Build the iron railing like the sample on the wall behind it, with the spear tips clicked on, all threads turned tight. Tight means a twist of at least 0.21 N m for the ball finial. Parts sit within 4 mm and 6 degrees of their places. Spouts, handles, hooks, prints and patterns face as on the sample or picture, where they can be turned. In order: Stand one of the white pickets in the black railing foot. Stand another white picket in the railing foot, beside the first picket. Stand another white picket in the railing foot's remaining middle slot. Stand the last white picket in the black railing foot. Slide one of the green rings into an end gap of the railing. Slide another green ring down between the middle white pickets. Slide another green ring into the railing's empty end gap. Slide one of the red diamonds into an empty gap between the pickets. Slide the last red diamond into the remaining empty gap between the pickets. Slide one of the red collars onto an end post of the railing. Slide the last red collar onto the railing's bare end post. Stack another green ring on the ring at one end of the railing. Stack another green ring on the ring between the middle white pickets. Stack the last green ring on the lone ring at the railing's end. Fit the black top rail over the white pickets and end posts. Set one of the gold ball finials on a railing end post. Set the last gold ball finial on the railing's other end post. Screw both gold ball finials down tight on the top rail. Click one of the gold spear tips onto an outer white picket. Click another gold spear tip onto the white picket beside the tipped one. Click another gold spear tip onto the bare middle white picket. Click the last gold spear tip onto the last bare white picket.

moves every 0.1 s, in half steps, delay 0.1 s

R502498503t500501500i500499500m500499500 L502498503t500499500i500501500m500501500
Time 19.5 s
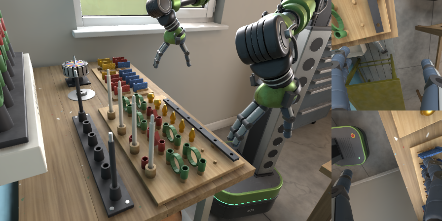C531 R513577475500600500403500478126t500425646i512574647m488574647e558498527 L564578352500600500597500522126t500575645i512426647m488426647e598505417

R502498503497504502500t500509500i500491500m500491500 L501494504500506500500t500491500i500509500m500509500
R502494506494510505500t500512500i500488500m500488500 L497490510498514501500t500488500i500512500m500512500
R502492509489520509500t500511500i500489500m500489500 L495486516497524502500t500489500i500511500m500511500
R501488512484528512500t500510499i500490499m500490499 L493482523497534502500t500489500i500511500m500511500
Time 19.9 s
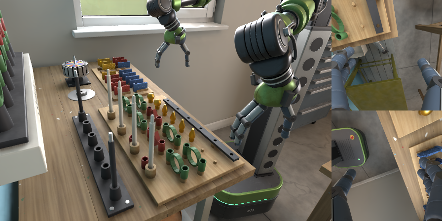C531 R513577476498600497402497483110t500436646i512562647m488562647e561501530 L564577353500600500599501516110t500564646i512437647m488437647e598507419

R505482516478534514500t500511500i500489500m500489500 L493476531497542502500t500489500i500511500m500511500
R507476522477538516500t500511500i500489500m500489500 L491472535497546502500t500489500i500511500m500511500
R512470531477538516500t500512500i500488500m500488500 L491468537496548501500t500489500i500511500m500511500
R513464536477538516500t500511500i500489500m500489500 L490466539496548501500t500489500i500511500m500511500
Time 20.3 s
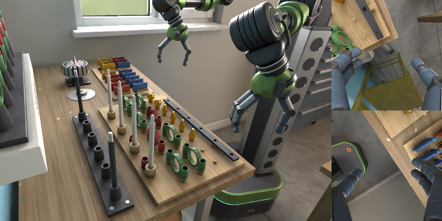C531 R513574478487598487401488504085t500448646i512550647m488550647e570512541 L562573358498600498600502490085t500552646i512449647m488449647e601512427

R515460542475538514500t500511500i500489500m500489500 L489464541496548501500t500489500i500511500m500511500
R516458543474540515500t500511500i500488500m500488500 L489464544498548501500t500489500i500511500m500511500
R519458546474540515500t500512500i500488500m500488500 L489462547498548501500t500489500i500512500m500512500
R519456551477540516500t500512500i500488500m500488500 L488460550500548500500t500488500i500512500m500512500
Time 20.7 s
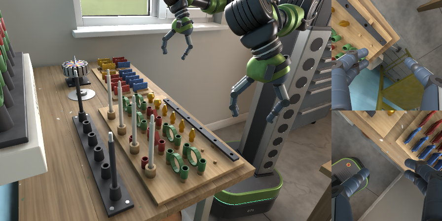C531 R515567485474594477406482529058t500462646i512537647m488537647e583520553 L560567365497600497593502463060t500539646i512462647m488462647e605516436

R519456554477538516500t500512500i500488500m500488500 L487458551499548498500t500488500i500512500m500512500
R519458554477538516500t500513500i500488500m500488500 L488458553499548498500t500493499i500505499m500505499
R519460554477538516500t500507498i500495499m500495499 L488458553499548498500t500480494i500516496m500516496
R519460554477538516500t500520493i500484495m500484495 L486458554500548500500t500493498i500505499m500505499
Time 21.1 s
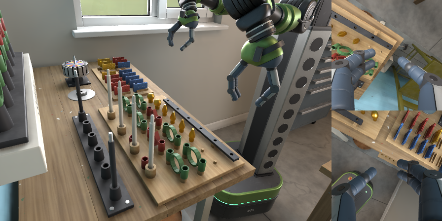C531 R518560493460588472417479552032t500475646i512524647m488524647e597524564 L557560373497600498579501438036t500526645i512473646m488473646e609519443

R519458554477540516500t500505499i500496499m500496499 L486458557500548500500t500483495i500513497m500513497
R519460554477540516500t500516495i500487497m500487497 L486460557500548500500t500508503i500495502m500495502
R520460555475540517500t500494503i500504502m500504502 L486458557500548500500
R520462555475538517500t500493503i500504502m500504502 L487458555500548500500i500493502m500493502
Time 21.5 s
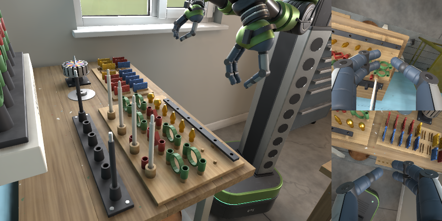C531 R520553502446580472434481572010t500488642i512515644m488515644e611524574 L555553383496600499558501419028t500522644i512477646m488477646e612521448

R520462555475538517500 L487458555500548500500
R520462555477538516500 L487458555500550497500
R519462556477540516500 L486458557500548497500
R519462556477540516500 L486460557502548499500
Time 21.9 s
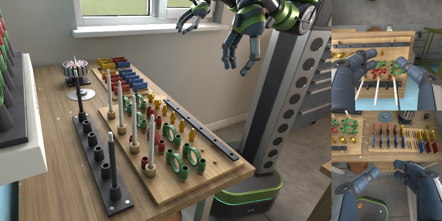C531 R523546511434570475453487587026t500478646i512521647m488521647e626522582 L552546392497600499533500406035t500527646i512474646m488474646e615522453

R520462555477538516500 L486460557500548500500
R519464554478538517500 L487460555500548500500
R517468548481532515500 L486458557500548500500
R515474539484526512500 L485458555500548500500
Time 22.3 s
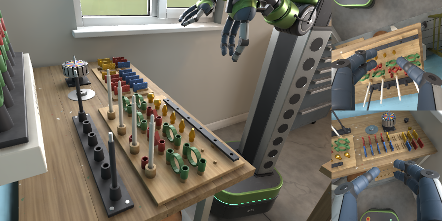C531 R526539521422560483476497597026t500478646i512521647m488521647e639517589 L549538402498600500502500400035t500527646i512474646m488474646e617523456

R510482525489518509500 L485458555500548497500
R505490513 L486460557500548497500
L487460555500548497500
L487460555500548500500
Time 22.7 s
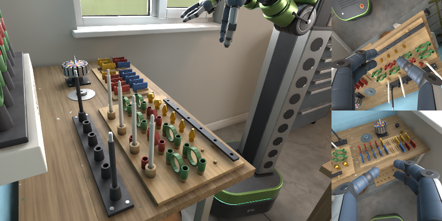C531 R527538524420558485482500598026t500478646i512521647m488521647e643515592 L547533411499600500477500403035t500527646i512474646m488474646e618523457

L486460554500548500500
L488460553500548500500
L490464549502542499500
L492470539502532499500
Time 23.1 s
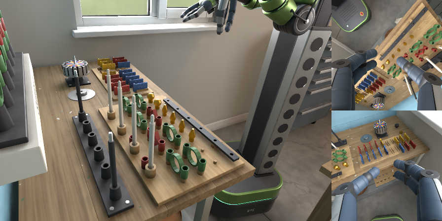C531 R527538524419557486482500598026t500478646i512521647m488521647e643515592 L544526419500600500451500413035t500527646i512474646m488474646e617523458

L494480525500522500500
hold
hold
L502498503
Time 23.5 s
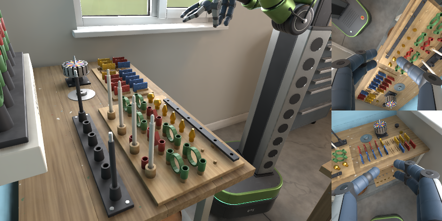C531 R527538524419558486482500598026t500478646i512521647m488521647e643515592 L543524422500600500443500418035t500527646i512474646m488474646e616523458

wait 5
R504498502 L504498502
hold
hold
hold
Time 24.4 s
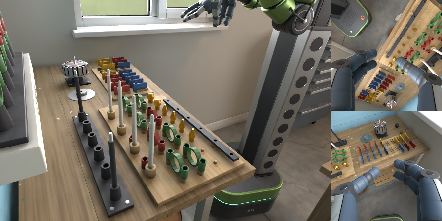C531 R527538524419557486482500598026t500478646i512521647m488521647e643515592 L544524423500600500443500418035t500527646i512474646m488474646e616523458

hold
B502502502
B508508507
B515517513
B522526519
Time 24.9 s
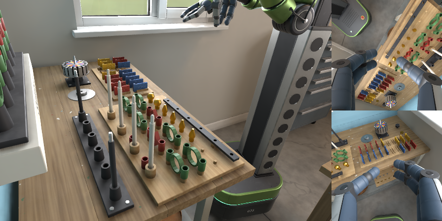C531 R525537519420557483480500598026t500478646i512521647m488521647e640515588 L544523419500600500445499417035t500527646i512474646m488474646e615523454

B529533525
B535539530
B538544534
B541547536
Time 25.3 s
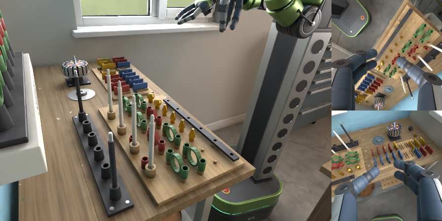C531 R517537493421557478473500596026t500478646i512521647m488521647e624515568 L543524394500600500451500413035t500527646i512474646m488474646e611523432

B542549538
B542550539
B541549538
B540546535
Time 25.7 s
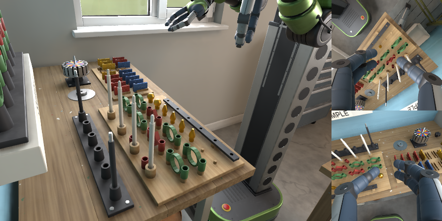C531 R508538453424558469462500592026t500478646i512521647m488521647e606515541 L545524358500600500462500408035t500527646i512474646m488474646e609523404

B537542532
B532537529
B526530524
B520522518
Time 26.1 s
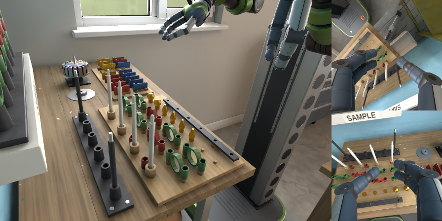C531 R504538416428558462453499588026t500478646i512521647m488521647e595515518 L552524325500600501471501404035t500527646i512474646m488474646e610523383

B513514511
hold
hold
hold
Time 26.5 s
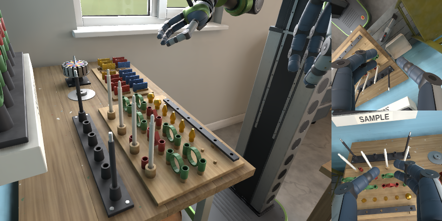C531 R504538410429558460451499587026t500478646i512521647m488521647e593514513 L553524320500600501473501404035t500527646i512474646m488474646e610523378

hold
hold
hold
hold
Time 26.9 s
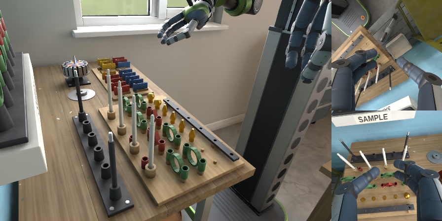C531 R504538411429557460451500587026t500478646i512521647m488521647e592515513 L553524321500600500473500404035t500527646i512474646m488474646e610523378

hold
hold
L504496505500500500500
hold
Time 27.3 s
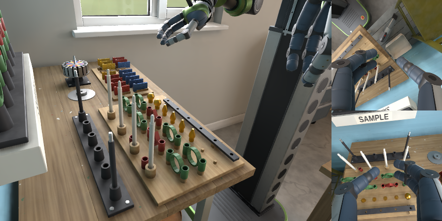C531 R504538411429558460451499587026t500478646i512521647m488521647e592515513 L553524320500600500473500404035t500527646i512474646m488474646e610523378

hold
hold
hold
R503506501e500508500 L503506501e500508500
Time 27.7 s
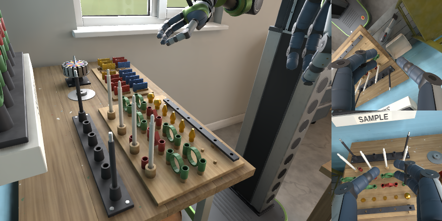C531 R504538411429558460451500587026t500478646i512521647m488521647e592515513 L553524321500600500473500404035t500527646i512474646m488474646e610523378

R503520501e500520500 L503520501e500520500
R503538503e500536500 L503536503e501536502
R503554501e500546500 L501552502e503548503
R501560502e500552500 L501560502e506554504
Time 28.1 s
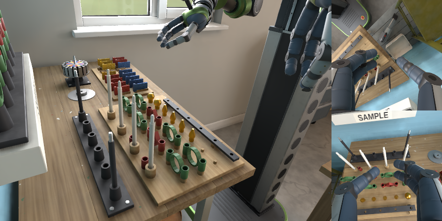C531 R504542411429557460451500587026t500478646i512521647m488521647e592520513 L553528321500600500473500404035t500527646i512474646m488474646e610528378

R501560502e500554500 L501560502e506554504
R501554502e500552500 L503556501e503554501
R503552501e500552500 L503552501e501554502
R503552501e500552500 L503552501e500552500
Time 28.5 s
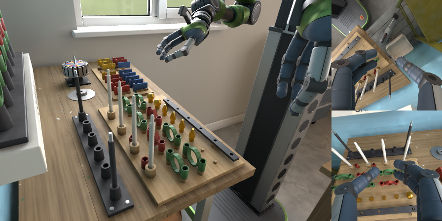C531 R504552411429557460451499587026t500478646i512521647m488521647e592529513 L553538321500600501473501404035t500527646i512474646m488474646e611537379

R503552501e500552500 L503550501e500552500
R503550501e500552500 L503550501e500552500
R503544501e500552500 L503544501e497552497
R503530501e499548498 L501532502e492546494
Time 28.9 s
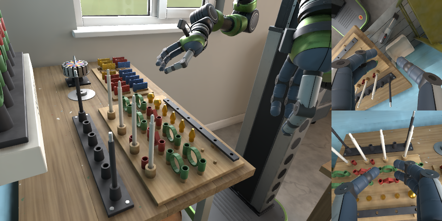C531 R504561411429557460451500587026t500478646i512521647m488521647e592537513 L553547321500600500473500404035t500527646i512474646m488474646e611546379

hold
L501504502
R501500502
hold
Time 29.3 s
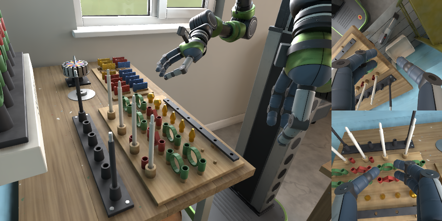C531 R504564411429558460451500587026t500478646i512521647m488521647e592541513 L553550321500600500473500404035t500527646i512474646m488474646e610549378

hold
R494506494496500508500
R485512486492500513500
R473520477485500524500
R465524472481498532500
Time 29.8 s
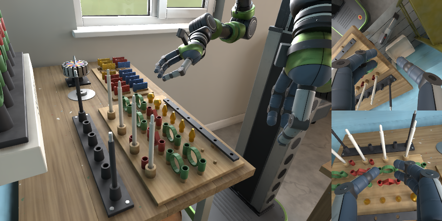C531 R502565409425551458451500587026t500478646i512521647m488521647e592541513 L553550321500600500473500404035t500527646i512474646m488474647e610549378

R457528468479498537500
R455528467477500538500
R455530467477500538500
R455530469479502537500
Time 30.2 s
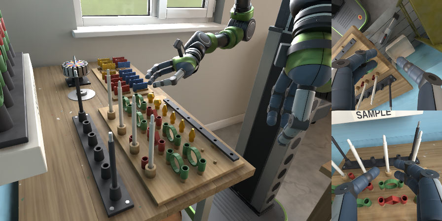C531 R494570402417528452450501586026t500478646i512521647m488521647e589544509 L553550321500600500473500404035t500527646i512474646m488474646e610549378

R454530469479502537500
R454528469481502536500
R452522472483502531500
R453516474488502521500
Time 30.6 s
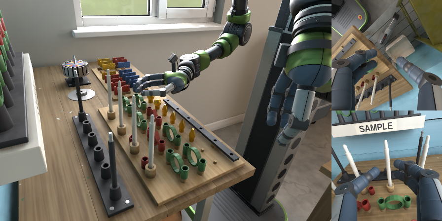C531 R486574397413506450450500587026t500478646i512521647m488521647e582547501 L553550321500600500473500404035t500527646i512474646m488474646e610549378

R464508483
R482504489498500505500
R495500498
hold
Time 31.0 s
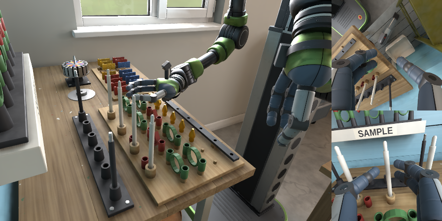C531 R481576394413500451451500587026t500478646i512521647m488521647e579549496 L553550321500600500473500404035t500527646i512474646m488474646e610549378

hold
hold
R485504493
R471506483
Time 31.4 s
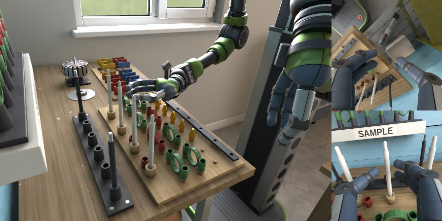C531 R480576394413500451451500587026t500478646i512521647m488521647e578549496 L553550321500600500473500404035t500527646i512474646m488474646e610549378

R461506479
R464504481
R477502489
hold
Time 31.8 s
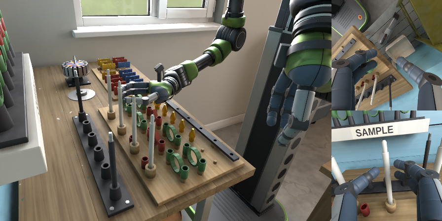C531 R475577391413500451451500587026t500478646i512521647m488521647e574550491 L553550321500600500473501404035t500527646i512474646m488474646e610549378

hold
Rt500505500i500496500m500496500
Ri500495500m500495500
Rt500506500i500495500m500495500
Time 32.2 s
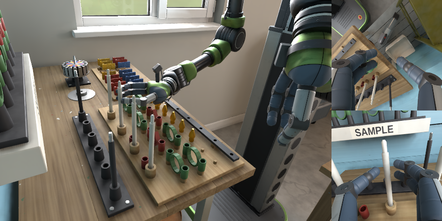C531 R475577391413500451451500587021t500481646i512519647m488519647e574550490 L553550321500600500473500404035t500527646i512474646m488474646e610549378

Rt500506500i500495500m500495500
Rt500505500i500495500m500495500
Rt500506500i500495500m500495500
Rt500506500i500495500m500495500
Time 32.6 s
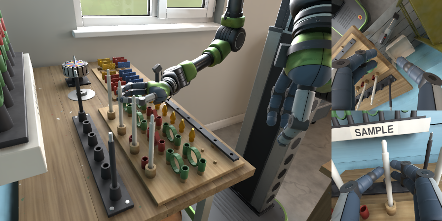C531 R475577390413500451451500587010t500487646i512513647m488513647e574550490 L553550321500600500473501404035t500527646i512474646m488474646e610549378

Rt500501500i500498500m500498500
Rt500506497i500495498m500495498
Rt500512494i500491496m500491496
R502494499t500517491i500487494m500487494
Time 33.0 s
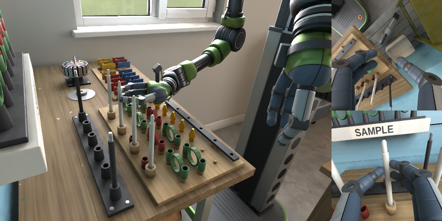C531 R475577391413500451451500587007t500489646i512512647m488512647e574550490 L553550321500600500473500404035t500527646i512474646m488474646e610549378

R503474501t500515492
R497452499t500515493i500487495m500487495
R480442484
R456444464
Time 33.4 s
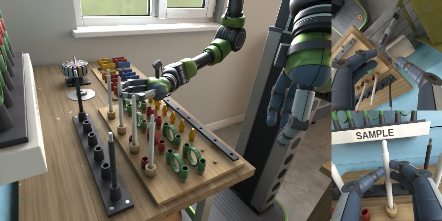C531 R474571390413500451451500587005t500490645i512512647m488512647e574550491 L553550321500600500473500404035t500527646i512474646m488474646e610549378

R427460442
R411478431
R415492438
R431496454
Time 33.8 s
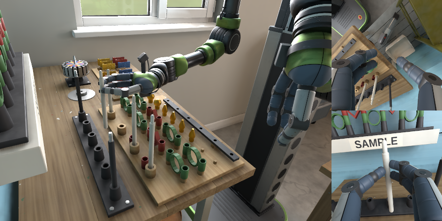C531 R459567378413500451451500587005t500490645i512512647m488512647e563551480 L553550320500600500473501404035t500527646i512474646m488474646e610549378

R460498476
hold
R497498499
hold
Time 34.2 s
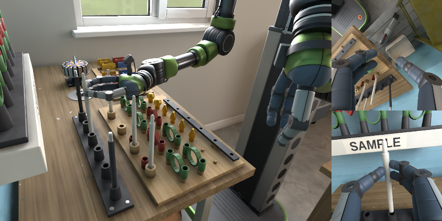C531 R455566376413500451451500587005t500490645i512512647m488512647e558551476 L553550321500600500473500404035t500527646i512474646m488474646e610549378

hold
hold
R501508502
R501516502
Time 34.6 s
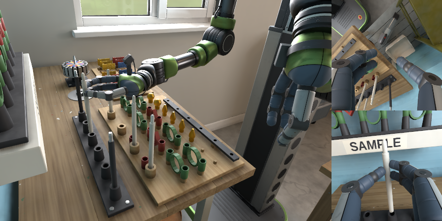C531 R455567376413500451451500587005t500490645i512512647m488512647e558550476 L553550321500600501473501404035t500527646i512474646m488474646e610549378

R501522504
R501522502
R501526502
R501532502
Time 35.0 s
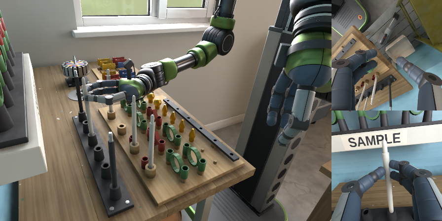C531 R455571376413500451451500587005t500490645i512512647m488512647e557550475 L553550321500600500473500404035t500527646i512474646m488474646e610549378

R503536501
R503536501t500514494i500486494m500486494
R503526501
R501512502
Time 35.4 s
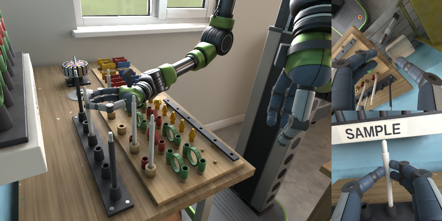C531 R455577376413500451451500587005t500489645i512512647m488512647e556550474 L553550321500600500473500404035t500527646i512474646m488474646e610549378

hold
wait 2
R503500501t500507497i500493497m500493497
R503502501t500501500i500499500m500499500
R503500501t500498500i500502500m500502500
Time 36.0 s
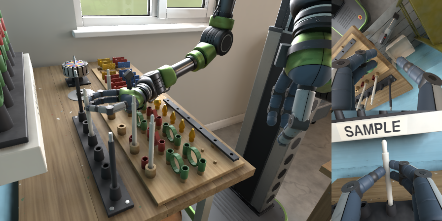C531 R455577376413500451451500587006t500489645i512512647m488512647e556550474 L553550321500600500473500404035t500527646i512474646m488474646e610549378

R505500502t500497500i500503500m500503500
R522498514t500497500i500504500m500504500
R545498527t500492500i500507500m500507500
R579498545t500492500i500507500
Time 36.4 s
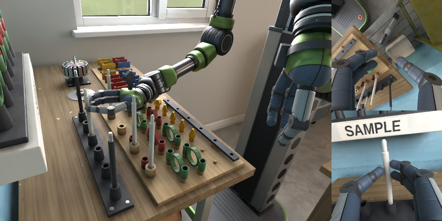C531 R457578377413500451451500587013t500486645i512515647m488515647e558551476 L553550321500600501473501404035t500527646i512474646m488474646e610549378

R603498560
R617498570
R613496577
R572496592
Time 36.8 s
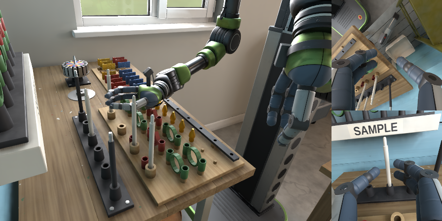C531 R473578386413501451451500587025t500478645i512521647m488520647e573550490 L553550321500600500473500404035t500527646i512474646m488474646e610549378

R518496608
R470496616
R444496614
R444496595500500500500
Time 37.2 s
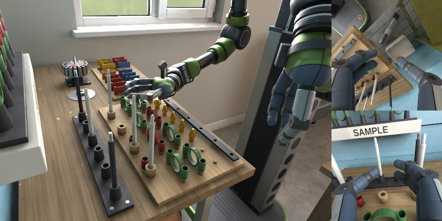C531 R476577404413500450450500587026t500478645i512521647m488520647e583548494 L553550321500600501473501404035t500527646i512474646m488474646e610549378

R455498572
R473498545
hold
hold
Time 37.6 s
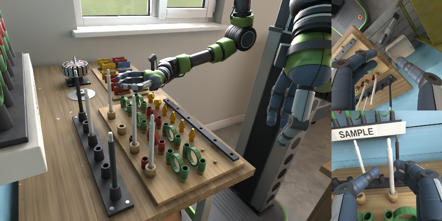C531 R469577416413500450450500587026t500478645i512521647m488520647e584548490 L553550321500600500473500404035t500527646i512474646m488474646e610549378

hold
hold
hold
hold
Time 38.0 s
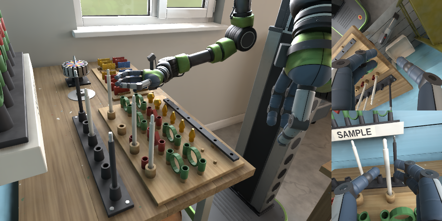C531 R469577416413500450450500587026t500478645i512521647m488520647e584548490 L553550321500600500473500404035t500527646i512474646m488474646e610549378

R500498500
hold
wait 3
R484498491
R468500481
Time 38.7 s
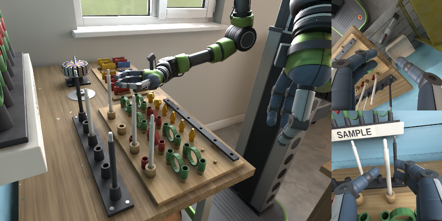C531 R468577416413500450450500587026t500478645i512521647m488520647e584549489 L553550321500600500473500404035t500527646i512474646m488474646e610549378

R461500478
R464500481
R476500487
hold
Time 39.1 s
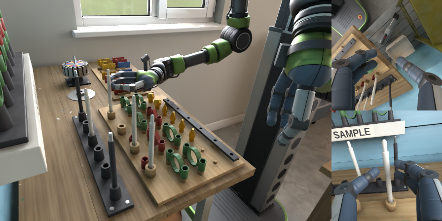C531 R462577412413500450450500587026t500478645i512521647m488520647e577550487 L553550321500600500473501404035t500527646i512474646m488474646e610549378

hold
Rt500504501i500495500m500495500
R503498501t500504501i500494500m500494500
Rt500505500
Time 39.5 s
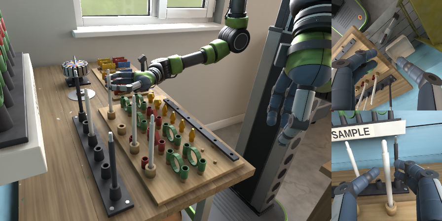C531 R461577412413500450450500587023t500480646i512520647m488519647e577550487 L553550321500600500473500404035t500527646i512474646m488474646e610549378

Rt500506500i500494500m500494500
Rt500506500i500494500m500494500
Rt500506500i500494500m500494500
Rt500506500i500494500m500497500
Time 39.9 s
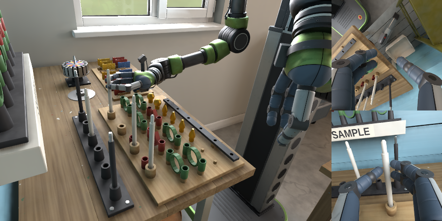C531 R461577412413500450450500587010t500486646i512512647m488512648e577550487 L553550321500600500473500404035t500527646i512474646m488474646e610549378

Rt500504498i500497498m500496498
Rt500510495i500493496m500492496
Rt500515492i500488494m500487494
R503496501t500517492i500487495m500486494
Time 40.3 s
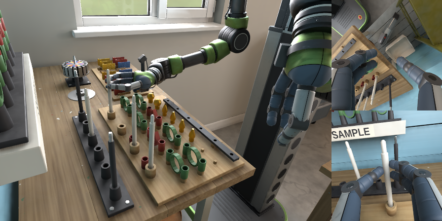C531 R461577412413500450450500587008t500487646i512512647m488512647e577550487 L553550321500600500473500404035t500527646i512474646m488474646e610549378

R503480501i500487495
R500462500
R496446489t500515493
R489440474
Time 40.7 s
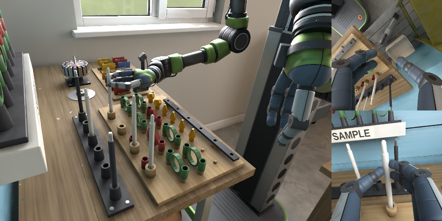C531 R461573411413500450450500587006t500488645i512511647m488511647e578550487 L553550321500600500473500404035t500527646i512474646m488474646e610549378

R476454447
R461474423499500503500
R447490413
R440496419
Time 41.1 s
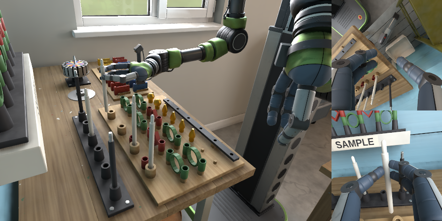C531 R457567402413500451451500587006t500488645i512511647m488511647e569551484 L553550321500600500473500404035t500527646i512474646m488474646e610549378

R445498438500500500500
R454498459
R472498480
hold
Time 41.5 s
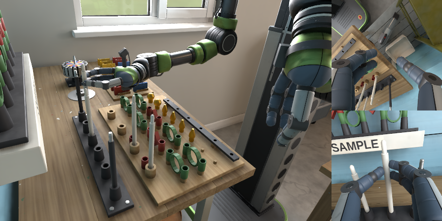C531 R447567392413500451451500587006t500488645i512511647m488511647e559551478 L553550321500600500473500404035t500527646i512474646m488474646e610549378

hold
hold
hold
R502506499499500498500
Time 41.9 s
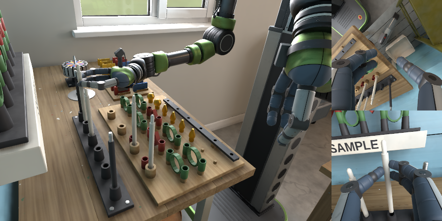C531 R446567391413500451451500587006t500488645i512511647m488511647e559551478 L553550321500600500473500404035t500527646i512474646m488474646e610549378

R500514500
R501520502499500498500
R501522502
R503526501
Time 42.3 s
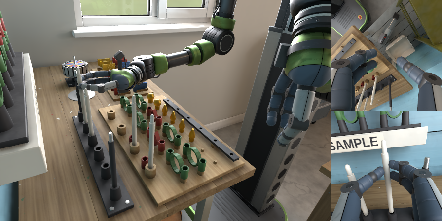C531 R446570391413501451451501587006t500488645i512511647m488511647e558551478 L553550321500600500473500404035t500527646i512474646m488474646e610549378

R503532501
R503536501
R501534502
R501524502
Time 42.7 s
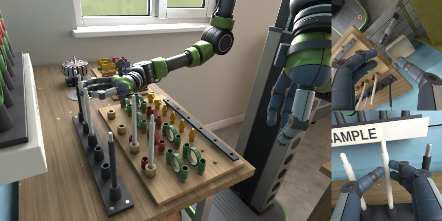C531 R446576391413500450451501587006t500488645i512511647m488511647e557550477 L553550321500600500473500404035t500527646i512474646m488474646e610549378

hold
hold
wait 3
R503500501t500508497i500493497m500493497
Rt500499500i500499500m500499500
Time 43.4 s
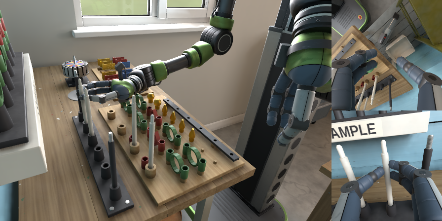C531 R446577391413501451451501587007t500488645i512511647m488511647e556550477 L553550321500600500473500404035t500527646i512474646m488474646e610549378

Rt500498500i500502500m500502500
R505498502t500498500i500503500m500503500
R522498514t500497500i500504500m500504500
R545498527t500492500i500508500m500508500
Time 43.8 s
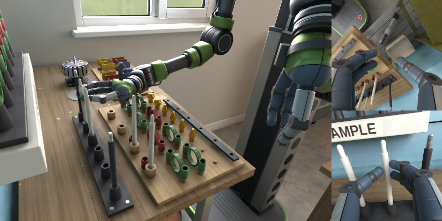C531 R447577392413501451451501587012t500485645i512514647m488514647e557550477 L553550321500600500473500404035t500527646i512474646m488474646e610549378

R576498544t500493500
R600496557500500500500
R615496564
R620496560
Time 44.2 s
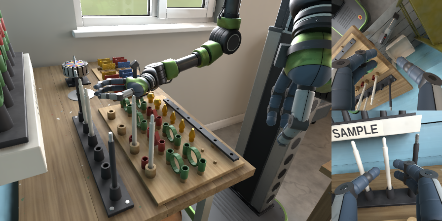C531 R462577400413501451451501587026t500478645i512520647m488521647e572551486 L553550321500600500473500404035t500527646i512474646m488474646e610549378

R615498520500494500500
R605498473501490502500
R589498427499486503500
R578498399499482503500
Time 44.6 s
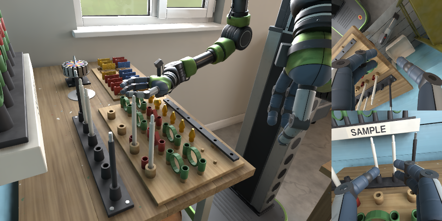C531 R480577398415501447447500585026t500478645i512521647m488521647e581549495 L553550321500600500473500404035t500527646i512474646m488474646e610549378

R569498387500482500500
R564498389500482500500
R555498407500484500500
R544498430501488502500
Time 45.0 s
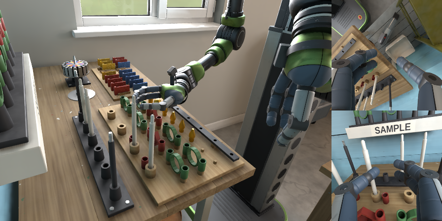C531 R491577378421501438438500579026t500478645i512521647m488521647e573550493 L553550321500600500473500404035t500527646i512474646m488474646e610549378

R526498459500492500500
hold
hold
hold
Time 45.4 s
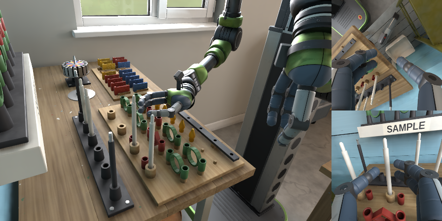C531 R494577374423501436436500577026t500478645i512521647m488521647e571550492 L553550321500600500473500404035t500527646i512474646m488474646e610549378

hold
hold
R485498488501500502500
R471498476
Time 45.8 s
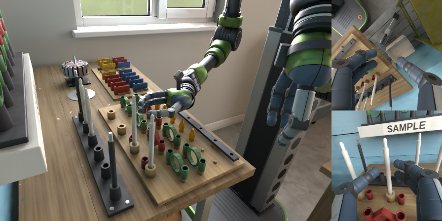C531 R492577373423500436436500577026t500478645i512521647m488521647e571550491 L553550321500600500473500404035t500527646i512474646m488474646e610549378

R462498471499498503500
R466500474
R477500482
R489498493500500500500
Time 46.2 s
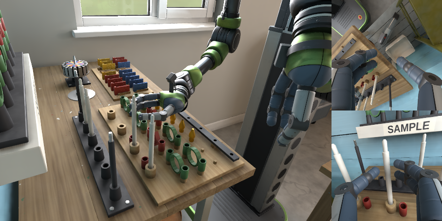C531 R487577369423499436436500577026t500478645i512521647m488521647e567551485 L553550321500600501473501404035t500527646i512474646m488474646e610549378

hold
Rt500504500i500495500m500494500
R503498501t500505500i500494500
Rt500505500m500494500
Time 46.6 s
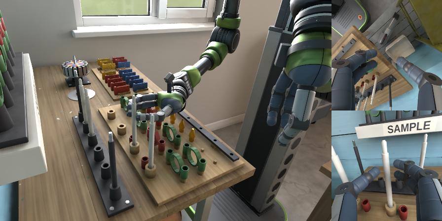C531 R487577369423500436436500577018t500482645i512517647m488517647e567551485 L553550321500600500473500404035t500527646i512474646m488474646e610549378

Rt500505500i500494499m500493499
Rt500505500i500494499m500494499
Rt500505500i500494500m500494500
Rt500505500i500495500m500495500
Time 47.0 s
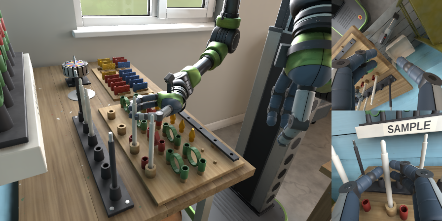C531 R487577369423500436436500577010t500485646i512512647m488512647e567551485 L553550321500600500473501404035t500527646i512474646m488474646e610549378

Rt500503499i500499499m500498499
Rt500509496i500495497m500494497
Rt500514493i500490495m500489495
R501496502t500516492i500488495m500487494
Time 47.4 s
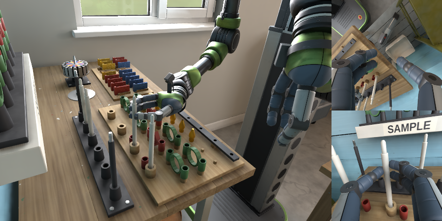C531 R487577369423500436436500577007t500487645i512511646m488511647e567551485 L553550321500600500473500404035t500527646i512474646m488474646e610549378

R501480502i500487495
R498462501m500487494
R489446499t500514494
R476440498
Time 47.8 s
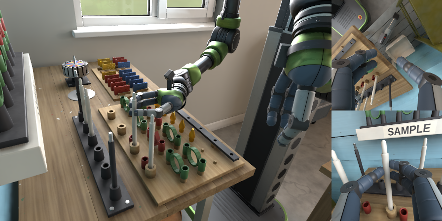C531 R486572369423500436436500577006t500488645i512511646m488511646e567551486 L553550321500600500473501404035t500527646i512474646m488474646e610549378

R444456492
R417474486
R403492476
R407498469
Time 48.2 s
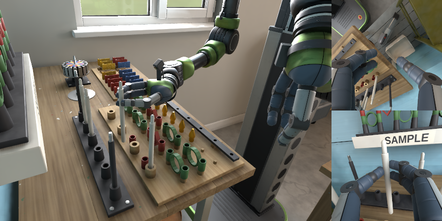C531 R475567366423500436436500577006t500488645i512511646m488511646e562551479 L553550321500600500473500404035t500527646i512474646m488474646e610549378

R425498466
R448496471
R471496483
hold
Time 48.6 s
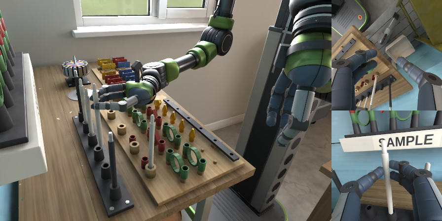C531 R464567361423500436436500577006t500488645i512511646m488511646e555550471 L553550321500600500473500404035t500527646i512474646m488474646e610549378

R497498499
hold
hold
hold
R501506502
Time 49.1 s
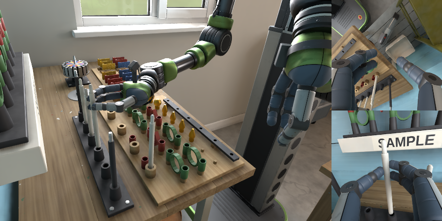C531 R463567361423500436436500577006t500488645i512511646m488511646e554550471 L553550321500600500473501404035t500527646i512474646m488474646e610549378

R499514504499500503500
R499520504
R501522504
R503526501
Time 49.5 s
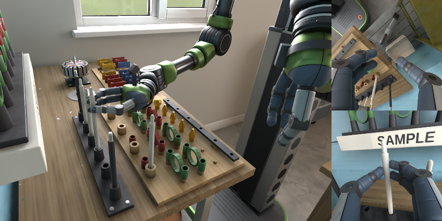C531 R463570361423499436436500577006t500488645i512511646m488511646e553550470 L553550321500600500473500404035t500527646i512474646m488474646e610549378

R503532501
R501534502
R501534502
R501524502
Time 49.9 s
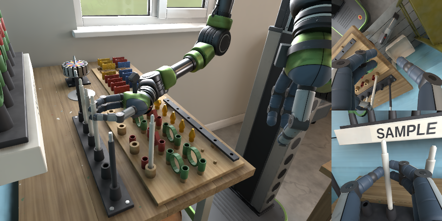C531 R463576361423499436436499577006t500488645i512511646m488511646e552549469 L553550321500600500473500404035t500527646i512474646m488474646e610549378

hold
hold
hold
hold
hold
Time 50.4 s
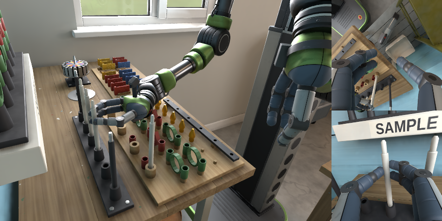C531 R463577361423499436436499577006t500488645i512511646m488511646e552549469 L553550321500600500473501404035t500527646i512474646m488474646e610549378

hold
hold
R501500504
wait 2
Rt500507497i500493497m500493497
R503502501t500501500i500499500m500499500
R503500501t500499500i500502500m500502500
R505500502t500498500i500503500m500503500
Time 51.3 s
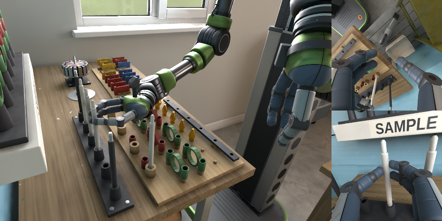C531 R463578361423498436436499577009t500486645i512512647m488512647e552549469 L553550321500600500473500404035t500527646i512474646m488474646e610549378

R518498515t500497500i500504500m500504500
R536498532t500492500i500508500m500508500
R562498553t500493500i500507500
R581498570
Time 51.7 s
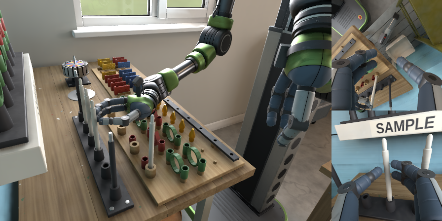C531 R468578365423499436436499577022t500480645i512519647m488519647e557550473 L553550321500600501473501404035t500527646i512474646m488474646e610549378

R595498580
R599500578
R602500552500496500500
R598498515500492500500
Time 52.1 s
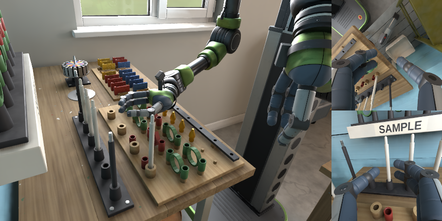C531 R484578377424499435435499576026t500478645i512521647m488521647e570551488 L553550321500600500473500404035t500527646i512474646m488474646e610549378

R589496463500486500500
R575496423499484498500
R566494401499482498500
R558494398499482498500
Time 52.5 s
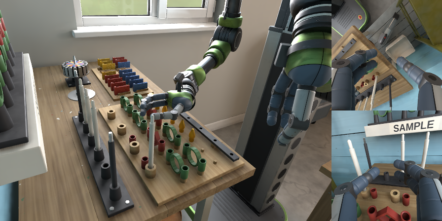C531 R499577365430500429429500570026t500478645i512521647m488521647e569551489 L553550321500600500473501404035t500527646i512474646m488474646e610549378

R549496414500484500500
R537496436500486500500
R524496464
R514498485
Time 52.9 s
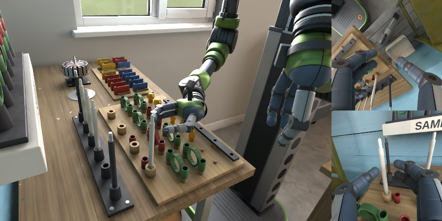C531 R505577355435500424424500565026t500478645i512521647m488521647e565551483 L553550321500600500473500404035t500527646i512474646m488474646e610549378

hold
hold
hold
hold
R487498486
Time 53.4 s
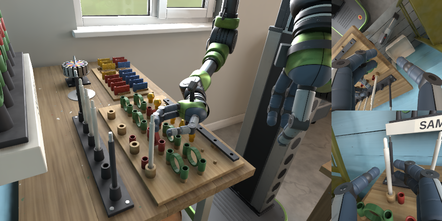C531 R505577354435500424424500565026t500478645i512521647m488521647e565551482 L553550321500600500473501404035t500527646i512474646m488474646e610549378

R473498471
R466498463
R470500468
R480498479
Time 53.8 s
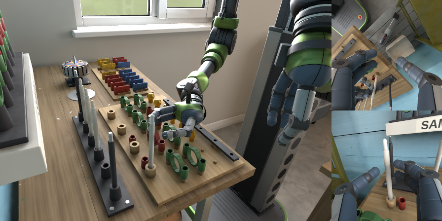C531 R501577350435500424424500565026t500478645i512521647m488521647e562551476 L553550321500600500473500404035t500527646i512474646m488474646e610549378

hold
hold
Rt500504500i500496500m500495500
Ri500495500
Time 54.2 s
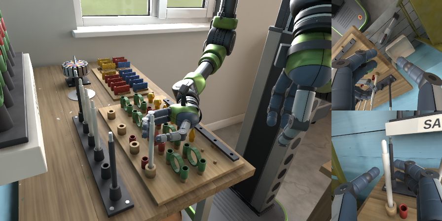C531 R499577348435500424424500565026t500478645i512521647m488521647e561551474 L553550321500600500473500404035t500527646i512474646m488474646e610549378

Rt500504500m500495500
Rt500504500i500495500m500494500
Rt500504500i500495500m500495500
Rt500504500i500495500m500495500
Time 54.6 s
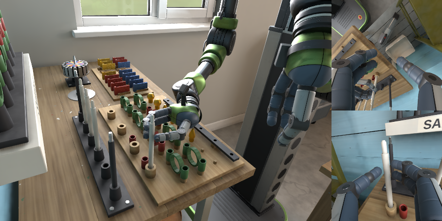C531 R499577348435500424424500565015t500483645i512515647m488515647e561551474 L553550321500600501473501404035t500527646i512474646m488474646e610549378

Rt500504500i500495500m500494500
Rt500504500i500495500m500494500
Rt500499500i500498500m500499499
Rt500506497i500496498m500495497
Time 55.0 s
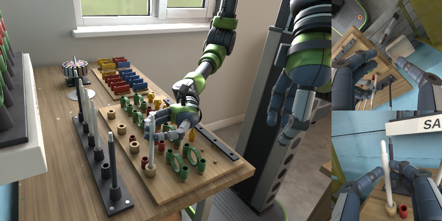C531 R499577348435500424424500565009t500485646i512511647m488511648e561551474 L553550321500600500473500404035t500527646i512474646m488474646e610549378

Rt500512494i500492496m500491495
Rt500517492i500489494m500487494
R501496502i500489495
R501480502t500514494
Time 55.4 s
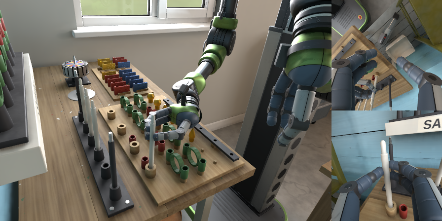C531 R499577348435500424424500565007t500487644i512511646m488511646e561551474 L553550321500600500473501404035t500527646i512474646m488474646e610549378

R499460503
R485444505
R463442510
R430458518
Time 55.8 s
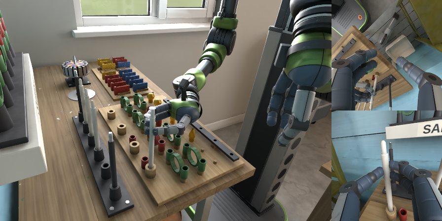C531 R498571348435500424424500565006t500487644i512511646m488510646e561551476 L553550321500600501473501404035t500527646i512474646m488474646e610549378

R403476519
R389492509
R391498495
R413498481
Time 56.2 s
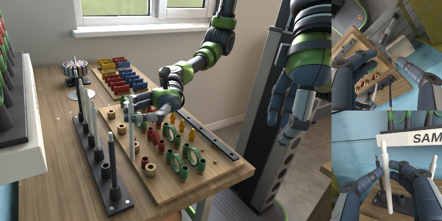C531 R482567350436500424424500564006t500487644i512511646m488510646e555550470 L553550321500600500473500404035t500527646i512474646m488474646e610549378

R440498474
R468496479
R488496489
hold
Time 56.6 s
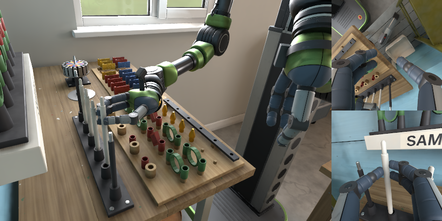C531 R472567346436500424424500564006t500487644i512511646m488510646e549548464 L553550321500600500473501404035t500527646i512474646m488474646e610549378

hold
hold
hold
R499506503
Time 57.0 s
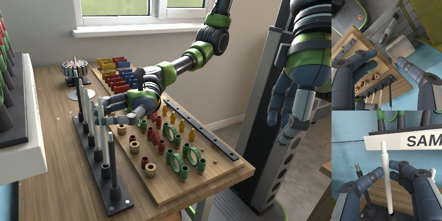C531 R472567346435500424424500565006t500487644i512511646m488510646e549548464 L553550321500600500473500404035t500527646i512474646m488474646e610549378

R499514503503500501500
R499520503
R501522502
R501526504i500488495
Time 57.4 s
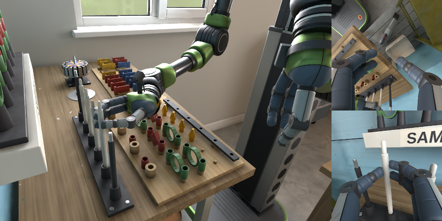C531 R471571346435501424424499565006t500487644i512511646m488510646e549548463 L553550321500600500473500404035t500527646i512474646m488474646e610549378

R501532504
R501534502
R501534502
R501522502
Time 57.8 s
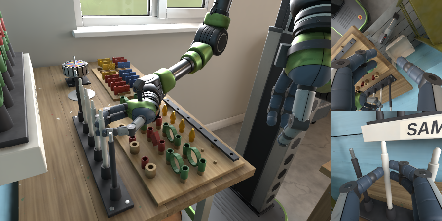C531 R471576346435500424424499565006t500487644i512511646m488510646e547547462 L553550321500600500473500404035t500527646i512474646m488474646e610549378

hold
R501502502
hold
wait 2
R503500501t500507498i500494498m500494498
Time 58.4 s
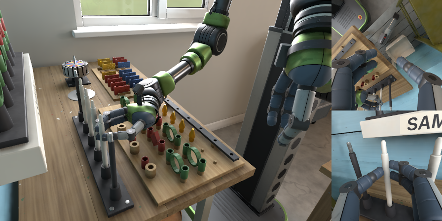C531 R471577346435500424424499565006t500487644i512511646m488510646e547547461 L553550321500600500473500404035t500527646i512474646m488474646e610549378

R503502501t500499500i500499500m500499500
Rt500498500i500502500m500501500
R504500505t500497500i500503500m500503500
R516498522t500497500i500504500m500504500
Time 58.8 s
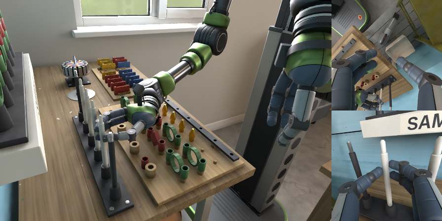C531 R471578346435501424424499565011t500485645i512512646m488512647e547547461 L553550321500600500473500404035t500527646i512474646m488474646e610549378

R532498538t500501500i500500499m500500499
R549500544508502491500t500493500i500509500m500509500
R558500539516504480500t500484501i500517500m500517500
R557500525524506471500t500475501i500525501m500526501
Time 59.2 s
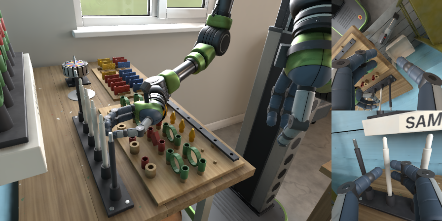C531 R478578352435507424424500565024t500478645i512520646m488519647e554549469 L553550321500600500473501404035t500527646i512474646m488474646e610549378

R550502510527508468500t500471500i500529500m500529500
R542504500528510465500t500474500i500527500m500527500
R539506497530510464500
R539504497530508464500
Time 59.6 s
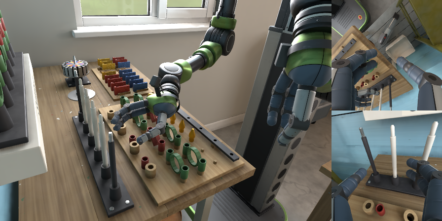C531 R486580353435531430428504569086t500448646i512550647m488550647e559550473 L553550321500600501473501404035t500527646i512474646m488474646e610549378

R540504499532508464500
R540504499531508462500
R538506500531510462500
R537506498531510462500
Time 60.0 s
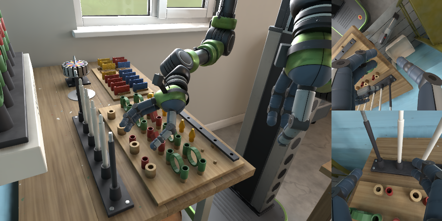C531 R493581352442556441432506573092t500445646i512554647m488554647e558550472 L553550321500600500473500404035t500527646i512474646m488474646e610549378

R537506498532510464500
R539506497532508464500
R539506497532508464500
R539506497531508462500
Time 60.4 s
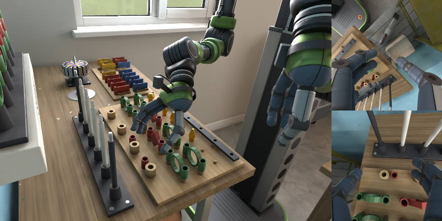C531 R499583352453577456437506577092t500445646i512554647m488554647e556549465 L553550321500600500473501404035t500527646i512474646m488474646e610549378

R539506495531510462500
R537506496531508462500
R539506495532508464500
R539506495532508464500
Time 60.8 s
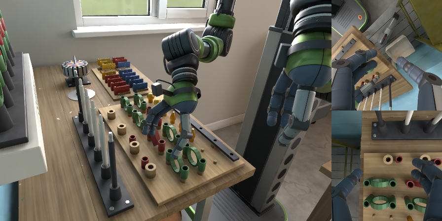C531 R506585351470592474442505581092t500445646i512554647m488554647e552546456 L553550321500600500473500404035t500527646i512474646m488474646e610549378

R539506495530508464500
R537508496530508464500
R535508497528508465500
R528506497524506471500
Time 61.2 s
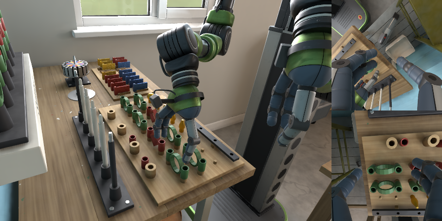C531 R513586350489599492447501585092t500445646i512554647m488554647e547543447 L553550321500600500473500404035t500527646i512474646m488474646e610549378

R521502499518504477500
R513500502510502486500
hold
hold
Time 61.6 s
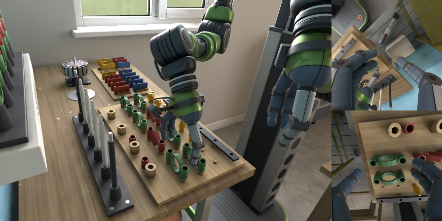C531 R515587350500600500448500586092t500445646i512554647m488554647e545540442 L553550320500600501473501404035t500527646i512474646m488474646e610549378

hold
R501500502
hold
R500510500
R498526501
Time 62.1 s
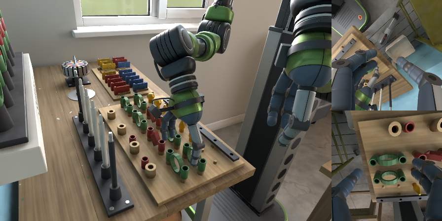C531 R516587350500600500448500586092t500445646i512554647m488554647e545540442 L553550321500600501473501404035t500527646i512474646m488474646e610549378

R496542499
R496550499500502500500
R497548499
R498540501
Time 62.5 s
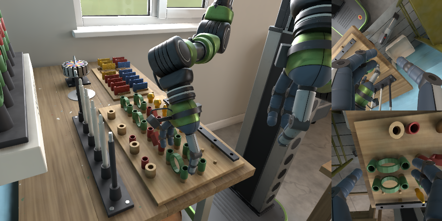C531 R515595350500600500449500586092t500445646i512554647m488554647e545540442 L553550321500600501473501404035t500527646i512474646m488474646e610549378

R501528502
hold
R501506504
hold
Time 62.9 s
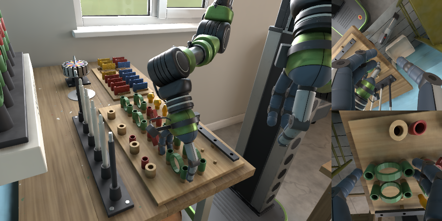C531 R515599349500600500449500586092t500445646i512554647m488554647e545540442 L553550321500600501473501404035t500527646i512474646m488474646e610549378

Rt500508500i500492500m500493500
Rt500512500i500489500m500489500
R501498502i500488500
Rt500499500i500501500m500501500
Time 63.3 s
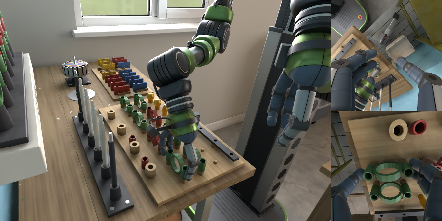C531 R515599350500600500449500586081t500451646i512547647m488549647e545540442 L553550321500600501473501404035t500527646i512474646m488474646e610549378

Rt500503500i500501500m500498500
Rt500505500i500501500m500496500
R501486502i500498500
R501466502t500507500i500495500m500493500
R496436501m500492500
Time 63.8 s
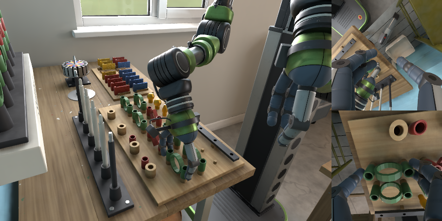C531 R515598350500600500449500586081t500451645i512548647m488550647e545540442 L553550321500600501473501404035t500527646i512474646m488474646e610550378

R491408499t500507500
R471392495
R446390489
R422396482
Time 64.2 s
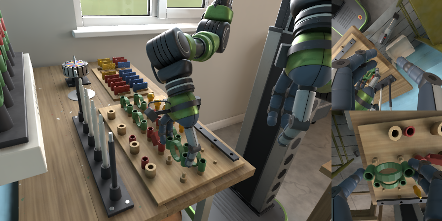C531 R512584349500600500449500586080t500451645i512547647m488550647e542538439 L553550321500600501473501404035t500527646i512474646m488474647e610549378

R410402478500502500500
R404404478
R404406478
R402414474500502500500
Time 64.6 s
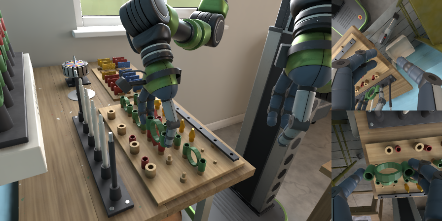C531 R497567345500600500450500586080t500451645i512547647m488550647e532529431 L553550320500600501473501404035t500527646i512474646m488474646e610549378

R398430467
R406450467
R421472468
R448486478
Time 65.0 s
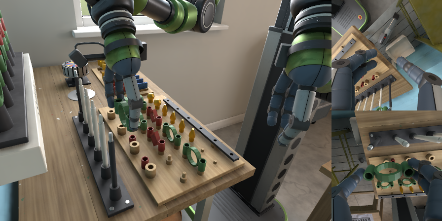C531 R480557339500600500450500587080t500451645i512547647m488550647e521515422 L553550321500600500473500404035t500527646i512474646m488474646e610550378

R473494488
hold
hold
hold
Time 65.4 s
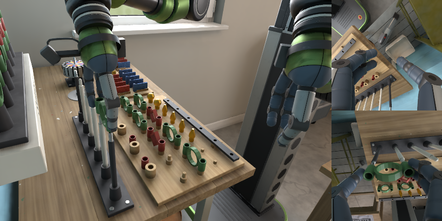C531 R475556336500600500450500587080t500451645i512547647m488550647e518511420 L553550321500600501473501404035t500527646i512474646m488474646e610550378

hold
R501506502499502503500
R498514501499502504500
R500526500499502504500
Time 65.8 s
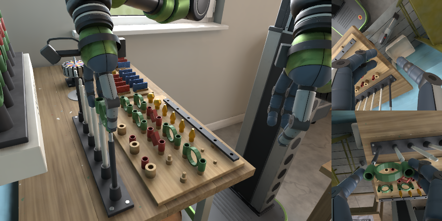C531 R475557336499600500451500587080t500451645i512547647m488550647e519512421 L553550321500600501473501404035t500527646i512474646m488474647e610550378

R501532502
R501538504
R501540504499500503500
R501544504495502510500
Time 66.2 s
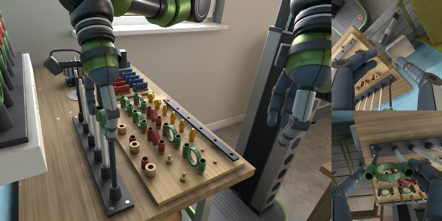C531 R475562336498600500451499587080t500451645i512547647m488550647e519513421 L553550321500600501473501404035t500527646i512474646m488474646e610550378

R504548505489502518500
R506550504483504529500
R506546506479504537500
R506546506478504541500
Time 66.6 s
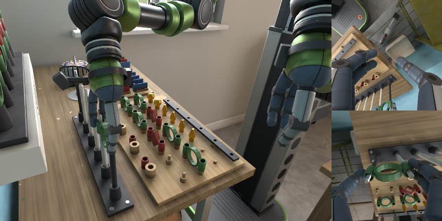C531 R475571336487599494453499588079t500452645i512546647m488550647e526523427 L553550321500600501473501404035t500527646i512474646m488474646e610550378

R506546506476504542500t500507500m500491500
R506558504476504542500
R506570504476504542500
R506576504478504541500
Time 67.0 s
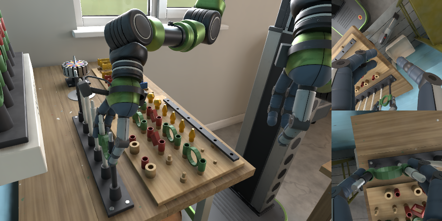C531 R475580336463591482455500589079t500452645i512546647m488550647e536534436 L553550321500600501473501404035t500527646i512474646m488474646e610549378

R506574504481504538500
R503564503486502528500
R503552503
R501532504496500508500
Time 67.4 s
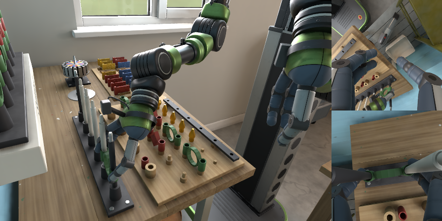C531 R475591336446580474457500590079t500453645i512546647m488550646e541539441 L553550321500600500473500404035t500527646i512474646m488474646e610549378

hold
hold
hold
hold
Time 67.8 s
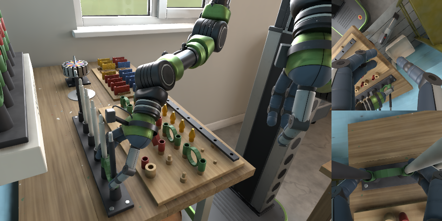C531 R475594337444579473457500590079t500453645i512546647m488550646e541539442 L553550321500600501473501404035t500527646i512474646m488474646e610549378

R503502501t500503500i500498500m500496500
Rt500501500i500501500m500500501
Rt500498500i500502500m500501500
R503498503t500497500i500503500m500502500
R513482508t500496500i500503500m500503500
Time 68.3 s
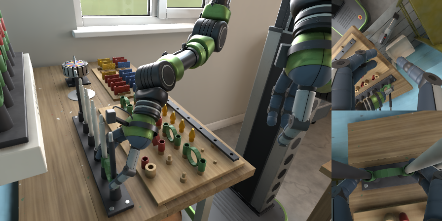C531 R475595336444579473457500590083t500451645i512549647m488552647e542539442 L553550321500600501473501404035t500527646i512474646m488474646e610550378

R529466516t500492500i500506500m500506500
R555454530499500498500t500494500i500506500m500504500
R576448542502500495500i500505499m500501500
R590440545506498487500i500502500
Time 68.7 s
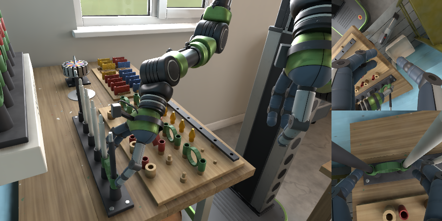C531 R483589340445579473457500590095t500444645i512555647m488556647e546543448 L553550321500600501473501404035t500527646i512474646m488474646e610550378

R593434544512498479500
R596430541516496471500m500499500
R596434541520496466500i500499500
R598448538521494463500
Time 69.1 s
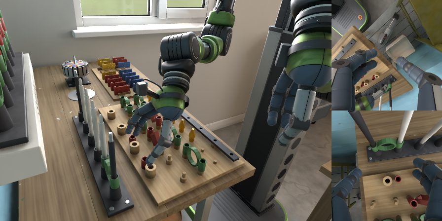C531 R497579346455586477455500589095t500444645i512556647m488556647e551545452 L553550321500600501473501404035t500527646i512474646m488474646e610549378

R595470537522494461500t500501500i500498500m500498500
R589500533522494461500t500504500m500497500
R584526530522494461500t500501500i500501500m500499500
R579548526521494461500i500500499
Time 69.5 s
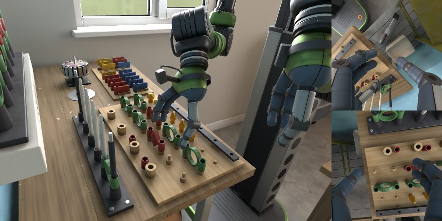C531 R513576352476596488452499588092t500446645i512554647m488554647e551545451 L553550321500600501473501404035t500527646i512474646m488474646e610549378

R572560524519494464500
R557558518515496470500i500499500
R543546515511496477500
R527526510
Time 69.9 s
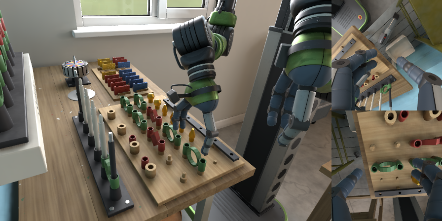C531 R525586356497600498449500586092t500445645i512554647m488554647e552545451 L553550321500600501473501404035t500527646i512474646m488474646e610549378

R513510506504500492500
R504502505501500497500
hold
hold
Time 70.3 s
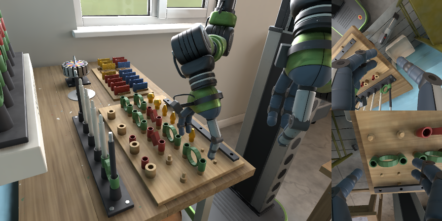C531 R527588357500600500449500586092t500445645i512554647m488554647e551545451 L553550321500600501473501404035t500527646i512474646m488474646e610549378

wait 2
R501516502
R500534500
R500548500
R500550500
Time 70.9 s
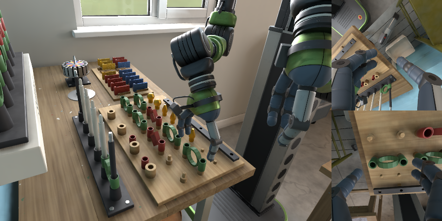C531 R527591357500600500449500586092t500445645i512554647m488554647e552545451 L553550321500600501473501404035t500527646i512474646m488474646e610549378

R501544502
R501536504
R501522504
hold
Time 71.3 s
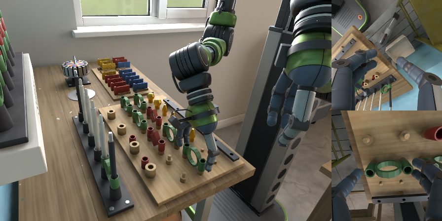C531 R527599357500600500449500586092t500445645i512554647m488554647e552545451 L553550321500600501473501404035t500527646i512474646m488474646e610549378

hold
Rt500504500i500496500m500496500
Rt500512500i500488500m500488500
Rt500512500m500488500
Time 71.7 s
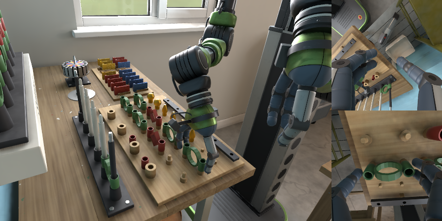C531 R527599357500600500449500586085t500449645i512550647m488551647e552545452 L553550321500600501473501404035t500527646i512474646m488474646e610549378

Rt500501500i500499500m500499500
Rt500504500i500499500m500498500
Rt500506500i500498500m500497500
R501494502
R501476502t500508500i500494500m500493500
R499452503
R489420504
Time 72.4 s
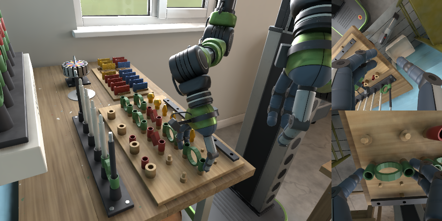C531 R527597357500600500449500586081t500451645i512549647m488549646e552545452 L553550321500600501473501404035t500527646i512474646m488474646e610549378

R475400508
R444402517
R414416525
R390430531
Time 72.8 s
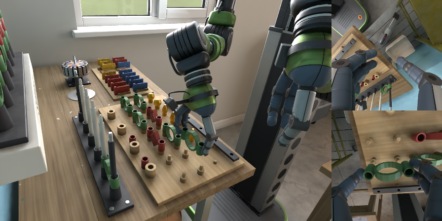C531 R521582358500600500449500586081t500451645i512549647m488549646e548544449 L553550321500600501473501404035t500527646i512474646m488474646e610549378

R380436533500502500500
R378438533
R378438533
R381438535
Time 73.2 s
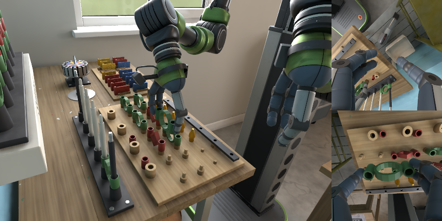C531 R498571364500600499450501586081t500451645i512549647m488549646e539540446 L553550321500600501473501404035t500527646i512474646m488474646e610549378

R381438535
R380440533500502500500
R379442529
R379450518
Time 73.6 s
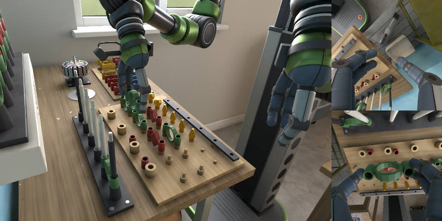C531 R480562368500600499450501587081t500451645i512549647m488549646e526533443 L553550321500600501473501404035t500527646i512474646m488474646e610550378

R383460504
R401474489501500502500
R426486483
R457494485
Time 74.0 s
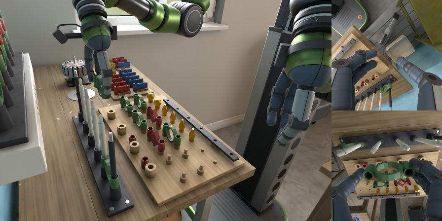C531 R461556368501600500450501587081t500451645i512549647m488549646e514523438 L553550321500600500473500404035t500527646i512474646m488474646e610550378

hold
hold
hold
hold
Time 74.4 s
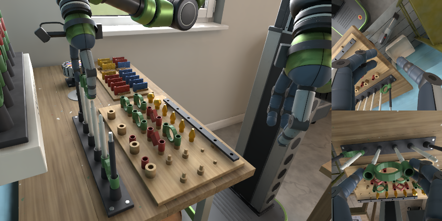C531 R457556367500600500450500587081t500451645i512549647m488549646e513521437 L553550321500600500473500404035t500527646i512474646m488474646e610550378

hold
R503510501501502502500
R504522501
R504532501
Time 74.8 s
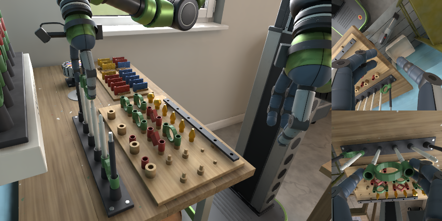C531 R457558367499600500451500587081t500451645i512549647m488549646e513522437 L553550321500600500473501404035t500527646i512474646m488474646e610550378

R504536501
R503540503
R503546503497500503500
R503548503492502513500
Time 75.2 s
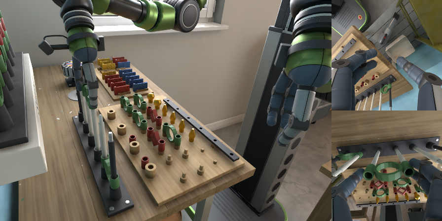C531 R458564367499600500451500587081t500451645i512549647m488549646e514524438 L553550321500600500473500404035t500527646i512474646m488474646e610550378

R504548505487502524500
R506544504482504534500
R506542504479504539500
R508542506478504539500
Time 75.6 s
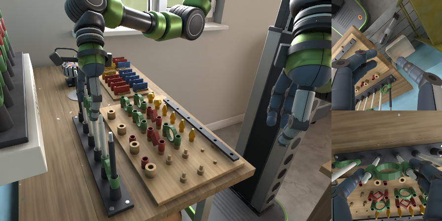C531 R458573367483598491453499588081t500451645i512548647m488549646e523533444 L553550321500600501473501404035t500527646i512474646m488474646e610550378

R506546504478504541500
R506558504478504541500
R505570502478504541500
R506574504479504539500
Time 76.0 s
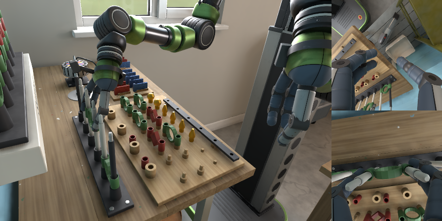C531 R458582367460589480455500589079t500452645i512547647m488549646e535541453 L553550321500600500473501404035t500527646i512474646m488474646e610549378

R504572505483504536500
R503562503486502526500
R503550503491500516500
R503530501
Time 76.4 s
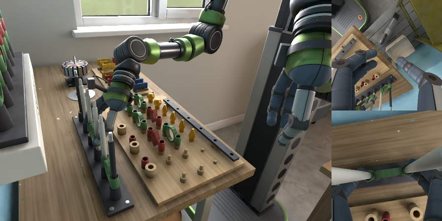C531 R458593367446580473456500590079t500452645i512547647m488550646e542545459 L553550321500600500473500404035t500527646i512474646m488474646e610549378

R503514501499500503500
hold
hold
hold
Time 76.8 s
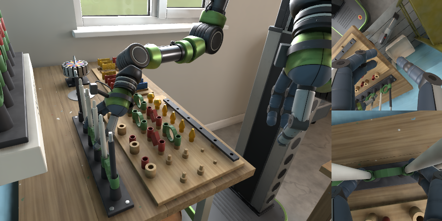C531 R458595367445579473456500590079t500452645i512547647m488550646e542545459 L553550321500600500473500404035t500527646i512474646m488474646e610549378

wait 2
R503502501t500503500i500498500m500495500
Rt500501500i500499500m500499500
Rt500499500i500501500m500501500
R505496502t500497500i500503500m500503500
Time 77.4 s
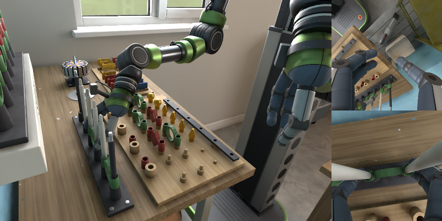C531 R458595367445579473456500590081t500452645i512548647m488551646e542545459 L553550321500600500473500404035t500527646i512474646m488474646e610549378

R516480509t500496500i500504500m500504500
R532464521t500492500i500506500m500506500
R559454537501500497500t500494500i500506499m500503500
R578456554505498490500m500501500
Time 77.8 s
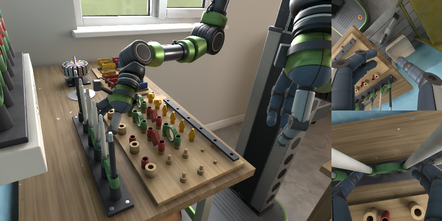C531 R464590371446580473456500590094t500444645i512555647m488556646e546547462 L553550321500600501473501404035t500527646i512474646m488474646e610550378

R575468563512498479500i500501500
R559482567519496468500
R545494565522494461500
R539498565524494458500m500499501
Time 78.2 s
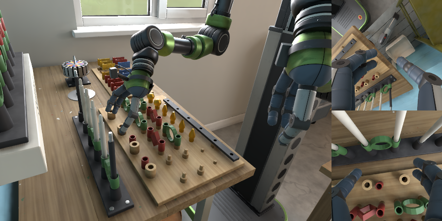C531 R474587380459589479454499589095t500444645i512555647m488556646e550549467 L553550321500600500473500404035t500527646i512474646m488474646e610549378

R537498564523494456500
R537498565523494456500t500501500m500498501
R538500563524494458500i500499500
R535500560522494461500m500499500
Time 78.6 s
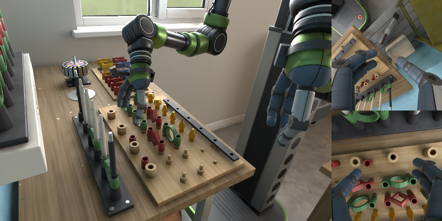C531 R481587391482598490451500587094t500444645i512555647m488555647e547548467 L553550321500600500473500404035t500527646i512474646m488474646e610549378

R530500551518496466500
R522500539514496474500
R515498525509498484500
hold
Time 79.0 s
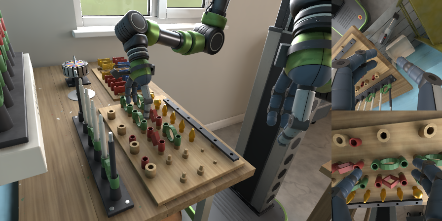C531 R485588398499600499448500586093t500445645i512555647m488554647e544547466 L553550321500600500473500404035t500527646i512474646m488474646e610549378

hold
hold
hold
R500518500
R500536500
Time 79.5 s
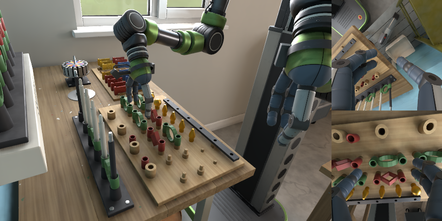C531 R486588399500600500448500586093t500445645i512555647m488554647e544547466 L553550321500600500473500404035t500527646i512474646m488474646e610549378

R500548500
R500550500
R500544500
R501536502
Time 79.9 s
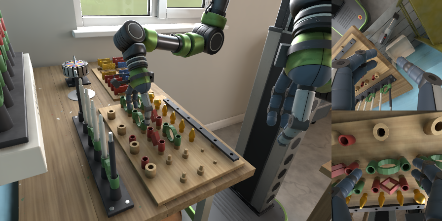C531 R485596398500600500448500586093t500445645i512555647m488554647e545547466 L553550321500600500473500404035t500527646i512474646m488474646e610549378

R501522502
hold
hold
Rt500505500i500496500m500497500
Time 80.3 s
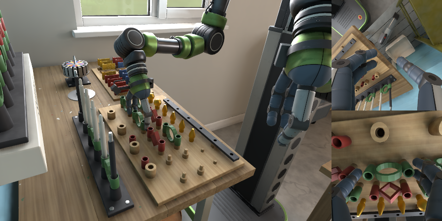C531 R485599398500600500448500586093t500445645i512555647m488554647e545548466 L553550321500600500473500404035t500527646i512474646m488474646e610549378

Rt500513500i500488500m500489500
Rm500489500
Rt500501500i500490500m500490500
Rt500502500i500502500m500498500
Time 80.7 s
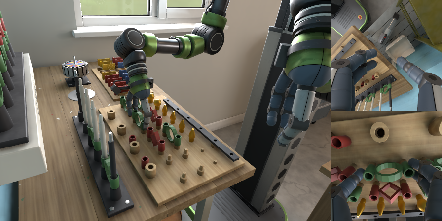C531 R485599398500600500448500586080t500451645i512546647m488550647e545548466 L553550321500600500473500404035t500527646i512474646m488474647e610549378

Rt500507500i500501500m500495500
R503494501t500509500m500497500
R503474501t500510500i500498500m500494500
R501450502t500508500i500496500m500492500
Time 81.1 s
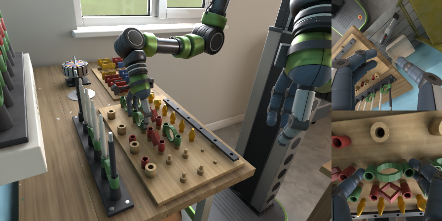C531 R485598399500600500448500586080t500452645i512548647m488551647e545548466 L553550321500600500473500404035t500527646i512474646m488474646e610549378

R490418501i500495500m500491500
R478394503
R449388507
R423396510
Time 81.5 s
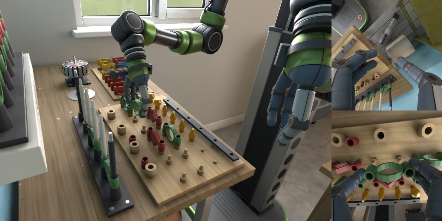C531 R482583399500600500448500586080t500452645i512547647m488551647e541546464 L553550321500600500473500404035t500527646i512474646m488474646e610549378

R401404513500502500500
R393408514
R391408514500502500500
R390412512500502500500
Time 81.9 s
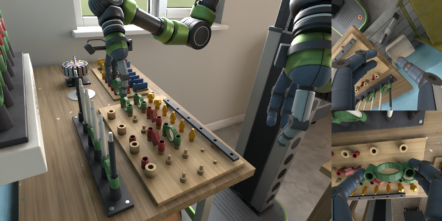C531 R464568401500600500449500586080t500452645i512547647m488551647e526539458 L553550321500600500473500404035t500527646i512474646m488474646e610549378

R389422502
R390438489501502502500
R404460480
R426480477
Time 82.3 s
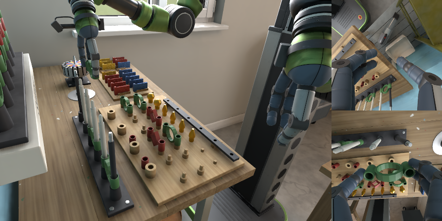C531 R446557399500600500450500587080t500452645i512547647m488551647e510528453 L553550321500600500473500404035t500527646i512474646m488474646e610550378

R458492483
hold
R497496499
hold
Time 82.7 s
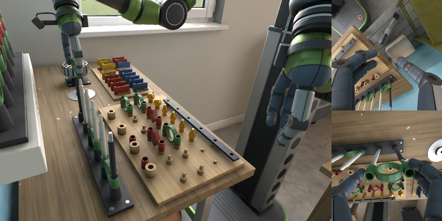C531 R440556397500600500450500587080t500452645i512547647m488551647e506524451 L553550321500600500473500404035t500527646i512474646m488474646e610550378

hold
hold
R502506499499502503500
R502514499498502505500
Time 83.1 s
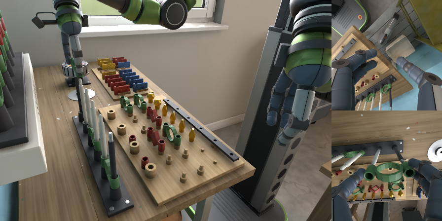C531 R440556397499600500450500587080t500452645i512547647m488551647e506524451 L553550321500600500473500404035t500527646i512474646m488474646e610550378

R502524499
R502530499
R503536501
R503540501
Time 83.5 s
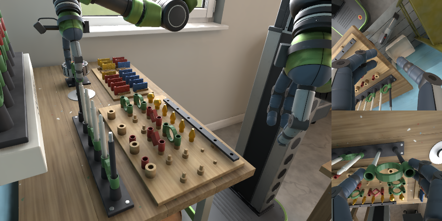C531 R440561397497600499451500587080t500452645i512547647m488551647e508526452 L553550321500600500473500404035t500527646i512474646m488474646e610550378

R505546502496500508500
R505550502491502518500
R506550504484502529500
R508548504481504536500
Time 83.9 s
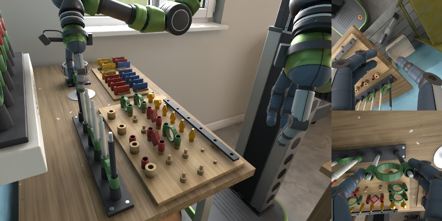C531 R440570397489599495452499587079t500452645i512546647m488551647e513531455 L553550321500600500473501404035t500527646i512474646m488474646e610550378

R506546504478504539500
R506548504476504542500
R505560502476504542500
R505570502477504544500i500499500
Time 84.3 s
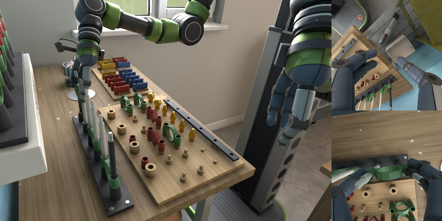C531 R440578397467593483454500589078t500453645i512545647m488551646e526541462 L553550321500600500473500404035t500527646i512474646m488474646e610549378

R507576502478504541500
R506574504481504536500
R505564502486502526500
R505552502491502516500
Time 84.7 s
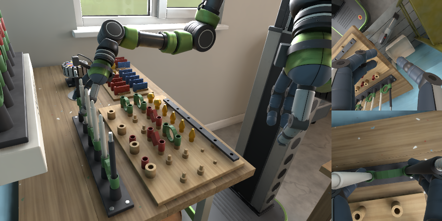C531 R440590397448581474456500590079t500453645i512547647m488551646e538546468 L553550321500600500473500404035t500527646i512474646m488474646e610549378

R504532501
hold
hold
R503500501500500500500i500496500
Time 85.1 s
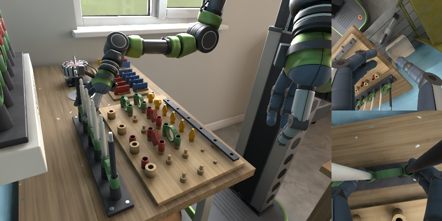C531 R440594397445579473456500590079t500453645i512547647m488551646e540547469 L553550321500600500473500404035t500527646i512474646m488474646e610549378

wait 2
R502502499t500503500i500498500m500495501
Rt500501500i500501500m500500501
Rt500498500i500502500m500502500
R505498502t500497500i500503500m500502500
R515482507t500496500i500504500m500503500
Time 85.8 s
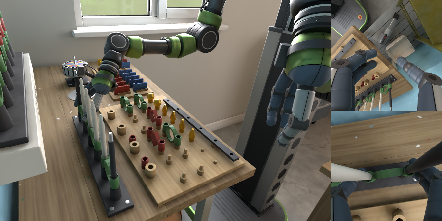C531 R440595397445579473456500590083t500452645i512549647m488554646e540547469 L553550321500600500473500404035t500527646i512474646m488474646e610550378

R529466516t500492500i500507500m500506500
R554452528i500507500m500503500
R578448537503500497500m500499500
R596442535506498487500i500501499
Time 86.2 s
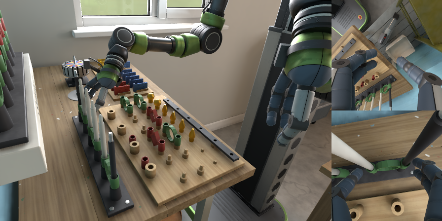C531 R448588401445579473456500590095t500445645i512556647m488557647e547549472 L553550321500600500473500404035t500527646i512474646m488474646e610550378

R603436528512496479500i500499499m500498500
R606432521516496471500
R607434516518496466500i500499500
R608450512521496463500
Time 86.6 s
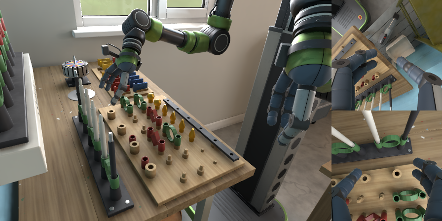C531 R466578405457588478454500589094t500444645i512555646m488555647e553550475 L553550321500600500473500404035t500527646i512474646m488474646e610549378

R607470510522494461500t500501500i500499500m500499500
R604500507522494461500
R598524502522494461500
R590548499521494461500
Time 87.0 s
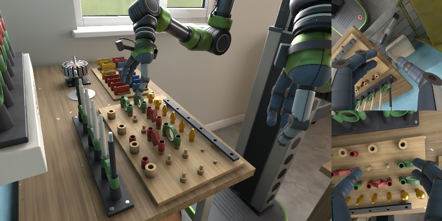C531 R483576406478597489451499587093t500445645i512555646m488555646e554550474 L553550321500600500473500404035t500527646i512474646m488474646e610549378

R580560498519494464500
R565558499517496469500
R550546498513496476500
R531528498
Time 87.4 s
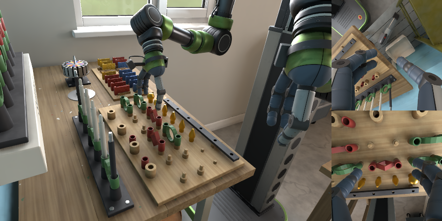C531 R496586406497600499449499586093t500445645i512554646m488555647e554550474 L553550321500600500473500404035t500527646i512474646m488474646e610549378

hold
hold
R503500501499500498500
hold
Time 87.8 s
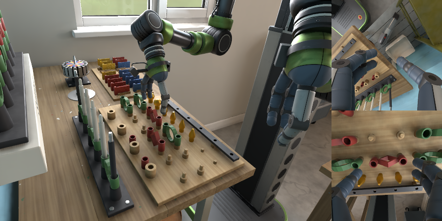C531 R498588405500600500448500585093t500445645i512554646m488555647e554550473 L553550321500600500473500404035t500527646i512474646m488474646e610549378

R501498502
hold
hold
R501516502
R499534503
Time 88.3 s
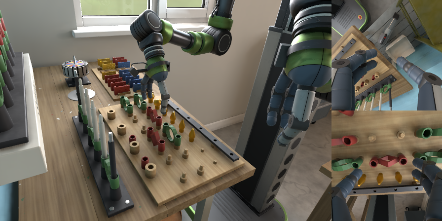C531 R497588405500600500448500585093t500445645i512554646m488555647e554550473 L553550321500600500473500404035t500527646i512474646m488474646e610549378

R499548504501502502500
R499550504
R501544502
R503536501
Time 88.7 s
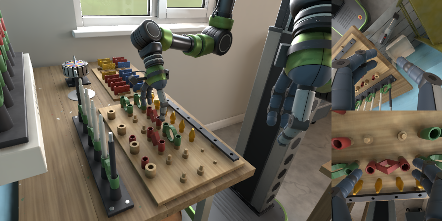C531 R497596406500600501449499586093t500445645i512554646m488555647e555550474 L553550321500600500473500404035t500527646i512474646m488474646e610549378

R503522501
hold
hold
Rt500505500i500495500m500496500
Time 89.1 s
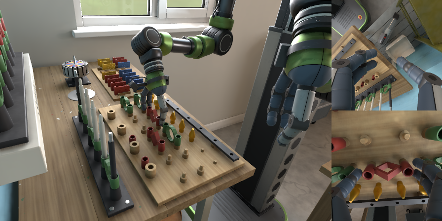C531 R497599406499600500449499586093t500445645i512554646m488555647e556550475 L553550321500600500473500404035t500527646i512474646m488474646e610549378

Rt500513500i500487500m500488500
Rm500488500
Rt500501500i500499500m500499500
Rt500503500i500500501m500498500
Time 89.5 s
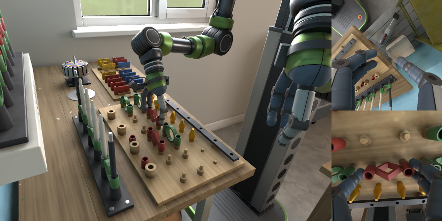C531 R497599406499600500449499586082t500450645i512549647m488550646e556550475 L553550321500600500473500404035t500527646i512474646m488474646e610549378

Rt500506500i500498500m500497500
R501496502
R501478502t500508500i500494500m500493500
R500454500i500494500
R495424498m500492500
R485404493
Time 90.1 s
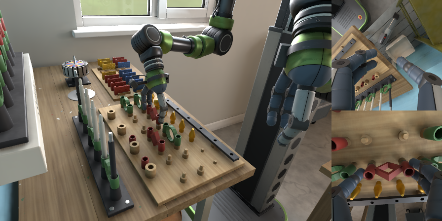C531 R497595406499600500449499586081t500452645i512548647m488550646e555550474 L553550321500600500473500404035t500527646i512474646m488474646e610549378

R460398482
R433404470
R412414460500502500500
R403420457
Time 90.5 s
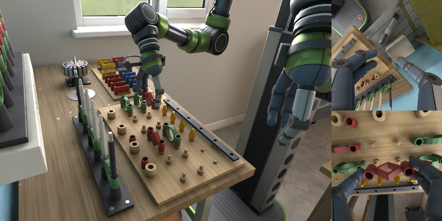C531 R489579402499600500449500586080t500451645i512548647m488550646e544547466 L553550321500600500473500404035t500527646i512474646m488474646e610549378

R402422455
R402422455
R402424453498502501500
R402428453
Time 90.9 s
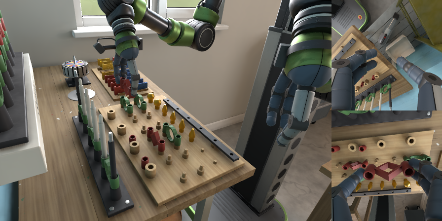C531 R472566394500600500450500586080t500451645i512548647m488550646e528539455 L553550321500600500473500404035t500527646i512474646m488474646e610549378

R401440452
R401454452
R416472457
R436484467
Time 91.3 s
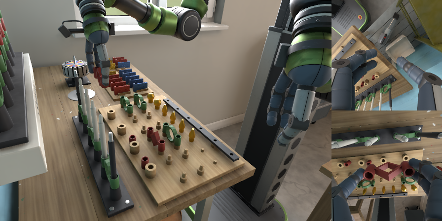C531 R455557386500600500450500587080t500451645i512548647m488550646e513527447 L553550321500600500473500404035t500527646i512474646m488474646e610550378

R464494481
R485496493
hold
hold
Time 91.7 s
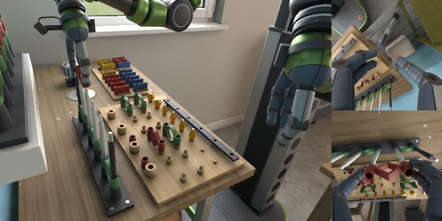C531 R449556382500600500450500587080t500451645i512548647m488550646e510524444 L553550321500600500473500404035t500527646i512474646m488474646e610550378

hold
hold
R502508499501502502500
R504518499
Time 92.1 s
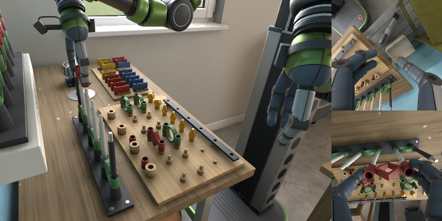C531 R449556382499600500451500587080t500451645i512548647m488550646e510524445 L553550321500600500473500404035t500527646i512474646m488474646e610550378

R504528499501502502500
R502534499
R501540502
R503546501499500503500
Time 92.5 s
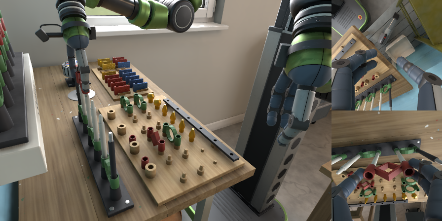C531 R449562382499600500451499587080t500451645i512548647m488550646e511525445 L553550321500600500473500404035t500527646i512474646m488474646e610550378

R503548503494502513500
R505548502487502524500
R506546504482504534500
R508544504479504539500
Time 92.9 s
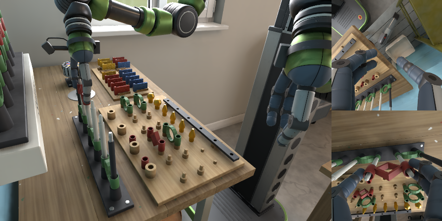C531 R449571382485599493453499588080t500451645i512547647m488550646e517531449 L553550321500600501473501404035t500527646i512474646m488474646e610550378

R508544506478504541500
R506544504478504539500
R506550504479504539500
R503556503482504534500
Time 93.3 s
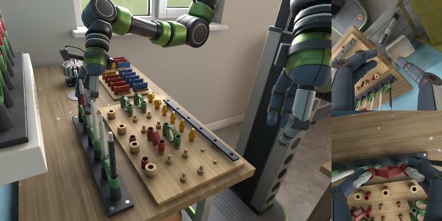C531 R449578382466592483455500589079t500452645i512546647m488550646e530541457 L553550321500600500473500404035t500527646i512474646m488474646e610549378

R505554502488502525500
R503546503493500515500
R503528503
hold
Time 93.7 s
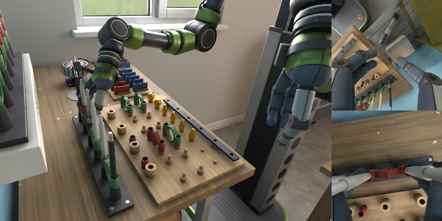C531 R449586382455587478455499590079t500452645i512546647m488550646e536544461 L553550321500600500473500404035t500527646i512474646m488474646e610549378

R503504501
hold
hold
Rt500505500i500498500m500494501
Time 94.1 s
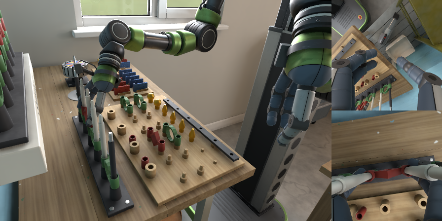C531 R449587382455587478455499590079t500452645i512546647m488550646e536544461 L553550321500600500473500404035t500527646i512474646m488474646e610549378

R501502502t500502500i500499500m500498500
Rt500499500i500501500m500501500
R503496503t500498500i500502500m500502500
R515480507t500496500i500504500m500503500
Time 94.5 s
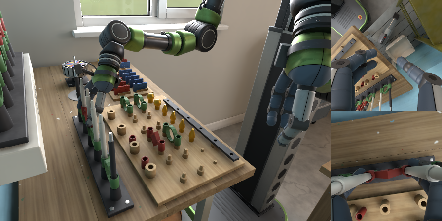C531 R449587382455587478455499589081t500451645i512547647m488552646e536544461 L553550321500600500473500404035t500527646i512474646m488474646e610549378

R532464514t500495500i500505500m500504500
R565462522501500496500t500493500i500508500m500505500
R595472524505500490500t500495500i500507500m500502500
R616490507512496479500i500504500
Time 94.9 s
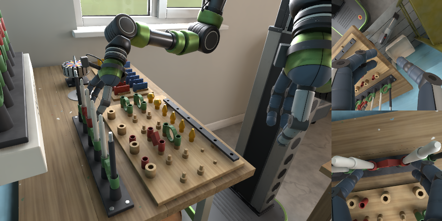C531 R461582385458588479455500589095t500444645i512556647m488556646e542547464 L553550321500600500473500404035t500527646i512474646m488474646e610550378

R626506484517494469500i500500499
R626516465521494461500
R626520459523494456500i500499500
R623520458523494456500
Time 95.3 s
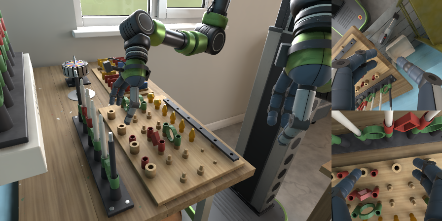C531 R479584381476596488452499588094t500444645i512555646m488555646e545547463 L553550321500600500473500404035t500527646i512474646m488474646e610549378

R620520461522492459500t500501500i500499500m500499500
R601514468518494466500i500499500
R577510478512496475500
R546506486507498485500
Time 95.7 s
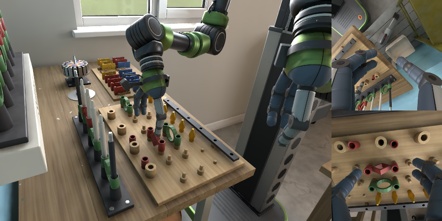C531 R498587375496600499449499586093t500444645i512554646m488555646e545546457 L553550321500600500473500404035t500527646i512474646m488474646e610549378

hold
hold
hold
hold
R501516502499498498500
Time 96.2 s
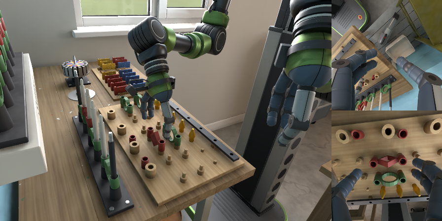C531 R500588374500600500449500586093t500444645i512554646m488555646e545545456 L553550321500600501473501404035t500527646i512474646m488474646e610549378

R501534502
R501548502
R501550502
R501544504
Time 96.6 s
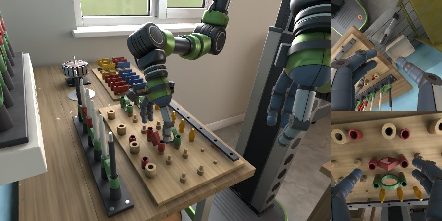C531 R500593374501600500448500586093t500444645i512554646m488555646e545545457 L553550321500600500473500404035t500527646i512474646m488474646e610549378

R501536504
R503522501
R503510501
hold
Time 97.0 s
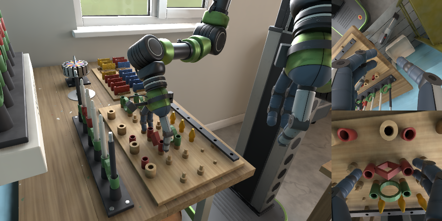C531 R500599374501600500448500586093t500444645i512554646m488555646e545545457 L553550321500600500473500404035t500527646i512474646m488474646e610549378

Rt500505500i500495500m500495500
Rt500513500i500487500m500487500
Rm500487500
Rt500504500i500498500m500497500
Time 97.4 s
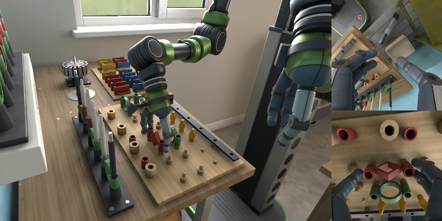C531 R500599374501600500448500586082t500450645i512548646m488549646e545545457 L553550321500600500473501404035t500527646i512474646m488474646e610549378

R501498502t500506501i500498501m500496501
hold
R501494502t500508500i500494500m500493500
R501478502i500493500
R500454500
R495422498
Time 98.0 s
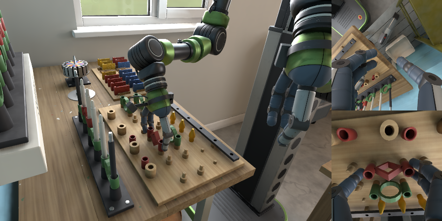C531 R500596374501600500448500586081t500451645i512548647m488549646e545545457 L553550321500600501473501404035t500527646i512474646m488474646e610549378

R487398492
R468390479
R448392465
R431398454500502500500
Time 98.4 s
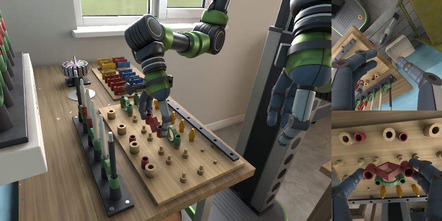C531 R497582372500600500448501586081t500451645i512548647m488549646e540542451 L553550321500600500473500404035t500527646i512474646m488474646e610549378

R423402448
R420404447
R420408447500502500500
R415422444
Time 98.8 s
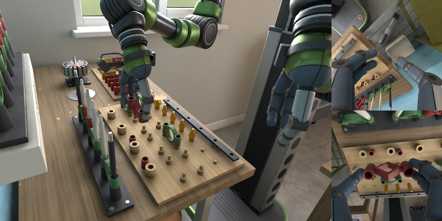C531 R484566363501600500449501586081t500451645i512548647m488549646e528532439 L553550320500600500473500404035t500527646i512474646m488474646e610549378

R412438446
R421462453499502503500
R437480464
R464492481
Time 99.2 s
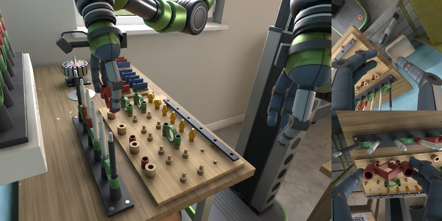C531 R470556354501600500450500587081t500451645i512548647m488549646e517520430 L553550321500600500473500404035t500527646i512474646m488474646e610550378

hold
R496496501
hold
hold
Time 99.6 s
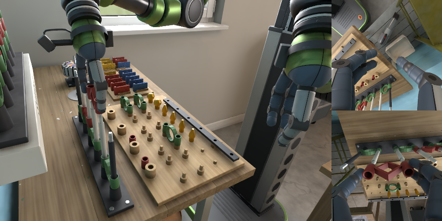C531 R466556352500600500450500587081t500451645i512548647m488549646e516518429 L553550321500600500473500404035t500527646i512474646m488474646e610550378

hold
R503510501
R504522499499498503500
R504532501
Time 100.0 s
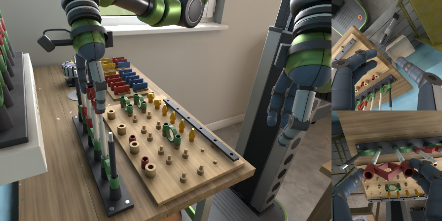C531 R466558351499600499450500586081t500451645i512548647m488549646e516518429 L553550321500600501473501404035t500527646i512474646m488474646e610550378

R503536501
R503540503
R501544504499500503500
R503546503493502511500
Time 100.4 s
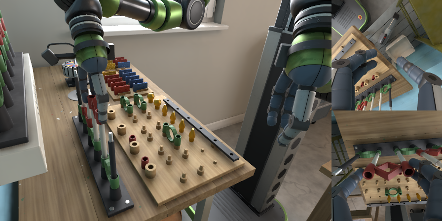C531 R466565351498600499449500586081t500451645i512548647m488549646e517520430 L553550321500600500473501404035t500527646i512474646m488474646e610550378

R503548503488502521500
R506546504481504532500
R506544506479504539500
R508544506478504541500
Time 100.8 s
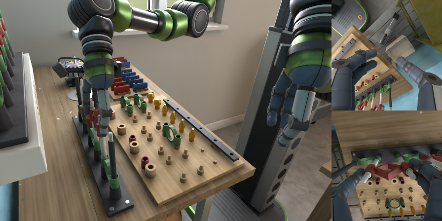C531 R467573351484598491451500587080t500451645i512547647m488549646e524529436 L553550321500600501473501404035t500527646i512474646m488474646e610550378

R506544504478504541500
R504550505479504539500
R504556505482504534500
R503554503488502525500
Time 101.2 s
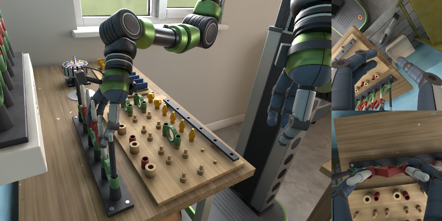C531 R467581352462590480453499588080t500451645i512547647m488550646e534538445 L553550321500600501473501404035t500527646i512474646m488474646e610549378

R503546503491502516500i500496499m500492500
R501528502
R501514502
hold
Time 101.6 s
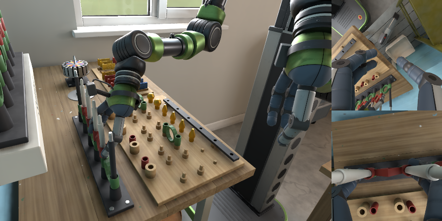C531 R467587352456587477454500589080t500452645i512546646m488550646e537540448 L553550321500600500473500404035t500527646i512474646m488474646e610549378

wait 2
Rt500504500i500499500m500496500
R503502501t500499500i500499500m500499500
R503500501t500498500i500501500m500501500
R503496503t500497500i500503500m500503500
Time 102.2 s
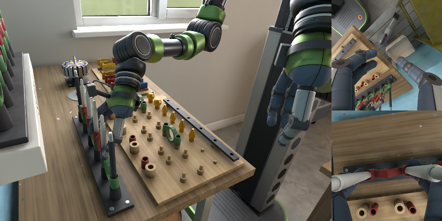C531 R467587352456587477454500589081t500451645i512547646m488551646e537540448 L553550321500600500473500404035t500527646i512474646m488474646e610549378

R513480508t500496500i500504500m500504500
R527464516t500493500i500508500m500506500
R554462528501504497500t500495500i500508500m500503501
R573470534502510493500i500507500
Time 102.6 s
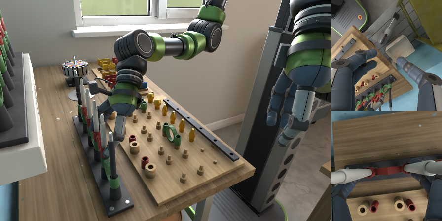C531 R469584353456587477454500589092t500445645i512553646m488555646e540542450 L553550321500600501473501404035t500527646i512474646m488474646e610550378

R568488525501520485500i500502500
R550502510501528478500i500499500m500499500
R535512498502534476500m500499500
R529516492504536473500
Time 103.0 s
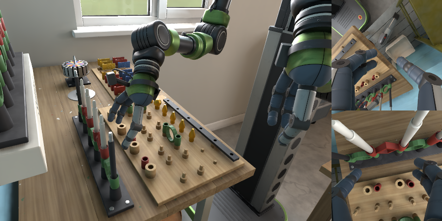C531 R480582357461591483465503593095t500444645i512556646m488556646e544544452 L554550321500600500473500404035t500527646i512474646m488474646e610549378

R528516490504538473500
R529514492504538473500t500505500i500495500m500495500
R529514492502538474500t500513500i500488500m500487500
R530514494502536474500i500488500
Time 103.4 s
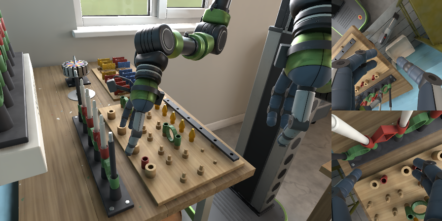C531 R485585355473596492487504599091t500446645i512553646m488553646e544543449 L553550320500600501473501404035t500527646i512474646m488474646e610549378

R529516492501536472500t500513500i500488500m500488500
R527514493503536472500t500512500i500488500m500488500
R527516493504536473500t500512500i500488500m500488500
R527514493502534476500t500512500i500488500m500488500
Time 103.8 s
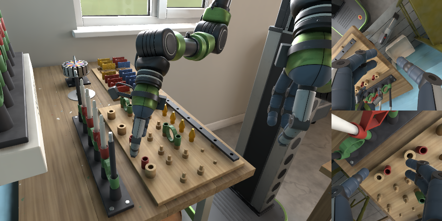C531 R490588354488599498509503600060t500462645i512539646m488538646e543541446 L553550321500600500473500404035t500527646i512474646m488474646e610549378

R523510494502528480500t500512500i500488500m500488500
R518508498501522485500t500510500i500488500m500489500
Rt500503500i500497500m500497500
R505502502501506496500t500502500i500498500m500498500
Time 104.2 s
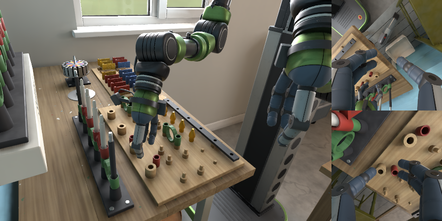C531 R494590352499600500525500597034t500475645i512525647m488525647e543540444 L553550321500600501473501404035t500527646i512474646m488474646e610549378

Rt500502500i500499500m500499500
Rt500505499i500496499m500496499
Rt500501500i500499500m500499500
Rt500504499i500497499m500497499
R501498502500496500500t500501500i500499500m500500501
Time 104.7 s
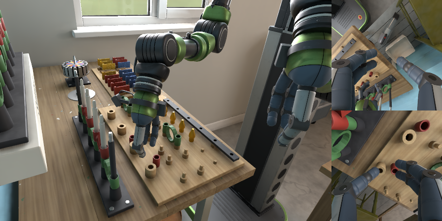C531 R494591352500600500526500597028t500478645i512523646m488523646e542540444 L553550321500600501473501404035t500527646i512474646m488474646e610549378

R503498503498490501500t500504499i500497499m500497499
R506498504498480501500t500498501i500499501m500500501
R511498507500470500500i500500501
R513496506500462500500
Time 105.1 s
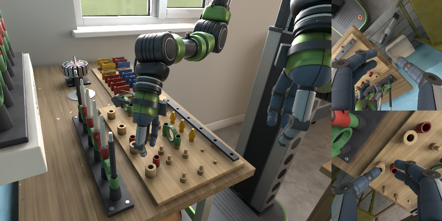C531 R495591353500600500517500599027t500478645i512522646m488522647e542540444 L553550321500600501473501404035t500527646i512474646m488474646e610549378

R513496506500458500500
R513496506500456500500
R513496506500456500500
R515496506500456500500
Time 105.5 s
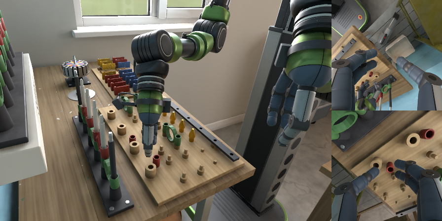C531 R497590353500600500492500600028t500477646i512522647m488522647e541540444 L553550321500600501473501404035t500527646i512474646m488474646e610549378

R515496506500456500500
R513496506499456498500
R513496506499456498500
R513496506499458498500
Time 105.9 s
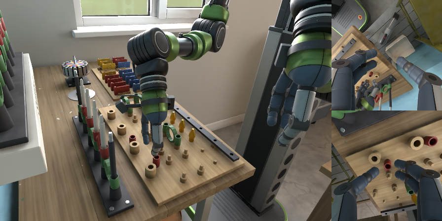C531 R499590354500600500466500594028t500477646i512522647m488522647e540539443 L553550321500600501473501404035t500527646i512474646m488474646e610549378

R513498506500460500500
R513498506500464500500
R510498505500470500500
R508498504500480500500
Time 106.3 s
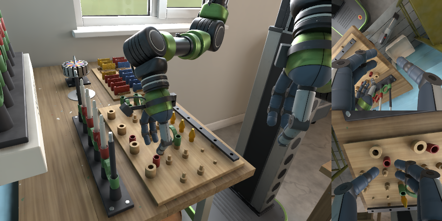C531 R501590355500600500447500585028t500477646i512522647m488522647e539538442 L553550321500600501473501404035t500527646i512474646m488474646e610549378

R503498503
hold
hold
hold
R503514503
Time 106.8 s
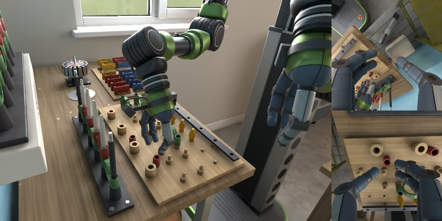C531 R501590355500600500443500582028t500477646i512522647m488522647e538538442 L553550321500600501473501404035t500527646i512474646m488474646e610549378

R503532501
R504546501
R504548501
R503544501
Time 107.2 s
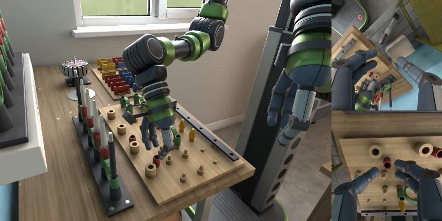C531 R501596355500600500443500582028t500477646i512522647m488522647e539538442 L553550321500600501473501404035t500527646i512474646m488474646e610549378

R503536503
hold
R501508502
R501502502
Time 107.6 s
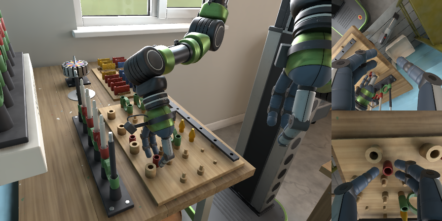C531 R502601355500600500443500582028t500477646i512522647m488522647e539538442 L553550321500600501473501404035t500527646i512474646m488474646e610549378

Rt500505500i500495500m500495500
Rm500494500
Rt500505500i500494500
Rt500506500i500494500m500494500
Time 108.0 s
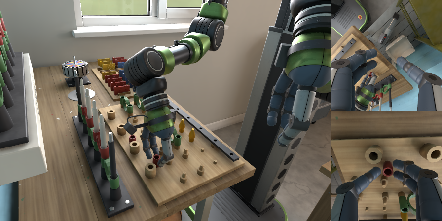C531 R502601355500600500443500582019t500482646i512518647m488518647e539538442 L553550321500600501473501404035t500527646i512474646m488474646e610549378

Rt500505500i500494500m500494500
Rt500506500i500494500m500494500
Rt500506500i500494500m500494500
Rt500502499i500498499m500498499
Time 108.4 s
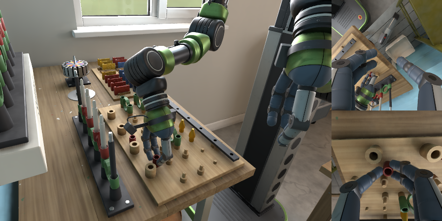C531 R502601355500600500443500582010t500486646i512513647m488513648e539538442 L553550321500600501473501404035t500527646i512474646m488474647e610549378

Rt500505497i500496498m500496498
Rt500508496i500494497m500493497
Rt500509496i500493497m500493497
Ri500493497m500492497
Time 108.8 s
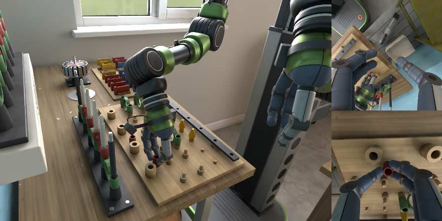C531 R502601355500600500443500582009t500487645i512512647m488513647e539538442 L553550321500600501473501404035t500527646i512474646m488474646e610549378

Rt500509497
Rm500493497
hold
hold
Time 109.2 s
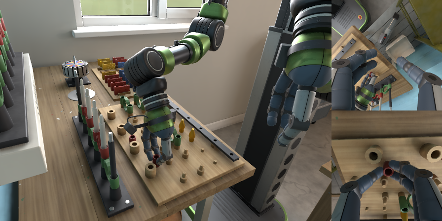C531 R502601355500600500443500582008t500487645i512512647m488512647e539538442 L553550321500600501473501404035t500527646i512474646m488474646e610549378

R501482502
R501462502
R500436500
R499418498500504500500
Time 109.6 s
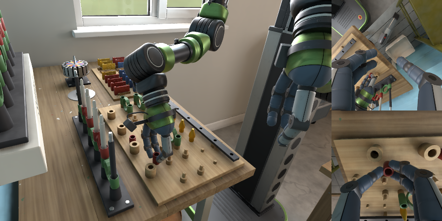C531 R502596355500600500443500582008t500487645i512512647m488513647e539538442 L553550321500600501473501404035t500527646i512474646m488474646e610549378

R494402489500514500500
R487396481500526500500
R482402472500536500500
R481410469500542500500
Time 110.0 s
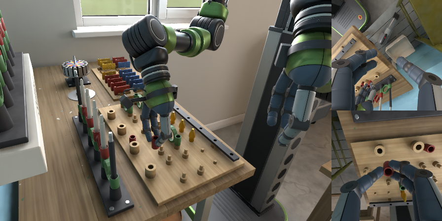C531 R500580352500600500454500589008t500487645i512512647m488513647e538537439 L553550321500600501473501404035t500527646i512474646m488474646e610549378

R479416465500544500500
R478420465500544500500
R478420465500544500500
R478422465498544501500
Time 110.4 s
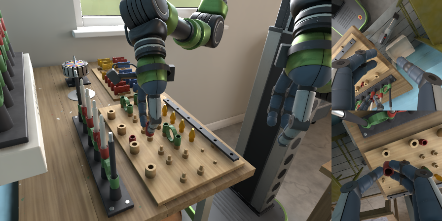C531 R496566345500600500478500598008t500487645i512512647m488513647e535533434 L553550321500600501473501404035t500527646i512474646m488474646e610549378

R472422461498546501500
R463428454499544503500
R445448445501536502500
R431472439500524500500
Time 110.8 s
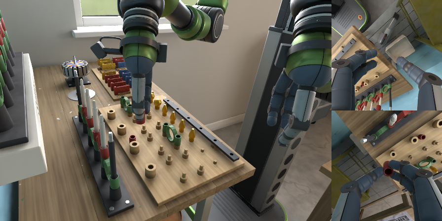C531 R490555337500600500503500600008t500487645i512512647m488513647e532526426 L553550321500600500473500404035t500527646i512474646m488474646e610549378

R429492446500514500500
R442502461
R466504480
hold
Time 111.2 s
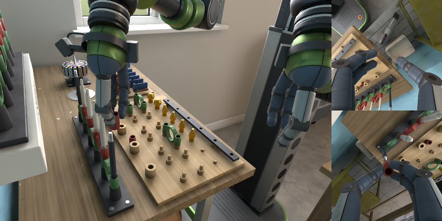C531 R479554329500600501509499600008t500487645i512512647m488513647e526515419 L553550320500600501473501404035t500527646i512474646m488474646e610550378

hold
R501498502
R501498502
hold
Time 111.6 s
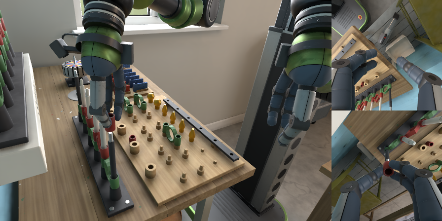C531 R479554329500600500509500600008t500487645i512512647m488513647e526515419 L553550321500600501473500404035t500527646i512474646m488474646e610550378

R501500502501500502500
R503504501505500502500
R504512501
R503520501
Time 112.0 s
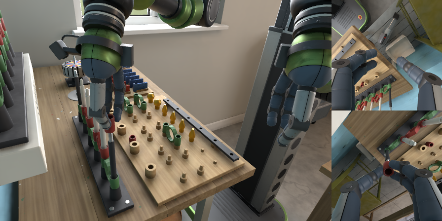C531 R479555329499600502509498600008t500487645i512512647m488513647e526514418 L553550321500600501473501404035t500527646i512474646m488474646e610550378

R503526501503500501500
R501530502
R501534502
R501540504
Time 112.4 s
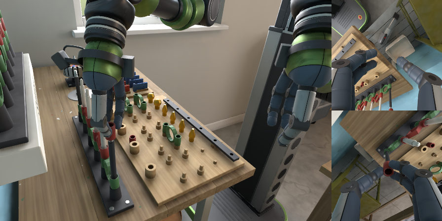C531 R479560328498600503509497600008t500487645i512512647m488513647e526514418 L553550321500600501473501404035t500527646i512474646m488474646e610550378

R501554504
R501572504
R501586502
R501590502
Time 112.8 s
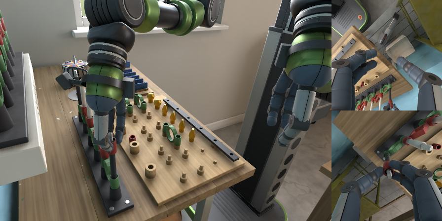C531 R479574328499600504509497600008t500487645i512513647m488513647e526515418 L553550321500600500473500404035t500527646i512474646m488474646e610550378

R501580504
R501564504
R501542504
hold
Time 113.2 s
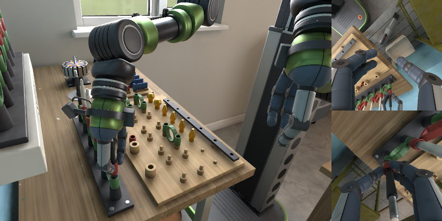C531 R479584328499600503509497600008t500488645i512513647m488513647e526514418 L553550320500600501473501404035t500527646i512474646m488474646e610550378

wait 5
R501496504
hold
hold
hold
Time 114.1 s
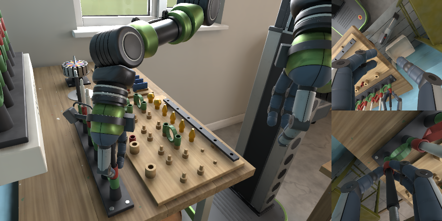C531 R479585328498600503509497600008t500488645i512513647m488513647e526514418 L553550321500600501473501404035t500527646i512474646m488474646e610550378

R501498504t500506498i500494498m500494498
R501500504t500502499i500498499m500498499
R501498504t500499500i500501500m500501500
R501494504t500498500i500502500m500502500
R501474504t500497500i500503500m500503500
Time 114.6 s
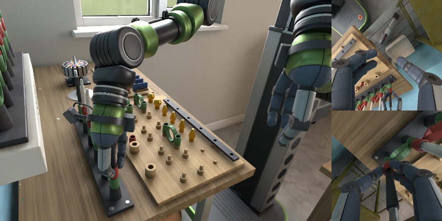C531 R479585328498600503509497600011t500486646i512514647m488514647e526514418 L553550321500600501473501404035t500527646i512474646m488474646e610550378

R501452504t500496500i500504500m500504500
R504420505t500492500i500508500m500508500
R506396506i500506500
R517382511m500504500
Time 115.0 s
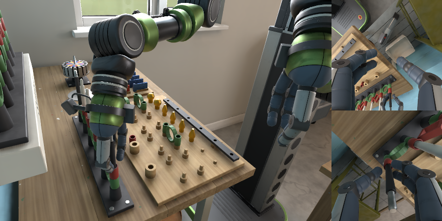C531 R479576329498600503509497600022t500480646i512519647m488519647e527516419 L553550320500600501473501404035t500527646i512474646m488474646e610550378

R527388523
R533420548499506498500
R532462574499512498500
R519514593499518498500
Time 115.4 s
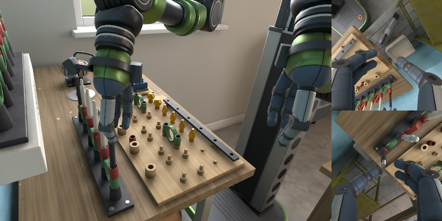C531 R483560333498600502511498599028t500477646i512522647m488522647e530522424 L553550320500600501473501404035t500527646i512474646m488474646e610550378

R505550600499520498500
R497572602499522498500
R493582602497524499500
R493584602497524499500
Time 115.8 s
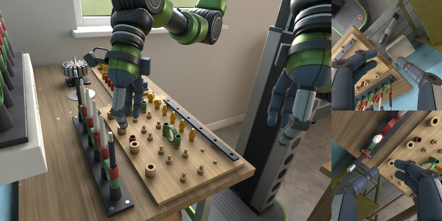C531 R484568349500600502522498597028t500477646i512522647m488522647e535535437 L553550321500600501473501404035t500527646i512474646m488474646e610549378

R492584600498524501500
R491580598498522501500
R492576594500522500500
R495562578499518498500
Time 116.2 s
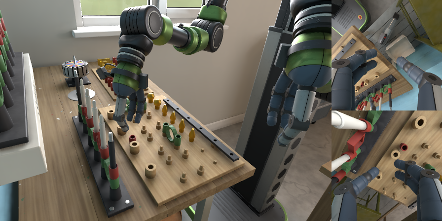C531 R483582365500600500535500593028t500477646i512522647m488522647e541543451 L553550321500600501473501404035t500527646i512474646m488474646e610549378

R497548558500514500500
R499528534
hold
R500502506
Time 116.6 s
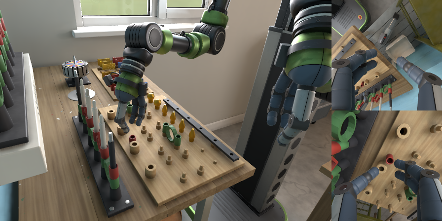C531 R482590375500600500542500591028t500477646i512522647m488522647e544545457 L553550321500600500473500404035t500527646i512474646m488474646e610549378

hold
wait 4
R500500500
hold
hold
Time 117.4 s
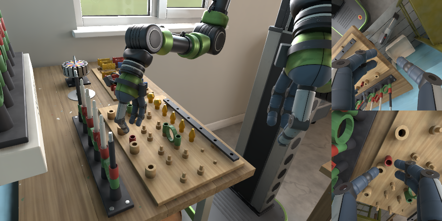C531 R482590375500600500543500591028t500477646i512522647m488522647e544545457 L553550321500600500473500404035t500527646i512474646m488474646e610549378

hold
R503498501498492501500
R503498503498484501500
R503498503500472500500
R503498503500462500500
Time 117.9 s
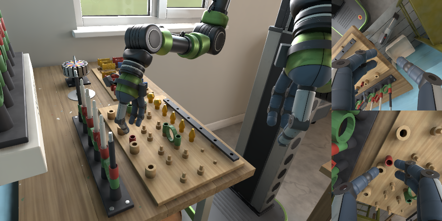C531 R482590375500600500538500593028t500477646i512522647m488522647e544545457 L553550321500600500473501404035t500527646i512474646m488474646e610549378

R503498501499456498500
R503500501499454498500
R503498501500452500500
R503498503500452500500
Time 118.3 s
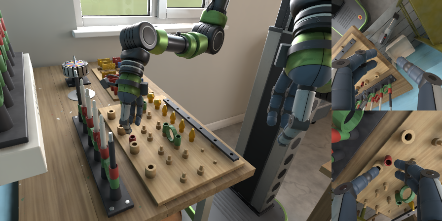C531 R482590375500600500513500599028t500477646i512522647m488522647e542544456 L553550321500600500473501404035t500527646i512474646m488474646e610549378

R503498503500452500500
R503498503500452500500
R501498502500452500500
R501498502499454498500
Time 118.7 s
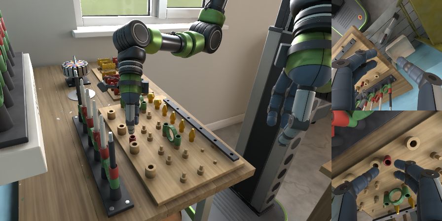C531 R483590375500600500485500599028t500477646i512522647m488522647e539543455 L553550321500600500473500404035t500527646i512474646m488474646e610549378

R503498501499454498500
R503498503499452498500
R503498503500452500500
R503500503500452500500
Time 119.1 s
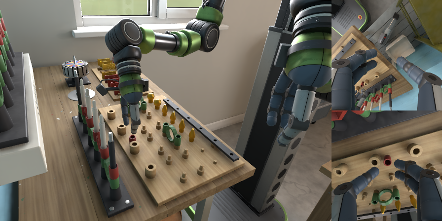C531 R483590375501600500458500591028t500477646i512522647m488522647e535541452 L553550321500600500473500404035t500527646i512474646m488474646e610549378

R503498503500454500500
R503498503500454500500
R503498503500452500500
R503498501500452500500
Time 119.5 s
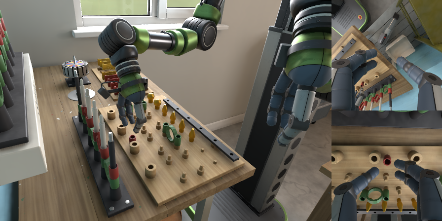C531 R483590375500600500435500576028t500477646i512522647m488522647e532539449 L553550321500600500473500404035t500527646i512474646m488474646e610550378

R503498501500452500500
R503498501499454498500
R503498503499454498500
R503498503500456500500
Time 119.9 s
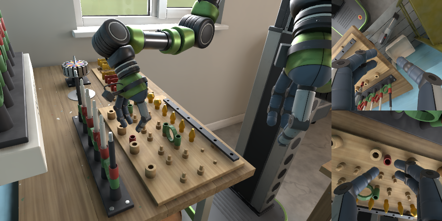C531 R483590375501600500417500555028t500477646i512522647m488522647e529536446 L553550321500600500473500404035t500527646i512474646m488474646e610550378

R503498503500464500500
R503498503500472500500
hold
R501498502500492500500
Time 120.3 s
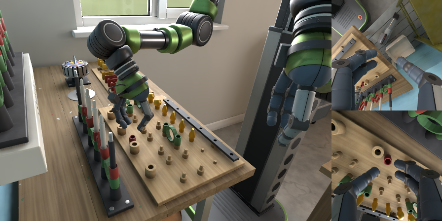C531 R484590375501600500407500537028t500477646i512522647m488522647e527535444 L553550321500600500473500404035t500527646i512474646m488474646e610550378

hold
hold
hold
R501516502
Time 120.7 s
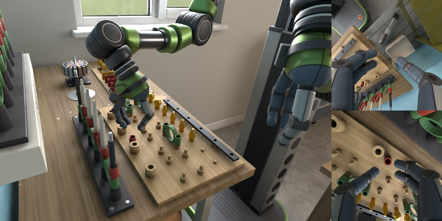C531 R483590375501600500406500535028t500477646i512522647m488522647e527534443 L553550321500600500473500404035t500527646i512474646m488474646e610550378

R500534500
R500548500
R498550501499500503500
R498544501
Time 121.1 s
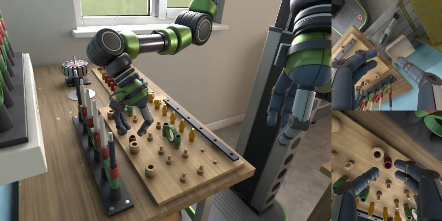C531 R483597375501600500406500535028t500477646i512522647m488522647e527534443 L553550321500600500473500404035t500527646i512474646m488474646e610550378

R501536502
hold
R501510502
R501502502
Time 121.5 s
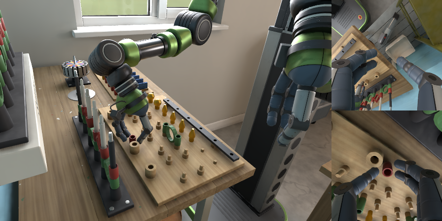C531 R483601375500600500406500535028t500477646i512522647m488522647e527534443 L553550321500600500473500404035t500527646i512474646m488474646e610549378

Rt500505500i500495500m500495500
Ri500494500m500494500
Rt500505500m500494500
Rt500505500i500494500m500494500
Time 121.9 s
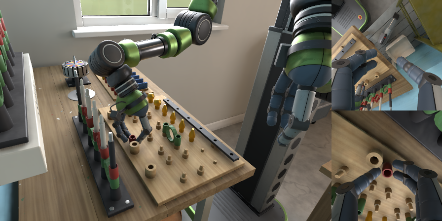C531 R483602375500600500406500535019t500481646i512517647m488517647e527534443 L553550321500600500473501404035t500527646i512474646m488474646e610550378

Rt500505500i500494500m500494500
Rt500505500i500494500m500494500
Rt500501500i500494500m500497500
Ri500494499m500499499
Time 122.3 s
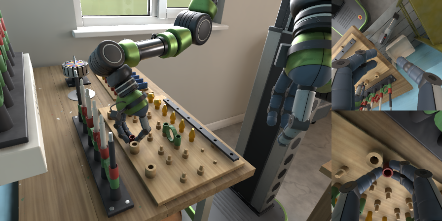C531 R483602375500600500406500535011t500485646i512512647m488513648e527534443 L553550321500600500473500404035t500527646i512474646m488474646e610549378

Rt500504498i500497498m500496498
Rt500509497i500497498m500494498
Rm500494498
Ri500496498
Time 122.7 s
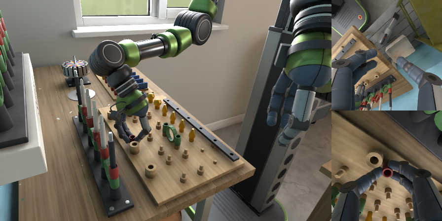C531 R483602375500600500406500535009t500486645i512511647m488513647e527534443 L553550321500600500473501404035t500527646i512474646m488474646e610550378

Rt500506498i500495498
Rm500493498
hold
hold
R503480501
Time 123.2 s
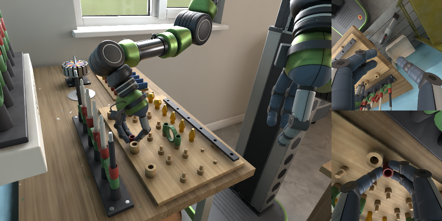C531 R483602375500600500406500535009t500486645i512511647m488513647e527534443 L553550321500600500473500404035t500527646i512474646m488474646e610550378

R501460502
R499434503500502500500
R496416508500506500500
R486408520500516500500
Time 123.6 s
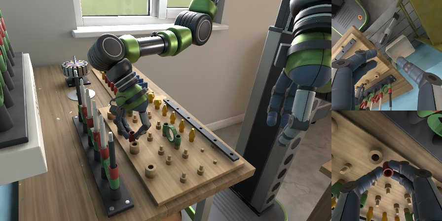C531 R483595375500600500407500536009t500486646i512511647m488513647e527534444 L553550321500600501473501404035t500527646i512474646m488474646e610550378

R475412532500530500500
R465424540500540500500t500507497i500494498m500493497
R460436543499544498500t500508497m500492497
R459446546499546498500t500509496i500493497m500491496
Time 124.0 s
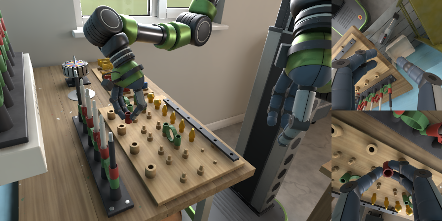C531 R478580380499600500414500551009t500486645i512511647m488512647e527536448 L553550321500600501473501404035t500527646i512474646m488474646e610550378

R459450546500546500500
R459450546502546499500
R459448546500546500500t500508497m500492497
R459448546500546500500
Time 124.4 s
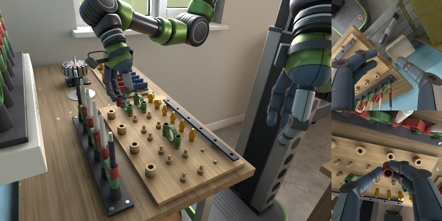C531 R470571388500600500433500574008t500486645i512511646m488512647e525537452 L553550321500600501473501404035t500527646i512474646m488474646e610549378

R459450546500546500500
R459450546500546500500
R459450546500546500500
R459448546500546500500
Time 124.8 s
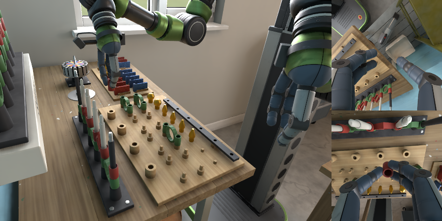C531 R463563396500600500456500590008t500486645i512511646m488512647e523537455 L553550321500600500473500404035t500527646i512474646m488474646e610549378

R457450547500546500500
R447452543500546500500
R436456541500544500500
R415472529501534502500
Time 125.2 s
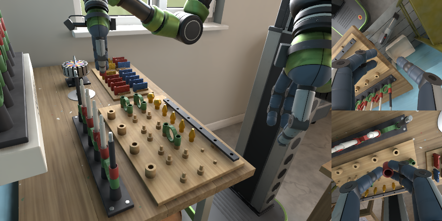C531 R454555403501600499481501598008t500486645i512511646m488512647e519536458 L553550321500600500473500404035t500527646i512474646m488474646e610550378

R400490517501524502500
R405502507
R427506502
R458504500
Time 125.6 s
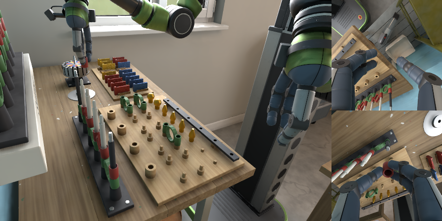C531 R440554405500600500491500600008t500486645i512511646m488512647e510529457 L553550321500600500473500404035t500527646i512474646m488474646e610549378

R481500500
R496498501500500500500
R503498501
hold
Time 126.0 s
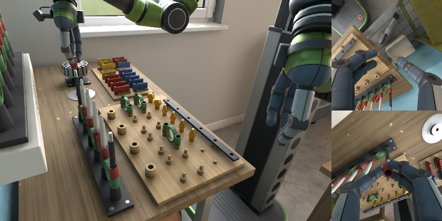C531 R436554405500600500492500600008t500486645i512511646m488512647e508528456 L553550321500600500473500404035t500527646i512474646m488474646e610550378

hold
hold
hold
hold
hold
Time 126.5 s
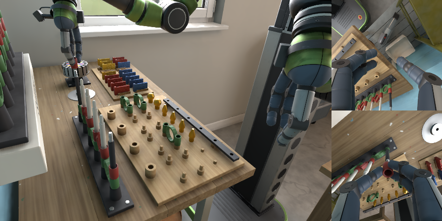C531 R436554405500600500492500600008t500486645i512511646m488512647e508528456 L553550321500600500473500404035t500527646i512474646m488474646e610550378

R502502499504500501500
R502506499506500500500
R502514499506500500500
R502522499
R503528501
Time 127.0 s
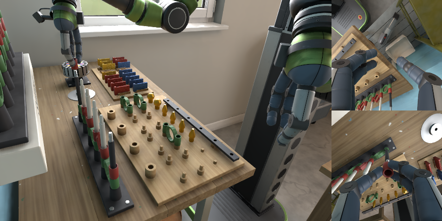C531 R436556405501600503492497600008t500486645i512511646m488512647e508528455 L553550321500600500473500404035t500527646i512474646m488474646e610550378

R503532501502500499500
R503534501
R503542501
R503560501
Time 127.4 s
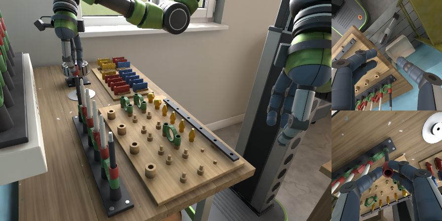C531 R436562405501600504492496600008t500486645i512511646m488512647e509529456 L553550321500600500473500404035t500527646i512474646m488474646e610550378

R503580501
R503592501
R503594501t500507498i500495498
R503578501t500506498m500493497
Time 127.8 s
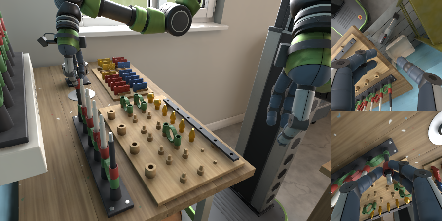C531 R436575405501600504492496600008t500486645i512511646m488512647e511530457 L553550321500600500473500404035t500527646i512474646m488474647e610550378

R503558501
R503532501
hold
hold
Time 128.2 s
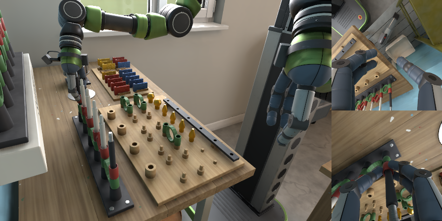C531 R436585405501600504492496600009t500486645i512511646m488512647e512531457 L553550321500600500473500404035t500527646i512474646m488474646e610550378

hold
hold
Rt500503499i500497499m500496499
R503500501t500501500i500499500m500499500
Rt500498500i500502500m500502500
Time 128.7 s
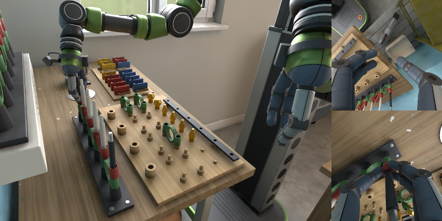C531 R436585405501600504492496600009t500486645i512511647m488512647e512531457 L553550321500600500473500404035t500527646i512474646m488474646e610550378

R503494501t500497500i500503500m500503500
R502474499t500496500i500504500m500504500
R500450500t500492500i500509500m500509500
R501418502t500494500m500507500
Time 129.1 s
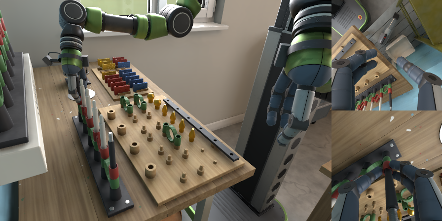C531 R436583405501600504492496600016t500482646i512515647m488516647e512531457 L553550321500600500473500404035t500527646i512474646m488474646e610550378

R503396503
R517382511
R532386519500498500500t500497500i500504500m500503499
R558422533500490500500t500489500i500511500m500511499
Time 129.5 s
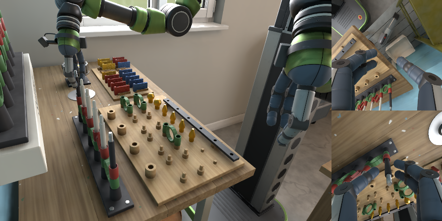C531 R437564406500600504491496600028t500477646i512522647m488522647e511530457 L553550321500600500473500404035t500527646i512474646m488474646e610550378

R578470541498482501500t500481500i500519500m500519500
R588524546497472499500t500475500i500525500m500525500
R588562546497466499500t500477500i500524500m500524500
R587584544497462499500
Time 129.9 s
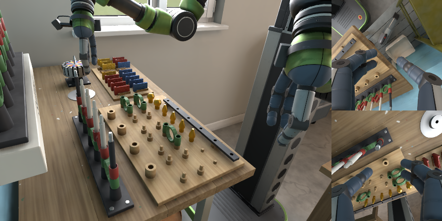C531 R449562412499600503481497598068t500457646i512541647m488542647e521538462 L553550321500600500473501404035t500527646i512474646m488474646e610550378

R584592543497462499500
R584592541497464499500
R579586540497466499500
R567570534497472499500
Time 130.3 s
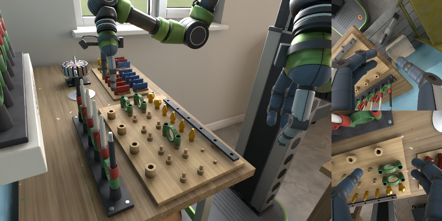C531 R464579420499600501458499591091t500446646i512553647m488554647e534545469 L553550321500600500473500404035t500527646i512474646m488474646e610549378

R549552526497478499500
R530532515497486499500
hold
R505504502500498500500
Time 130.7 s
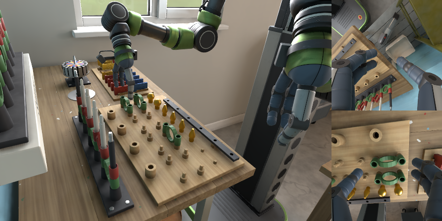C531 R471586423500600499449500586091t500446646i512553647m488554647e540547471 L553550321500600500473500404035t500527646i512474646m488474646e610549378

hold
hold
R503516501
R503536501
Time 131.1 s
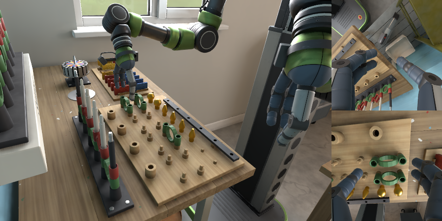C531 R471587423500600500448500586091t500446646i512553647m488554647e540547471 L553550321500600500473500404035t500527646i512474646m488474646e610549378

R503550501502500499500
R501550502
R501544502
R503536501
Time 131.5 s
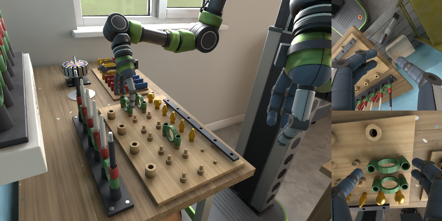C531 R471595423500600500448500586091t500446646i512553647m488554647e541547472 L553550321500600500473500404035t500527646i512474646m488474646e610549378

R503522501
hold
hold
Rt500503500i500497500m500496500
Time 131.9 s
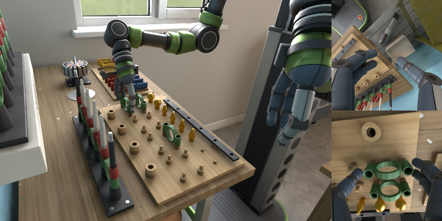C531 R471598423500600500448500586091t500446646i512553647m488554647e541547472 L553550321500600500473500404035t500527646i512474646m488474646e610549378

Rt500511500i500489500m500488500
hold
Rt500500499i500501500m500501500
Rt500501500i500501500m500499500
Rt500505500i500498500m500497500
R501496502
R501478502t500507500i500494500m500494500
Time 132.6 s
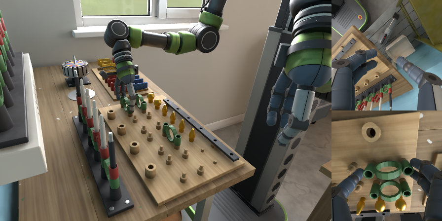C531 R471598423500600500448500586082t500450646i512550647m488549647e541547472 L553550321500600500473500404035t500527646i512474646m488474646e610549378

R500454500i500494500
R496422495m500493500
R490400489i500494500
R474390473t500507500m500494500
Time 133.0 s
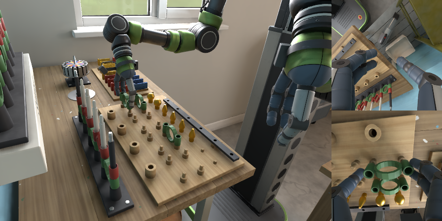C531 R470588422500600500449500586081t500451646i512549647m488548647e539547471 L553550321500600500473500404035t500527646i512474646m488474646e610549378

R456394458
R443398444500502500500
R434402438
R433404434500502500500
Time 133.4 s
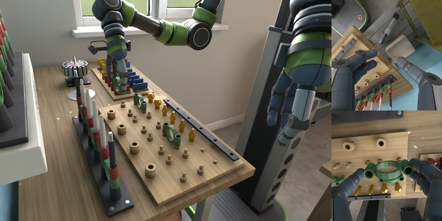C531 R463573415500600500449500586081t500451645i512549647m488548647e527541464 L553550321500600500473500404035t500527646i512474646m488474646e610549378

R431408435500502500500
R425420435
R421438436499502503500
R427462447
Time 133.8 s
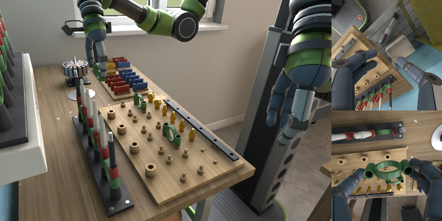C531 R450558404500600501450500586081t500451645i512549647m488548647e512530455 L553550321500600500473500404035t500527646i512474646m488474646e610550378

R442480461
R465492478
hold
hold
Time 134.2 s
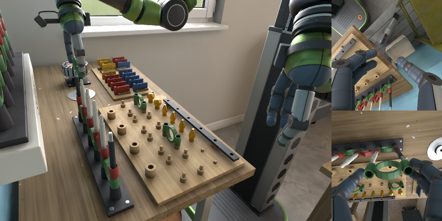C531 R441555397500600500450500587081t500451645i512549647m488548647e506524451 L553550321500600500473500404035t500527646i512474646m488474646e610550378

R501496502
hold
hold
hold
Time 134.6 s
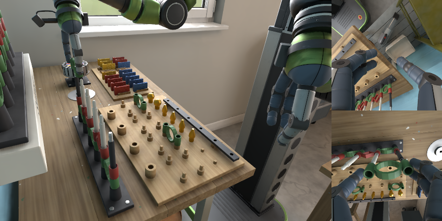C531 R440555397499600500450500587081t500451645i512549647m488548647e506524451 L553550321500600500473500404035t500527646i512474646m488474646e610550378

R503506501501502497500
R504512501
R504522501501502497500
R504528501
R503532501
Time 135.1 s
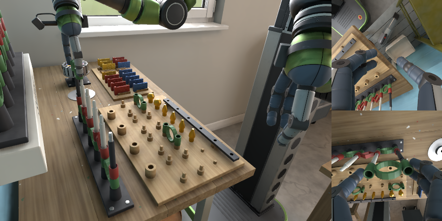C531 R440558397501600501451500587081t500451645i512549647m488548647e506524451 L553550321500600500473500404035t500527646i512474646m488474646e610550378

R503534501
R503542501
R503554501
R503564501501500502500
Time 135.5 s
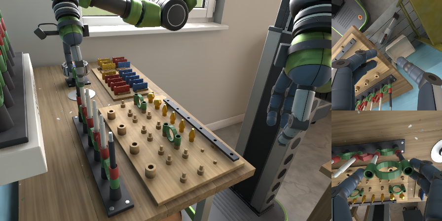C531 R440566397501600501451500587081t500451645i512549647m488548647e507525452 L553550321500600500473500404035t500527646i512474646m488474646e610550378

R503570501
R503560501499500503500
R503546501
R503526503
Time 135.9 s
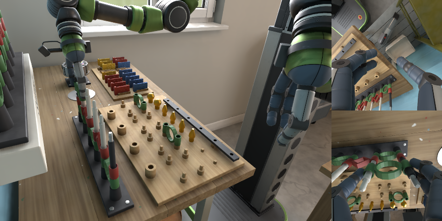C531 R440576397500600501451499587081t500451645i512549647m488548647e509527452 L553550321500600500473500404035t500527646i512474646m488474646e610550378

hold
hold
hold
hold
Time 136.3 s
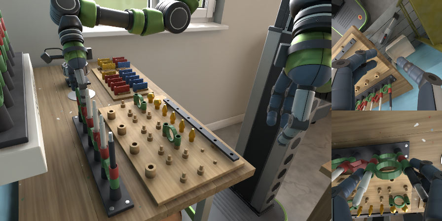C531 R441578397500600501451499587081t500451645i512549647m488548647e509527453 L553550321500600500473500404035t500527646i512474646m488474646e610550378

R500498500t500503500i500497500m500497500
R500500500t500500501i500500501m500500501
Rt500498500i500502500m500502500
R503494501t500497500i500503500m500503500
R505476502t500496500i500504500m500504500
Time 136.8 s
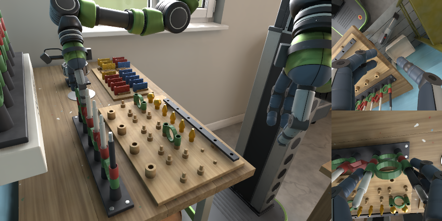C531 R440578397500600501451499587085t500449646i512551647m488550647e509527452 L553550321500600500473500404035t500527646i512474646m488474646e610550378

R511460507t500495500i500505500m500506500
R538458523i500503500m500504500
R565470541
R586494559
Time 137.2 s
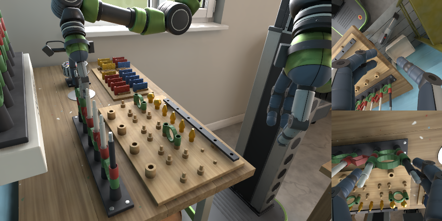C531 R445573400500600500451499587093t500444646i512555647m488554647e513531455 L553550321500600501473501404035t500527646i512474646m488474646e610550378

R594516571500498500500
R596532575
R594538578
R594540576501498497500
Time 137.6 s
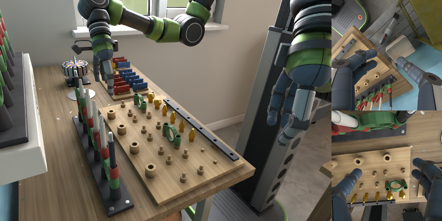C531 R461577412499600500451499587094t500444646i512555647m488554647e528542464 L553550321500600500473500404035t500527646i512474646m488474646e610550378

R592540576501496497500i500501500
R589538573t500503500i500499500m500498500
R585536570t500501500m500499500
R571530558500498500500t500503500m500498500
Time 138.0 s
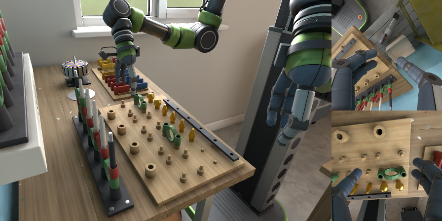C531 R476583424500600500449500586092t500446646i512555647m488554647e544548473 L553550321500600500473501404035t500527646i512474646m488474646e610549378

R553522543t500499500m500501500
R532512525
Rm500501500
R506502504
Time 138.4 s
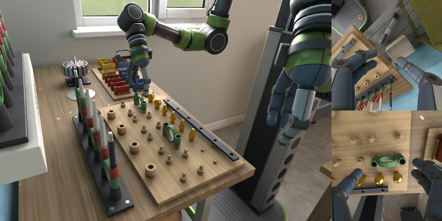C531 R483586430500600500449500586092t500445646i512554647m488554647e552550476 L553550321500600500473500404035t500527646i512474646m488474646e610549378

hold
hold
hold
R503516501
R503536501
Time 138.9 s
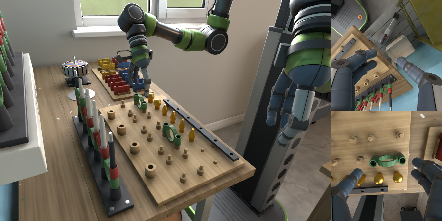C531 R483586430500600500449500586092t500445646i512554647m488554647e552550477 L553550321500600500473500404035t500527646i512474646m488474646e610549378

R503550501498500501500
R503552501
R503546501
R503538501
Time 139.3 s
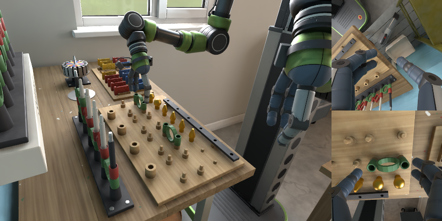C531 R483594430500600500449500586092t500445646i512554647m488554647e553550477 L553550321500600500473500404035t500527646i512474646m488474646e610549378

hold
R503510501
hold
Rt500503500i500497500m500497500
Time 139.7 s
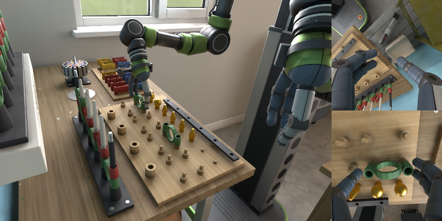C531 R483598430500600500449500586092t500445646i512554647m488554647e554550477 L553550321500600500473500404035t500527646i512474646m488474646e610549378

Rt500511500i500489500m500489500
hold
Rt500510500i500490500m500490500
Rt500501500i500501500m500501500
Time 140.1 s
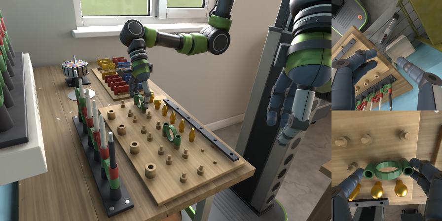C531 R483598430500600500449500586082t500450646i512549647m488549647e554550477 L553550321500600500473500404035t500527646i512474646m488474646e610549378

Rt500505500i500498500m500498500
R501494502
R501476502t500507500i500494500m500495500
R500452500m500494500
R499422490
R496402476
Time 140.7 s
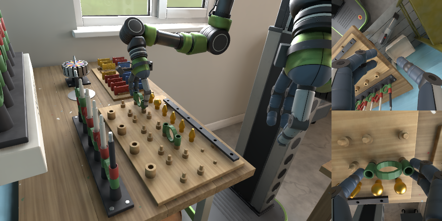C531 R483594430500600500449500586081t500451646i512549647m488549647e553550477 L553550321500600500473500404035t500527646i512474646m488474646e610549378

R488404447
R478416419
R473430395
R471436385
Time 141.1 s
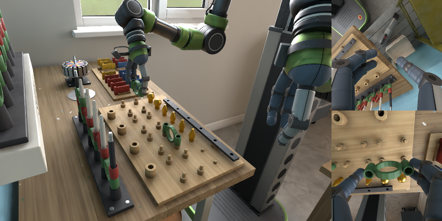C531 R479578418500600500449500586081t500451646i512549647m488548647e544548471 L553550321500600500473500404035t500527646i512474646m488474646e610549378

R470436381500502500500
R470436381
R471436383
R471438383498502501500
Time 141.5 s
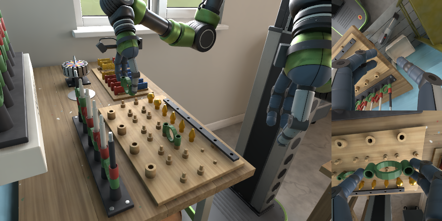C531 R474569400500600501449500586081t500451646i512549647m488548647e532542459 L553550321500600500473500404035t500527646i512474646m488474646e610549378

R469438384
R467440385
R454448391
R444460403
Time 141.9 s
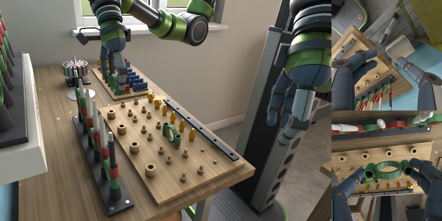C531 R469559380500600500450500587081t500451646i512549647m488548647e521532445 L553550321500600500473500404035t500527646i512474646m488474646e610550378

R441476425
R447488450
R466494474
hold
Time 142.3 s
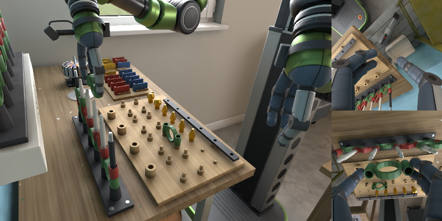C531 R458555367500600500450500587081t500451646i512549647m488548647e513522437 L553550321500600500473501404035t500527646i512474646m488474646e610550378

hold
hold
hold
hold
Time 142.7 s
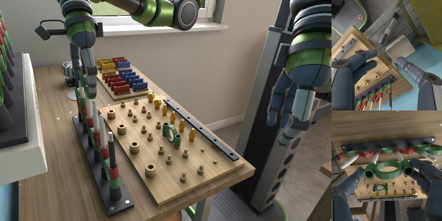C531 R458555367500600500450500587081t500451646i512549647m488548647e513521437 L553550321500600500473500404035t500527646i512474646m488474646e610550378

R503508501500502500500
R505516502500504500500
R507524502
R505528502
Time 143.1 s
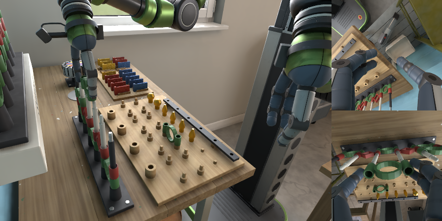C531 R458557367500600500451500587081t500451646i512549647m488548647e513522437 L553550321500600501473501404035t500527646i512474646m488474646e610550378

R503532503
R503534501
R501544502
R498554501
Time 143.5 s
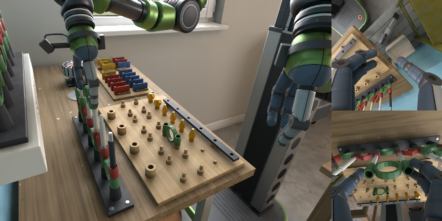C531 R458565367500600500451500587081t500451646i512549647m488548647e514524438 L553550321500600500473500404035t500527646i512474646m488474646e610550378

R498564501
R501568502
R501560502
R501546502
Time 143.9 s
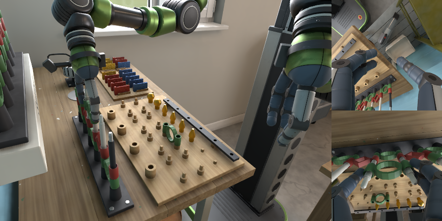C531 R458575367500600500451500587081t500451646i512549647m488548647e515524439 L553550321500600500473500404035t500527646i512474646m488474646e610550378

R503526501
hold
hold
hold
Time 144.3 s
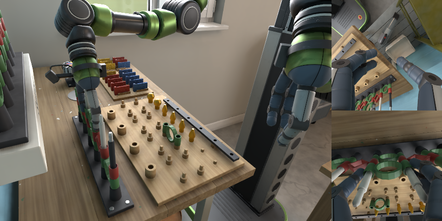C531 R458579367500600500451500587081t500451646i512549647m488548647e515525439 L553550321500600500473500404035t500527646i512474646m488474646e610550378

hold
hold
hold
R501496504
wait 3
R501500502t500505500i500496500m500496500
Rt500502500i500499500m500499500
Rt500499500i500501500m500501500
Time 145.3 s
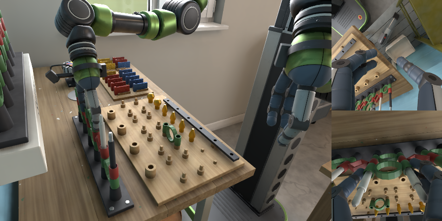C531 R458579367500600500451500587081t500451646i512549647m488549647e515525439 L553550321500600500473500404035t500527646i512474646m488474646e610550378

R501492504t500498500i500502500m500502500
R506472506t500496500i500503500m500503500
R517454511t500496500i500504500m500505500
R550454529t500495500i500505500
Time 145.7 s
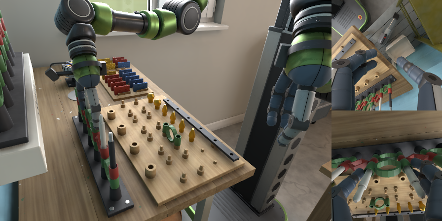C531 R459574368500600500452500587089t500447646i512553647m488553647e516525440 L553550321500600501473501404035t500527646i512474646m488474646e610550378

R585466549i500502500
R612482563502498499500i500501500
R625492567
R632500558
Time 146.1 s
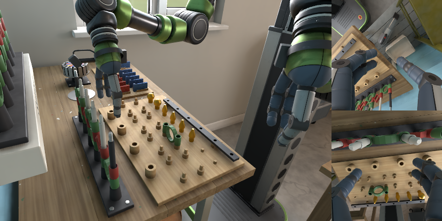C531 R474571376499600500451500587094t500444646i512555647m488554647e528537448 L553550321500600501473501404035t500527646i512474646m488474646e610550378

R638506544
R640512526501496497500
R640520513i500501500
R627542505501496497500t500504500i500498500m500498500
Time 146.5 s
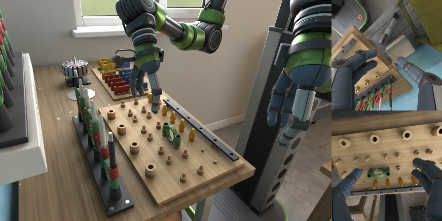C531 R497573381499600500450499586094t500444646i512555647m488554647e543545457 L553550321500600501473501404035t500527646i512474646m488474646e610549378

R607562504499496498500t500501500i500499500m500499500
R571572503t500503500i500498500m500498500
R537568502t500499500i500500499m500501500
R513546502
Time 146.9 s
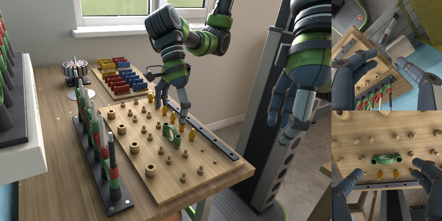C531 R512585381500600500448500585091t500446646i512553647m488553647e552548464 L553550321500600500473500404035t500527646i512474646m488474646e610549378

R504522501500500500500m500501500
hold
hold
hold
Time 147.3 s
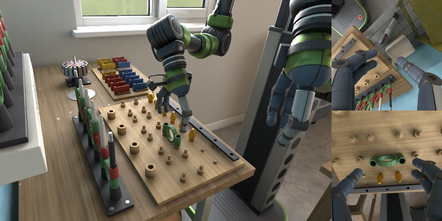C531 R512587381500600501448500586092t500445646i512554646m488554647e552549465 L553550321500600500473500404035t500527646i512474646m488474646e610549378

R501518504i500500501
R501536502
R501550502
R503550501
R503544501
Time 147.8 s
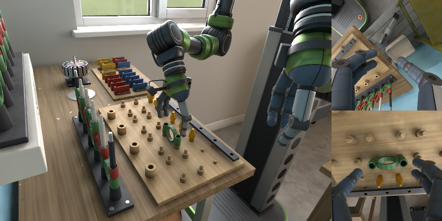C531 R512592381500600501448500586092t500445646i512554647m488554647e553549466 L553550321500600500473500404035t500527646i512474646m488474646e610549378

R503536501
R501522502
hold
hold
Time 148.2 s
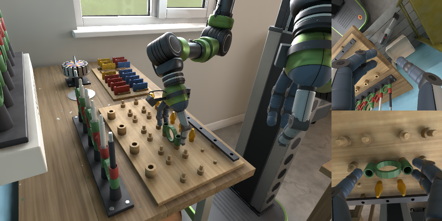C531 R512598381500600501448500585092t500445646i512554647m488554647e553549466 L553550321500600500473500404035t500527646i512474646m488474646e610549378

Rt500504500i500497500m500496500
Rt500512500i500489500m500489500
Rm500489500
Rt500504500i500496500m500496500
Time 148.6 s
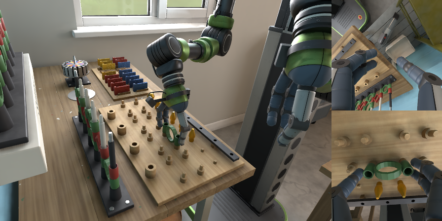C531 R512598381500600500448500586082t500450646i512550647m488549647e553549466 L553550321500600500473501404035t500527646i512474646m488474646e610549378

Ri500501500m500499500
Rt500505500i500498500m500496500
R501494502t500506500
R501476502t500507500i500495500m500494500
R500452500t500507500
R496420493i500494500m500493500
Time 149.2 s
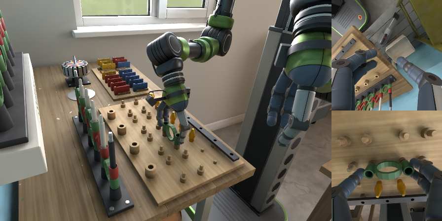C531 R512595381500600500448500586081t500451645i512549647m488549647e553549466 L553550321500600501473501404035t500527646i512474646m488474646e610549378

R487398481
R470396455498502501500
R453408431
R439418415
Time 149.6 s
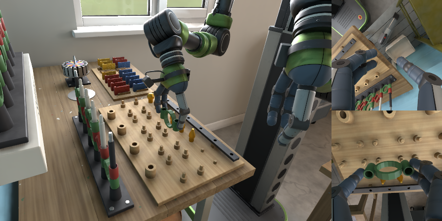C531 R508579375500600500449500586081t500451645i512549647m488549647e548546458 L553550321500600500473500404035t500527646i512474646m488474646e610549378

R434424406
R432424405500502500500
R433424404
R433424404
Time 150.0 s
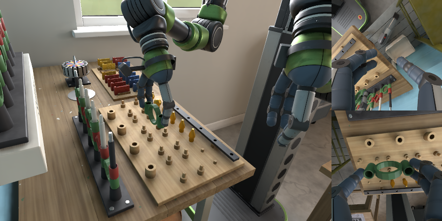C531 R496567359500600500449500586081t500451645i512549647m488549647e535537441 L553550320500600500473500404035t500527646i512474646m488474646e610549378

R432426407
R425438410498502501500
R419452418
R425470435
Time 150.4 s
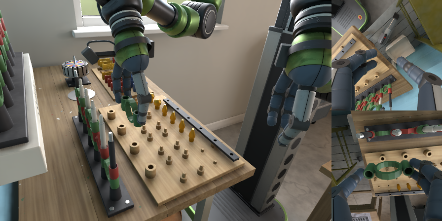C531 R483557343500600500450500587081t500451645i512549647m488549647e524521426 L553550321500600500473500404035t500527646i512474646m488474646e610550378

R438484456
R462494477
R483496493
hold
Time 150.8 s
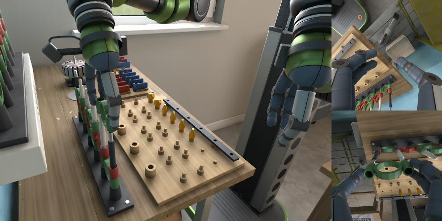C531 R475555336500600500450500587081t500451645i512549647m488549647e518511420 L553550320500600501473501404035t500527646i512474646m488474646e610550378

hold
hold
hold
hold
R501510502503500501500
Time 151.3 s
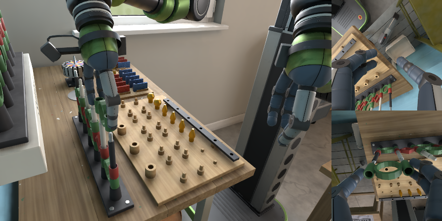C531 R475555336500600500450500587081t500451645i512549647m488549647e518512421 L553550321500600501473501404035t500527646i512474646m488474646e610550378

R501522502
R503532501
R503536501
R501542502
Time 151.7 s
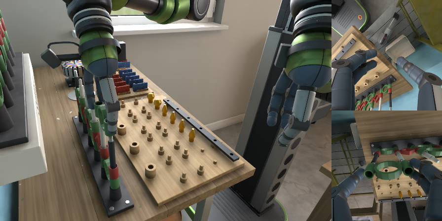C531 R475560336500600501450499587081t500451645i512549647m488549647e519512420 L553550321500600501473501404035t500527646i512474646m488474646e610550378

R501550502
R501566504
R501578504
R501574504
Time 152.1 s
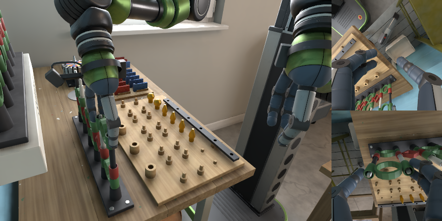C531 R475571336500600501450499587081t500451645i512549647m488549647e519512420 L553550321500600500473500404035t500527646i512474646m488474646e610550378

R501558504
R501532504
hold
hold
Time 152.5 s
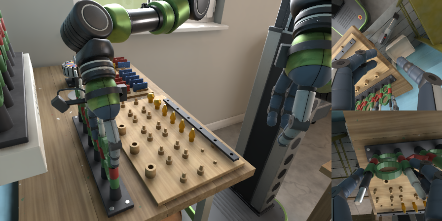C531 R475578336500600501450499587081t500451645i512549647m488549647e518511420 L553550320500600501473501404035t500527646i512474646m488474646e610550378

hold
hold
hold
R501500502t500503500i500498500m500497500 L497508522500506500500t500497500i500502500m500502500
Rt500499500i500500501m500500501 L490520546500512500500t500490497i500507498m500507498
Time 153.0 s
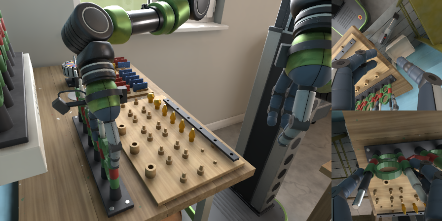C531 R475579336500600501450499587081t500451645i512549647m488549647e518511420 L553550321500600501472501404035t500527646i512475646m488475646e611550378

Rt500498500i500502500m500502500 L484534575500520500500t500496499i500503500m500503500
R504492505t500497500i500503500m500503500 L478544596500526500500t500490497i500508498m500508498
R506474506t500496500i500504500m500504500 L474550610500530500500t500504501i500498501m500498501
R513454513t500495500i500505500m500505500 L472554615501532502500
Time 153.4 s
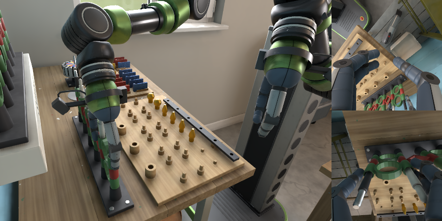C531 R475578336499600501450499587087t500448645i512552647m488552647e519511420 L550557335501600500460500408021t500518644i512481645m488481645e619551386

R528448537499502503500i500503500m500503500 L474554615501532502500t500506502
R543454564497504503500t500497500 L476552610501530502500
R539460596496506506500 L477552612500530500500
R524458619492508509500 L474554615500532500500
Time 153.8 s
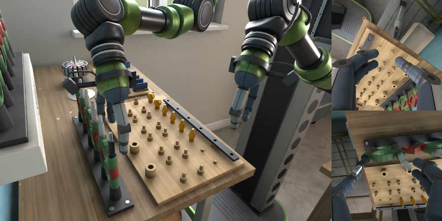C531 R480570344497600499452500588094t500444645i512555647m488555647e525524429 L545566354500600500444500417030t500524645i512477646m488477646e628551389

R506456635489512512500 L471556618501532502500
R496456641489512512500 L471556620501534502500
R494456642489512512500 L471556620503534501500
R494456642489512512500t500502500m500499500 L473556619503534501500
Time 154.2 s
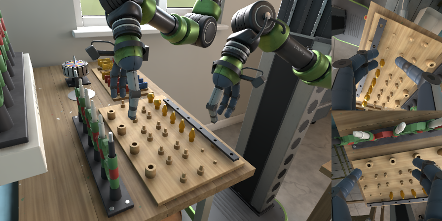C531 R480562367490599493458503590094t500444645i512555647m488555647e533538446 L540576374500600499429500430030t500525645i512477646m488477646e633550388

R494456642489514512500t500510500i500491500m500491500 L473556617503532501500
R494456642489514512500t500512500i500489500m500489500 L475554612501530502500
R493456640489512512500t500512500i500489500m500489500 L478546596500526500500
R491458640488512515500t500512500i500489500m500489500 L482536576500522500500
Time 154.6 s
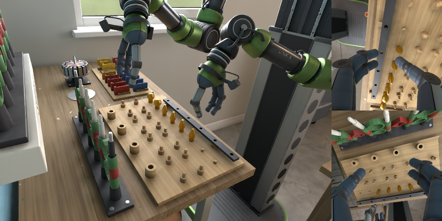C531 R479555390482597486464506593074t500455646i512546647m488546647e540545461 L536585392500600499417500444030t500525645i512477646m488477646e632550386

R485466641488512515500t500512500i500489500m500488500 L488524551503514501500
R478474641488514515500t500512500i500488500m500488500 L495512527503508501500
R470482639488514515500t500505500i500489500m500489500
R463488639488514515500t500505500i500495500m500495500
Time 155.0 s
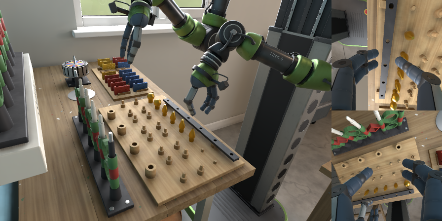C531 R475550413473594481470511595049t500467646i512533647m488533647e548549473 L534588399500600500414500449030t500525645i512477646m488477646e631551386

R458494637488514515500t500502500m500499500
R456498636486516515500t500506499i500497499m500497499
R456500636486516515500t500501499i500498499m500498499
R456500636486516515500t500501500m500498500
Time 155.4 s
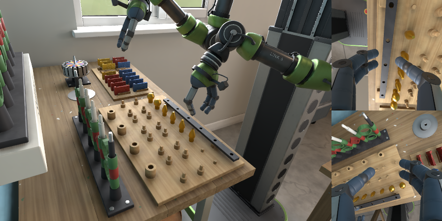C531 R467549436463590475477517596042t500471645i512530647m488529646e554550480 L534588399500600500414500449030t500525645i512477646m488477646e631551386

R455500634489514517500
R457500629489514517500
R462500612490512514500
R471500588492510509500
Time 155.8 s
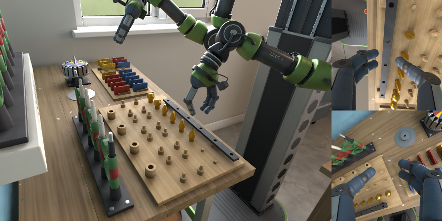C531 R459549458453584472483523596042t500470645i512529646m488529647e556551483 L534588399500600500414500449030t500525645i512477646m488477646e631551386

R482498557496506506500
R493498530
R499498511
R503498501501502502500
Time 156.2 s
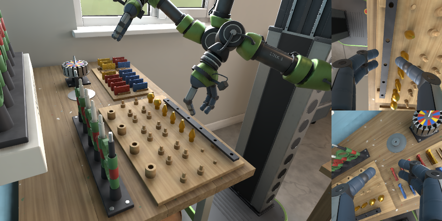C531 R457549465451582471485524596042t500470645i512529646m488529647e555550484 L534588399500600500414500449030t500525645i512477646m488477646e631551386

hold
hold
hold
hold
hold
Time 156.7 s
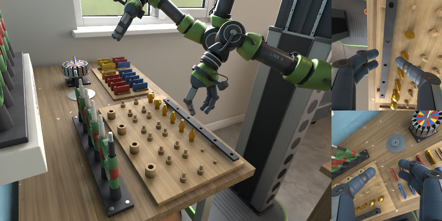C531 R457549465450582472486524596042t500470645i512529646m488529647e555550483 L534588399500600500414500449030t500525645i512477646m488477646e631551386

R504500499
L503498497
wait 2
L502500499
R502498499
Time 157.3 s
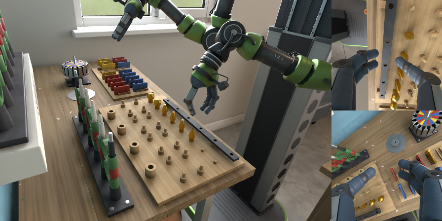C531 R457549465450582472486524596042t500470645i512529646m488529647e556550483 L534588398500600500414500449030t500525645i512477646m488477646e631551386

hold
L502506499
L503524501
L503546501
L503562501
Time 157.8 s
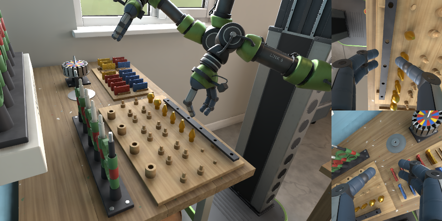C531 R457549465450582472486524596042t500470645i512529646m488529647e556550483 L534592399500600500414500449030t500525645i512477646m488477646e631551386

L500564500
L500554500
L501540502
L503524501
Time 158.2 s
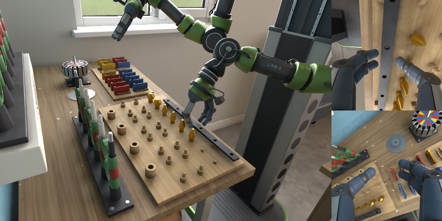C531 R457549465450582472486524596042t500470645i512529646m488529647e556550483 L533602399500600500414500449030t500525645i512477646m488477646e632550386

hold
hold
Lt500495500i500505500m500505500
hold
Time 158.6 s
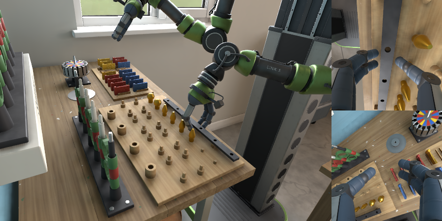C531 R457549465450582472486524596042t500470645i512529646m488529647e556550483 L533603399500600500414500449029t500524646i512477647m488477647e632550386

Lt500495500
Lt500495500i500505500m500505500
Lt500495500i500505500m500505500
Lt500499500i500502500m500502500
Lt500492497i500506498m500506498
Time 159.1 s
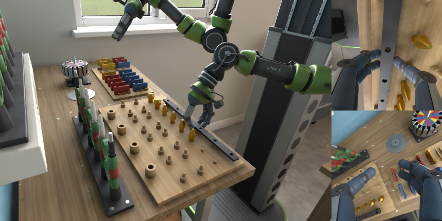C531 R457549465450582472486524596042t500470645i512529646m488529647e556550483 L533603399500600500414500449017t500518645i512483647m488483647e632550386

Lt500481491i500514494m500514494
Lt500472484i500521490m500521490
Lt500472485i500521490m500521490
L502492499i500522490m500522490
L502474499t500474487
L502456499i500523490
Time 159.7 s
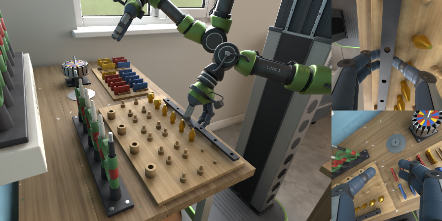C531 R456549465450582472486524596042t500470645i512529646m488529647e556550483 L533603399500600500414500449015t500516644i512483646m488483646e632550386

L503444501m500523490
L503444501
L503460501
hold
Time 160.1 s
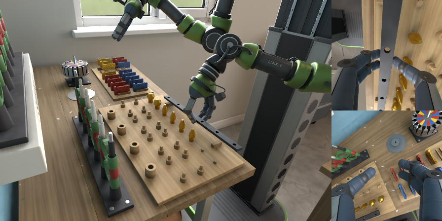C531 R457549465450582472486524596042t500470645i512529646m488529647e556550483 L533595399500600500414500449015t500516644i512483646m488483646e632550386

hold
hold
L497474497
L489450493
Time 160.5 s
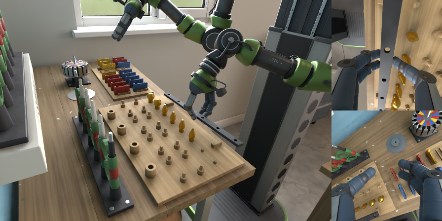C531 R457549465450582472486524596042t500470645i512529646m488529647e556550483 L533593399500600500414500449016t500516644i512483646m488483646e631551386

L465430484
L440426474502500499500
L418430465
L405438458504500499500
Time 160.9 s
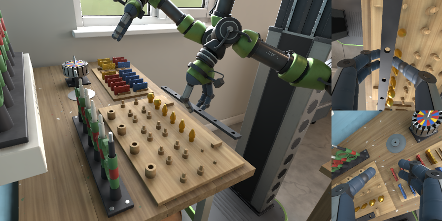C531 R457549465450582472486524596042t500470645i512529646m488529647e556550483 L527583396500600501414500449016t500516644i512483646m488483646e621551388

L400442456
L398442455504500501500
L400442454504502501500
L400442454
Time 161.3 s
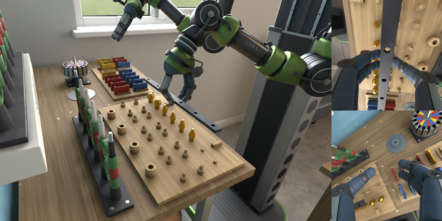C531 R456550465450582472486524596042t500470645i512529646m488529647e556550483 L509574389501600503414502449016t500516644i512483646m488483646e602549389

L399444452503502501500
L399444452503500501500
L400444454504500501500
L400444454
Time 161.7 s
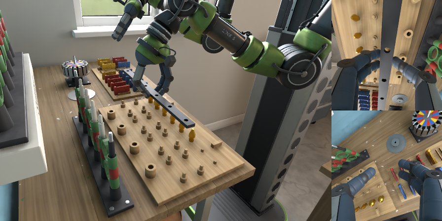C531 R456549465450582472486524596042t500470645i512529646m488529647e556550483 L492565381502600505413504450016t500516644i512483646m488483646e583542387

L399450452504500501500t500475488m500524489
L396458449
L397470446503500501500
L400482448
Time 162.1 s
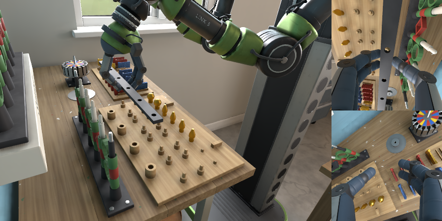C531 R456549465450582472486524596042t500470645i512529646m488529647e556550483 L474558373502600507414505450016t500516644i512483646m488483646e566532383

L416494453
L436500463
L464500476
L485498488
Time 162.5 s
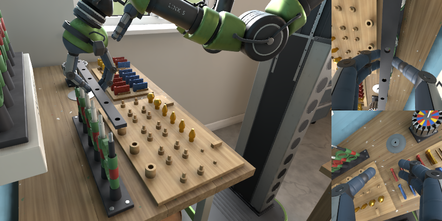C531 R456550465450582472486524596042t500470645i512529646m488529647e556550483 L460558365503600507413506450016t500516644i512483646m488483646e556523380

hold
hold
hold
hold
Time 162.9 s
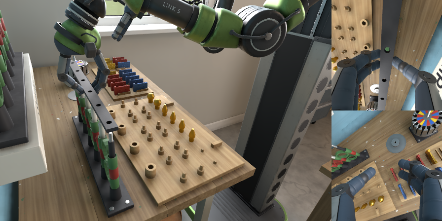C531 R457549465450582472486524596042t500470645i512529646m488529647e556550483 L458558364502600507413505450016t500516644i512483646m488483646e556522380

L503498501
L504502501500502500500
L506506500
L507508502501502502500
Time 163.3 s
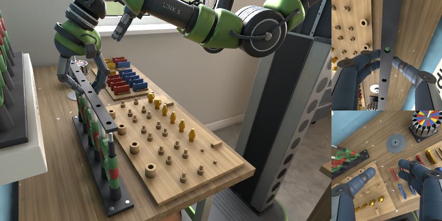C531 R456550465450582472486524596042t500470645i512529646m488529647e556550483 L458559364502600507413505451016t500516644i512483646m488483646e556523380

L507510502
L504510501
L504510501499500503500
L504510499
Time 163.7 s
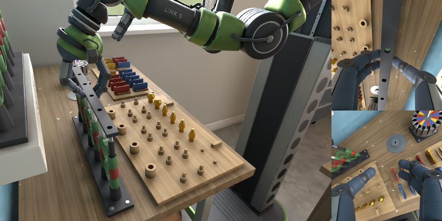C531 R456549465450582472486524596042t500470645i512529646m488529647e556550483 L459561365501600507413504451016t500516644i512483646m488483646e557524380

L504510501
L504508501
L504510501
L504510499
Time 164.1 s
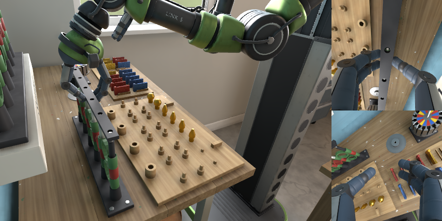C531 R456549465450582472486524596042t500470645i512529646m488529647e556550483 L459564365501600506413504451016t500516644i512483646m488483646e558525380

L504510499
L504510499
L504510499
L504506499
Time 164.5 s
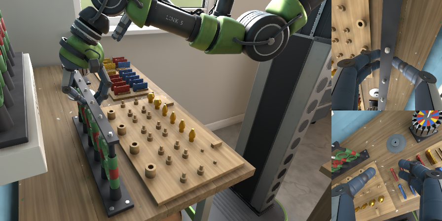C531 R456549465450582472486524596042t500470645i512529646m488529647e556550483 L459566365501600506413504451016t500516644i512483646m488483646e559525380

hold
hold
L503498501t500478490i500521491m500522490
R504498499 L503502501t500490496i500510496m500510496
Lt500501500i500499500m500499500
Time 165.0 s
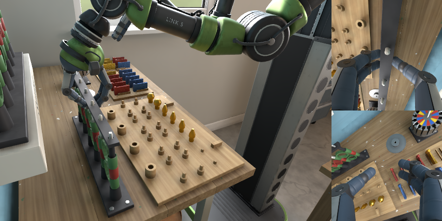C531 R456549465450582472486524596042t500470645i512529646m488529647e556550483 L459567365501600506413504451016t500516644i512483646m488483646e559525380

L504496499t500502500i500498500m500498500
L504476499t500503500i500497500m500497500
L508456504t500499500i500499500m500500499
L520452529t500502500i500497500m500497500
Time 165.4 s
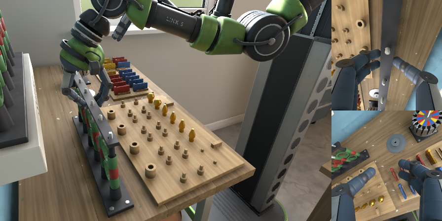C531 R457550465450582472486524596042t500470645i512529646m488529647e556550483 L459565365501600506413504451022t500519645i512481646m488481647e558525380

L540468560497498499500t500509500i500491500m500491500
L557500586t500510500
L565526603497496499500t500509501m500492500
L569544608497496499500
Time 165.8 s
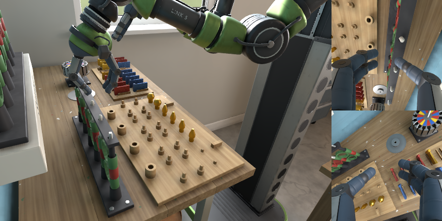C531 R457549465450582472486524596042t500470645i512529646m488529647e556550483 L465561375501600505413503450036t500527645i512473646m488474647e564530386

L567552610498496501500
L567554608498496501500i500499500
L567554610498496501500
L569554609496496499500
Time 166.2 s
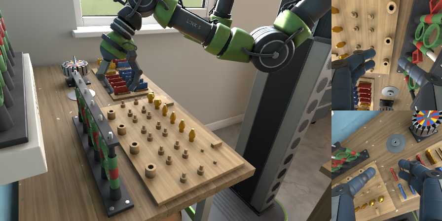C531 R457549465450582472486524596042t500470645i512529646m488529647e556550483 L477571396500600504415502448041t500530646i512471646m488471646e575538393

L569554609496496499500
L569554609497496499500
L567552610498496501500
L566552606498496501500
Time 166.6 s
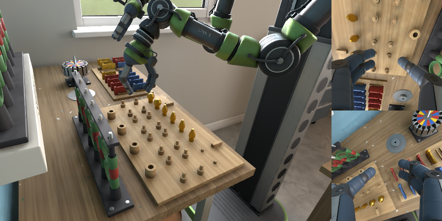C531 R457549465450582472486524596042t500470645i512529646m488529647e556550483 L488580414500600501416501446041t500530646i512471646m488471646e584542399

L562550601498496501500
L554542585
L543532564
L526518538500498500500
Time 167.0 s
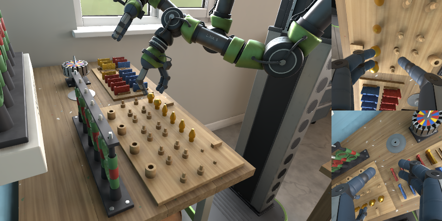C531 R457549465450582472486524596042t500470645i512529646m488529647e556550483 L497588429500600500417500444041t500530646i512471646m488471646e590544403

hold
hold
hold
hold
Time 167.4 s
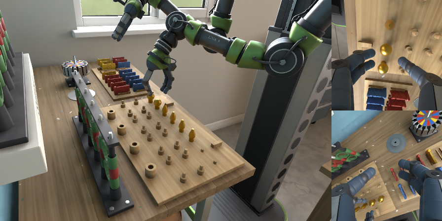C531 R456549465450582472486524596042t500470645i512529646m488529647e556550483 L499589432500600500417500444041t500530646i512471646m488471646e590544404

L504514499
L504532499
L504546499
L504550499
L504544499
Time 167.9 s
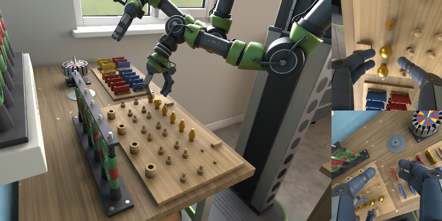C531 R457549465450582472486524596042t500470645i512529646m488529647e556550483 L499595432500600500417500444041t500530646i512471646m488471646e591544404

L504534499
L502520499
L502510499
hold
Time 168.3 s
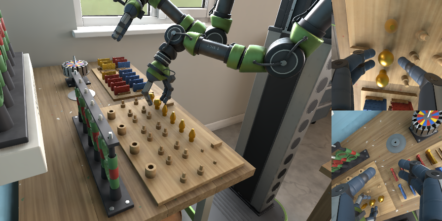C531 R457549465450582472486524596042t500470645i512529646m488529647e556550483 L499600432500600500417500444041t500530646i512471646m488471646e591544404

Lt500496500i500504500m500504500
Lt500488500i500512500m500512500
Lt500488500
Lt500498500i500504500m500504500
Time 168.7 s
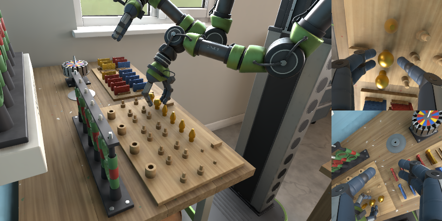C531 R457549465450582472486524596042t500470645i512529646m488529647e556550483 L499601432500600500417500444030t500523646i512477647m488477647e591544404

Lt500498498i500501499m500501499
Lt500495497i500504498m500502499
L504496499t500492497i500505498m500504498
L502480499
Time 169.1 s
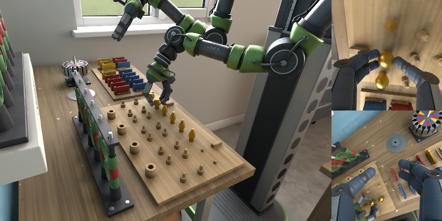C531 R457549465450582472486524596042t500470645i512529646m488529647e556550483 L499601432500600500417500444023t500520644i512479646m488480646e591544404

R506500498 L501458497i500507499m500504499
R518514490504498494500 L501428491500496500500t500497500i500505499m500502500
R533532480508498487500 L501408478500492500500
R554554467514496478500 L496404446500482500500t500496499m500503499
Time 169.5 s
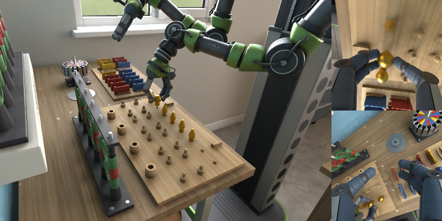C531 R458551464452583473486523596042t500470645i512529646m488529647e557551483 L499593431500600500418500443023t500520645i512479647m488481646e591544403

R570572457517494471500 L492414414500472500500t500494498i500505498
R580584449520494466500 L490430389500462500500t500493498i500506498m500504499
R583590446522494465500 L489440377499458498500
R586592447524494464500 L488444373499456498500t500493498i500507498m500505499
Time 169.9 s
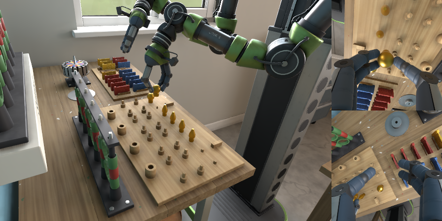C531 R469564457467592480486516598042t500470645i512529646m488529647e564551482 L497579417500600501429500430022t500519645i512479646m488481646e588543400

R586592447524494464500 L488446371499456498500
R584590448522494465500 L488446371498456501500
R581588451520494466500 L489448370498456501500
R569572460516496471500 L489448370498456501500
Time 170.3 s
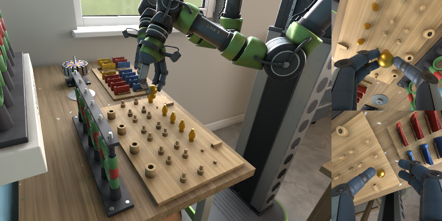C531 R483580449488599493485505599042t500470645i512529646m488529647e570551483 L494571395500600501449501414022t500519645i512479646m488481646e583542395

R553554469512496479500 L488448371500456500500
R531532481508498487500 L488448371500456500500
L488446371498456501500
L489446370498456501500
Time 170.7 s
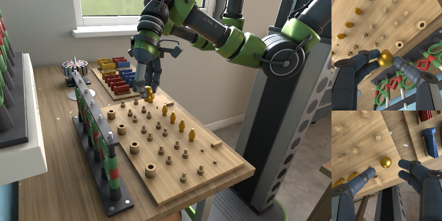C531 R492589444500600500483500599042t500470645i512529646m488529647e571551483 L492562373500600501473501404022t500519645i512479646m488481646e576538388

L488448371497458499500
L483454370499460498500
L475462371500464500500
L462478376500472500500
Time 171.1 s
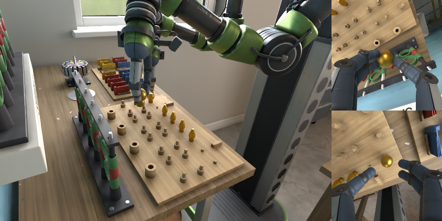C531 R492589444500600500483500599042t500470645i512529646m488529647e571551483 L489554351501600500497501400022t500519645i512479646m488481646e567531379

L453492383498482501500
L455504406
L463506430
L478504461
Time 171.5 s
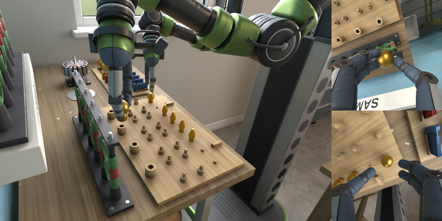C531 R492589444500600500483500599042t500470645i512529646m488529647e571551483 L481553333501600500508500400022t500519645i512479646m488481646e559523371

R504498501 L490500482
L499500496
hold
hold
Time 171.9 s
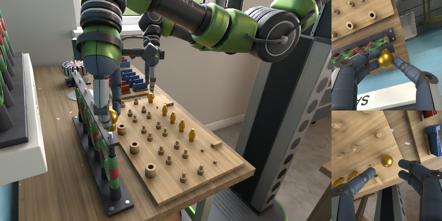C531 R492589444500600500483500599042t500470645i512529646m488529647e571551483 L479554329500600500508500400022t500519645i512479646m488481646e558522369

hold
R502516499
R502534499
R502548499
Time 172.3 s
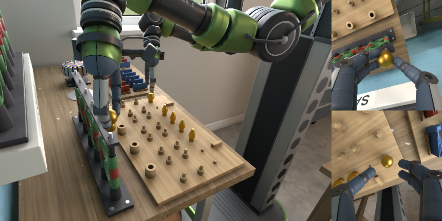C531 R492591443500600500483500599042t500470645i512529646m488529647e571551483 L479554329500600500507500400022t500519645i512479646m488481646e558522370

R502552499
R502546499
R502536499
R502522499
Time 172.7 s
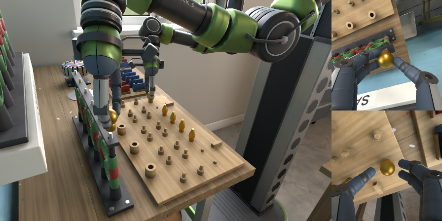C531 R492599443501600500483500599042t500470645i512529646m488529647e572551484 L479554329500600500507500400022t500519645i512479646m488481646e558522370

hold
hold
Rt500504500i500497500m500495500
Rt500512500i500489500m500488500
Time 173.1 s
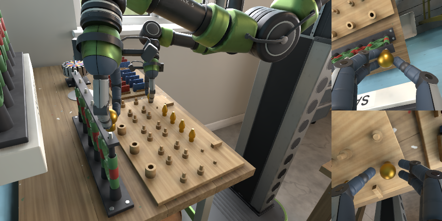C531 R492601443500600500483500599041t500471645i512529646m488528647e572551484 L479554329500600500507500400022t500519645i512479646m488481646e558522370

Rt500512500m500488500
Rt500505500i500489500m500494500
Ri500496500m500499500
Rt500502499i500501500m500497499 Lm500506498
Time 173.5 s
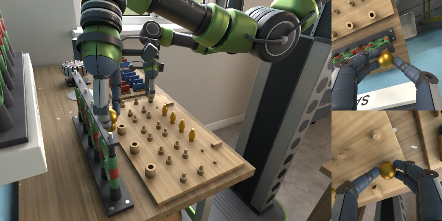C531 R492601443500600500483500599024t500478646i512519647m488520647e572551484 L479554329500600500507500400022t500519645i512479646m488481646e558522370

Rt500507498i500499499m500495498
Rt500509497i500498499m500494498
R503496501t500508498i500496499
R503478501m500493498
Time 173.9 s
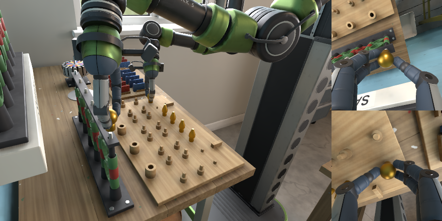C531 R492601443500600500483500599022t500481645i512520646m488520647e572551484 L479554329500600500507500400022t500519645i512480646m488481646e558522370

R502456499
R496426495
R485404488i500495499
R461396473t500508498m500492498
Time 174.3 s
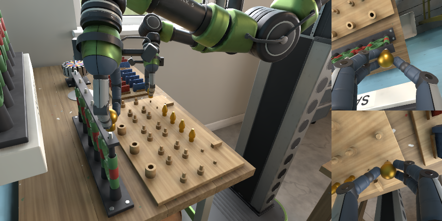C531 R491591443500600500483500599022t500481645i512520646m488520647e570551483 L479554329500600500507500400022t500519645i512480646m488481646e558522370

R439398458t500508497i500494498
R420408445t500509497m500491497
R409414438
R406418435t500508497
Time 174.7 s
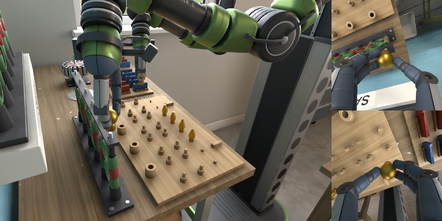C531 R477573433500600500483500599021t500481645i512519646m488520647e552550478 L479554329500600500507500400022t500519645i512480646m488481646e558522370

R405418433
R407418432499500503500
R405418433
R403424432
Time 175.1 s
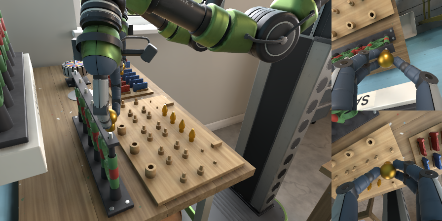C531 R462562423500600500483500599021t500481645i512519646m488520647e532544469 L479554329500600500507500400022t500519645i512480646m488481646e558522370

R400434431
R396454430
R398472431
R414490441
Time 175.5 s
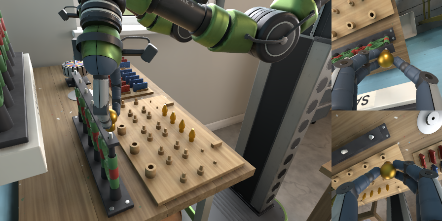C531 R444553411500600500483500599021t500481645i512519646m488520647e514533460 L479554329500600500507500400022t500519645i512480646m488481646e558522370

R434502457
R462504475
hold
hold
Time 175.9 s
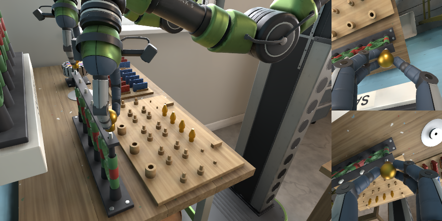C531 R435554405500600500483500599021t500481645i512519646m488519647e507527456 L479554329500600500507500400022t500519645i512480646m488481646e558522370

hold
hold
hold
R503508497 L502502499499500503500
R505518496497500499500 L504506499498500505500
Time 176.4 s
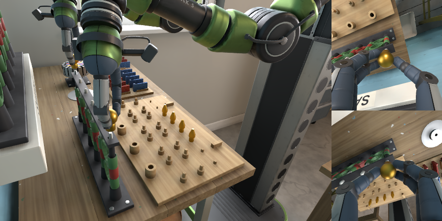C531 R435554405500600500483500599021t500481645i512519646m488520647e508527456 L479554329500600500507500400022t500519645i512480646m488481646e558522370

R505524496 L504510499498500505500
R504524499 L504514499498500505500
R504516501 L504516499
L504516499
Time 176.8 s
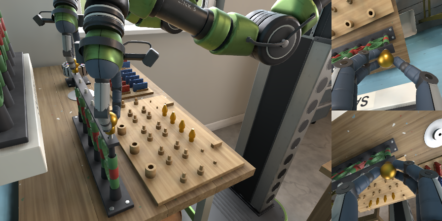C531 R436558405500600499483501599021t500481645i512519646m488519647e508528457 L479556329498600498507499400022t500519645i512480646m488481646e560524370

L502512499
hold
hold
hold
R502500499t500516494i500488496m500486496 Lt500484494i500514496m500513495
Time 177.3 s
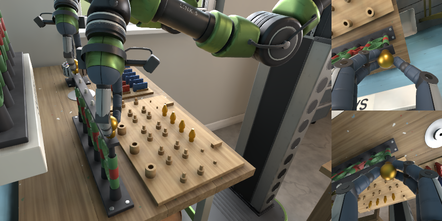C531 R436558405500600499483501599020t500482645i512518646m488519646e508528457 L479558329497600498508498400021t500519645i512480646m488482646e560524370

R502498499t500527487i500480491m500477491 L503498501t500472486i500524490m500523489
R502496499t500514494i500490496m500488496 Lt500485494i500512496m500512496
Rt500499500i500501500m500501500 L503496501t500501500i500499500m500499500
R503492501t500497500i500502500m500502500 L503494501t500503501i500497501m500497501
Rt500496500i500503500m500503500 Lt500504500i500496500m500496500
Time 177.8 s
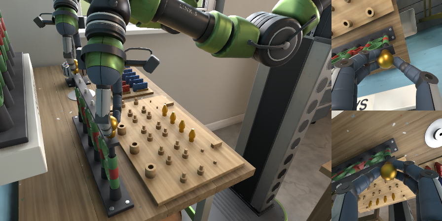C531 R436558405500600499483501599022t500481645i512520646m488520647e508528457 L479558329497600498507498400023t500520645i512479646m488481646e560524370

R501492504t500496500i500504500m500504500 L503494501t500504500i500496500m500496500
R501494508t500491501i500508501m500508500 L502494506502500499500t500508500i500492500m500493500
R501494510 L501494510501500497500i500494500m500493501
R500496513502500499500 L502496512
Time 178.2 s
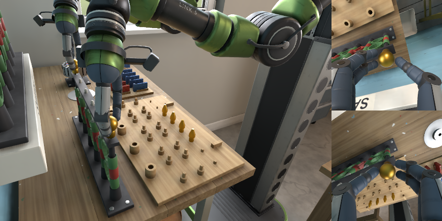C531 R435557406500600499483501599036t500473645i512526646m488527647e508528457 L479557330498600499507499400036t500527645i512473646m488475646e560524370

R501496515t500497500i500503500 L502496512501500497500
R501496515 L500496513503498497500m500498500
R501494515 L500496513t500501500
R498496511 L498496511m500499500
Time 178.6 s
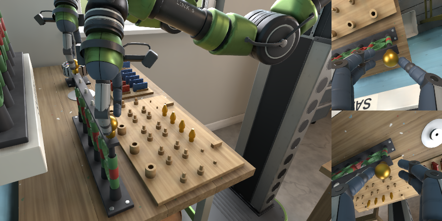C531 R435557408501600499483501599044t500468646i512529647m488529647e508528458 L478557332499600500508500400042t500530645i512471646m488472646e558523371

R493496511 L495496510
R491498510 L491496510t500499500
R488498508t500504499 L489498510t500498500
R486498509t500506499 L487500511t500497500
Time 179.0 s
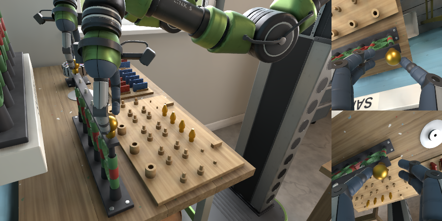C531 R434557409501600499483501599046t500466646i512529646m488529647e507527458 L477556332500600500509500400045t500533646i512471646m488471646e557522371

R484498510 L487500511t500496500
R485500512t500507499 L487500511t500495500
R487500511t500508499 L489498510t500494500
R489500512t500508499 L492498513t500494499
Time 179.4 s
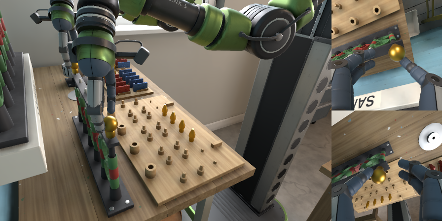C531 R431557409501600499483501599045t500467646i512529646m488529647e505526458 L474556334500600500508500400044t500532646i512471646m488471646e555520372

R494498515t500508499 L496498514t500494499
R498498518t500508499 L500500517t500495499
R502498518503500501500 L501498516
R504500518 L504498518
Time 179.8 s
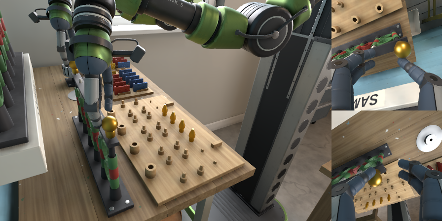C531 R429556412500600499484501599040t500472645i512529646m488529647e505526459 L473556336500600500508500400040t500529645i512471646m488471646e555520373

R507500514t500503499 L507498514
R511500513 L513500513t500499500
R513500513t500499500 L516500509t500501500
R517500511 L518500509
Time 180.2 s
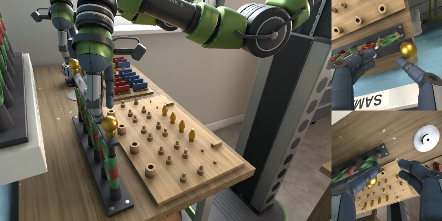C531 R430557414500600500484500599037t500475645i512529646m488529647e505527460 L473556339499600500508500400038t500527645i512471646m488471646e556521374

R518500511t500497500 L520500508t500502500
R522498507t500497501 L523500505
R525498504t500496501 L526500502t500504501
R525498500t500495501 L527500497t500505501
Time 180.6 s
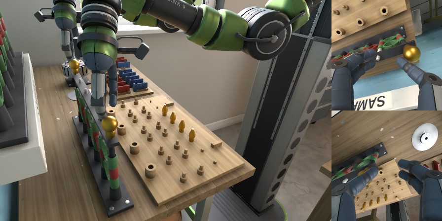C531 R431557416500600500484500599037t500475644i512529646m488529647e507528461 L475556340499600500507500400037t500525645i512471646m488471646e557523375

R525500498t500493501 L526500495t500506501
R524502496t500492501 L523502492t500508501
R524502496t500491502 L522502490t500509502
R523502494t500489502 L522502490t500511502
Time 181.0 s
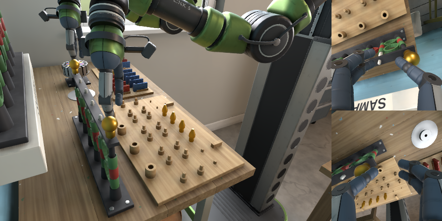C531 R435556417500600500484500599037t500476644i512529646m488529647e509530462 L478556341499600500507500400036t500524644i512471646m488471646e559525375

R522502490t500488502 L523502488t500512502
R521502487t500487502 L520504485t500513502
R520502485t500486502 L517504482t500514502
R518502483t500485502 L516504480t500515502
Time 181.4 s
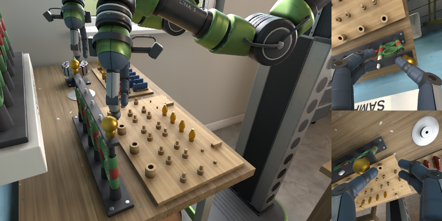C531 R438556417500600500484500599038t500474645i512529646m488529647e510531462 L481556341500600500508500400036t500525644i512471646m488471646e561526375

R512502481t500484502 L514504478t500516502
R507502478t500485502 L509504476t500517502
R503502478t500487501 L500504477t500516502
R499502479t500492501 L497502480
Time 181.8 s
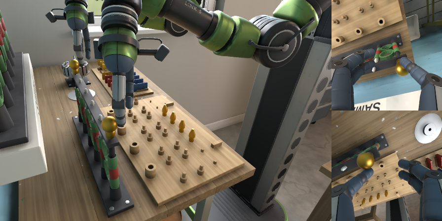C531 R439557413500600500483500599051t500461646i512529646m488529647e511531460 L483557337500600500509500400051t500540646i512471646m488471646e562527374

R501502485t500496500 L499500484t500504500
R501500489t500501500 L498496488t500494499
R499496492t500507500 L497496492t500489499
R497496492t500510499 L496496493t500489499
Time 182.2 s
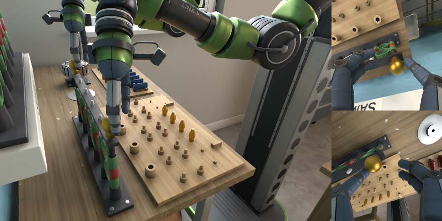C531 R438557412500600500483500599052t500460647i512529646m488529647e511531460 L482557335500600500508500400050t500538646i512471646m488471646e561526373

R492496490t500511499 L493498492t500491499
R489498491t500510498 L489498493t500491499
R485498494t500509498 L484498497t500492499
R483500499t500509498 L482498502t500493499
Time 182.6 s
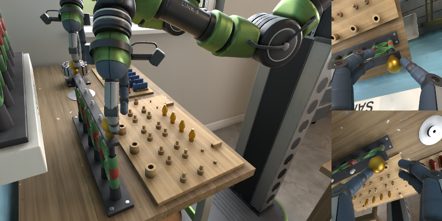C531 R438557410500600501483500599045t500467646i512529646m488529647e509530459 L481557333500600500509500400044t500532646i512471646m488471646e560525372

R482498502 L480498505500502500500t500493499
R480500505t500509499 L481498506
R481500506 L481498506t500492499
R481500506t500510498 L484498508
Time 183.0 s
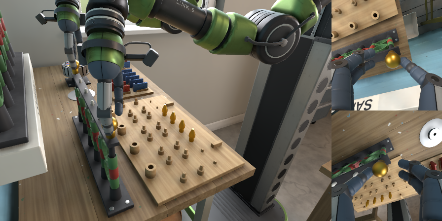C531 R435557408500600500483500599045t500467646i512529646m488529647e508528458 L478557332500600500508500400044t500532646i512471646m488471646e558523371

R484500508t500511498 L484498510t500491498
R485500512 L486498513
R486500513t500511498 L486498515
R488500515t500511498 L488498515
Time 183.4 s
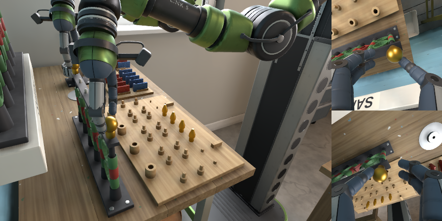C531 R432557409500600500483500599043t500469646i512529646m488529647e506527458 L475557333500600500508500400042t500530645i512471646m488471646e556521371

R490500514 L491498516
R493500517 L495498516
R498500520 L500498517
R502500518 L502498518t500496500
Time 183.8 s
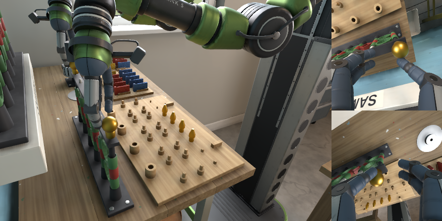C531 R429557412500600500484500599036t500476644i512529646m488529647e505526459 L473556335500600500508500400038t500526644i512471646m488471646e555520372

R503500516t500502500 L502500518t500497500
R505498515t500500501 L505500515t500499500
R509498514t500498501 L508500512t500503501
R512498511t500496501 L512498511t500505501
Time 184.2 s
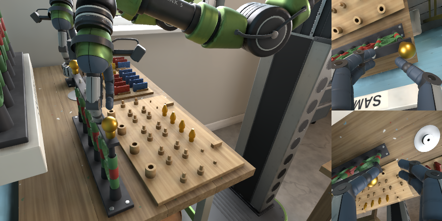C531 R430557414500600500484500599036t500477645i512529646m488529647e505526460 L473557338500600500508500400036t500525645i512471646m488471646e555520373

R514500510t500496500 L516500509t500506501
R518500511t500495501 L518500509
R522500509t500494501 L523500507t500504500
R525500506t500494501 L527500504t500504500
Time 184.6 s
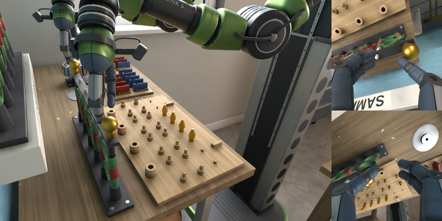C531 R430557416500600500484500599037t500475645i512529646m488529647e506528461 L474556340499600500507500400040t500528645i512471646m488471646e557522374

R526500502t500493501 L527500499
R525500498t500492501 L528500495t500506501
R524500496t500491501 L525500493t500508502
R523500494t500490501 L525502492t500509502
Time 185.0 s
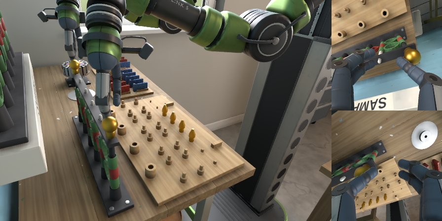C531 R433557417500600500484500599037t500475644i512529646m488529647e508529462 L477556341499600500507500400037t500525644i512471646m488471646e559524375

R523500494t500488502 L524502490t500510502
R522500490t500487502 L523504488t500512502
R521500487t500486502 L522504484t500513502
R520502485t500486502 L519504481t500514502
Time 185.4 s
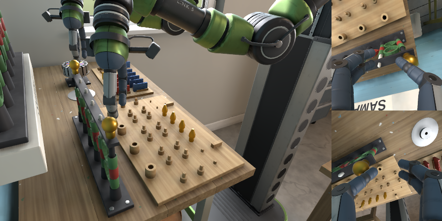C531 R436557417500600500484500599038t500475645i512529646m488529647e510531462 L480556341500600500507500400037t500525644i512471646m488471646e561526375

R518502483t500485502 L516504480t500515502
R515502482t500484502 L514504478t500516502
R510502480t500484502 L509504478t500517502
R505502477t500485501 L502504476t500516502
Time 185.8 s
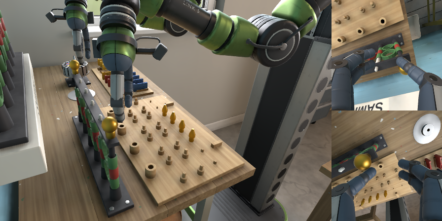C531 R439557415500600500483500599046t500467646i512529646m488529647e511532461 L483556339500600500508500400044t500532646i512471646m488471646e562527374

R501502478 L497504480
R501500483t500495500 L499500484t500505501
R501498489t500501500 L501498489t500499500
R499496492t500509500 L499494492t500491499
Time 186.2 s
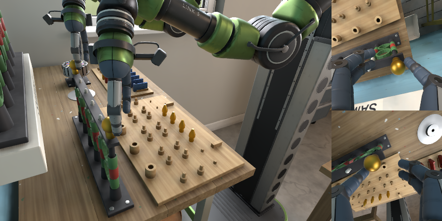C531 R438557412500600501483500599054t500458646i512529646m488529647e511531460 L482557335500600500508500400053t500542647i512471646m488471646e562527373

R497496492t500511499 L497496492t500489499
R495498491t500511499 L493496492t500490499
R490498491t500510499 L490498491t500491499
R487498494t500510499 L485498494t500492498
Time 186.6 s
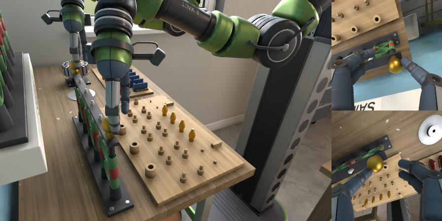C531 R438557410500600500483500599046t500466646i512529646m488529647e510530459 L482557334500600500508500400045t500534646i512471646m488471646e561525372

R482498498t500509499 L483498499t500492498
R481498500 L482500504t500493499
R480500505t500509498 L481498506
R481500506 L481498506t500493499
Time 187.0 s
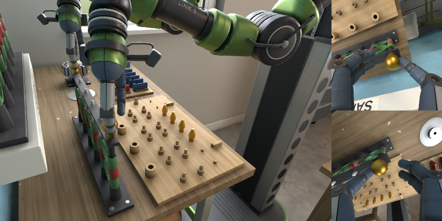C531 R436557409500600500483500599045t500467646i512529646m488529647e508529458 L480557332500600500509500400044t500532646i512471646m488471646e559523371

R483500506t500510498 L482498508
R482500508t500511498 L482498510t500492499
R482500510t500511498 L485498512t500492499
R485500512t500511498 L486498513
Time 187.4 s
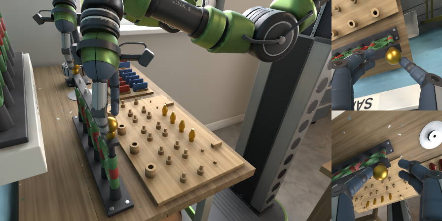C531 R432557409500600500483500599044t500468646i512529646m488529647e506527458 L476557333500600500508500400043t500531646i512471646m488471646e557521371

R487500513t500511498 L488500515t500492498
R488500515t500511498 L488500515
R491500518500500500500 L493498515t500493499
R496500518 L498498518
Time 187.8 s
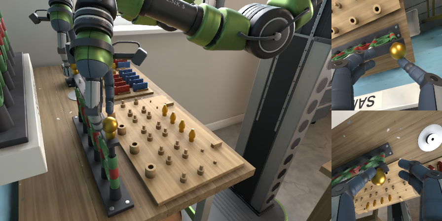C531 R430557410500600500484500599039t500473645i512529646m488529647e505526458 L474557334500600500508500400039t500527645i512471646m488471646e555520372

R500500519 L502498518t500496500
R504500518t500502499 L504500518t500498500
R505500515t500499500 L503500516t500501500
R506498513t500494501 L506500513t500502500
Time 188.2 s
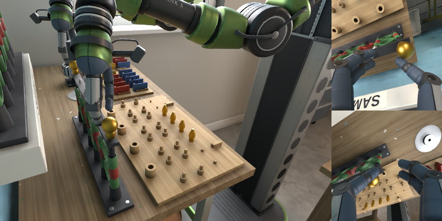C531 R429557413500600500484500599036t500476644i512529646m488529647e505526460 L473557337500600500508500400036t500525645i512471646m488471646e555520373

R510498511t500494501 L510500511t500503500
R515498512t500494501 L516498509t500503500
R518498511t500495501 L518498511t500504501
R522498509t500496501 L522498507
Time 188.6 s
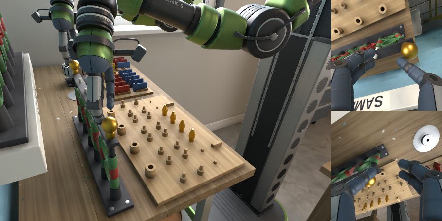C531 R429557415500600500484500599040t500472645i512529646m488529647e506527461 L474557339500600500507500400039t500527645i512471646m488471646e556522374

R526498508t500496501 L525498504t500504501
R528498503t500495501 L527498499t500504501
R528500501 L527500497t500505501
R526500495t500492501 L525500493t500507501
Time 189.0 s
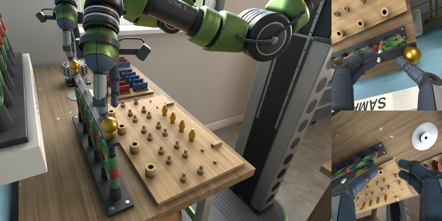C531 R432557417500600500485500599038t500474645i512529646m488529647e508529461 L476557341499600500507500400037t500525645i512471646m488471646e558524375

R525500493t500491502 L525500492t500509501
R525500492t500490502 L524502490
R521500493t500489502 L521502488t500511501
Rt500487502 Lt500513502
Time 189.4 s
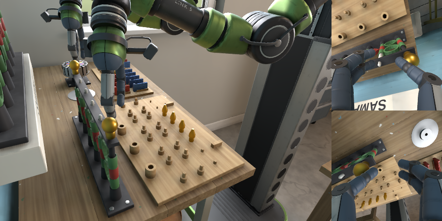C531 R435557418500600500484500599037t500475645i512529646m488529647e509530462 L479556341500600500507500400036t500524644i512471646m488471646e560525375

R509502490t500486502 Lt500514502
Rt500486502 Lt500515502
R505502490t500485502 Lt500516502
Rt500484502 L502502489t500517502
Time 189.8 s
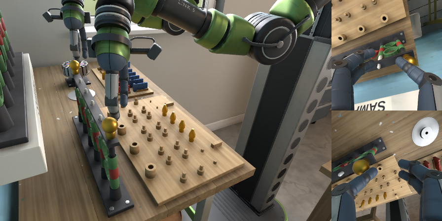C531 R436557418500600500484500599038t500474645i512529646m488529647e510531462 L480556341500600500507500400037t500525644i512471646m488471646e560526375

Rt500484501 Lt500517502
R508502487t500483501 L506502485t500518502
R512502485t500483501 L511502482t500518502
R515502482t500482501 L514502478t500519502
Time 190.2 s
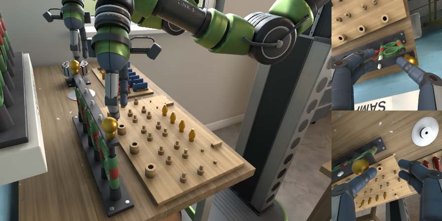C531 R436557418500600500484500599039t500473645i512529646m488529647e510531462 L480556342500600500507500400038t500527645i512471646m488471646e560526375

R519502481 L516502478
R516502480t500481502 L515502476t500520502
R511502475 L509502471t500521502
R502502476t500485501 L501504472
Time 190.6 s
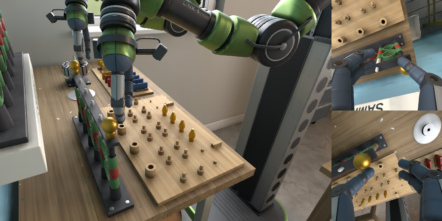C531 R439557415500600500483500599051t500461646i512529646m488529647e511532461 L484556339500600500508500400050t500538646i512471646m488471646e562527374

R499502479t500493500 L497502480
R502500489t500505500 L500498487t500492500
R504496492t500513499 L504494492t500485499
R502494495t500514499 L502494493t500485499
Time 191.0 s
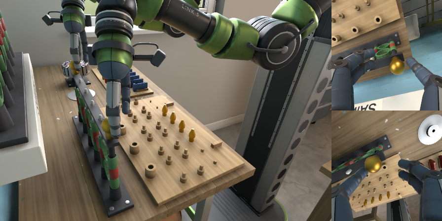C531 R438558412500600500483500599053t500459647i512529646m488529647e511532460 L482557335500600500508500400052t500540647i512471646m488471646e562527373

R497496492t500511499 L497496492t500489498
R492498490t500510499 L490500491t500491498
R486500490t500509499 L487500492t500492498
R483500493t500508499 L482500498t500493499
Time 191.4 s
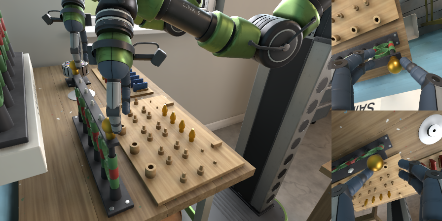C531 R438557410500600500483500599045t500468646i512529646m488529647e510530459 L482557333500600500508500400043t500532645i512471646m488471646e561525372

R480500498t500507499 L481498500
R480500503t500508498 L480498505t500494500
R480500505 L481498506
R481500506 L481498506
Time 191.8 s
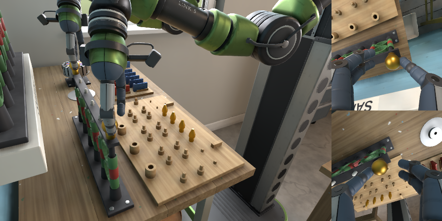C531 R436557409500600500483500598045t500467646i512529646m488529647e508529458 L479557332500600500509500400044t500532646i512471646m488471646e559523371

R481500506t500510498 L482500508t500492499
R482500508 L482500508
R482500510t500511498 L485500512
R486500513 L486498513
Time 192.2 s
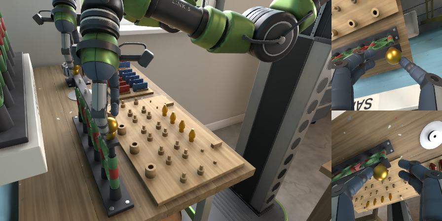C531 R432557409500600500483500599044t500468645i512529646m488529647e506527458 L476557333500600500508500400043t500531646i512471646m488471646e557521371

R488500515t500511498 L488498515t500492498
R488500515 L488498515
R493500515 L493498517
R498500518 L498498518
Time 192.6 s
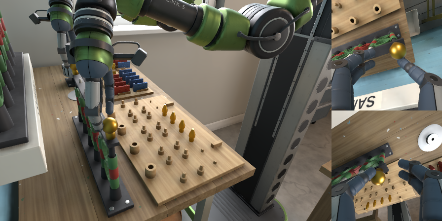C531 R430557410500600500484500599038t500474645i512529646m488529647e505526458 L473557335500600500508500400039t500527645i512471646m488471646e555520372

R500500519t500505499 L502498518
R502500518t500503500 L502500518t500498500
R503500516t500500501 L503500516
R506500513t500498501 L509500514t500501501
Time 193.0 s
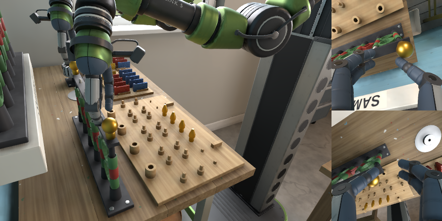C531 R429557413500600500484500599035t500478644i512529646m488529647e505526460 L473557337500600500508500400036t500525644i512471646m488471646e555520373

R510498511t500496501 L512500511t500504501
R512498511t500495501 L513500508t500505501
R516498509t500494501 L518500509t500505500
R520498508t500494501 L522500507
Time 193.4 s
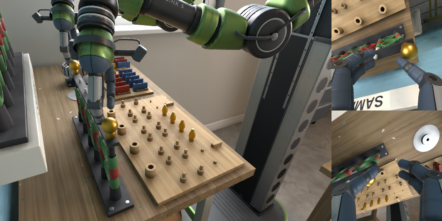C531 R430557415500600500484500599038t500474645i512529646m488529647e506527461 L474557339499600500507500400040t500528645i512471646m488471646e556521374

R523500507t500494500 L525500504t500504500
R527498504 L528500501t500504501
R528498501t500493501 L529500498t500505501
R527498497t500492501 L528500495t500507502
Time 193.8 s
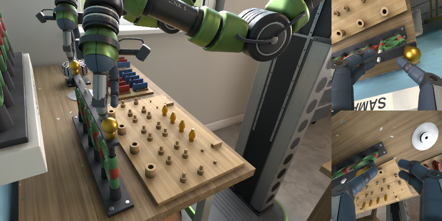C531 R432557417500600500484500599038t500474644i512529646m488529647e508529462 L476557341499600500507500400037t500526644i512471646m488471646e558524375

R523500494 L525502492t500509502
R523502492t500490502 L524502490t500510502
R520502491t500489502 L521504488t500511502
R521502488t500488502 L520504485t500513502
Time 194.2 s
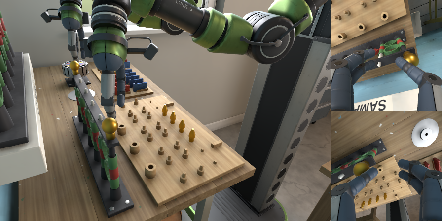C531 R435557417500600500484500599038t500474644i512529646m488529647e510530462 L480557341500600500507500400037t500525644i512471646m488471646e560525375

R521502487t500487502 L519504483t500514502
R518502485t500486502 L517504482t500515502
R516502484t500485502 L516504480t500516502
R512502481t500485502 L511504477t500517502
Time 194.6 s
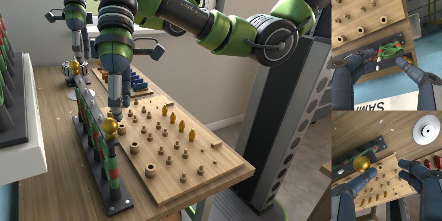C531 R438557417500600500483500599040t500472645i512529646m488529647e511532462 L482557340500600500508500400037t500526645i512471646m488471646e562527374

R505502477t500486502 L504504475t500517502
R501502478 L499504477
R500500481t500495501 L499500484
R500500487t500499500 L500498487t500501500
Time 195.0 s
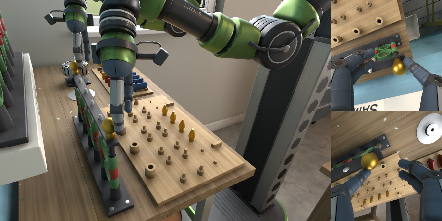C531 R439558412500600500483500599053t500459647i512529646m488529647e511532460 L483558336500600500508500400053t500542647i512471646m488471646e562527373

R499498492t500503500 L499496492t500491499
R497496492t500508499 L497496492t500489499
R495496491t500510499 L495496491t500490499
R492498490t500511498 L490498491t500491499
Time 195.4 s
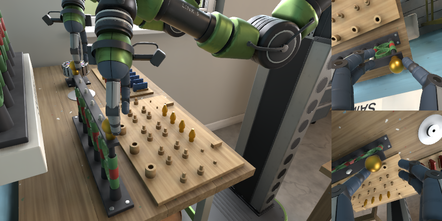C531 R438557411500600500483500599049t500463647i512529646m488529647e511531459 L482557334500600500508500400047t500536646i512471646m488471646e561526372

R489498491t500510498 L487498494t500492499
R484500497t500509498 L483498499t500493499
R481498500t500508499 L482498502t500494499
R482500502t500508499 L480498505t500493499
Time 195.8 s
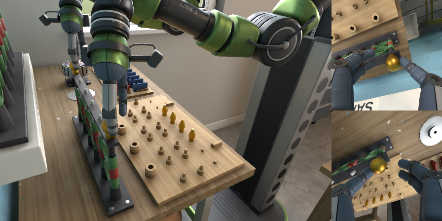C531 R437557409500600500483500598045t500467646i512529646m488529647e509529459 L480557333500600500509500400044t500532646i512471646m488471646e559524372

R480500505t500509499 L481498506
R483500506 L482498508
R483500506t500510498 L484498508t500492499
R484500510t500511498 L484500510
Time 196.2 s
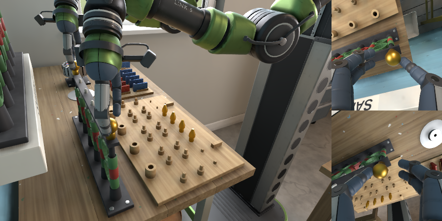C531 R434557408500600500483500599045t500467646i512529646m488529647e507528458 L477557332500600500508500400043t500532646i512471646m488471646e557522371

R485500512t500511498 L486500513
R486500513t500511498 L486498515t500492498
R486500515 L488498515
R489500517t500511498 L491498516
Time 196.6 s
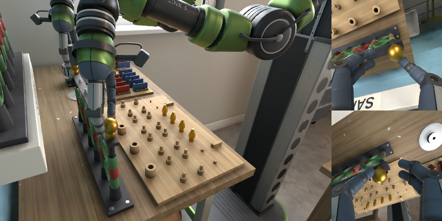C531 R431557409500600500483500599043t500469645i512529646m488529647e506526458 L474557333500600500508500400041t500529645i512471646m488471646e556521372

R494500519 L495500516
R500500519 L498498520
R502500518t500504499 L502498518t500497500
R503500516t500500501 L504498518
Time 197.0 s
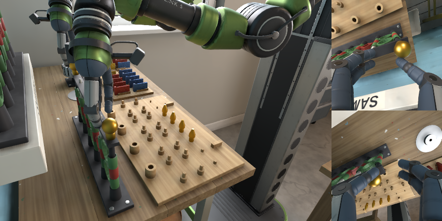C531 R430558412500600500484500599034t500478644i512529646m488529647e505526459 L473557336500600500508500400036t500524644i512471646m488471646e555520373

R505498513t500497501 L506500513t500501501
R508498510t500493501 L510500509t500503501
R512500511t500493501 L513500508t500503501
R514500510t500493501 L516500509t500504501
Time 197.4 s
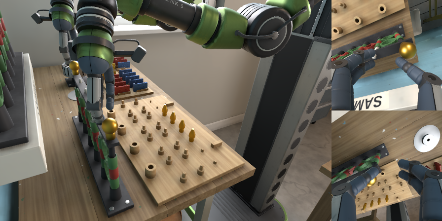C531 R430558414500600500484500599038t500474645i512529646m488529647e505527460 L473557338500600500507500400037t500526645i512471646m488471646e556521374

R520500510t500493501 L520500510t500504501
R523500507t500494501 L523500507t500504500
R529500505 L527500504t500504500
R533500503t500496501 L527500499t500505500
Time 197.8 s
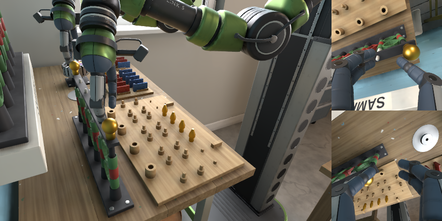C531 R430558416499600499485501599042t500470645i512529646m488529647e507528461 L475557340500600500507500400038t500526645i512471646m488471646e557523375

R537500502 L528500497t500507501
R540500499 L530500494t500508502
R542500498 L532500493t500509502
R543500496t500495501 L533500491t500511502
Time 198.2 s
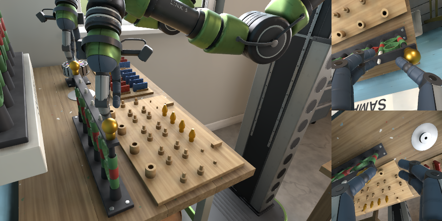C531 R432557417499600500486500599038t500474645i512529646m488529647e509530462 L477557341500600500507500400036t500525644i512471646m488471646e559525375

R533500491t500492501 L530500488t500512502
R523504486t500490501 L520502485t500513502
R514504485t500490501 L511504483t500513502
R512504485t500488502 L509504482t500514502
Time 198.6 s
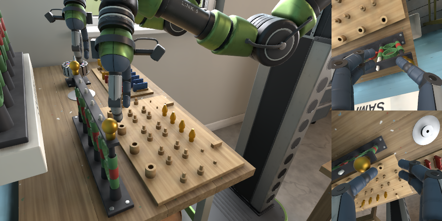C531 R438557417500600500484500599037t500475644i512529646m488529647e511531462 L482557340500600500508500400037t500526645i512471646m488471646e561526375

R512504485t500487502 L509504482t500515502
R511504482t500485502 L507504478t500516502
R509502476t500485502 L504504475t500516502
R504500475t500486502 L502504474t500515502
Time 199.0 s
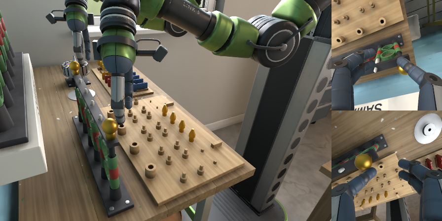C531 R439557415500600500483500599041t500472645i512529646m488529647e512532461 L483557339500600500508500400041t500529645i512471646m488471646e562527374

R502500474 L497502473t500514501
R495502479 L492502477
R492502482 L490502484t500504500
R492498490t500498500 L493498492t500492499
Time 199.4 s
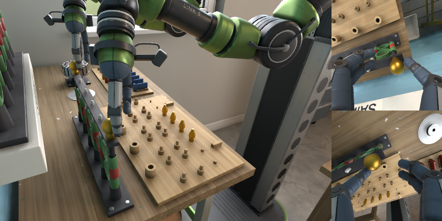C531 R438558411500600500483500599053t500459647i512529646m488529647e511531460 L481558334500600501508501400054t500542647i512471646m488471646e561526372

R496494493t500507499 L494494496t500489499
R496494495t500510499 L495494498t500489499
R492496496t500511499 L490496497t500492499
R489498498t500510499 L487498498t500492499
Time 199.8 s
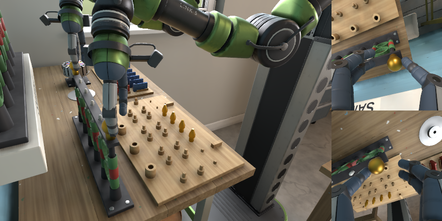C531 R437558410500600500483500599048t500464646i512529646m488529647e510530459 L481557333500600500508500400046t500535646i512471646m488471646e560525372

R483498499t500510498 L484498501t500492499
R481500500t500510498 L482498502t500492499
R480500503t500510498 L480500505t500492499
R482502504t500510498 L483500506t500492499
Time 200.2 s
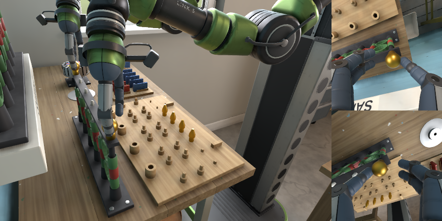C531 R435558409500600500483500599046t500467646i512529646m488529647e508528458 L478557332500600500508500400044t500532646i512471646m488471646e558523371

R484500508t500511498 L484500510t500492498
R482500510 L485500512
R481500513t500511498 L484500514t500491498
R484502516t500511498 L486500515
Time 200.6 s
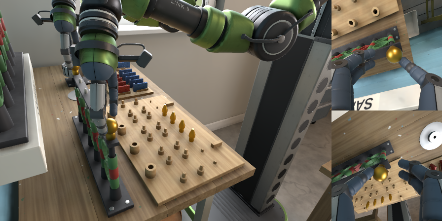C531 R432557409500600500483500599043t500469645i512529646m488529647e506527458 L475557333500600500508500400042t500530645i512471646m488471646e556521371

R488500515 L490498514
R494500513t500510498 L496498512t500493499
hold
R504498505t500505499 Lt500498500
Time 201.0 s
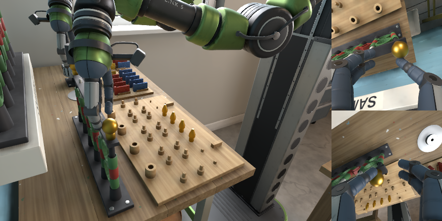C531 R430558410500600500484500599038t500474644i512529646m488529647e505526458 L473557335500600500508500400037t500525644i512471646m488471646e555520372

Rt500503500 Lt500500501
Rt500502500 Lt500501501
Rt500501500 Lt500502501
R502490506t500500501 L499492503t500503500
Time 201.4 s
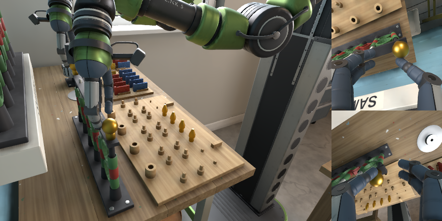C531 R430558410500600500484500599038t500474645i512529646m488529647e505526458 L473557335500600500508500400037t500525645i512471646m488471646e555520372

R494476506 L491480505t500503500
R498468501500490500500t500499500 L494470500500492500500t500504500
R514470487500476500500t500498500 L506468492500482500500
R531480474500464500500t500496500 L523478480500470500500
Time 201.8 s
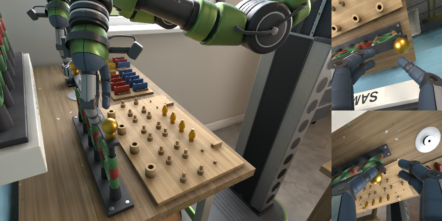C531 R429554411500600500479500598039t500473645i512529646m488529647e503524458 L472554335500600500512500401041t500529645i512471646m488471646e553517372

R541488467500456500500 L532486470500462500500
R538502470500454500500t500499500i500499500m500499500 L534494469501458502500t500498500i500501500m500501500
R529520480500454500500 L531502473500458500500t500494499i500504499m500504499
R516532490500458500500 L523514481500458500500t500498500i500502500m500502500
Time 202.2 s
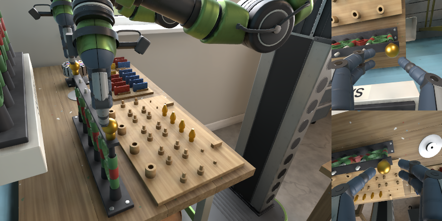C531 R435554406500600500454500589041t500471645i512528646m488529647e503523455 L477552330499600500534501406039t500528645i512472646m488472646e553517369

R508532497500466500500 L515526488500460500500t500501500i500500501m500500501
R504524501500478500500 L508530497500464500500i500499501m500498501
R502512499500488500500 L504528501500472500500m500499500
L504518501500482500500
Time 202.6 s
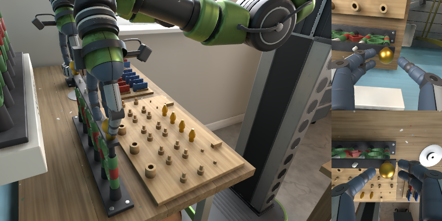C531 R436559405500600500441500581040t500471645i512528646m488528647e503522454 L479557329499600500553500415039t500529645i512472647m488472647e552515368

hold
L504502501500496500500
hold
L503498501
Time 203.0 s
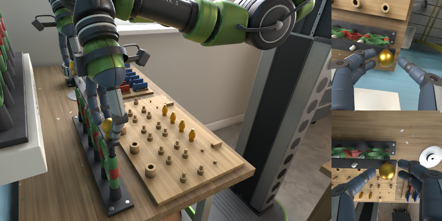C531 R436559405500600500440500580040t500471645i512528646m488528647e503522454 L479558329500600500557500418039t500529645i512472647m488472646e552515367

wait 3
Rt500503500i500498500m500497500 Lt500498500i500503499m500502500
R504496501t500512497i500491498m500490498 Lt500488497i500510497m500509498
Rt500505500i500495500m500495500 Lt500496500i500505500m500505500
Rt500504500i500496500m500495500 Lt500497501i500504501m500504501
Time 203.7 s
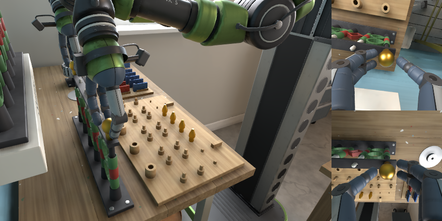C531 R436559405500600500440500580028t500478644i512523646m488522646e503522454 L479558329500600500557500418027t500522644i512478645m488478645e552515367

Rt500497501i500497501m500497501 Lt500499502i500498501m500503501
Ri500496501m500496501 Lt500497501m500504501
Ri500496500m500495500 Lt500495500i500498500m500505500
Ri500495500m500494500 Lt500499500m500505500
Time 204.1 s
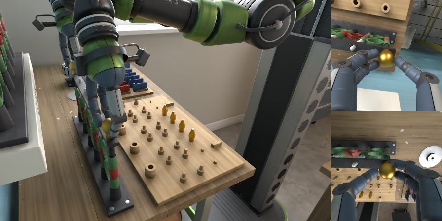C531 R436559405500600500440500580027t500475645i512520647m488519647e503522454 L479558329500600500557500418025t500521646i512476646m488481647e552515367

Ri500494500m500499500 L503500501m500506500
Rt500503499i500497499m500496498 L503500501500502500500t500496499i500502500m500503499
Rt500518494i500487495m500485494 Lt500480492i500514496m500513495
Rt500531485i500477488m500474488 Lt500466482i500525490m500523488
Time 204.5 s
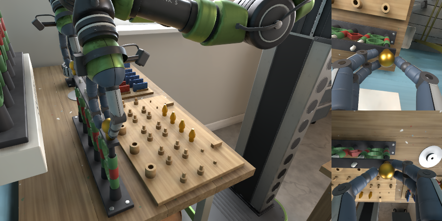C531 R436559405500600500440500580023t500477644i512517647m488518647e503522454 L479559329500600500556500417022t500521646i512479646m488484647e552515367

Rt500537479i500470484m500468484 L504498501500500500500t500460475i500529487m500530484
R504498501500504500500t500530484i500474487m500472486 L503496501500504500500t500462476
R503496501500528500500t500527487i500475489m500473488 L503496503500526500500t500463477i500528487
R503496501500554500500t500530484i500473486m500470485 L503496503500554500500t500464478
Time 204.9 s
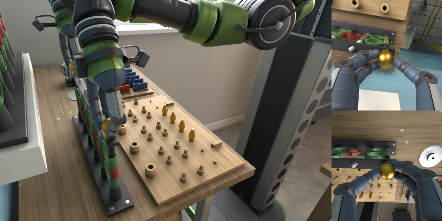C531 R436559405500600500447500585020t500480643i512516646m488517646e503523454 L479559328500600500550500413018t500518644i512480645m488484646e552515368

R503496501500572500500t500526488i500476489m500474488 L503496503498574501500
R504496501500576500500t500525489i500477490 L503496503498578501500
R504496501498556501500t500529486i500474488m500471487 L505494502498558501500
Rt500532482i500471485m500468484
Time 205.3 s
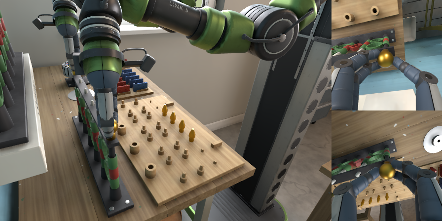C531 R436559405501600500480500598020t500480643i512516646m488517646e508528456 L478559329500600500516500401019t500518644i512480645m488485646e558522369

Rt500534481i500470485m500467483
R504496501501506502500
hold
hold
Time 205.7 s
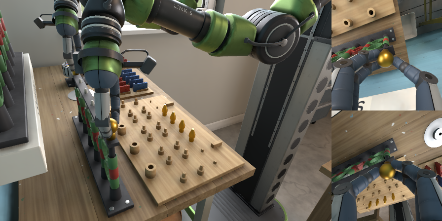C531 R436559405500600500484500599019t500480643i512516646m488517646e509529457 L478559329500600500512500401019t500518644i512480646m488485646e558523370

R504496501500502500500
Rt500518493i500484494m500482493 Lt500480492i500515495m500516494
R504494501t500499500i500499500m500499500 Lt500499500i500501500m500501500
Rt500499500i500501500m500501500 L504492501t500501500i500499500m500499500
R504494501t500498500i500503500m500503500 Lt500502500i500497500m500497500
R504482501t500497500i500504500m500503500 L504480501t500502499i500497499m500496499
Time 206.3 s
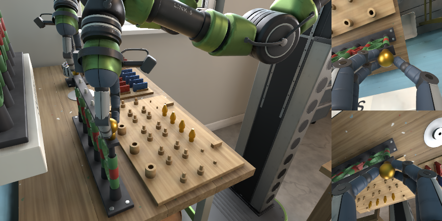C531 R436559405500600500485500599025t500477644i512518647m488520647e509528457 L478558329500600499511500401024t500521645i512478646m488482647e558523370

R504462501t500493500i500510499m500510499 L506460498t500507500i500492500m500489500
R520454495500502500500t500499500i500503499m500503499 L523444494499504503500t500509500m500488499
R551466489500504500500t500502501i500501500m500501500 L557442487496510506500t500507501i500496501m500491500
R584492480500506500500 L593454481492516509500m500496500
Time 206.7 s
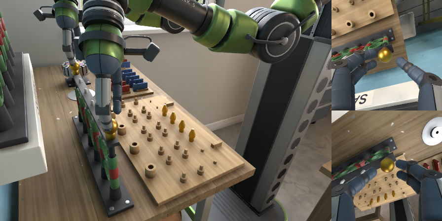C531 R438553405500600499486501599033t500475644i512524646m488525646e509529456 L482551328498600499509499400040t500529645i512471646m488471646e560524369

R608520476500508500500t500502501 L621468476491522511500
R618538474502508499500t500500501 L636480472489524512500
R622548473502510499500 L641486473489524512500
R621550471500510500500 L641488473489524512500
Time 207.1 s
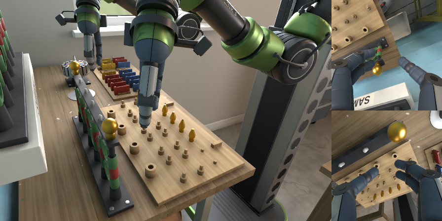C531 R457558400500600500491500600030t500476645i512522646m488523647e523538458 L502547323491599494496493400042t500530645i512471646m488470646e577537371

R620552474500510500500i500501500 L639488474489524512500
R620552474500508500500 L637490474489524512500
R620552474500508500500 L635490475489524510500
R620552474500508500500 L619490478489522510500
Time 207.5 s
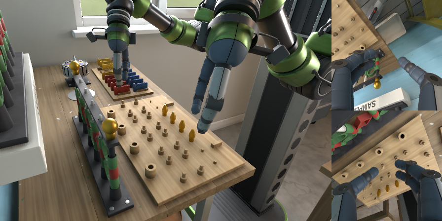C531 R477567395500600500496500600030t500476645i512523646m488523647e539545462 L525545319482598490483486402042t500530645i512471646m488470646e598546374

R620552474500510500500 L598492483492516507500
R620552474499510498500 L566494490494512506500
R618552474499508498500
R618552474497508499500 L512498498498502501500
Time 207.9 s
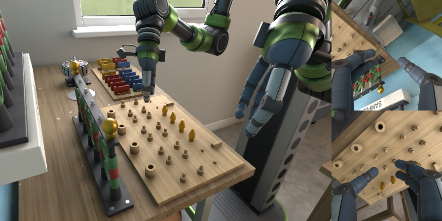C531 R497576391500600501501499600030t500476645i512523646m488523647e552549468 L538544316477596487475481405042t500530645i512471646m488470646e609549378

R618552474498508501500
R618550474498510501500
R614548476500508500500
R603542480499508498500
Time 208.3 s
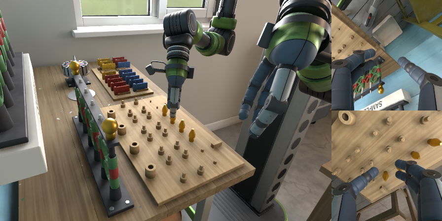C531 R517584386500600500507500600030t500476645i512523646m488523647e561551475 L538544316477597487475481405042t500530645i512471646m488470646e609549378

R581534483
R556524489500504500500
hold
R513504500
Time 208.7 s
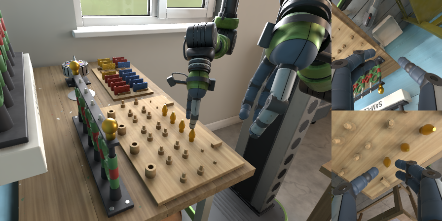C531 R528589383500600501509499600030t500476645i512523646m488523647e563551478 L538544316477597487476481405042t500530645i512471646m488470646e609549378

hold
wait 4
R499500503 L501498504
hold
hold
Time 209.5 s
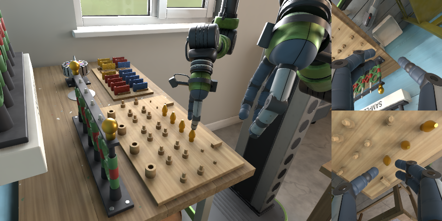C531 R528589384500600501509500600030t500476645i512523646m488523647e563551479 L538544316477597487476481405042t500530645i512471646m488470646e609549378

hold
R501516502
R503532501497500499500
R502548499
R502552499
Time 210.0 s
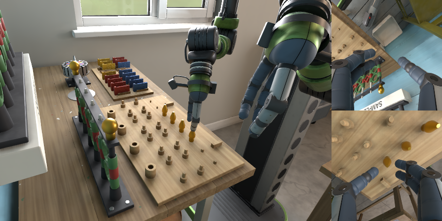C531 R528593383500600500509500600030t500476645i512523646m488523647e564551479 L538544316477597487476481405042t500530645i512471646m488470646e609549378

R502546499
R503536501
R503522501
hold
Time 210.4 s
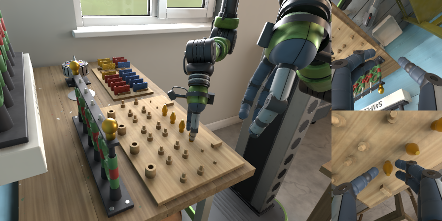C531 R528600383501600500509500600030t500476645i512523646m488523647e564551480 L538544316477597487476481405042t500530645i512471646m488470646e609549378

hold
Rt500504500i500496500m500496500
Rt500505500i500495500m500495500
Rt500505500m500495500
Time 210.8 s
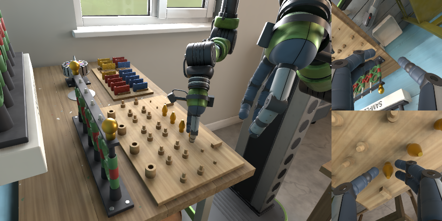C531 R528601383501600500509500600024t500480645i512520646m488520647e564551480 L538544316477597487476481405042t500530645i512471646m488470646e609549378

Rt500505500i500495500m500495500
Rt500505500i500495500m500495500
Rt500505500m500495500
Rt500505500i500495500m500495500
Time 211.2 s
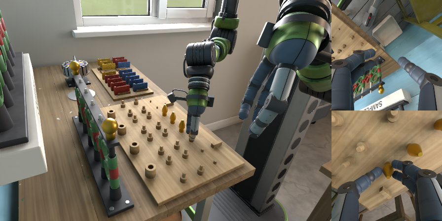C531 R528601383501600499509500600015t500484646i512516647m488515647e564551480 L538544316477597487476481405042t500530645i512471646m488470646e609549378

Rt500500499i500495500m500497500
Rt500511495i500492497m500491496
Rt500522489i500484493m500483492
R501496502t500531482i500478488m500477488
R501478502t500529483i500479489
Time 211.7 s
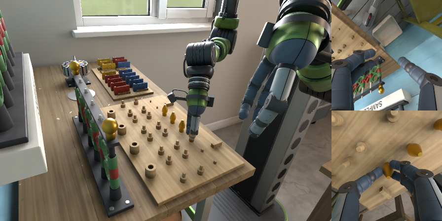C531 R528601383501600500509500600009t500487644i512513646m488514646e564551480 L538544316477597487476481405042t500530645i512471646m488470646e609549378

R500456500t500527484i500478489m500476488
R494426496500502500500t500526485
R483404489500504500500
R459396474500508500500
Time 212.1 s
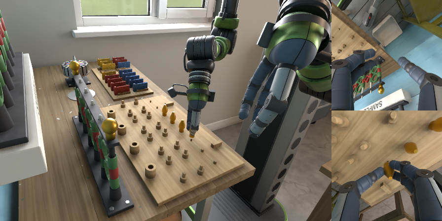C531 R527593383500600499510501600009t500488643i512513646m488514646e563551478 L538544316477597487476481405042t500530645i512471646m488470646e609549378

R435400459500510500500
R415408444500514500500
R405414438500516500500
R401418434501516502500
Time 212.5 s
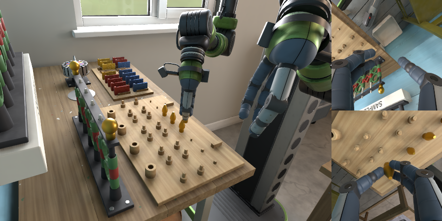C531 R514575374501600499518501598009t500488643i512513646m488514646e555549464 L538544316477597487476481405042t500530645i512471646m488470646e609549378

R401418434501516502500
R401420434501516502500
R401420434500518500500
R397426434498516501500
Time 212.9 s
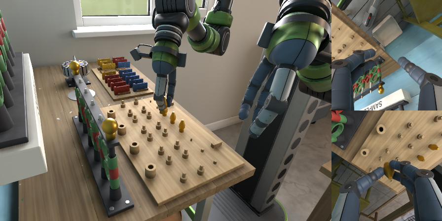C531 R497562362500600500527500596009t500488643i512513646m488514646e543542447 L538544316477597487476481405042t500530645i512471646m488470646e609549378

R394434433498516501500
R393452433499512503500
R394472433501508502500
R409492444
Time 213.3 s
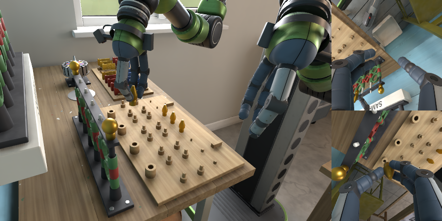C531 R479553350500600500534500594009t500488643i512513646m488514646e531530433 L538544316477597487476481405042t500530645i512471646m488470646e609549378

R431502458498502501500t500525486m500475487
R461506478
R482502491
hold
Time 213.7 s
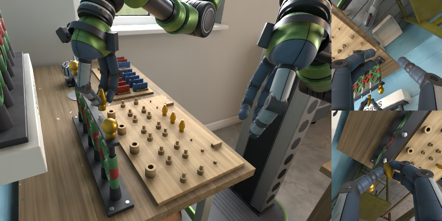C531 R470554345500600500535500594009t500488644i512513646m488514646e525524428 L538544316477597487476481405042t500530645i512471646m488470646e609549378

R501498502
hold
hold
R501502502504500499500
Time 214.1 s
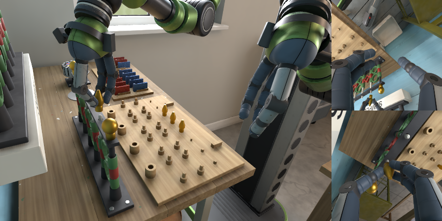C531 R470554344500600499535501594009t500488644i512513646m488514646e525524428 L538544316477597487476481405042t500530645i512471646m488470646e609549378

R502504499508500497500
R502504499509500495500
R502504499509500495500
R500504500509500495500
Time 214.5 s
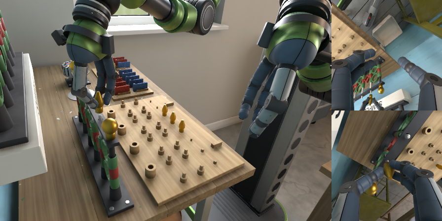C531 R470555344502600503535496594009t500488644i512513646m488514646e524521426 L538544316477597487476481405042t500530645i512471646m488470646e609549378

R502506499509500497500
R502510499508500497500
R501514502506500498500
R501520502
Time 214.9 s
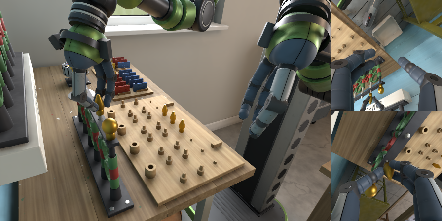C531 R470557344504600508535491593009t500488644i512513646m488514646e523519424 L538544316477597487476481405042t500530645i512471646m488470646e609549378

R501524502t500525487i500477488
R501528504
R501532504
R502530506
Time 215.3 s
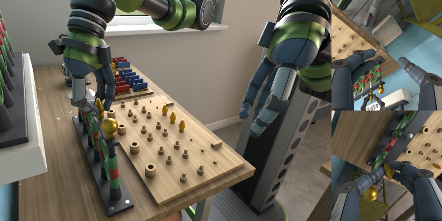C531 R470559343504600509535490593009t500488644i512513645m488514646e523518424 L539544316477597487476481405042t500530645i512471646m488470646e609549378

Rt500527485i500479490m500477489
L498500501
hold
hold
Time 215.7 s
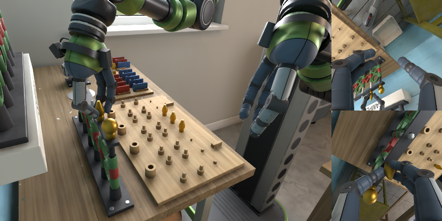C531 R470560343504600509535490593008t500489643i512513645m488515646e523518424 L539544316477597487476481405042t500530645i512471646m488470646e609549378

R502508506
R502498506t500520490i500483493m500481492
R502496506t500507497i500494498m500493498
R501494504t500499500i500501500m500501500
Rt500498500i500502500m500502500
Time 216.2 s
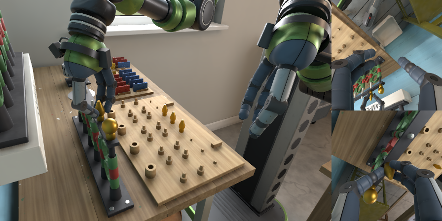C531 R470560343505599509535490593010t500488643i512514646m488515646e523519424 L538544316477597487476482405042t500530645i512471646m488470646e609549378

R501490504t500497500i500503500m500503500
R501470504t500497500i500504500m500504500
R504452507t500492501i500507500m500506500
R522452522498496501500t500492501m500505500
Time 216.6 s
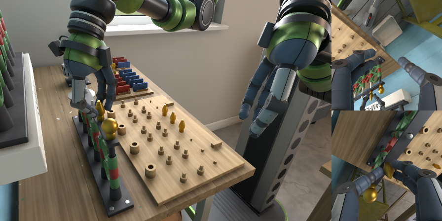C531 R470556344505599509535490593019t500483644i512519646m488520647e523518424 L538544316477597487476481405042t500530645i512471646m488470646e609549378

R545470544498492501500t500494501m500503500
R565506566496488501500t500497501
R577536582496486501500t500498501
R583558588496484501500
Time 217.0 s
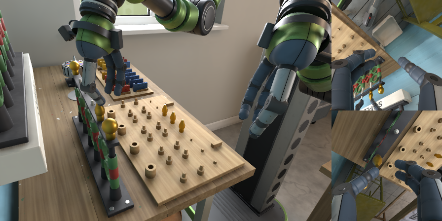C531 R477554351503600508530492595029t500477645i512523646m488523647e529528431 L538544316477597487476482405042t500530645i512471646m488470646e609549378

R586566589496482499500
R586570589496482499500
R586570589496482501500
R586570589496484501500
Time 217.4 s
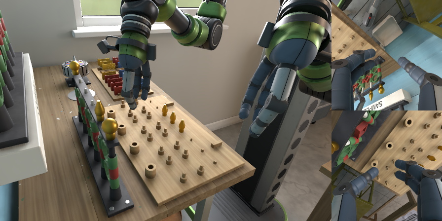C531 R491565365502600505521495598030t500476645i512523646m488523647e541542448 L538544316477597487476482405042t500530645i512471646m488470646e609549378

R586570589496484501500
R586570589496484501500
R586568589496484501500
R583566588496484499500
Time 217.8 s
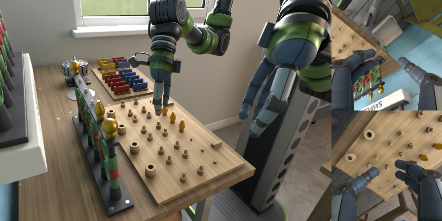C531 R505577380500600503511497599030t500476645i512523646m488523647e554549466 L538544316477597487476482405042t500530645i512471646m488470646e609549378

R579564583496484499500
R566554568497486499500
R552540552498490501500
R530524532
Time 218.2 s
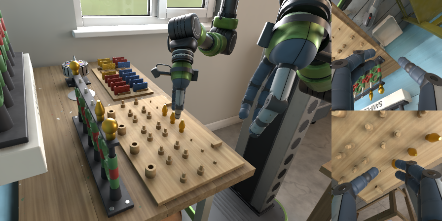C531 R518587393500600500503500600030t500476645i512523646m488523647e565551482 L538544316477597487476481405042t500530645i512471646m488470646e609549378

hold
hold
R503500501
hold
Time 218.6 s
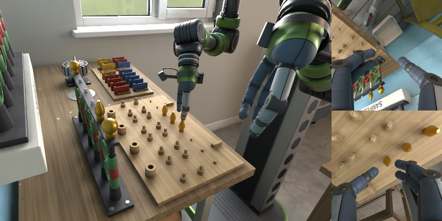C531 R520589395500600500501500600030t500476645i512523646m488523647e566551485 L538544316477597487476481405042t500530645i512471646m488470646e609549378

hold
hold
R501516502
R502534499
R502548499
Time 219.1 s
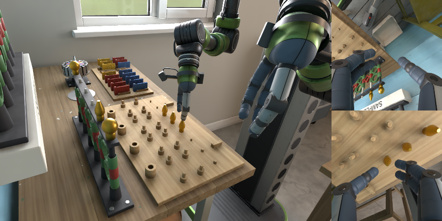C531 R521591395500600500501500600030t500476645i512523646m488523647e567551485 L538544316477597487476481405042t500530645i512471646m488470646e609549378

R502550499
R503544501
R503536501
R503522501
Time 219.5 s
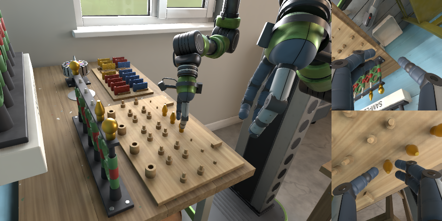C531 R521599395500600500501500600030t500476645i512523646m488523647e567551486 L538544316477597487476481405042t500530645i512471646m488470646e609549378

hold
hold
Rt500504500i500497500m500496500
R501500502t500505500i500496500m500495500
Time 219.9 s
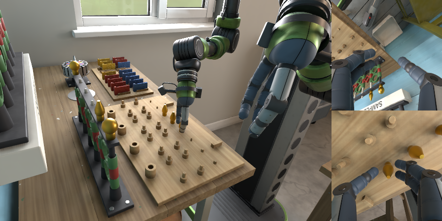C531 R521601395500600500501500600027t500478645i512522646m488521647e567551486 L538544316477597487476481405042t500530645i512471646m488470646e609549378

Rm500495500
Rt500505500i500496500m500495500
Rt500505500i500496500m500495500
Ri500496500m500495500
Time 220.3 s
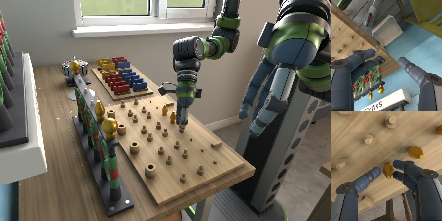C531 R521601395500600500501500600016t500483645i512517646m488516647e567551486 L538544316477597487476481405042t500530645i512471646m488470646e609549378

Rt500505500i500496500m500495500
Rt500499500i500496501m500499500
Rt500499500i500496501
Rt500506498i500497499m500494498
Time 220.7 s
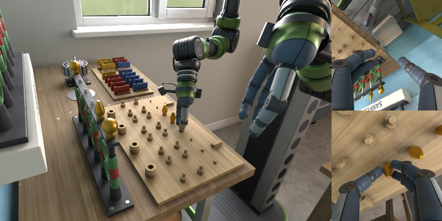C531 R521601395500600500501500600015t500483646i512514647m488515647e567551486 L538544316477597487476481405042t500530645i512471646m488470646e609549378

Rt500519492i500489495m500485494
Rt500525488i500486493m500482492
R503496501t500522489i500485493m500482492
R503480501m500481492
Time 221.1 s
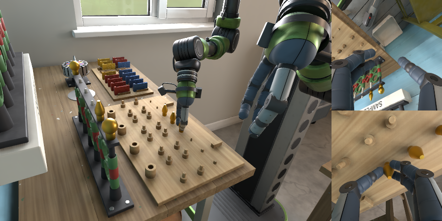C531 R521601395500600500501500600010t500487644i512514646m488514647e567551486 L538544316477597487476481405042t500530645i512471646m488470646e609549378

R501456502i500484493
R493426498
R482402491t500520491
R457396474t500522488i500482491m500479490
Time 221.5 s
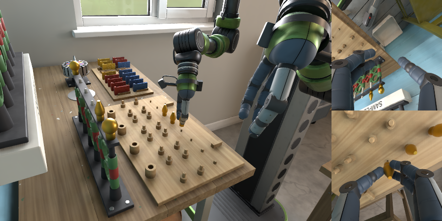C531 R520591395500600500501500600010t500487644i512514646m488514647e566551484 L538544316477597487476481405042t500530645i512471646m488470646e609549378

R433400459t500525487i500480490m500476489
R414408447t500528484i500478488m500474487
R404414442i500478489
R400418441
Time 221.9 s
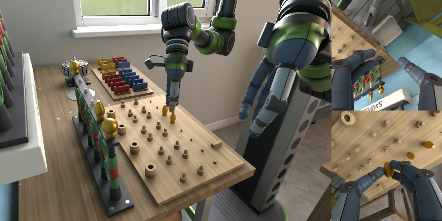C531 R507575386500600500501500600009t500488644i512513646m488514647e555550469 L538544316477597487476481405042t500530645i512471646m488470646e609549378

R398420442
R398420442
R399420440
R396424438
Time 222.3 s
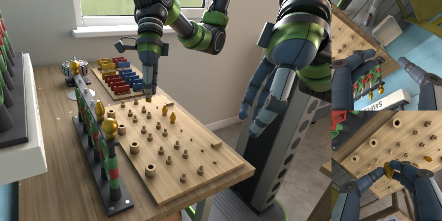C531 R489562376500600500501500600009t500488644i512513646m488514647e540543453 L538544316477597487476481405042t500530645i512471646m488470646e609549378

R394434437
R389454436t500525487i500480490m500476488
R392474438t500525486i500479490m500475488
R408492447t500527485i500478489m500474487
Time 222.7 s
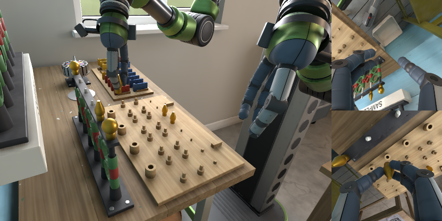C531 R471554365501600501501499600009t500487644i512513646m488514647e525532440 L538544316477597487476481405042t500530645i512471646m488470646e609549378

R429502461
R459504478
R482502491
Rt500525487i500480490m500476488
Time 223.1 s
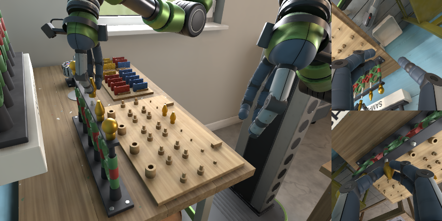C531 R461554360500600501501499600009t500487644i512513646m488514647e519525436 L538544316477597487476481405042t500530645i512471646m488470646e609549378

Rt500519491i500484493m500480491
Ri500485493
hold
R501500502502498499500m500481491
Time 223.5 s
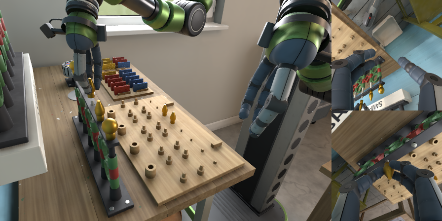C531 R461554359500600500501500600009t500487644i512513646m488514647e519525436 L538544316477597487476481405042t500530645i512471646m488470646e609549378

R502502499504498499500
R502504499508500497500
R504508499509500497500
R504510499509500497500
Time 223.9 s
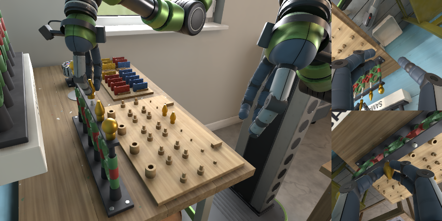C531 R461555359501600504501496600010t500487644i512513646m488514647e519524434 L538544316477597487476481405042t500530645i512471646m488470646e609549378

R502514499
R502520499
R503524501
R503526503
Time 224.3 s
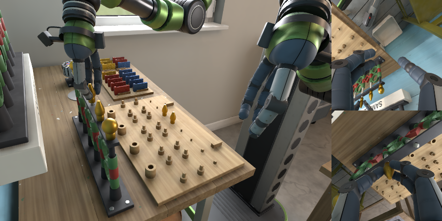C531 R461558359502600506500494600009t500487644i512513646m488514646e518523433 L538544316477597487476481405042t500530645i512471646m488470646e609549378

R501530504t500521490i500482491m500478490
R501530504t500524488i500479490m500476489
Rt500526486i500478489m500474487
hold
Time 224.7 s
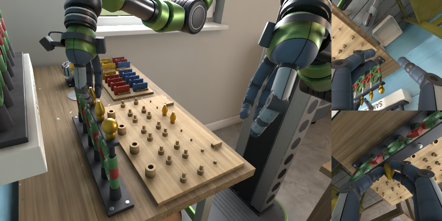C531 R462560359502600506500494600009t500488644i512513645m488514646e519523434 L539544316477597487476481405042t500530645i512471646m488470646e609549378

Rt500528484i500479490m500475488
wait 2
R501508504
R502498506t500521489i500483493m500481492
R501494504t500507497i500494498m500493498
R501494504t500499500i500501500m500501500
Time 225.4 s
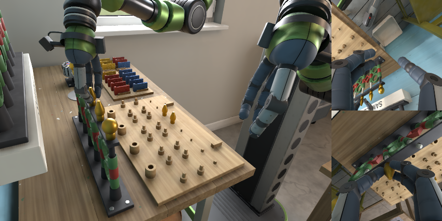C531 R461560359502600507500493600010t500487644i512514646m488515647e518523433 L538544316477597487476482405042t500530645i512471646m488470646e609549378

Rt500498500i500502500m500502500
R501490504500500500500t500497500i500503500m500503500
R501470504t500497500i500504500m500504500
R506452504t500493500i500507500m500507499
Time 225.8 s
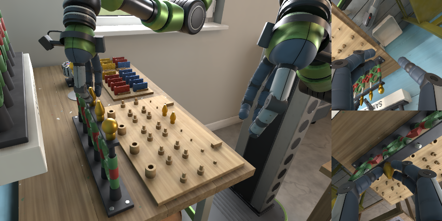C531 R461558359502600507500493600017t500484644i512517646m488518647e518523433 L538544316477597487476481405042t500530645i512471646m488470646e609549378

R522452522t500492501m500505500
R546470541498500501500i500504501
R566506562
R578536575496500501500
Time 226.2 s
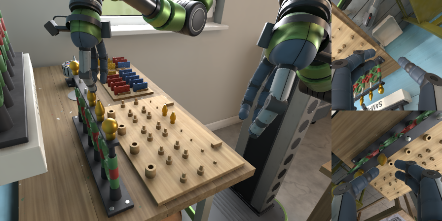C531 R467553364502600506500494600029t500477645i512523646m488523647e522528437 L538544316477597487476482405042t500530645i512471646m488470646e609549378

R585558583
R588568584
R588570584497500499500
R587570582
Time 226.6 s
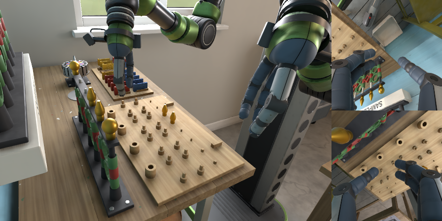C531 R482563377501600504501496600030t500476645i512523647m488523647e536541451 L538544316477597487476481405042t500530645i512471646m488470646e609549378

R587570582496500501500
R587570582
R588570584496500501500
R588570584
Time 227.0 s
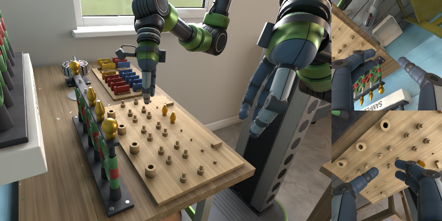C531 R496575391500600502501498600030t500476645i512523647m488523647e551549467 L538544316477597487476482405042t500530645i512471646m488470646e609549378

R585568583
R579564576498500501500
R566554564
R553540550498500501500
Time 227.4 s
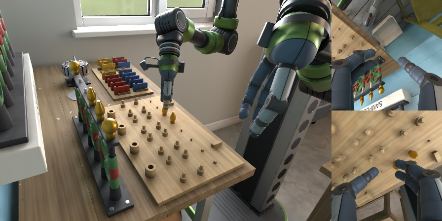C531 R510586404500600500501500600030t500476645i512523647m488523647e566551483 L538544316477597487476481405042t500530645i512471646m488470646e609549378

R531524529
hold
hold
R503500501
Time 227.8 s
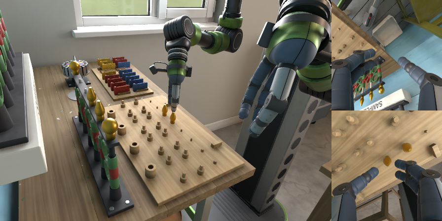C531 R513589407500600500501500600030t500476645i512523647m488523647e570551488 L538544316477597487476481405042t500530645i512471646m488470646e609549378

hold
hold
hold
R503516501
R503534501
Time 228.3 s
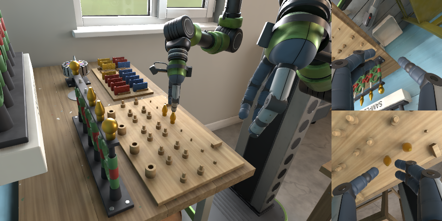C531 R513590407500600500501500600030t500476645i512523647m488523647e570550488 L538544316477597487476481405042t500530645i512471646m488470646e609549378

R503548501
R502550499
R502546499
R502536499
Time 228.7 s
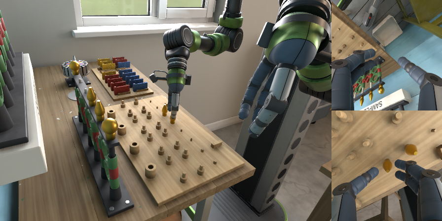C531 R514598407500600500501500600030t500476645i512523647m488523647e571550489 L538544316477597487476481405042t500530645i512471646m488470646e609549378

R503522501
hold
hold
Rt500503501i500496500m500496500
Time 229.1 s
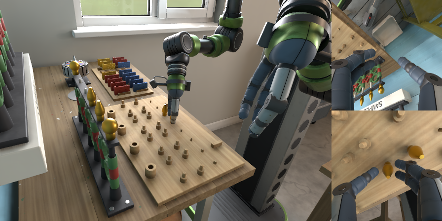C531 R514601407500600500501500600030t500476645i512523647m488523647e571550489 L538544316477597487476481405042t500530645i512471646m488470646e609549378

Rt500504501i500495500m500495500
Ri500495500m500495500
Rt500505500i500495500m500495500
Rt500506500i500495500m500495500
Rt500506500i500495500m500495500
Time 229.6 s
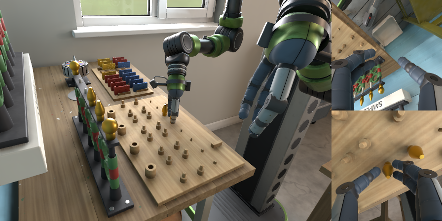C531 R514601407500600500501500600019t500481646i512517647m488517647e571550489 L538544316477597487476481405042t500530645i512471646m488470646e609549378

Rt500506500i500495500m500495500
Rt500502500i500499500m500499500
Rt500512494i500491496m500491496
Rt500523488i500482492m500482492
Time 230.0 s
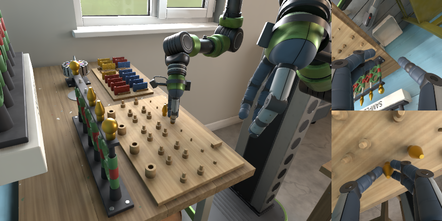C531 R514601407500600500501500600014t500484647i512515647m488515647e571550489 L538544316477597487476481405042t500530645i512471646m488470646e609549378

R501496502t500530481i500475487m500476487
R501480502t500528483i500476488m500476488
R500458500t500527484i500475488m500475488
R494428496t500526485
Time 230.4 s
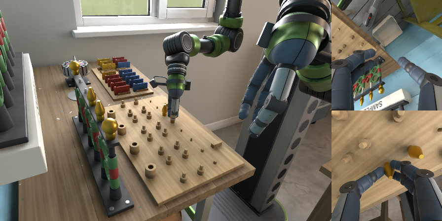C531 R514598407500600500501500600009t500488644i512514646m488514646e571550489 L538544316477597487476481405042t500530645i512471646m488470646e609549378

R484404491
R457396479
R431400466
R410408455
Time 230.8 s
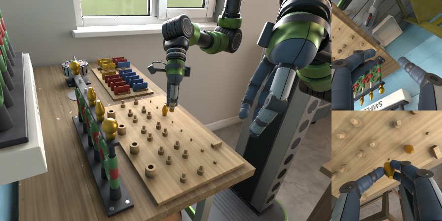C531 R508582404500600500501500600009t500488644i512514646m488514646e565551482 L538544316477597487476481405042t500530645i512471646m488470646e609549378

R400414448
R397418446
R397418446
R397420446
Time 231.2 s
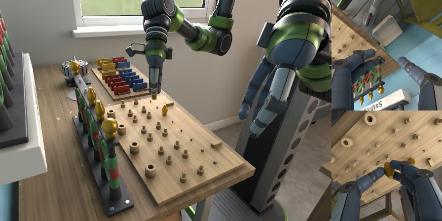C531 R493570396500600500501500600009t500488644i512514646m488514646e548548466 L538544316477597487476481405042t500530645i512471646m488470646e609549378

R395420447
R392426444
R389434443
R389454441
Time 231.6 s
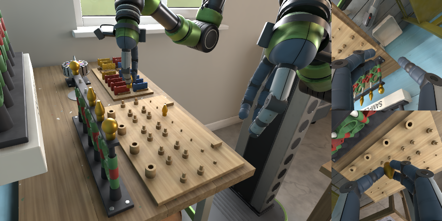C531 R472556385501600500501500600009t500488644i512514646m488514646e531540453 L538544316477597487476481405042t500530645i512471646m488470646e609549378

R391474442t500525486i500475487m500475487
R407492451
R428502463
R459504478
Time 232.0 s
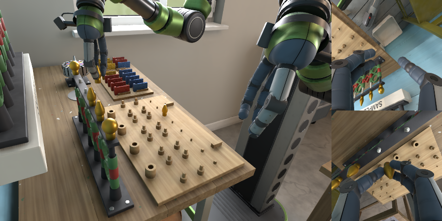C531 R457554377501600501501499600009t500488644i512514646m488514646e518529444 L538544316477597487476481405042t500530645i512471646m488470646e609549378

R482502491
hold
hold
hold
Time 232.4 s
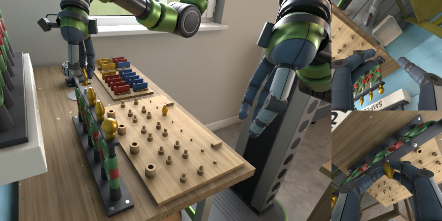C531 R453554375500600500501500600009t500488644i512514646m488514646e516528443 L538544316477597487476481405042t500530645i512471646m488470646e609549378

hold
R502500499503500501500
R502502499506500500500
R501504497508500499500
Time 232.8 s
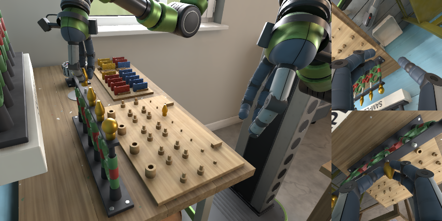C531 R453555375500600501501499600009t500488644i512514646m488514646e516528443 L538544316477597487476481405042t500530645i512471646m488470646e609549378

R503504497510500499500
R503506497510500499500
R504508499510500499500
R502512499506500500500
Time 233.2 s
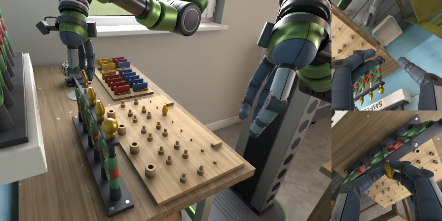C531 R453556374501600507501493600009t500488644i512514646m488514646e516526440 L538544316477597487476481405042t500530645i512471646m488470646e609549378

R502516499
R501520502
R501522504
R501528504
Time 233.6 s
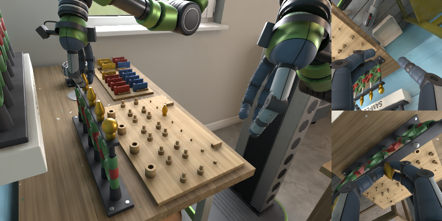C531 R453558374501600509501491600009t500488644i512514646m488513646e516526440 L539544316477597487476481405042t500530645i512471646m488470646e609549378

R501532502
Rt500525487m500475487
Rt500527484i500477489m500477489
hold
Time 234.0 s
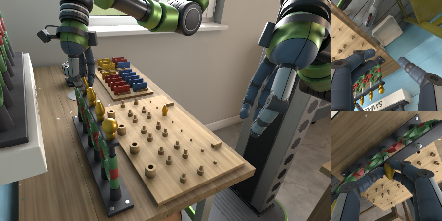C531 R453560374500600508501492600009t500488643i512514646m488514646e516526440 L539544316477597487476481405042t500530645i512471646m488470646e609549378

hold
R501508504
R501498504t500520490i500482493m500482493
R501496504t500507497i500493498m500493498
R501494504t500499500i500501500m500501500
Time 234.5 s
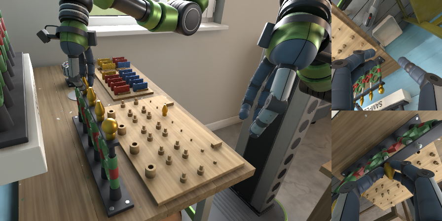C531 R453560374501600509501491600010t500488643i512514646m488514646e516526440 L538544316477597487476482405042t500530645i512471646m488470646e609549378

Rt500498500i500502500m500502500
R503490503t500498500i500503500m500503500
R503472503t500497500i500504500m500504500
R506454504t500493501i500507500m500506500
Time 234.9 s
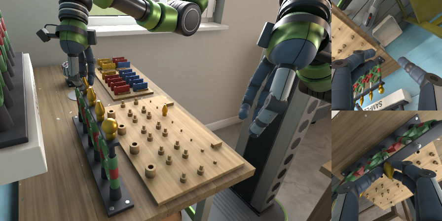C531 R453558374501600509501491600016t500484644i512518646m488518646e516526440 L538544316477597487476481405042t500530645i512471646m488470646e609549378

R522452520498506501500t500492501
R543466538498512501500i500504500
R566504558498518501500
R581536570496522501500t500498501
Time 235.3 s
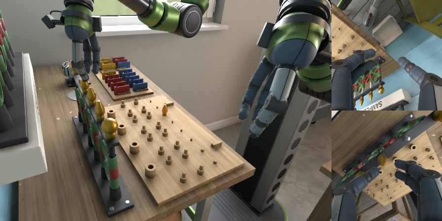C531 R458553378501600508506492600029t500477645i512523646m488522646e520530443 L538544316477597487476482405042t500530645i512471646m488470646e609549378

R590560577496524501500
R590568579496524501500
R590570579496524501500
R590570579496526501500
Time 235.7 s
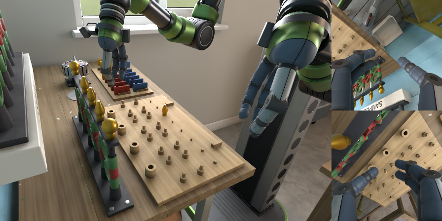C531 R473563391500600505520495598030t500476646i512523646m488523646e536543457 L538544316477597487476481405042t500530645i512471646m488470646e609549378

R590570579496526501500
R590570579496526501500
R590570579496524501500
R588568578496524499500
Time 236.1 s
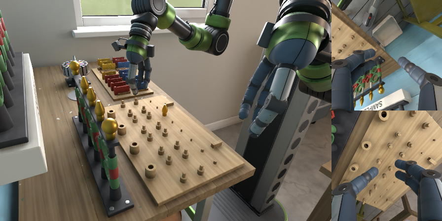C531 R488575404500600502535498594030t500476646i512523646m488523646e555550473 L538544316477597487476481405042t500530645i512471646m488470646e609549378

R585568576496524499500
R582564571498524501500
R569554561498520501500
R554540545498514501500
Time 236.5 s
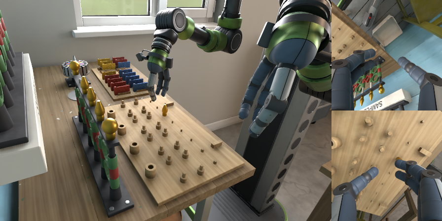C531 R503587417500600500548500588030t500476646i512523646m488523646e572550489 L538544316477597487476481405042t500530645i512471646m488470646e609549378

R532524527498508501500
R515510514
hold
hold
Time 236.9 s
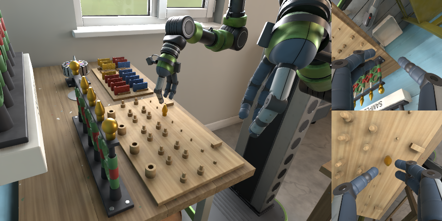C531 R506589420500600499550501586030t500476646i512523646m488523646e577549493 L538544316477597487476481405042t500530645i512471646m488470646e609549378

hold
hold
R503516501
R504534499
R504548499502500499500
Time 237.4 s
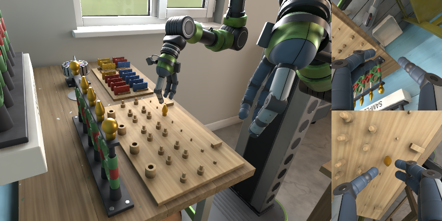C531 R506591420500600500550501586030t500476646i512523646m488523646e577549493 L538544316477597487476481405042t500530645i512471646m488470646e609549378

R504552499
R502546499
R503536501500502500500
R503522501
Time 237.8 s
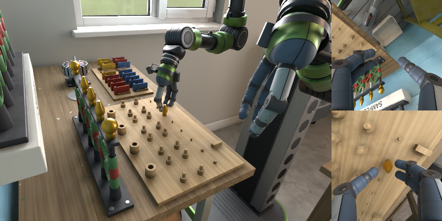C531 R506599419500600500550500586030t500476646i512523646m488523646e577549494 L538544316477597487476481405042t500530645i512471646m488470646e609549378

hold
hold
Rt500505500i500496500m500496500
Ri500495500m500495500
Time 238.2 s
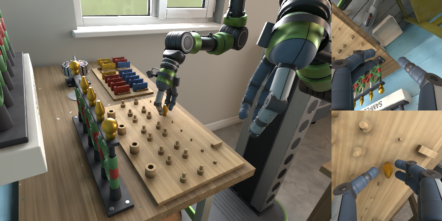C531 R506601419500600500551500586030t500476646i512523646m488523646e577549494 L538544316477597487476481405042t500530645i512471646m488470646e609549378

Rt500506500
Rt500506500i500495500m500495500
Rt500505500i500495500m500495500
Rt500506500i500495500m500495500
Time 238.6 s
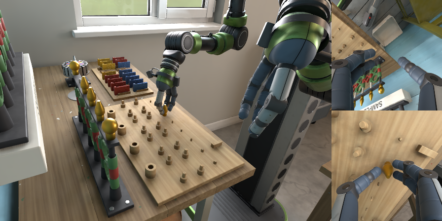C531 R506601419500600500551500586018t500483646i512518647m488517647e578549494 L538544316477597487476481405042t500530645i512471646m488470646e609549378

Rt500506500i500495500m500495500
Rt500501500i500499500m500499500
Rt500512494i500491496m500491496
Rt500523488i500482492m500482492
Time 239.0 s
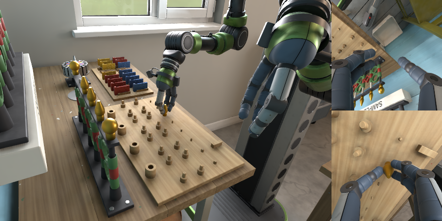C531 R506601419500600500551500586014t500485647i512516647m488515647e577549494 L538544316477597487476481405042t500530645i512471646m488470646e609549378

R500496500t500530481i500475488m500476488
R500480500t500528483
R500458500i500475488m500476488
R495428498t500526485
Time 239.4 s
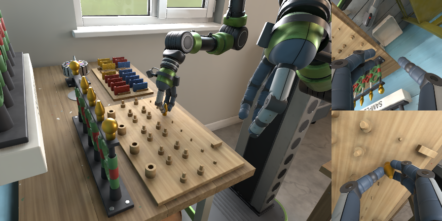C531 R506600419500600500551500586009t500489644i512515646m488514646e577549494 L538544316477597487476481405042t500530645i512471646m488470646e609549378

R483404493
R457396481500502500500
R430400469500504500500
R410408459500504500500
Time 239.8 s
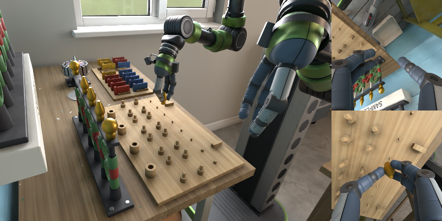C531 R502585417500600500552500586009t500489644i512515646m488514646e571551487 L538544316477597487476481405042t500530645i512471646m488470646e609549378

R398414455500504500500
R393418452500506500500
R393418452500506500500
R393418454501506502500
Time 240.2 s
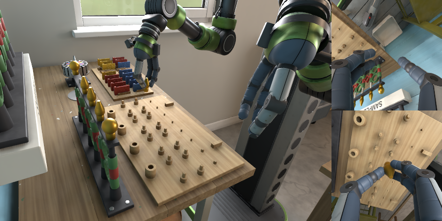C531 R485570409500600500554500584009t500489644i512515646m488514646e553550472 L538544316477597487476481405042t500530645i512471646m488470646e609549378

R393420452501506502500
R390426451
R388434450500506500500
R386454446
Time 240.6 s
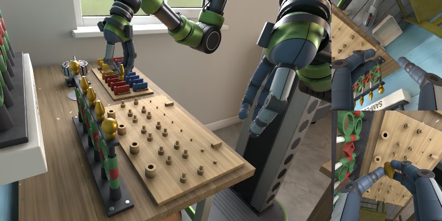C531 R466558401500600501557499582009t500489644i512515646m488514646e534543459 L538544316477597487476481405042t500530645i512471646m488470646e609549378

R389474447
R404492455t500525486i500474487m500475488
R427502466
R457504481
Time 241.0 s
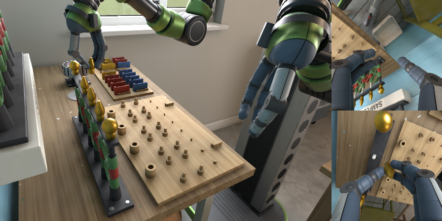C531 R448554392501600501558499581009t500489644i512515646m488514646e520534451 L538544316477597487476481405042t500530645i512471646m488470646e609549378

hold
hold
hold
R503500501
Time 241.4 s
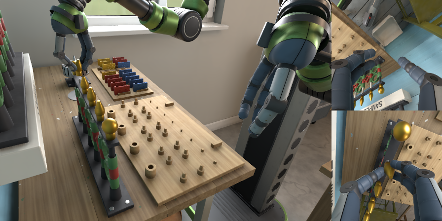C531 R444554390500600501558499582009t500489644i512515646m488514646e519533450 L538544316477597487476481405042t500530645i512471646m488470646e609549378

hold
hold
R502500499502500499500
R501502497505500496500
R501502497509500495500
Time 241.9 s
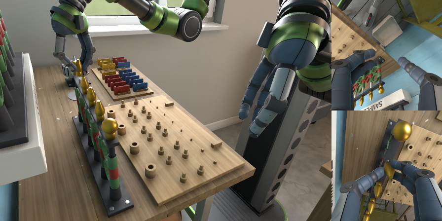C531 R444555390501600501558498582009t500489644i512515646m488514646e519532449 L538544316477597487476481405042t500530645i512471646m488470646e609549378

R501504496509500495500
R501504496509500495500
R502506495509500495500
R504510499507500496500
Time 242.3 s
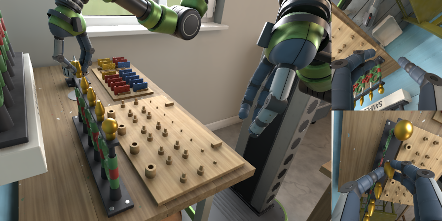C531 R444556389504600506558493581009t500489644i512515646m488514646e517530447 L538544316477597487476481405042t500530645i512471646m488470646e609549378

R502514499505500496500t500524487m500475487
R501520502
R501524502
R501528502
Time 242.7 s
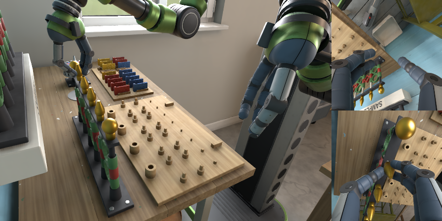C531 R444558389506599509558489581009t500488644i512515646m488513646e516530446 L538544316477597487476481405042t500530645i512471646m488470646e609549378

R503530501
R503528501
Rt500527484i500477490m500478490
hold
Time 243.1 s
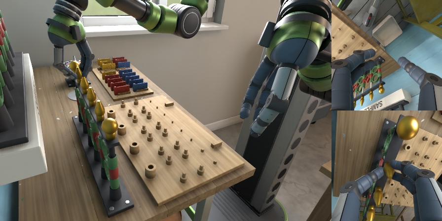C531 R444560389505599509558490581009t500488644i512514646m488513645e517530446 L539544316477597487476481405042t500530645i512471646m488470646e609549378

hold
R503508503
R503498503t500520490i500481493m500482493
R503494503t500507497i500493498m500494498
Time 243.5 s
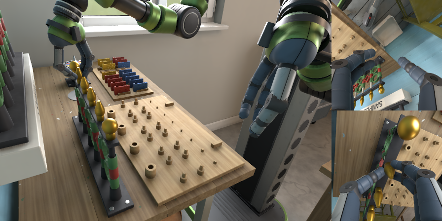C531 R444560389506599509557489581009t500489643i512515646m488514646e517530446 L538544316477597487476481405042t500530645i512471646m488470646e609549378

Rt500499500i500501500m500501500
R503494503t500498500i500502500m500502500
R503490503t500497500i500503500m500503500
R503470501t500497500i500504500m500504500
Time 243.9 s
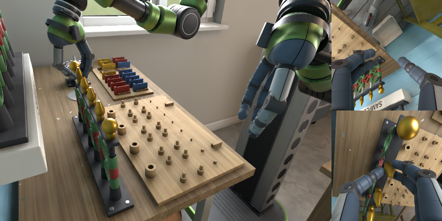C531 R444559389506599509557489581015t500486644i512518647m488516646e517530447 L538544316477597487476481405042t500530645i512471646m488470646e609549378

R502448506t500495500
R505432526498492507500t500486501i500511500m500511500
R510432554496482512500t500478501i500518500m500519500
R518452585493472517500t500481501
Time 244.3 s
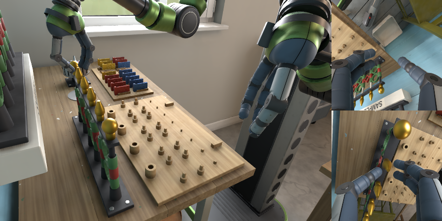C531 R444551391504600509556491582029t500477644i512524647m488523646e516530448 L538544316477597487476481405042t500530645i512471646m488470646e609549378

R524472606491466522500
R526488618489462525500
R525494622489460525500t500498500
R524496621489460525500
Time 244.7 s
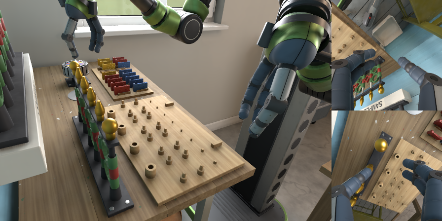C531 R447546408490599502539502592058t500462645i512538647m488537646e524539460 L538544316477597487475481405042t500530645i512471646m488470646e609549378

R523498621492460526500
R524498621492460526500
R524496621490462527500
R524496619489462525500
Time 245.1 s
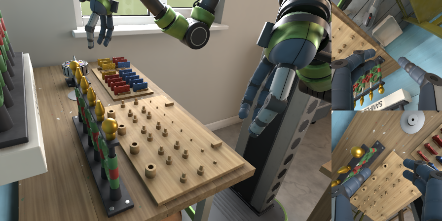C531 R450546428475597493515512598059t500462645i512538647m488537646e535546473 L538544316477597487476482405042t500530645i512471646m488470646e609549378

R521496611491464522500
R519498593494470519500
R516498571494476515500
R510498541497486510500
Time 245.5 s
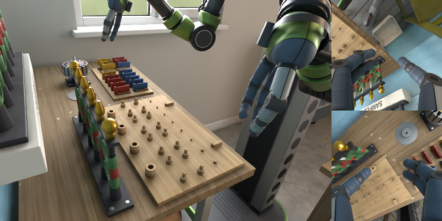C531 R453545446465592481494518598059t500462645i512538647m488537646e542548480 L538544316477597487476481405042t500530645i512471646m488470646e609549378

R505498520
hold
hold
hold
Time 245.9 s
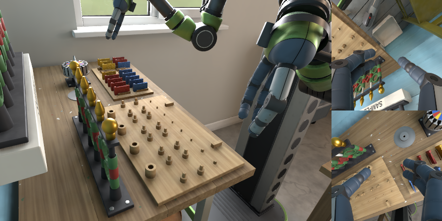C531 R454545449463590479489519598059t500462645i512538647m488537646e543548481 L538544316477597487476481405042t500530645i512471646m488470646e609549378

hold
hold
hold
hold
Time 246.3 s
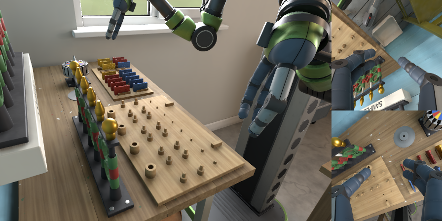C531 R454545449463591479489518598059t500462645i512538647m488537646e543548481 L538544316477597487476481405042t500530645i512471646m488470646e609549378

hold
hold
hold
hold
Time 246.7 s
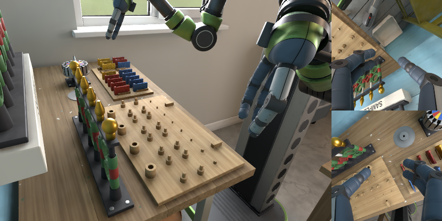C531 R454545449463591479489518598059t500462645i512538647m488537646e543548481 L538544316477597487476481405042t500530645i512471646m488470646e609549378

done
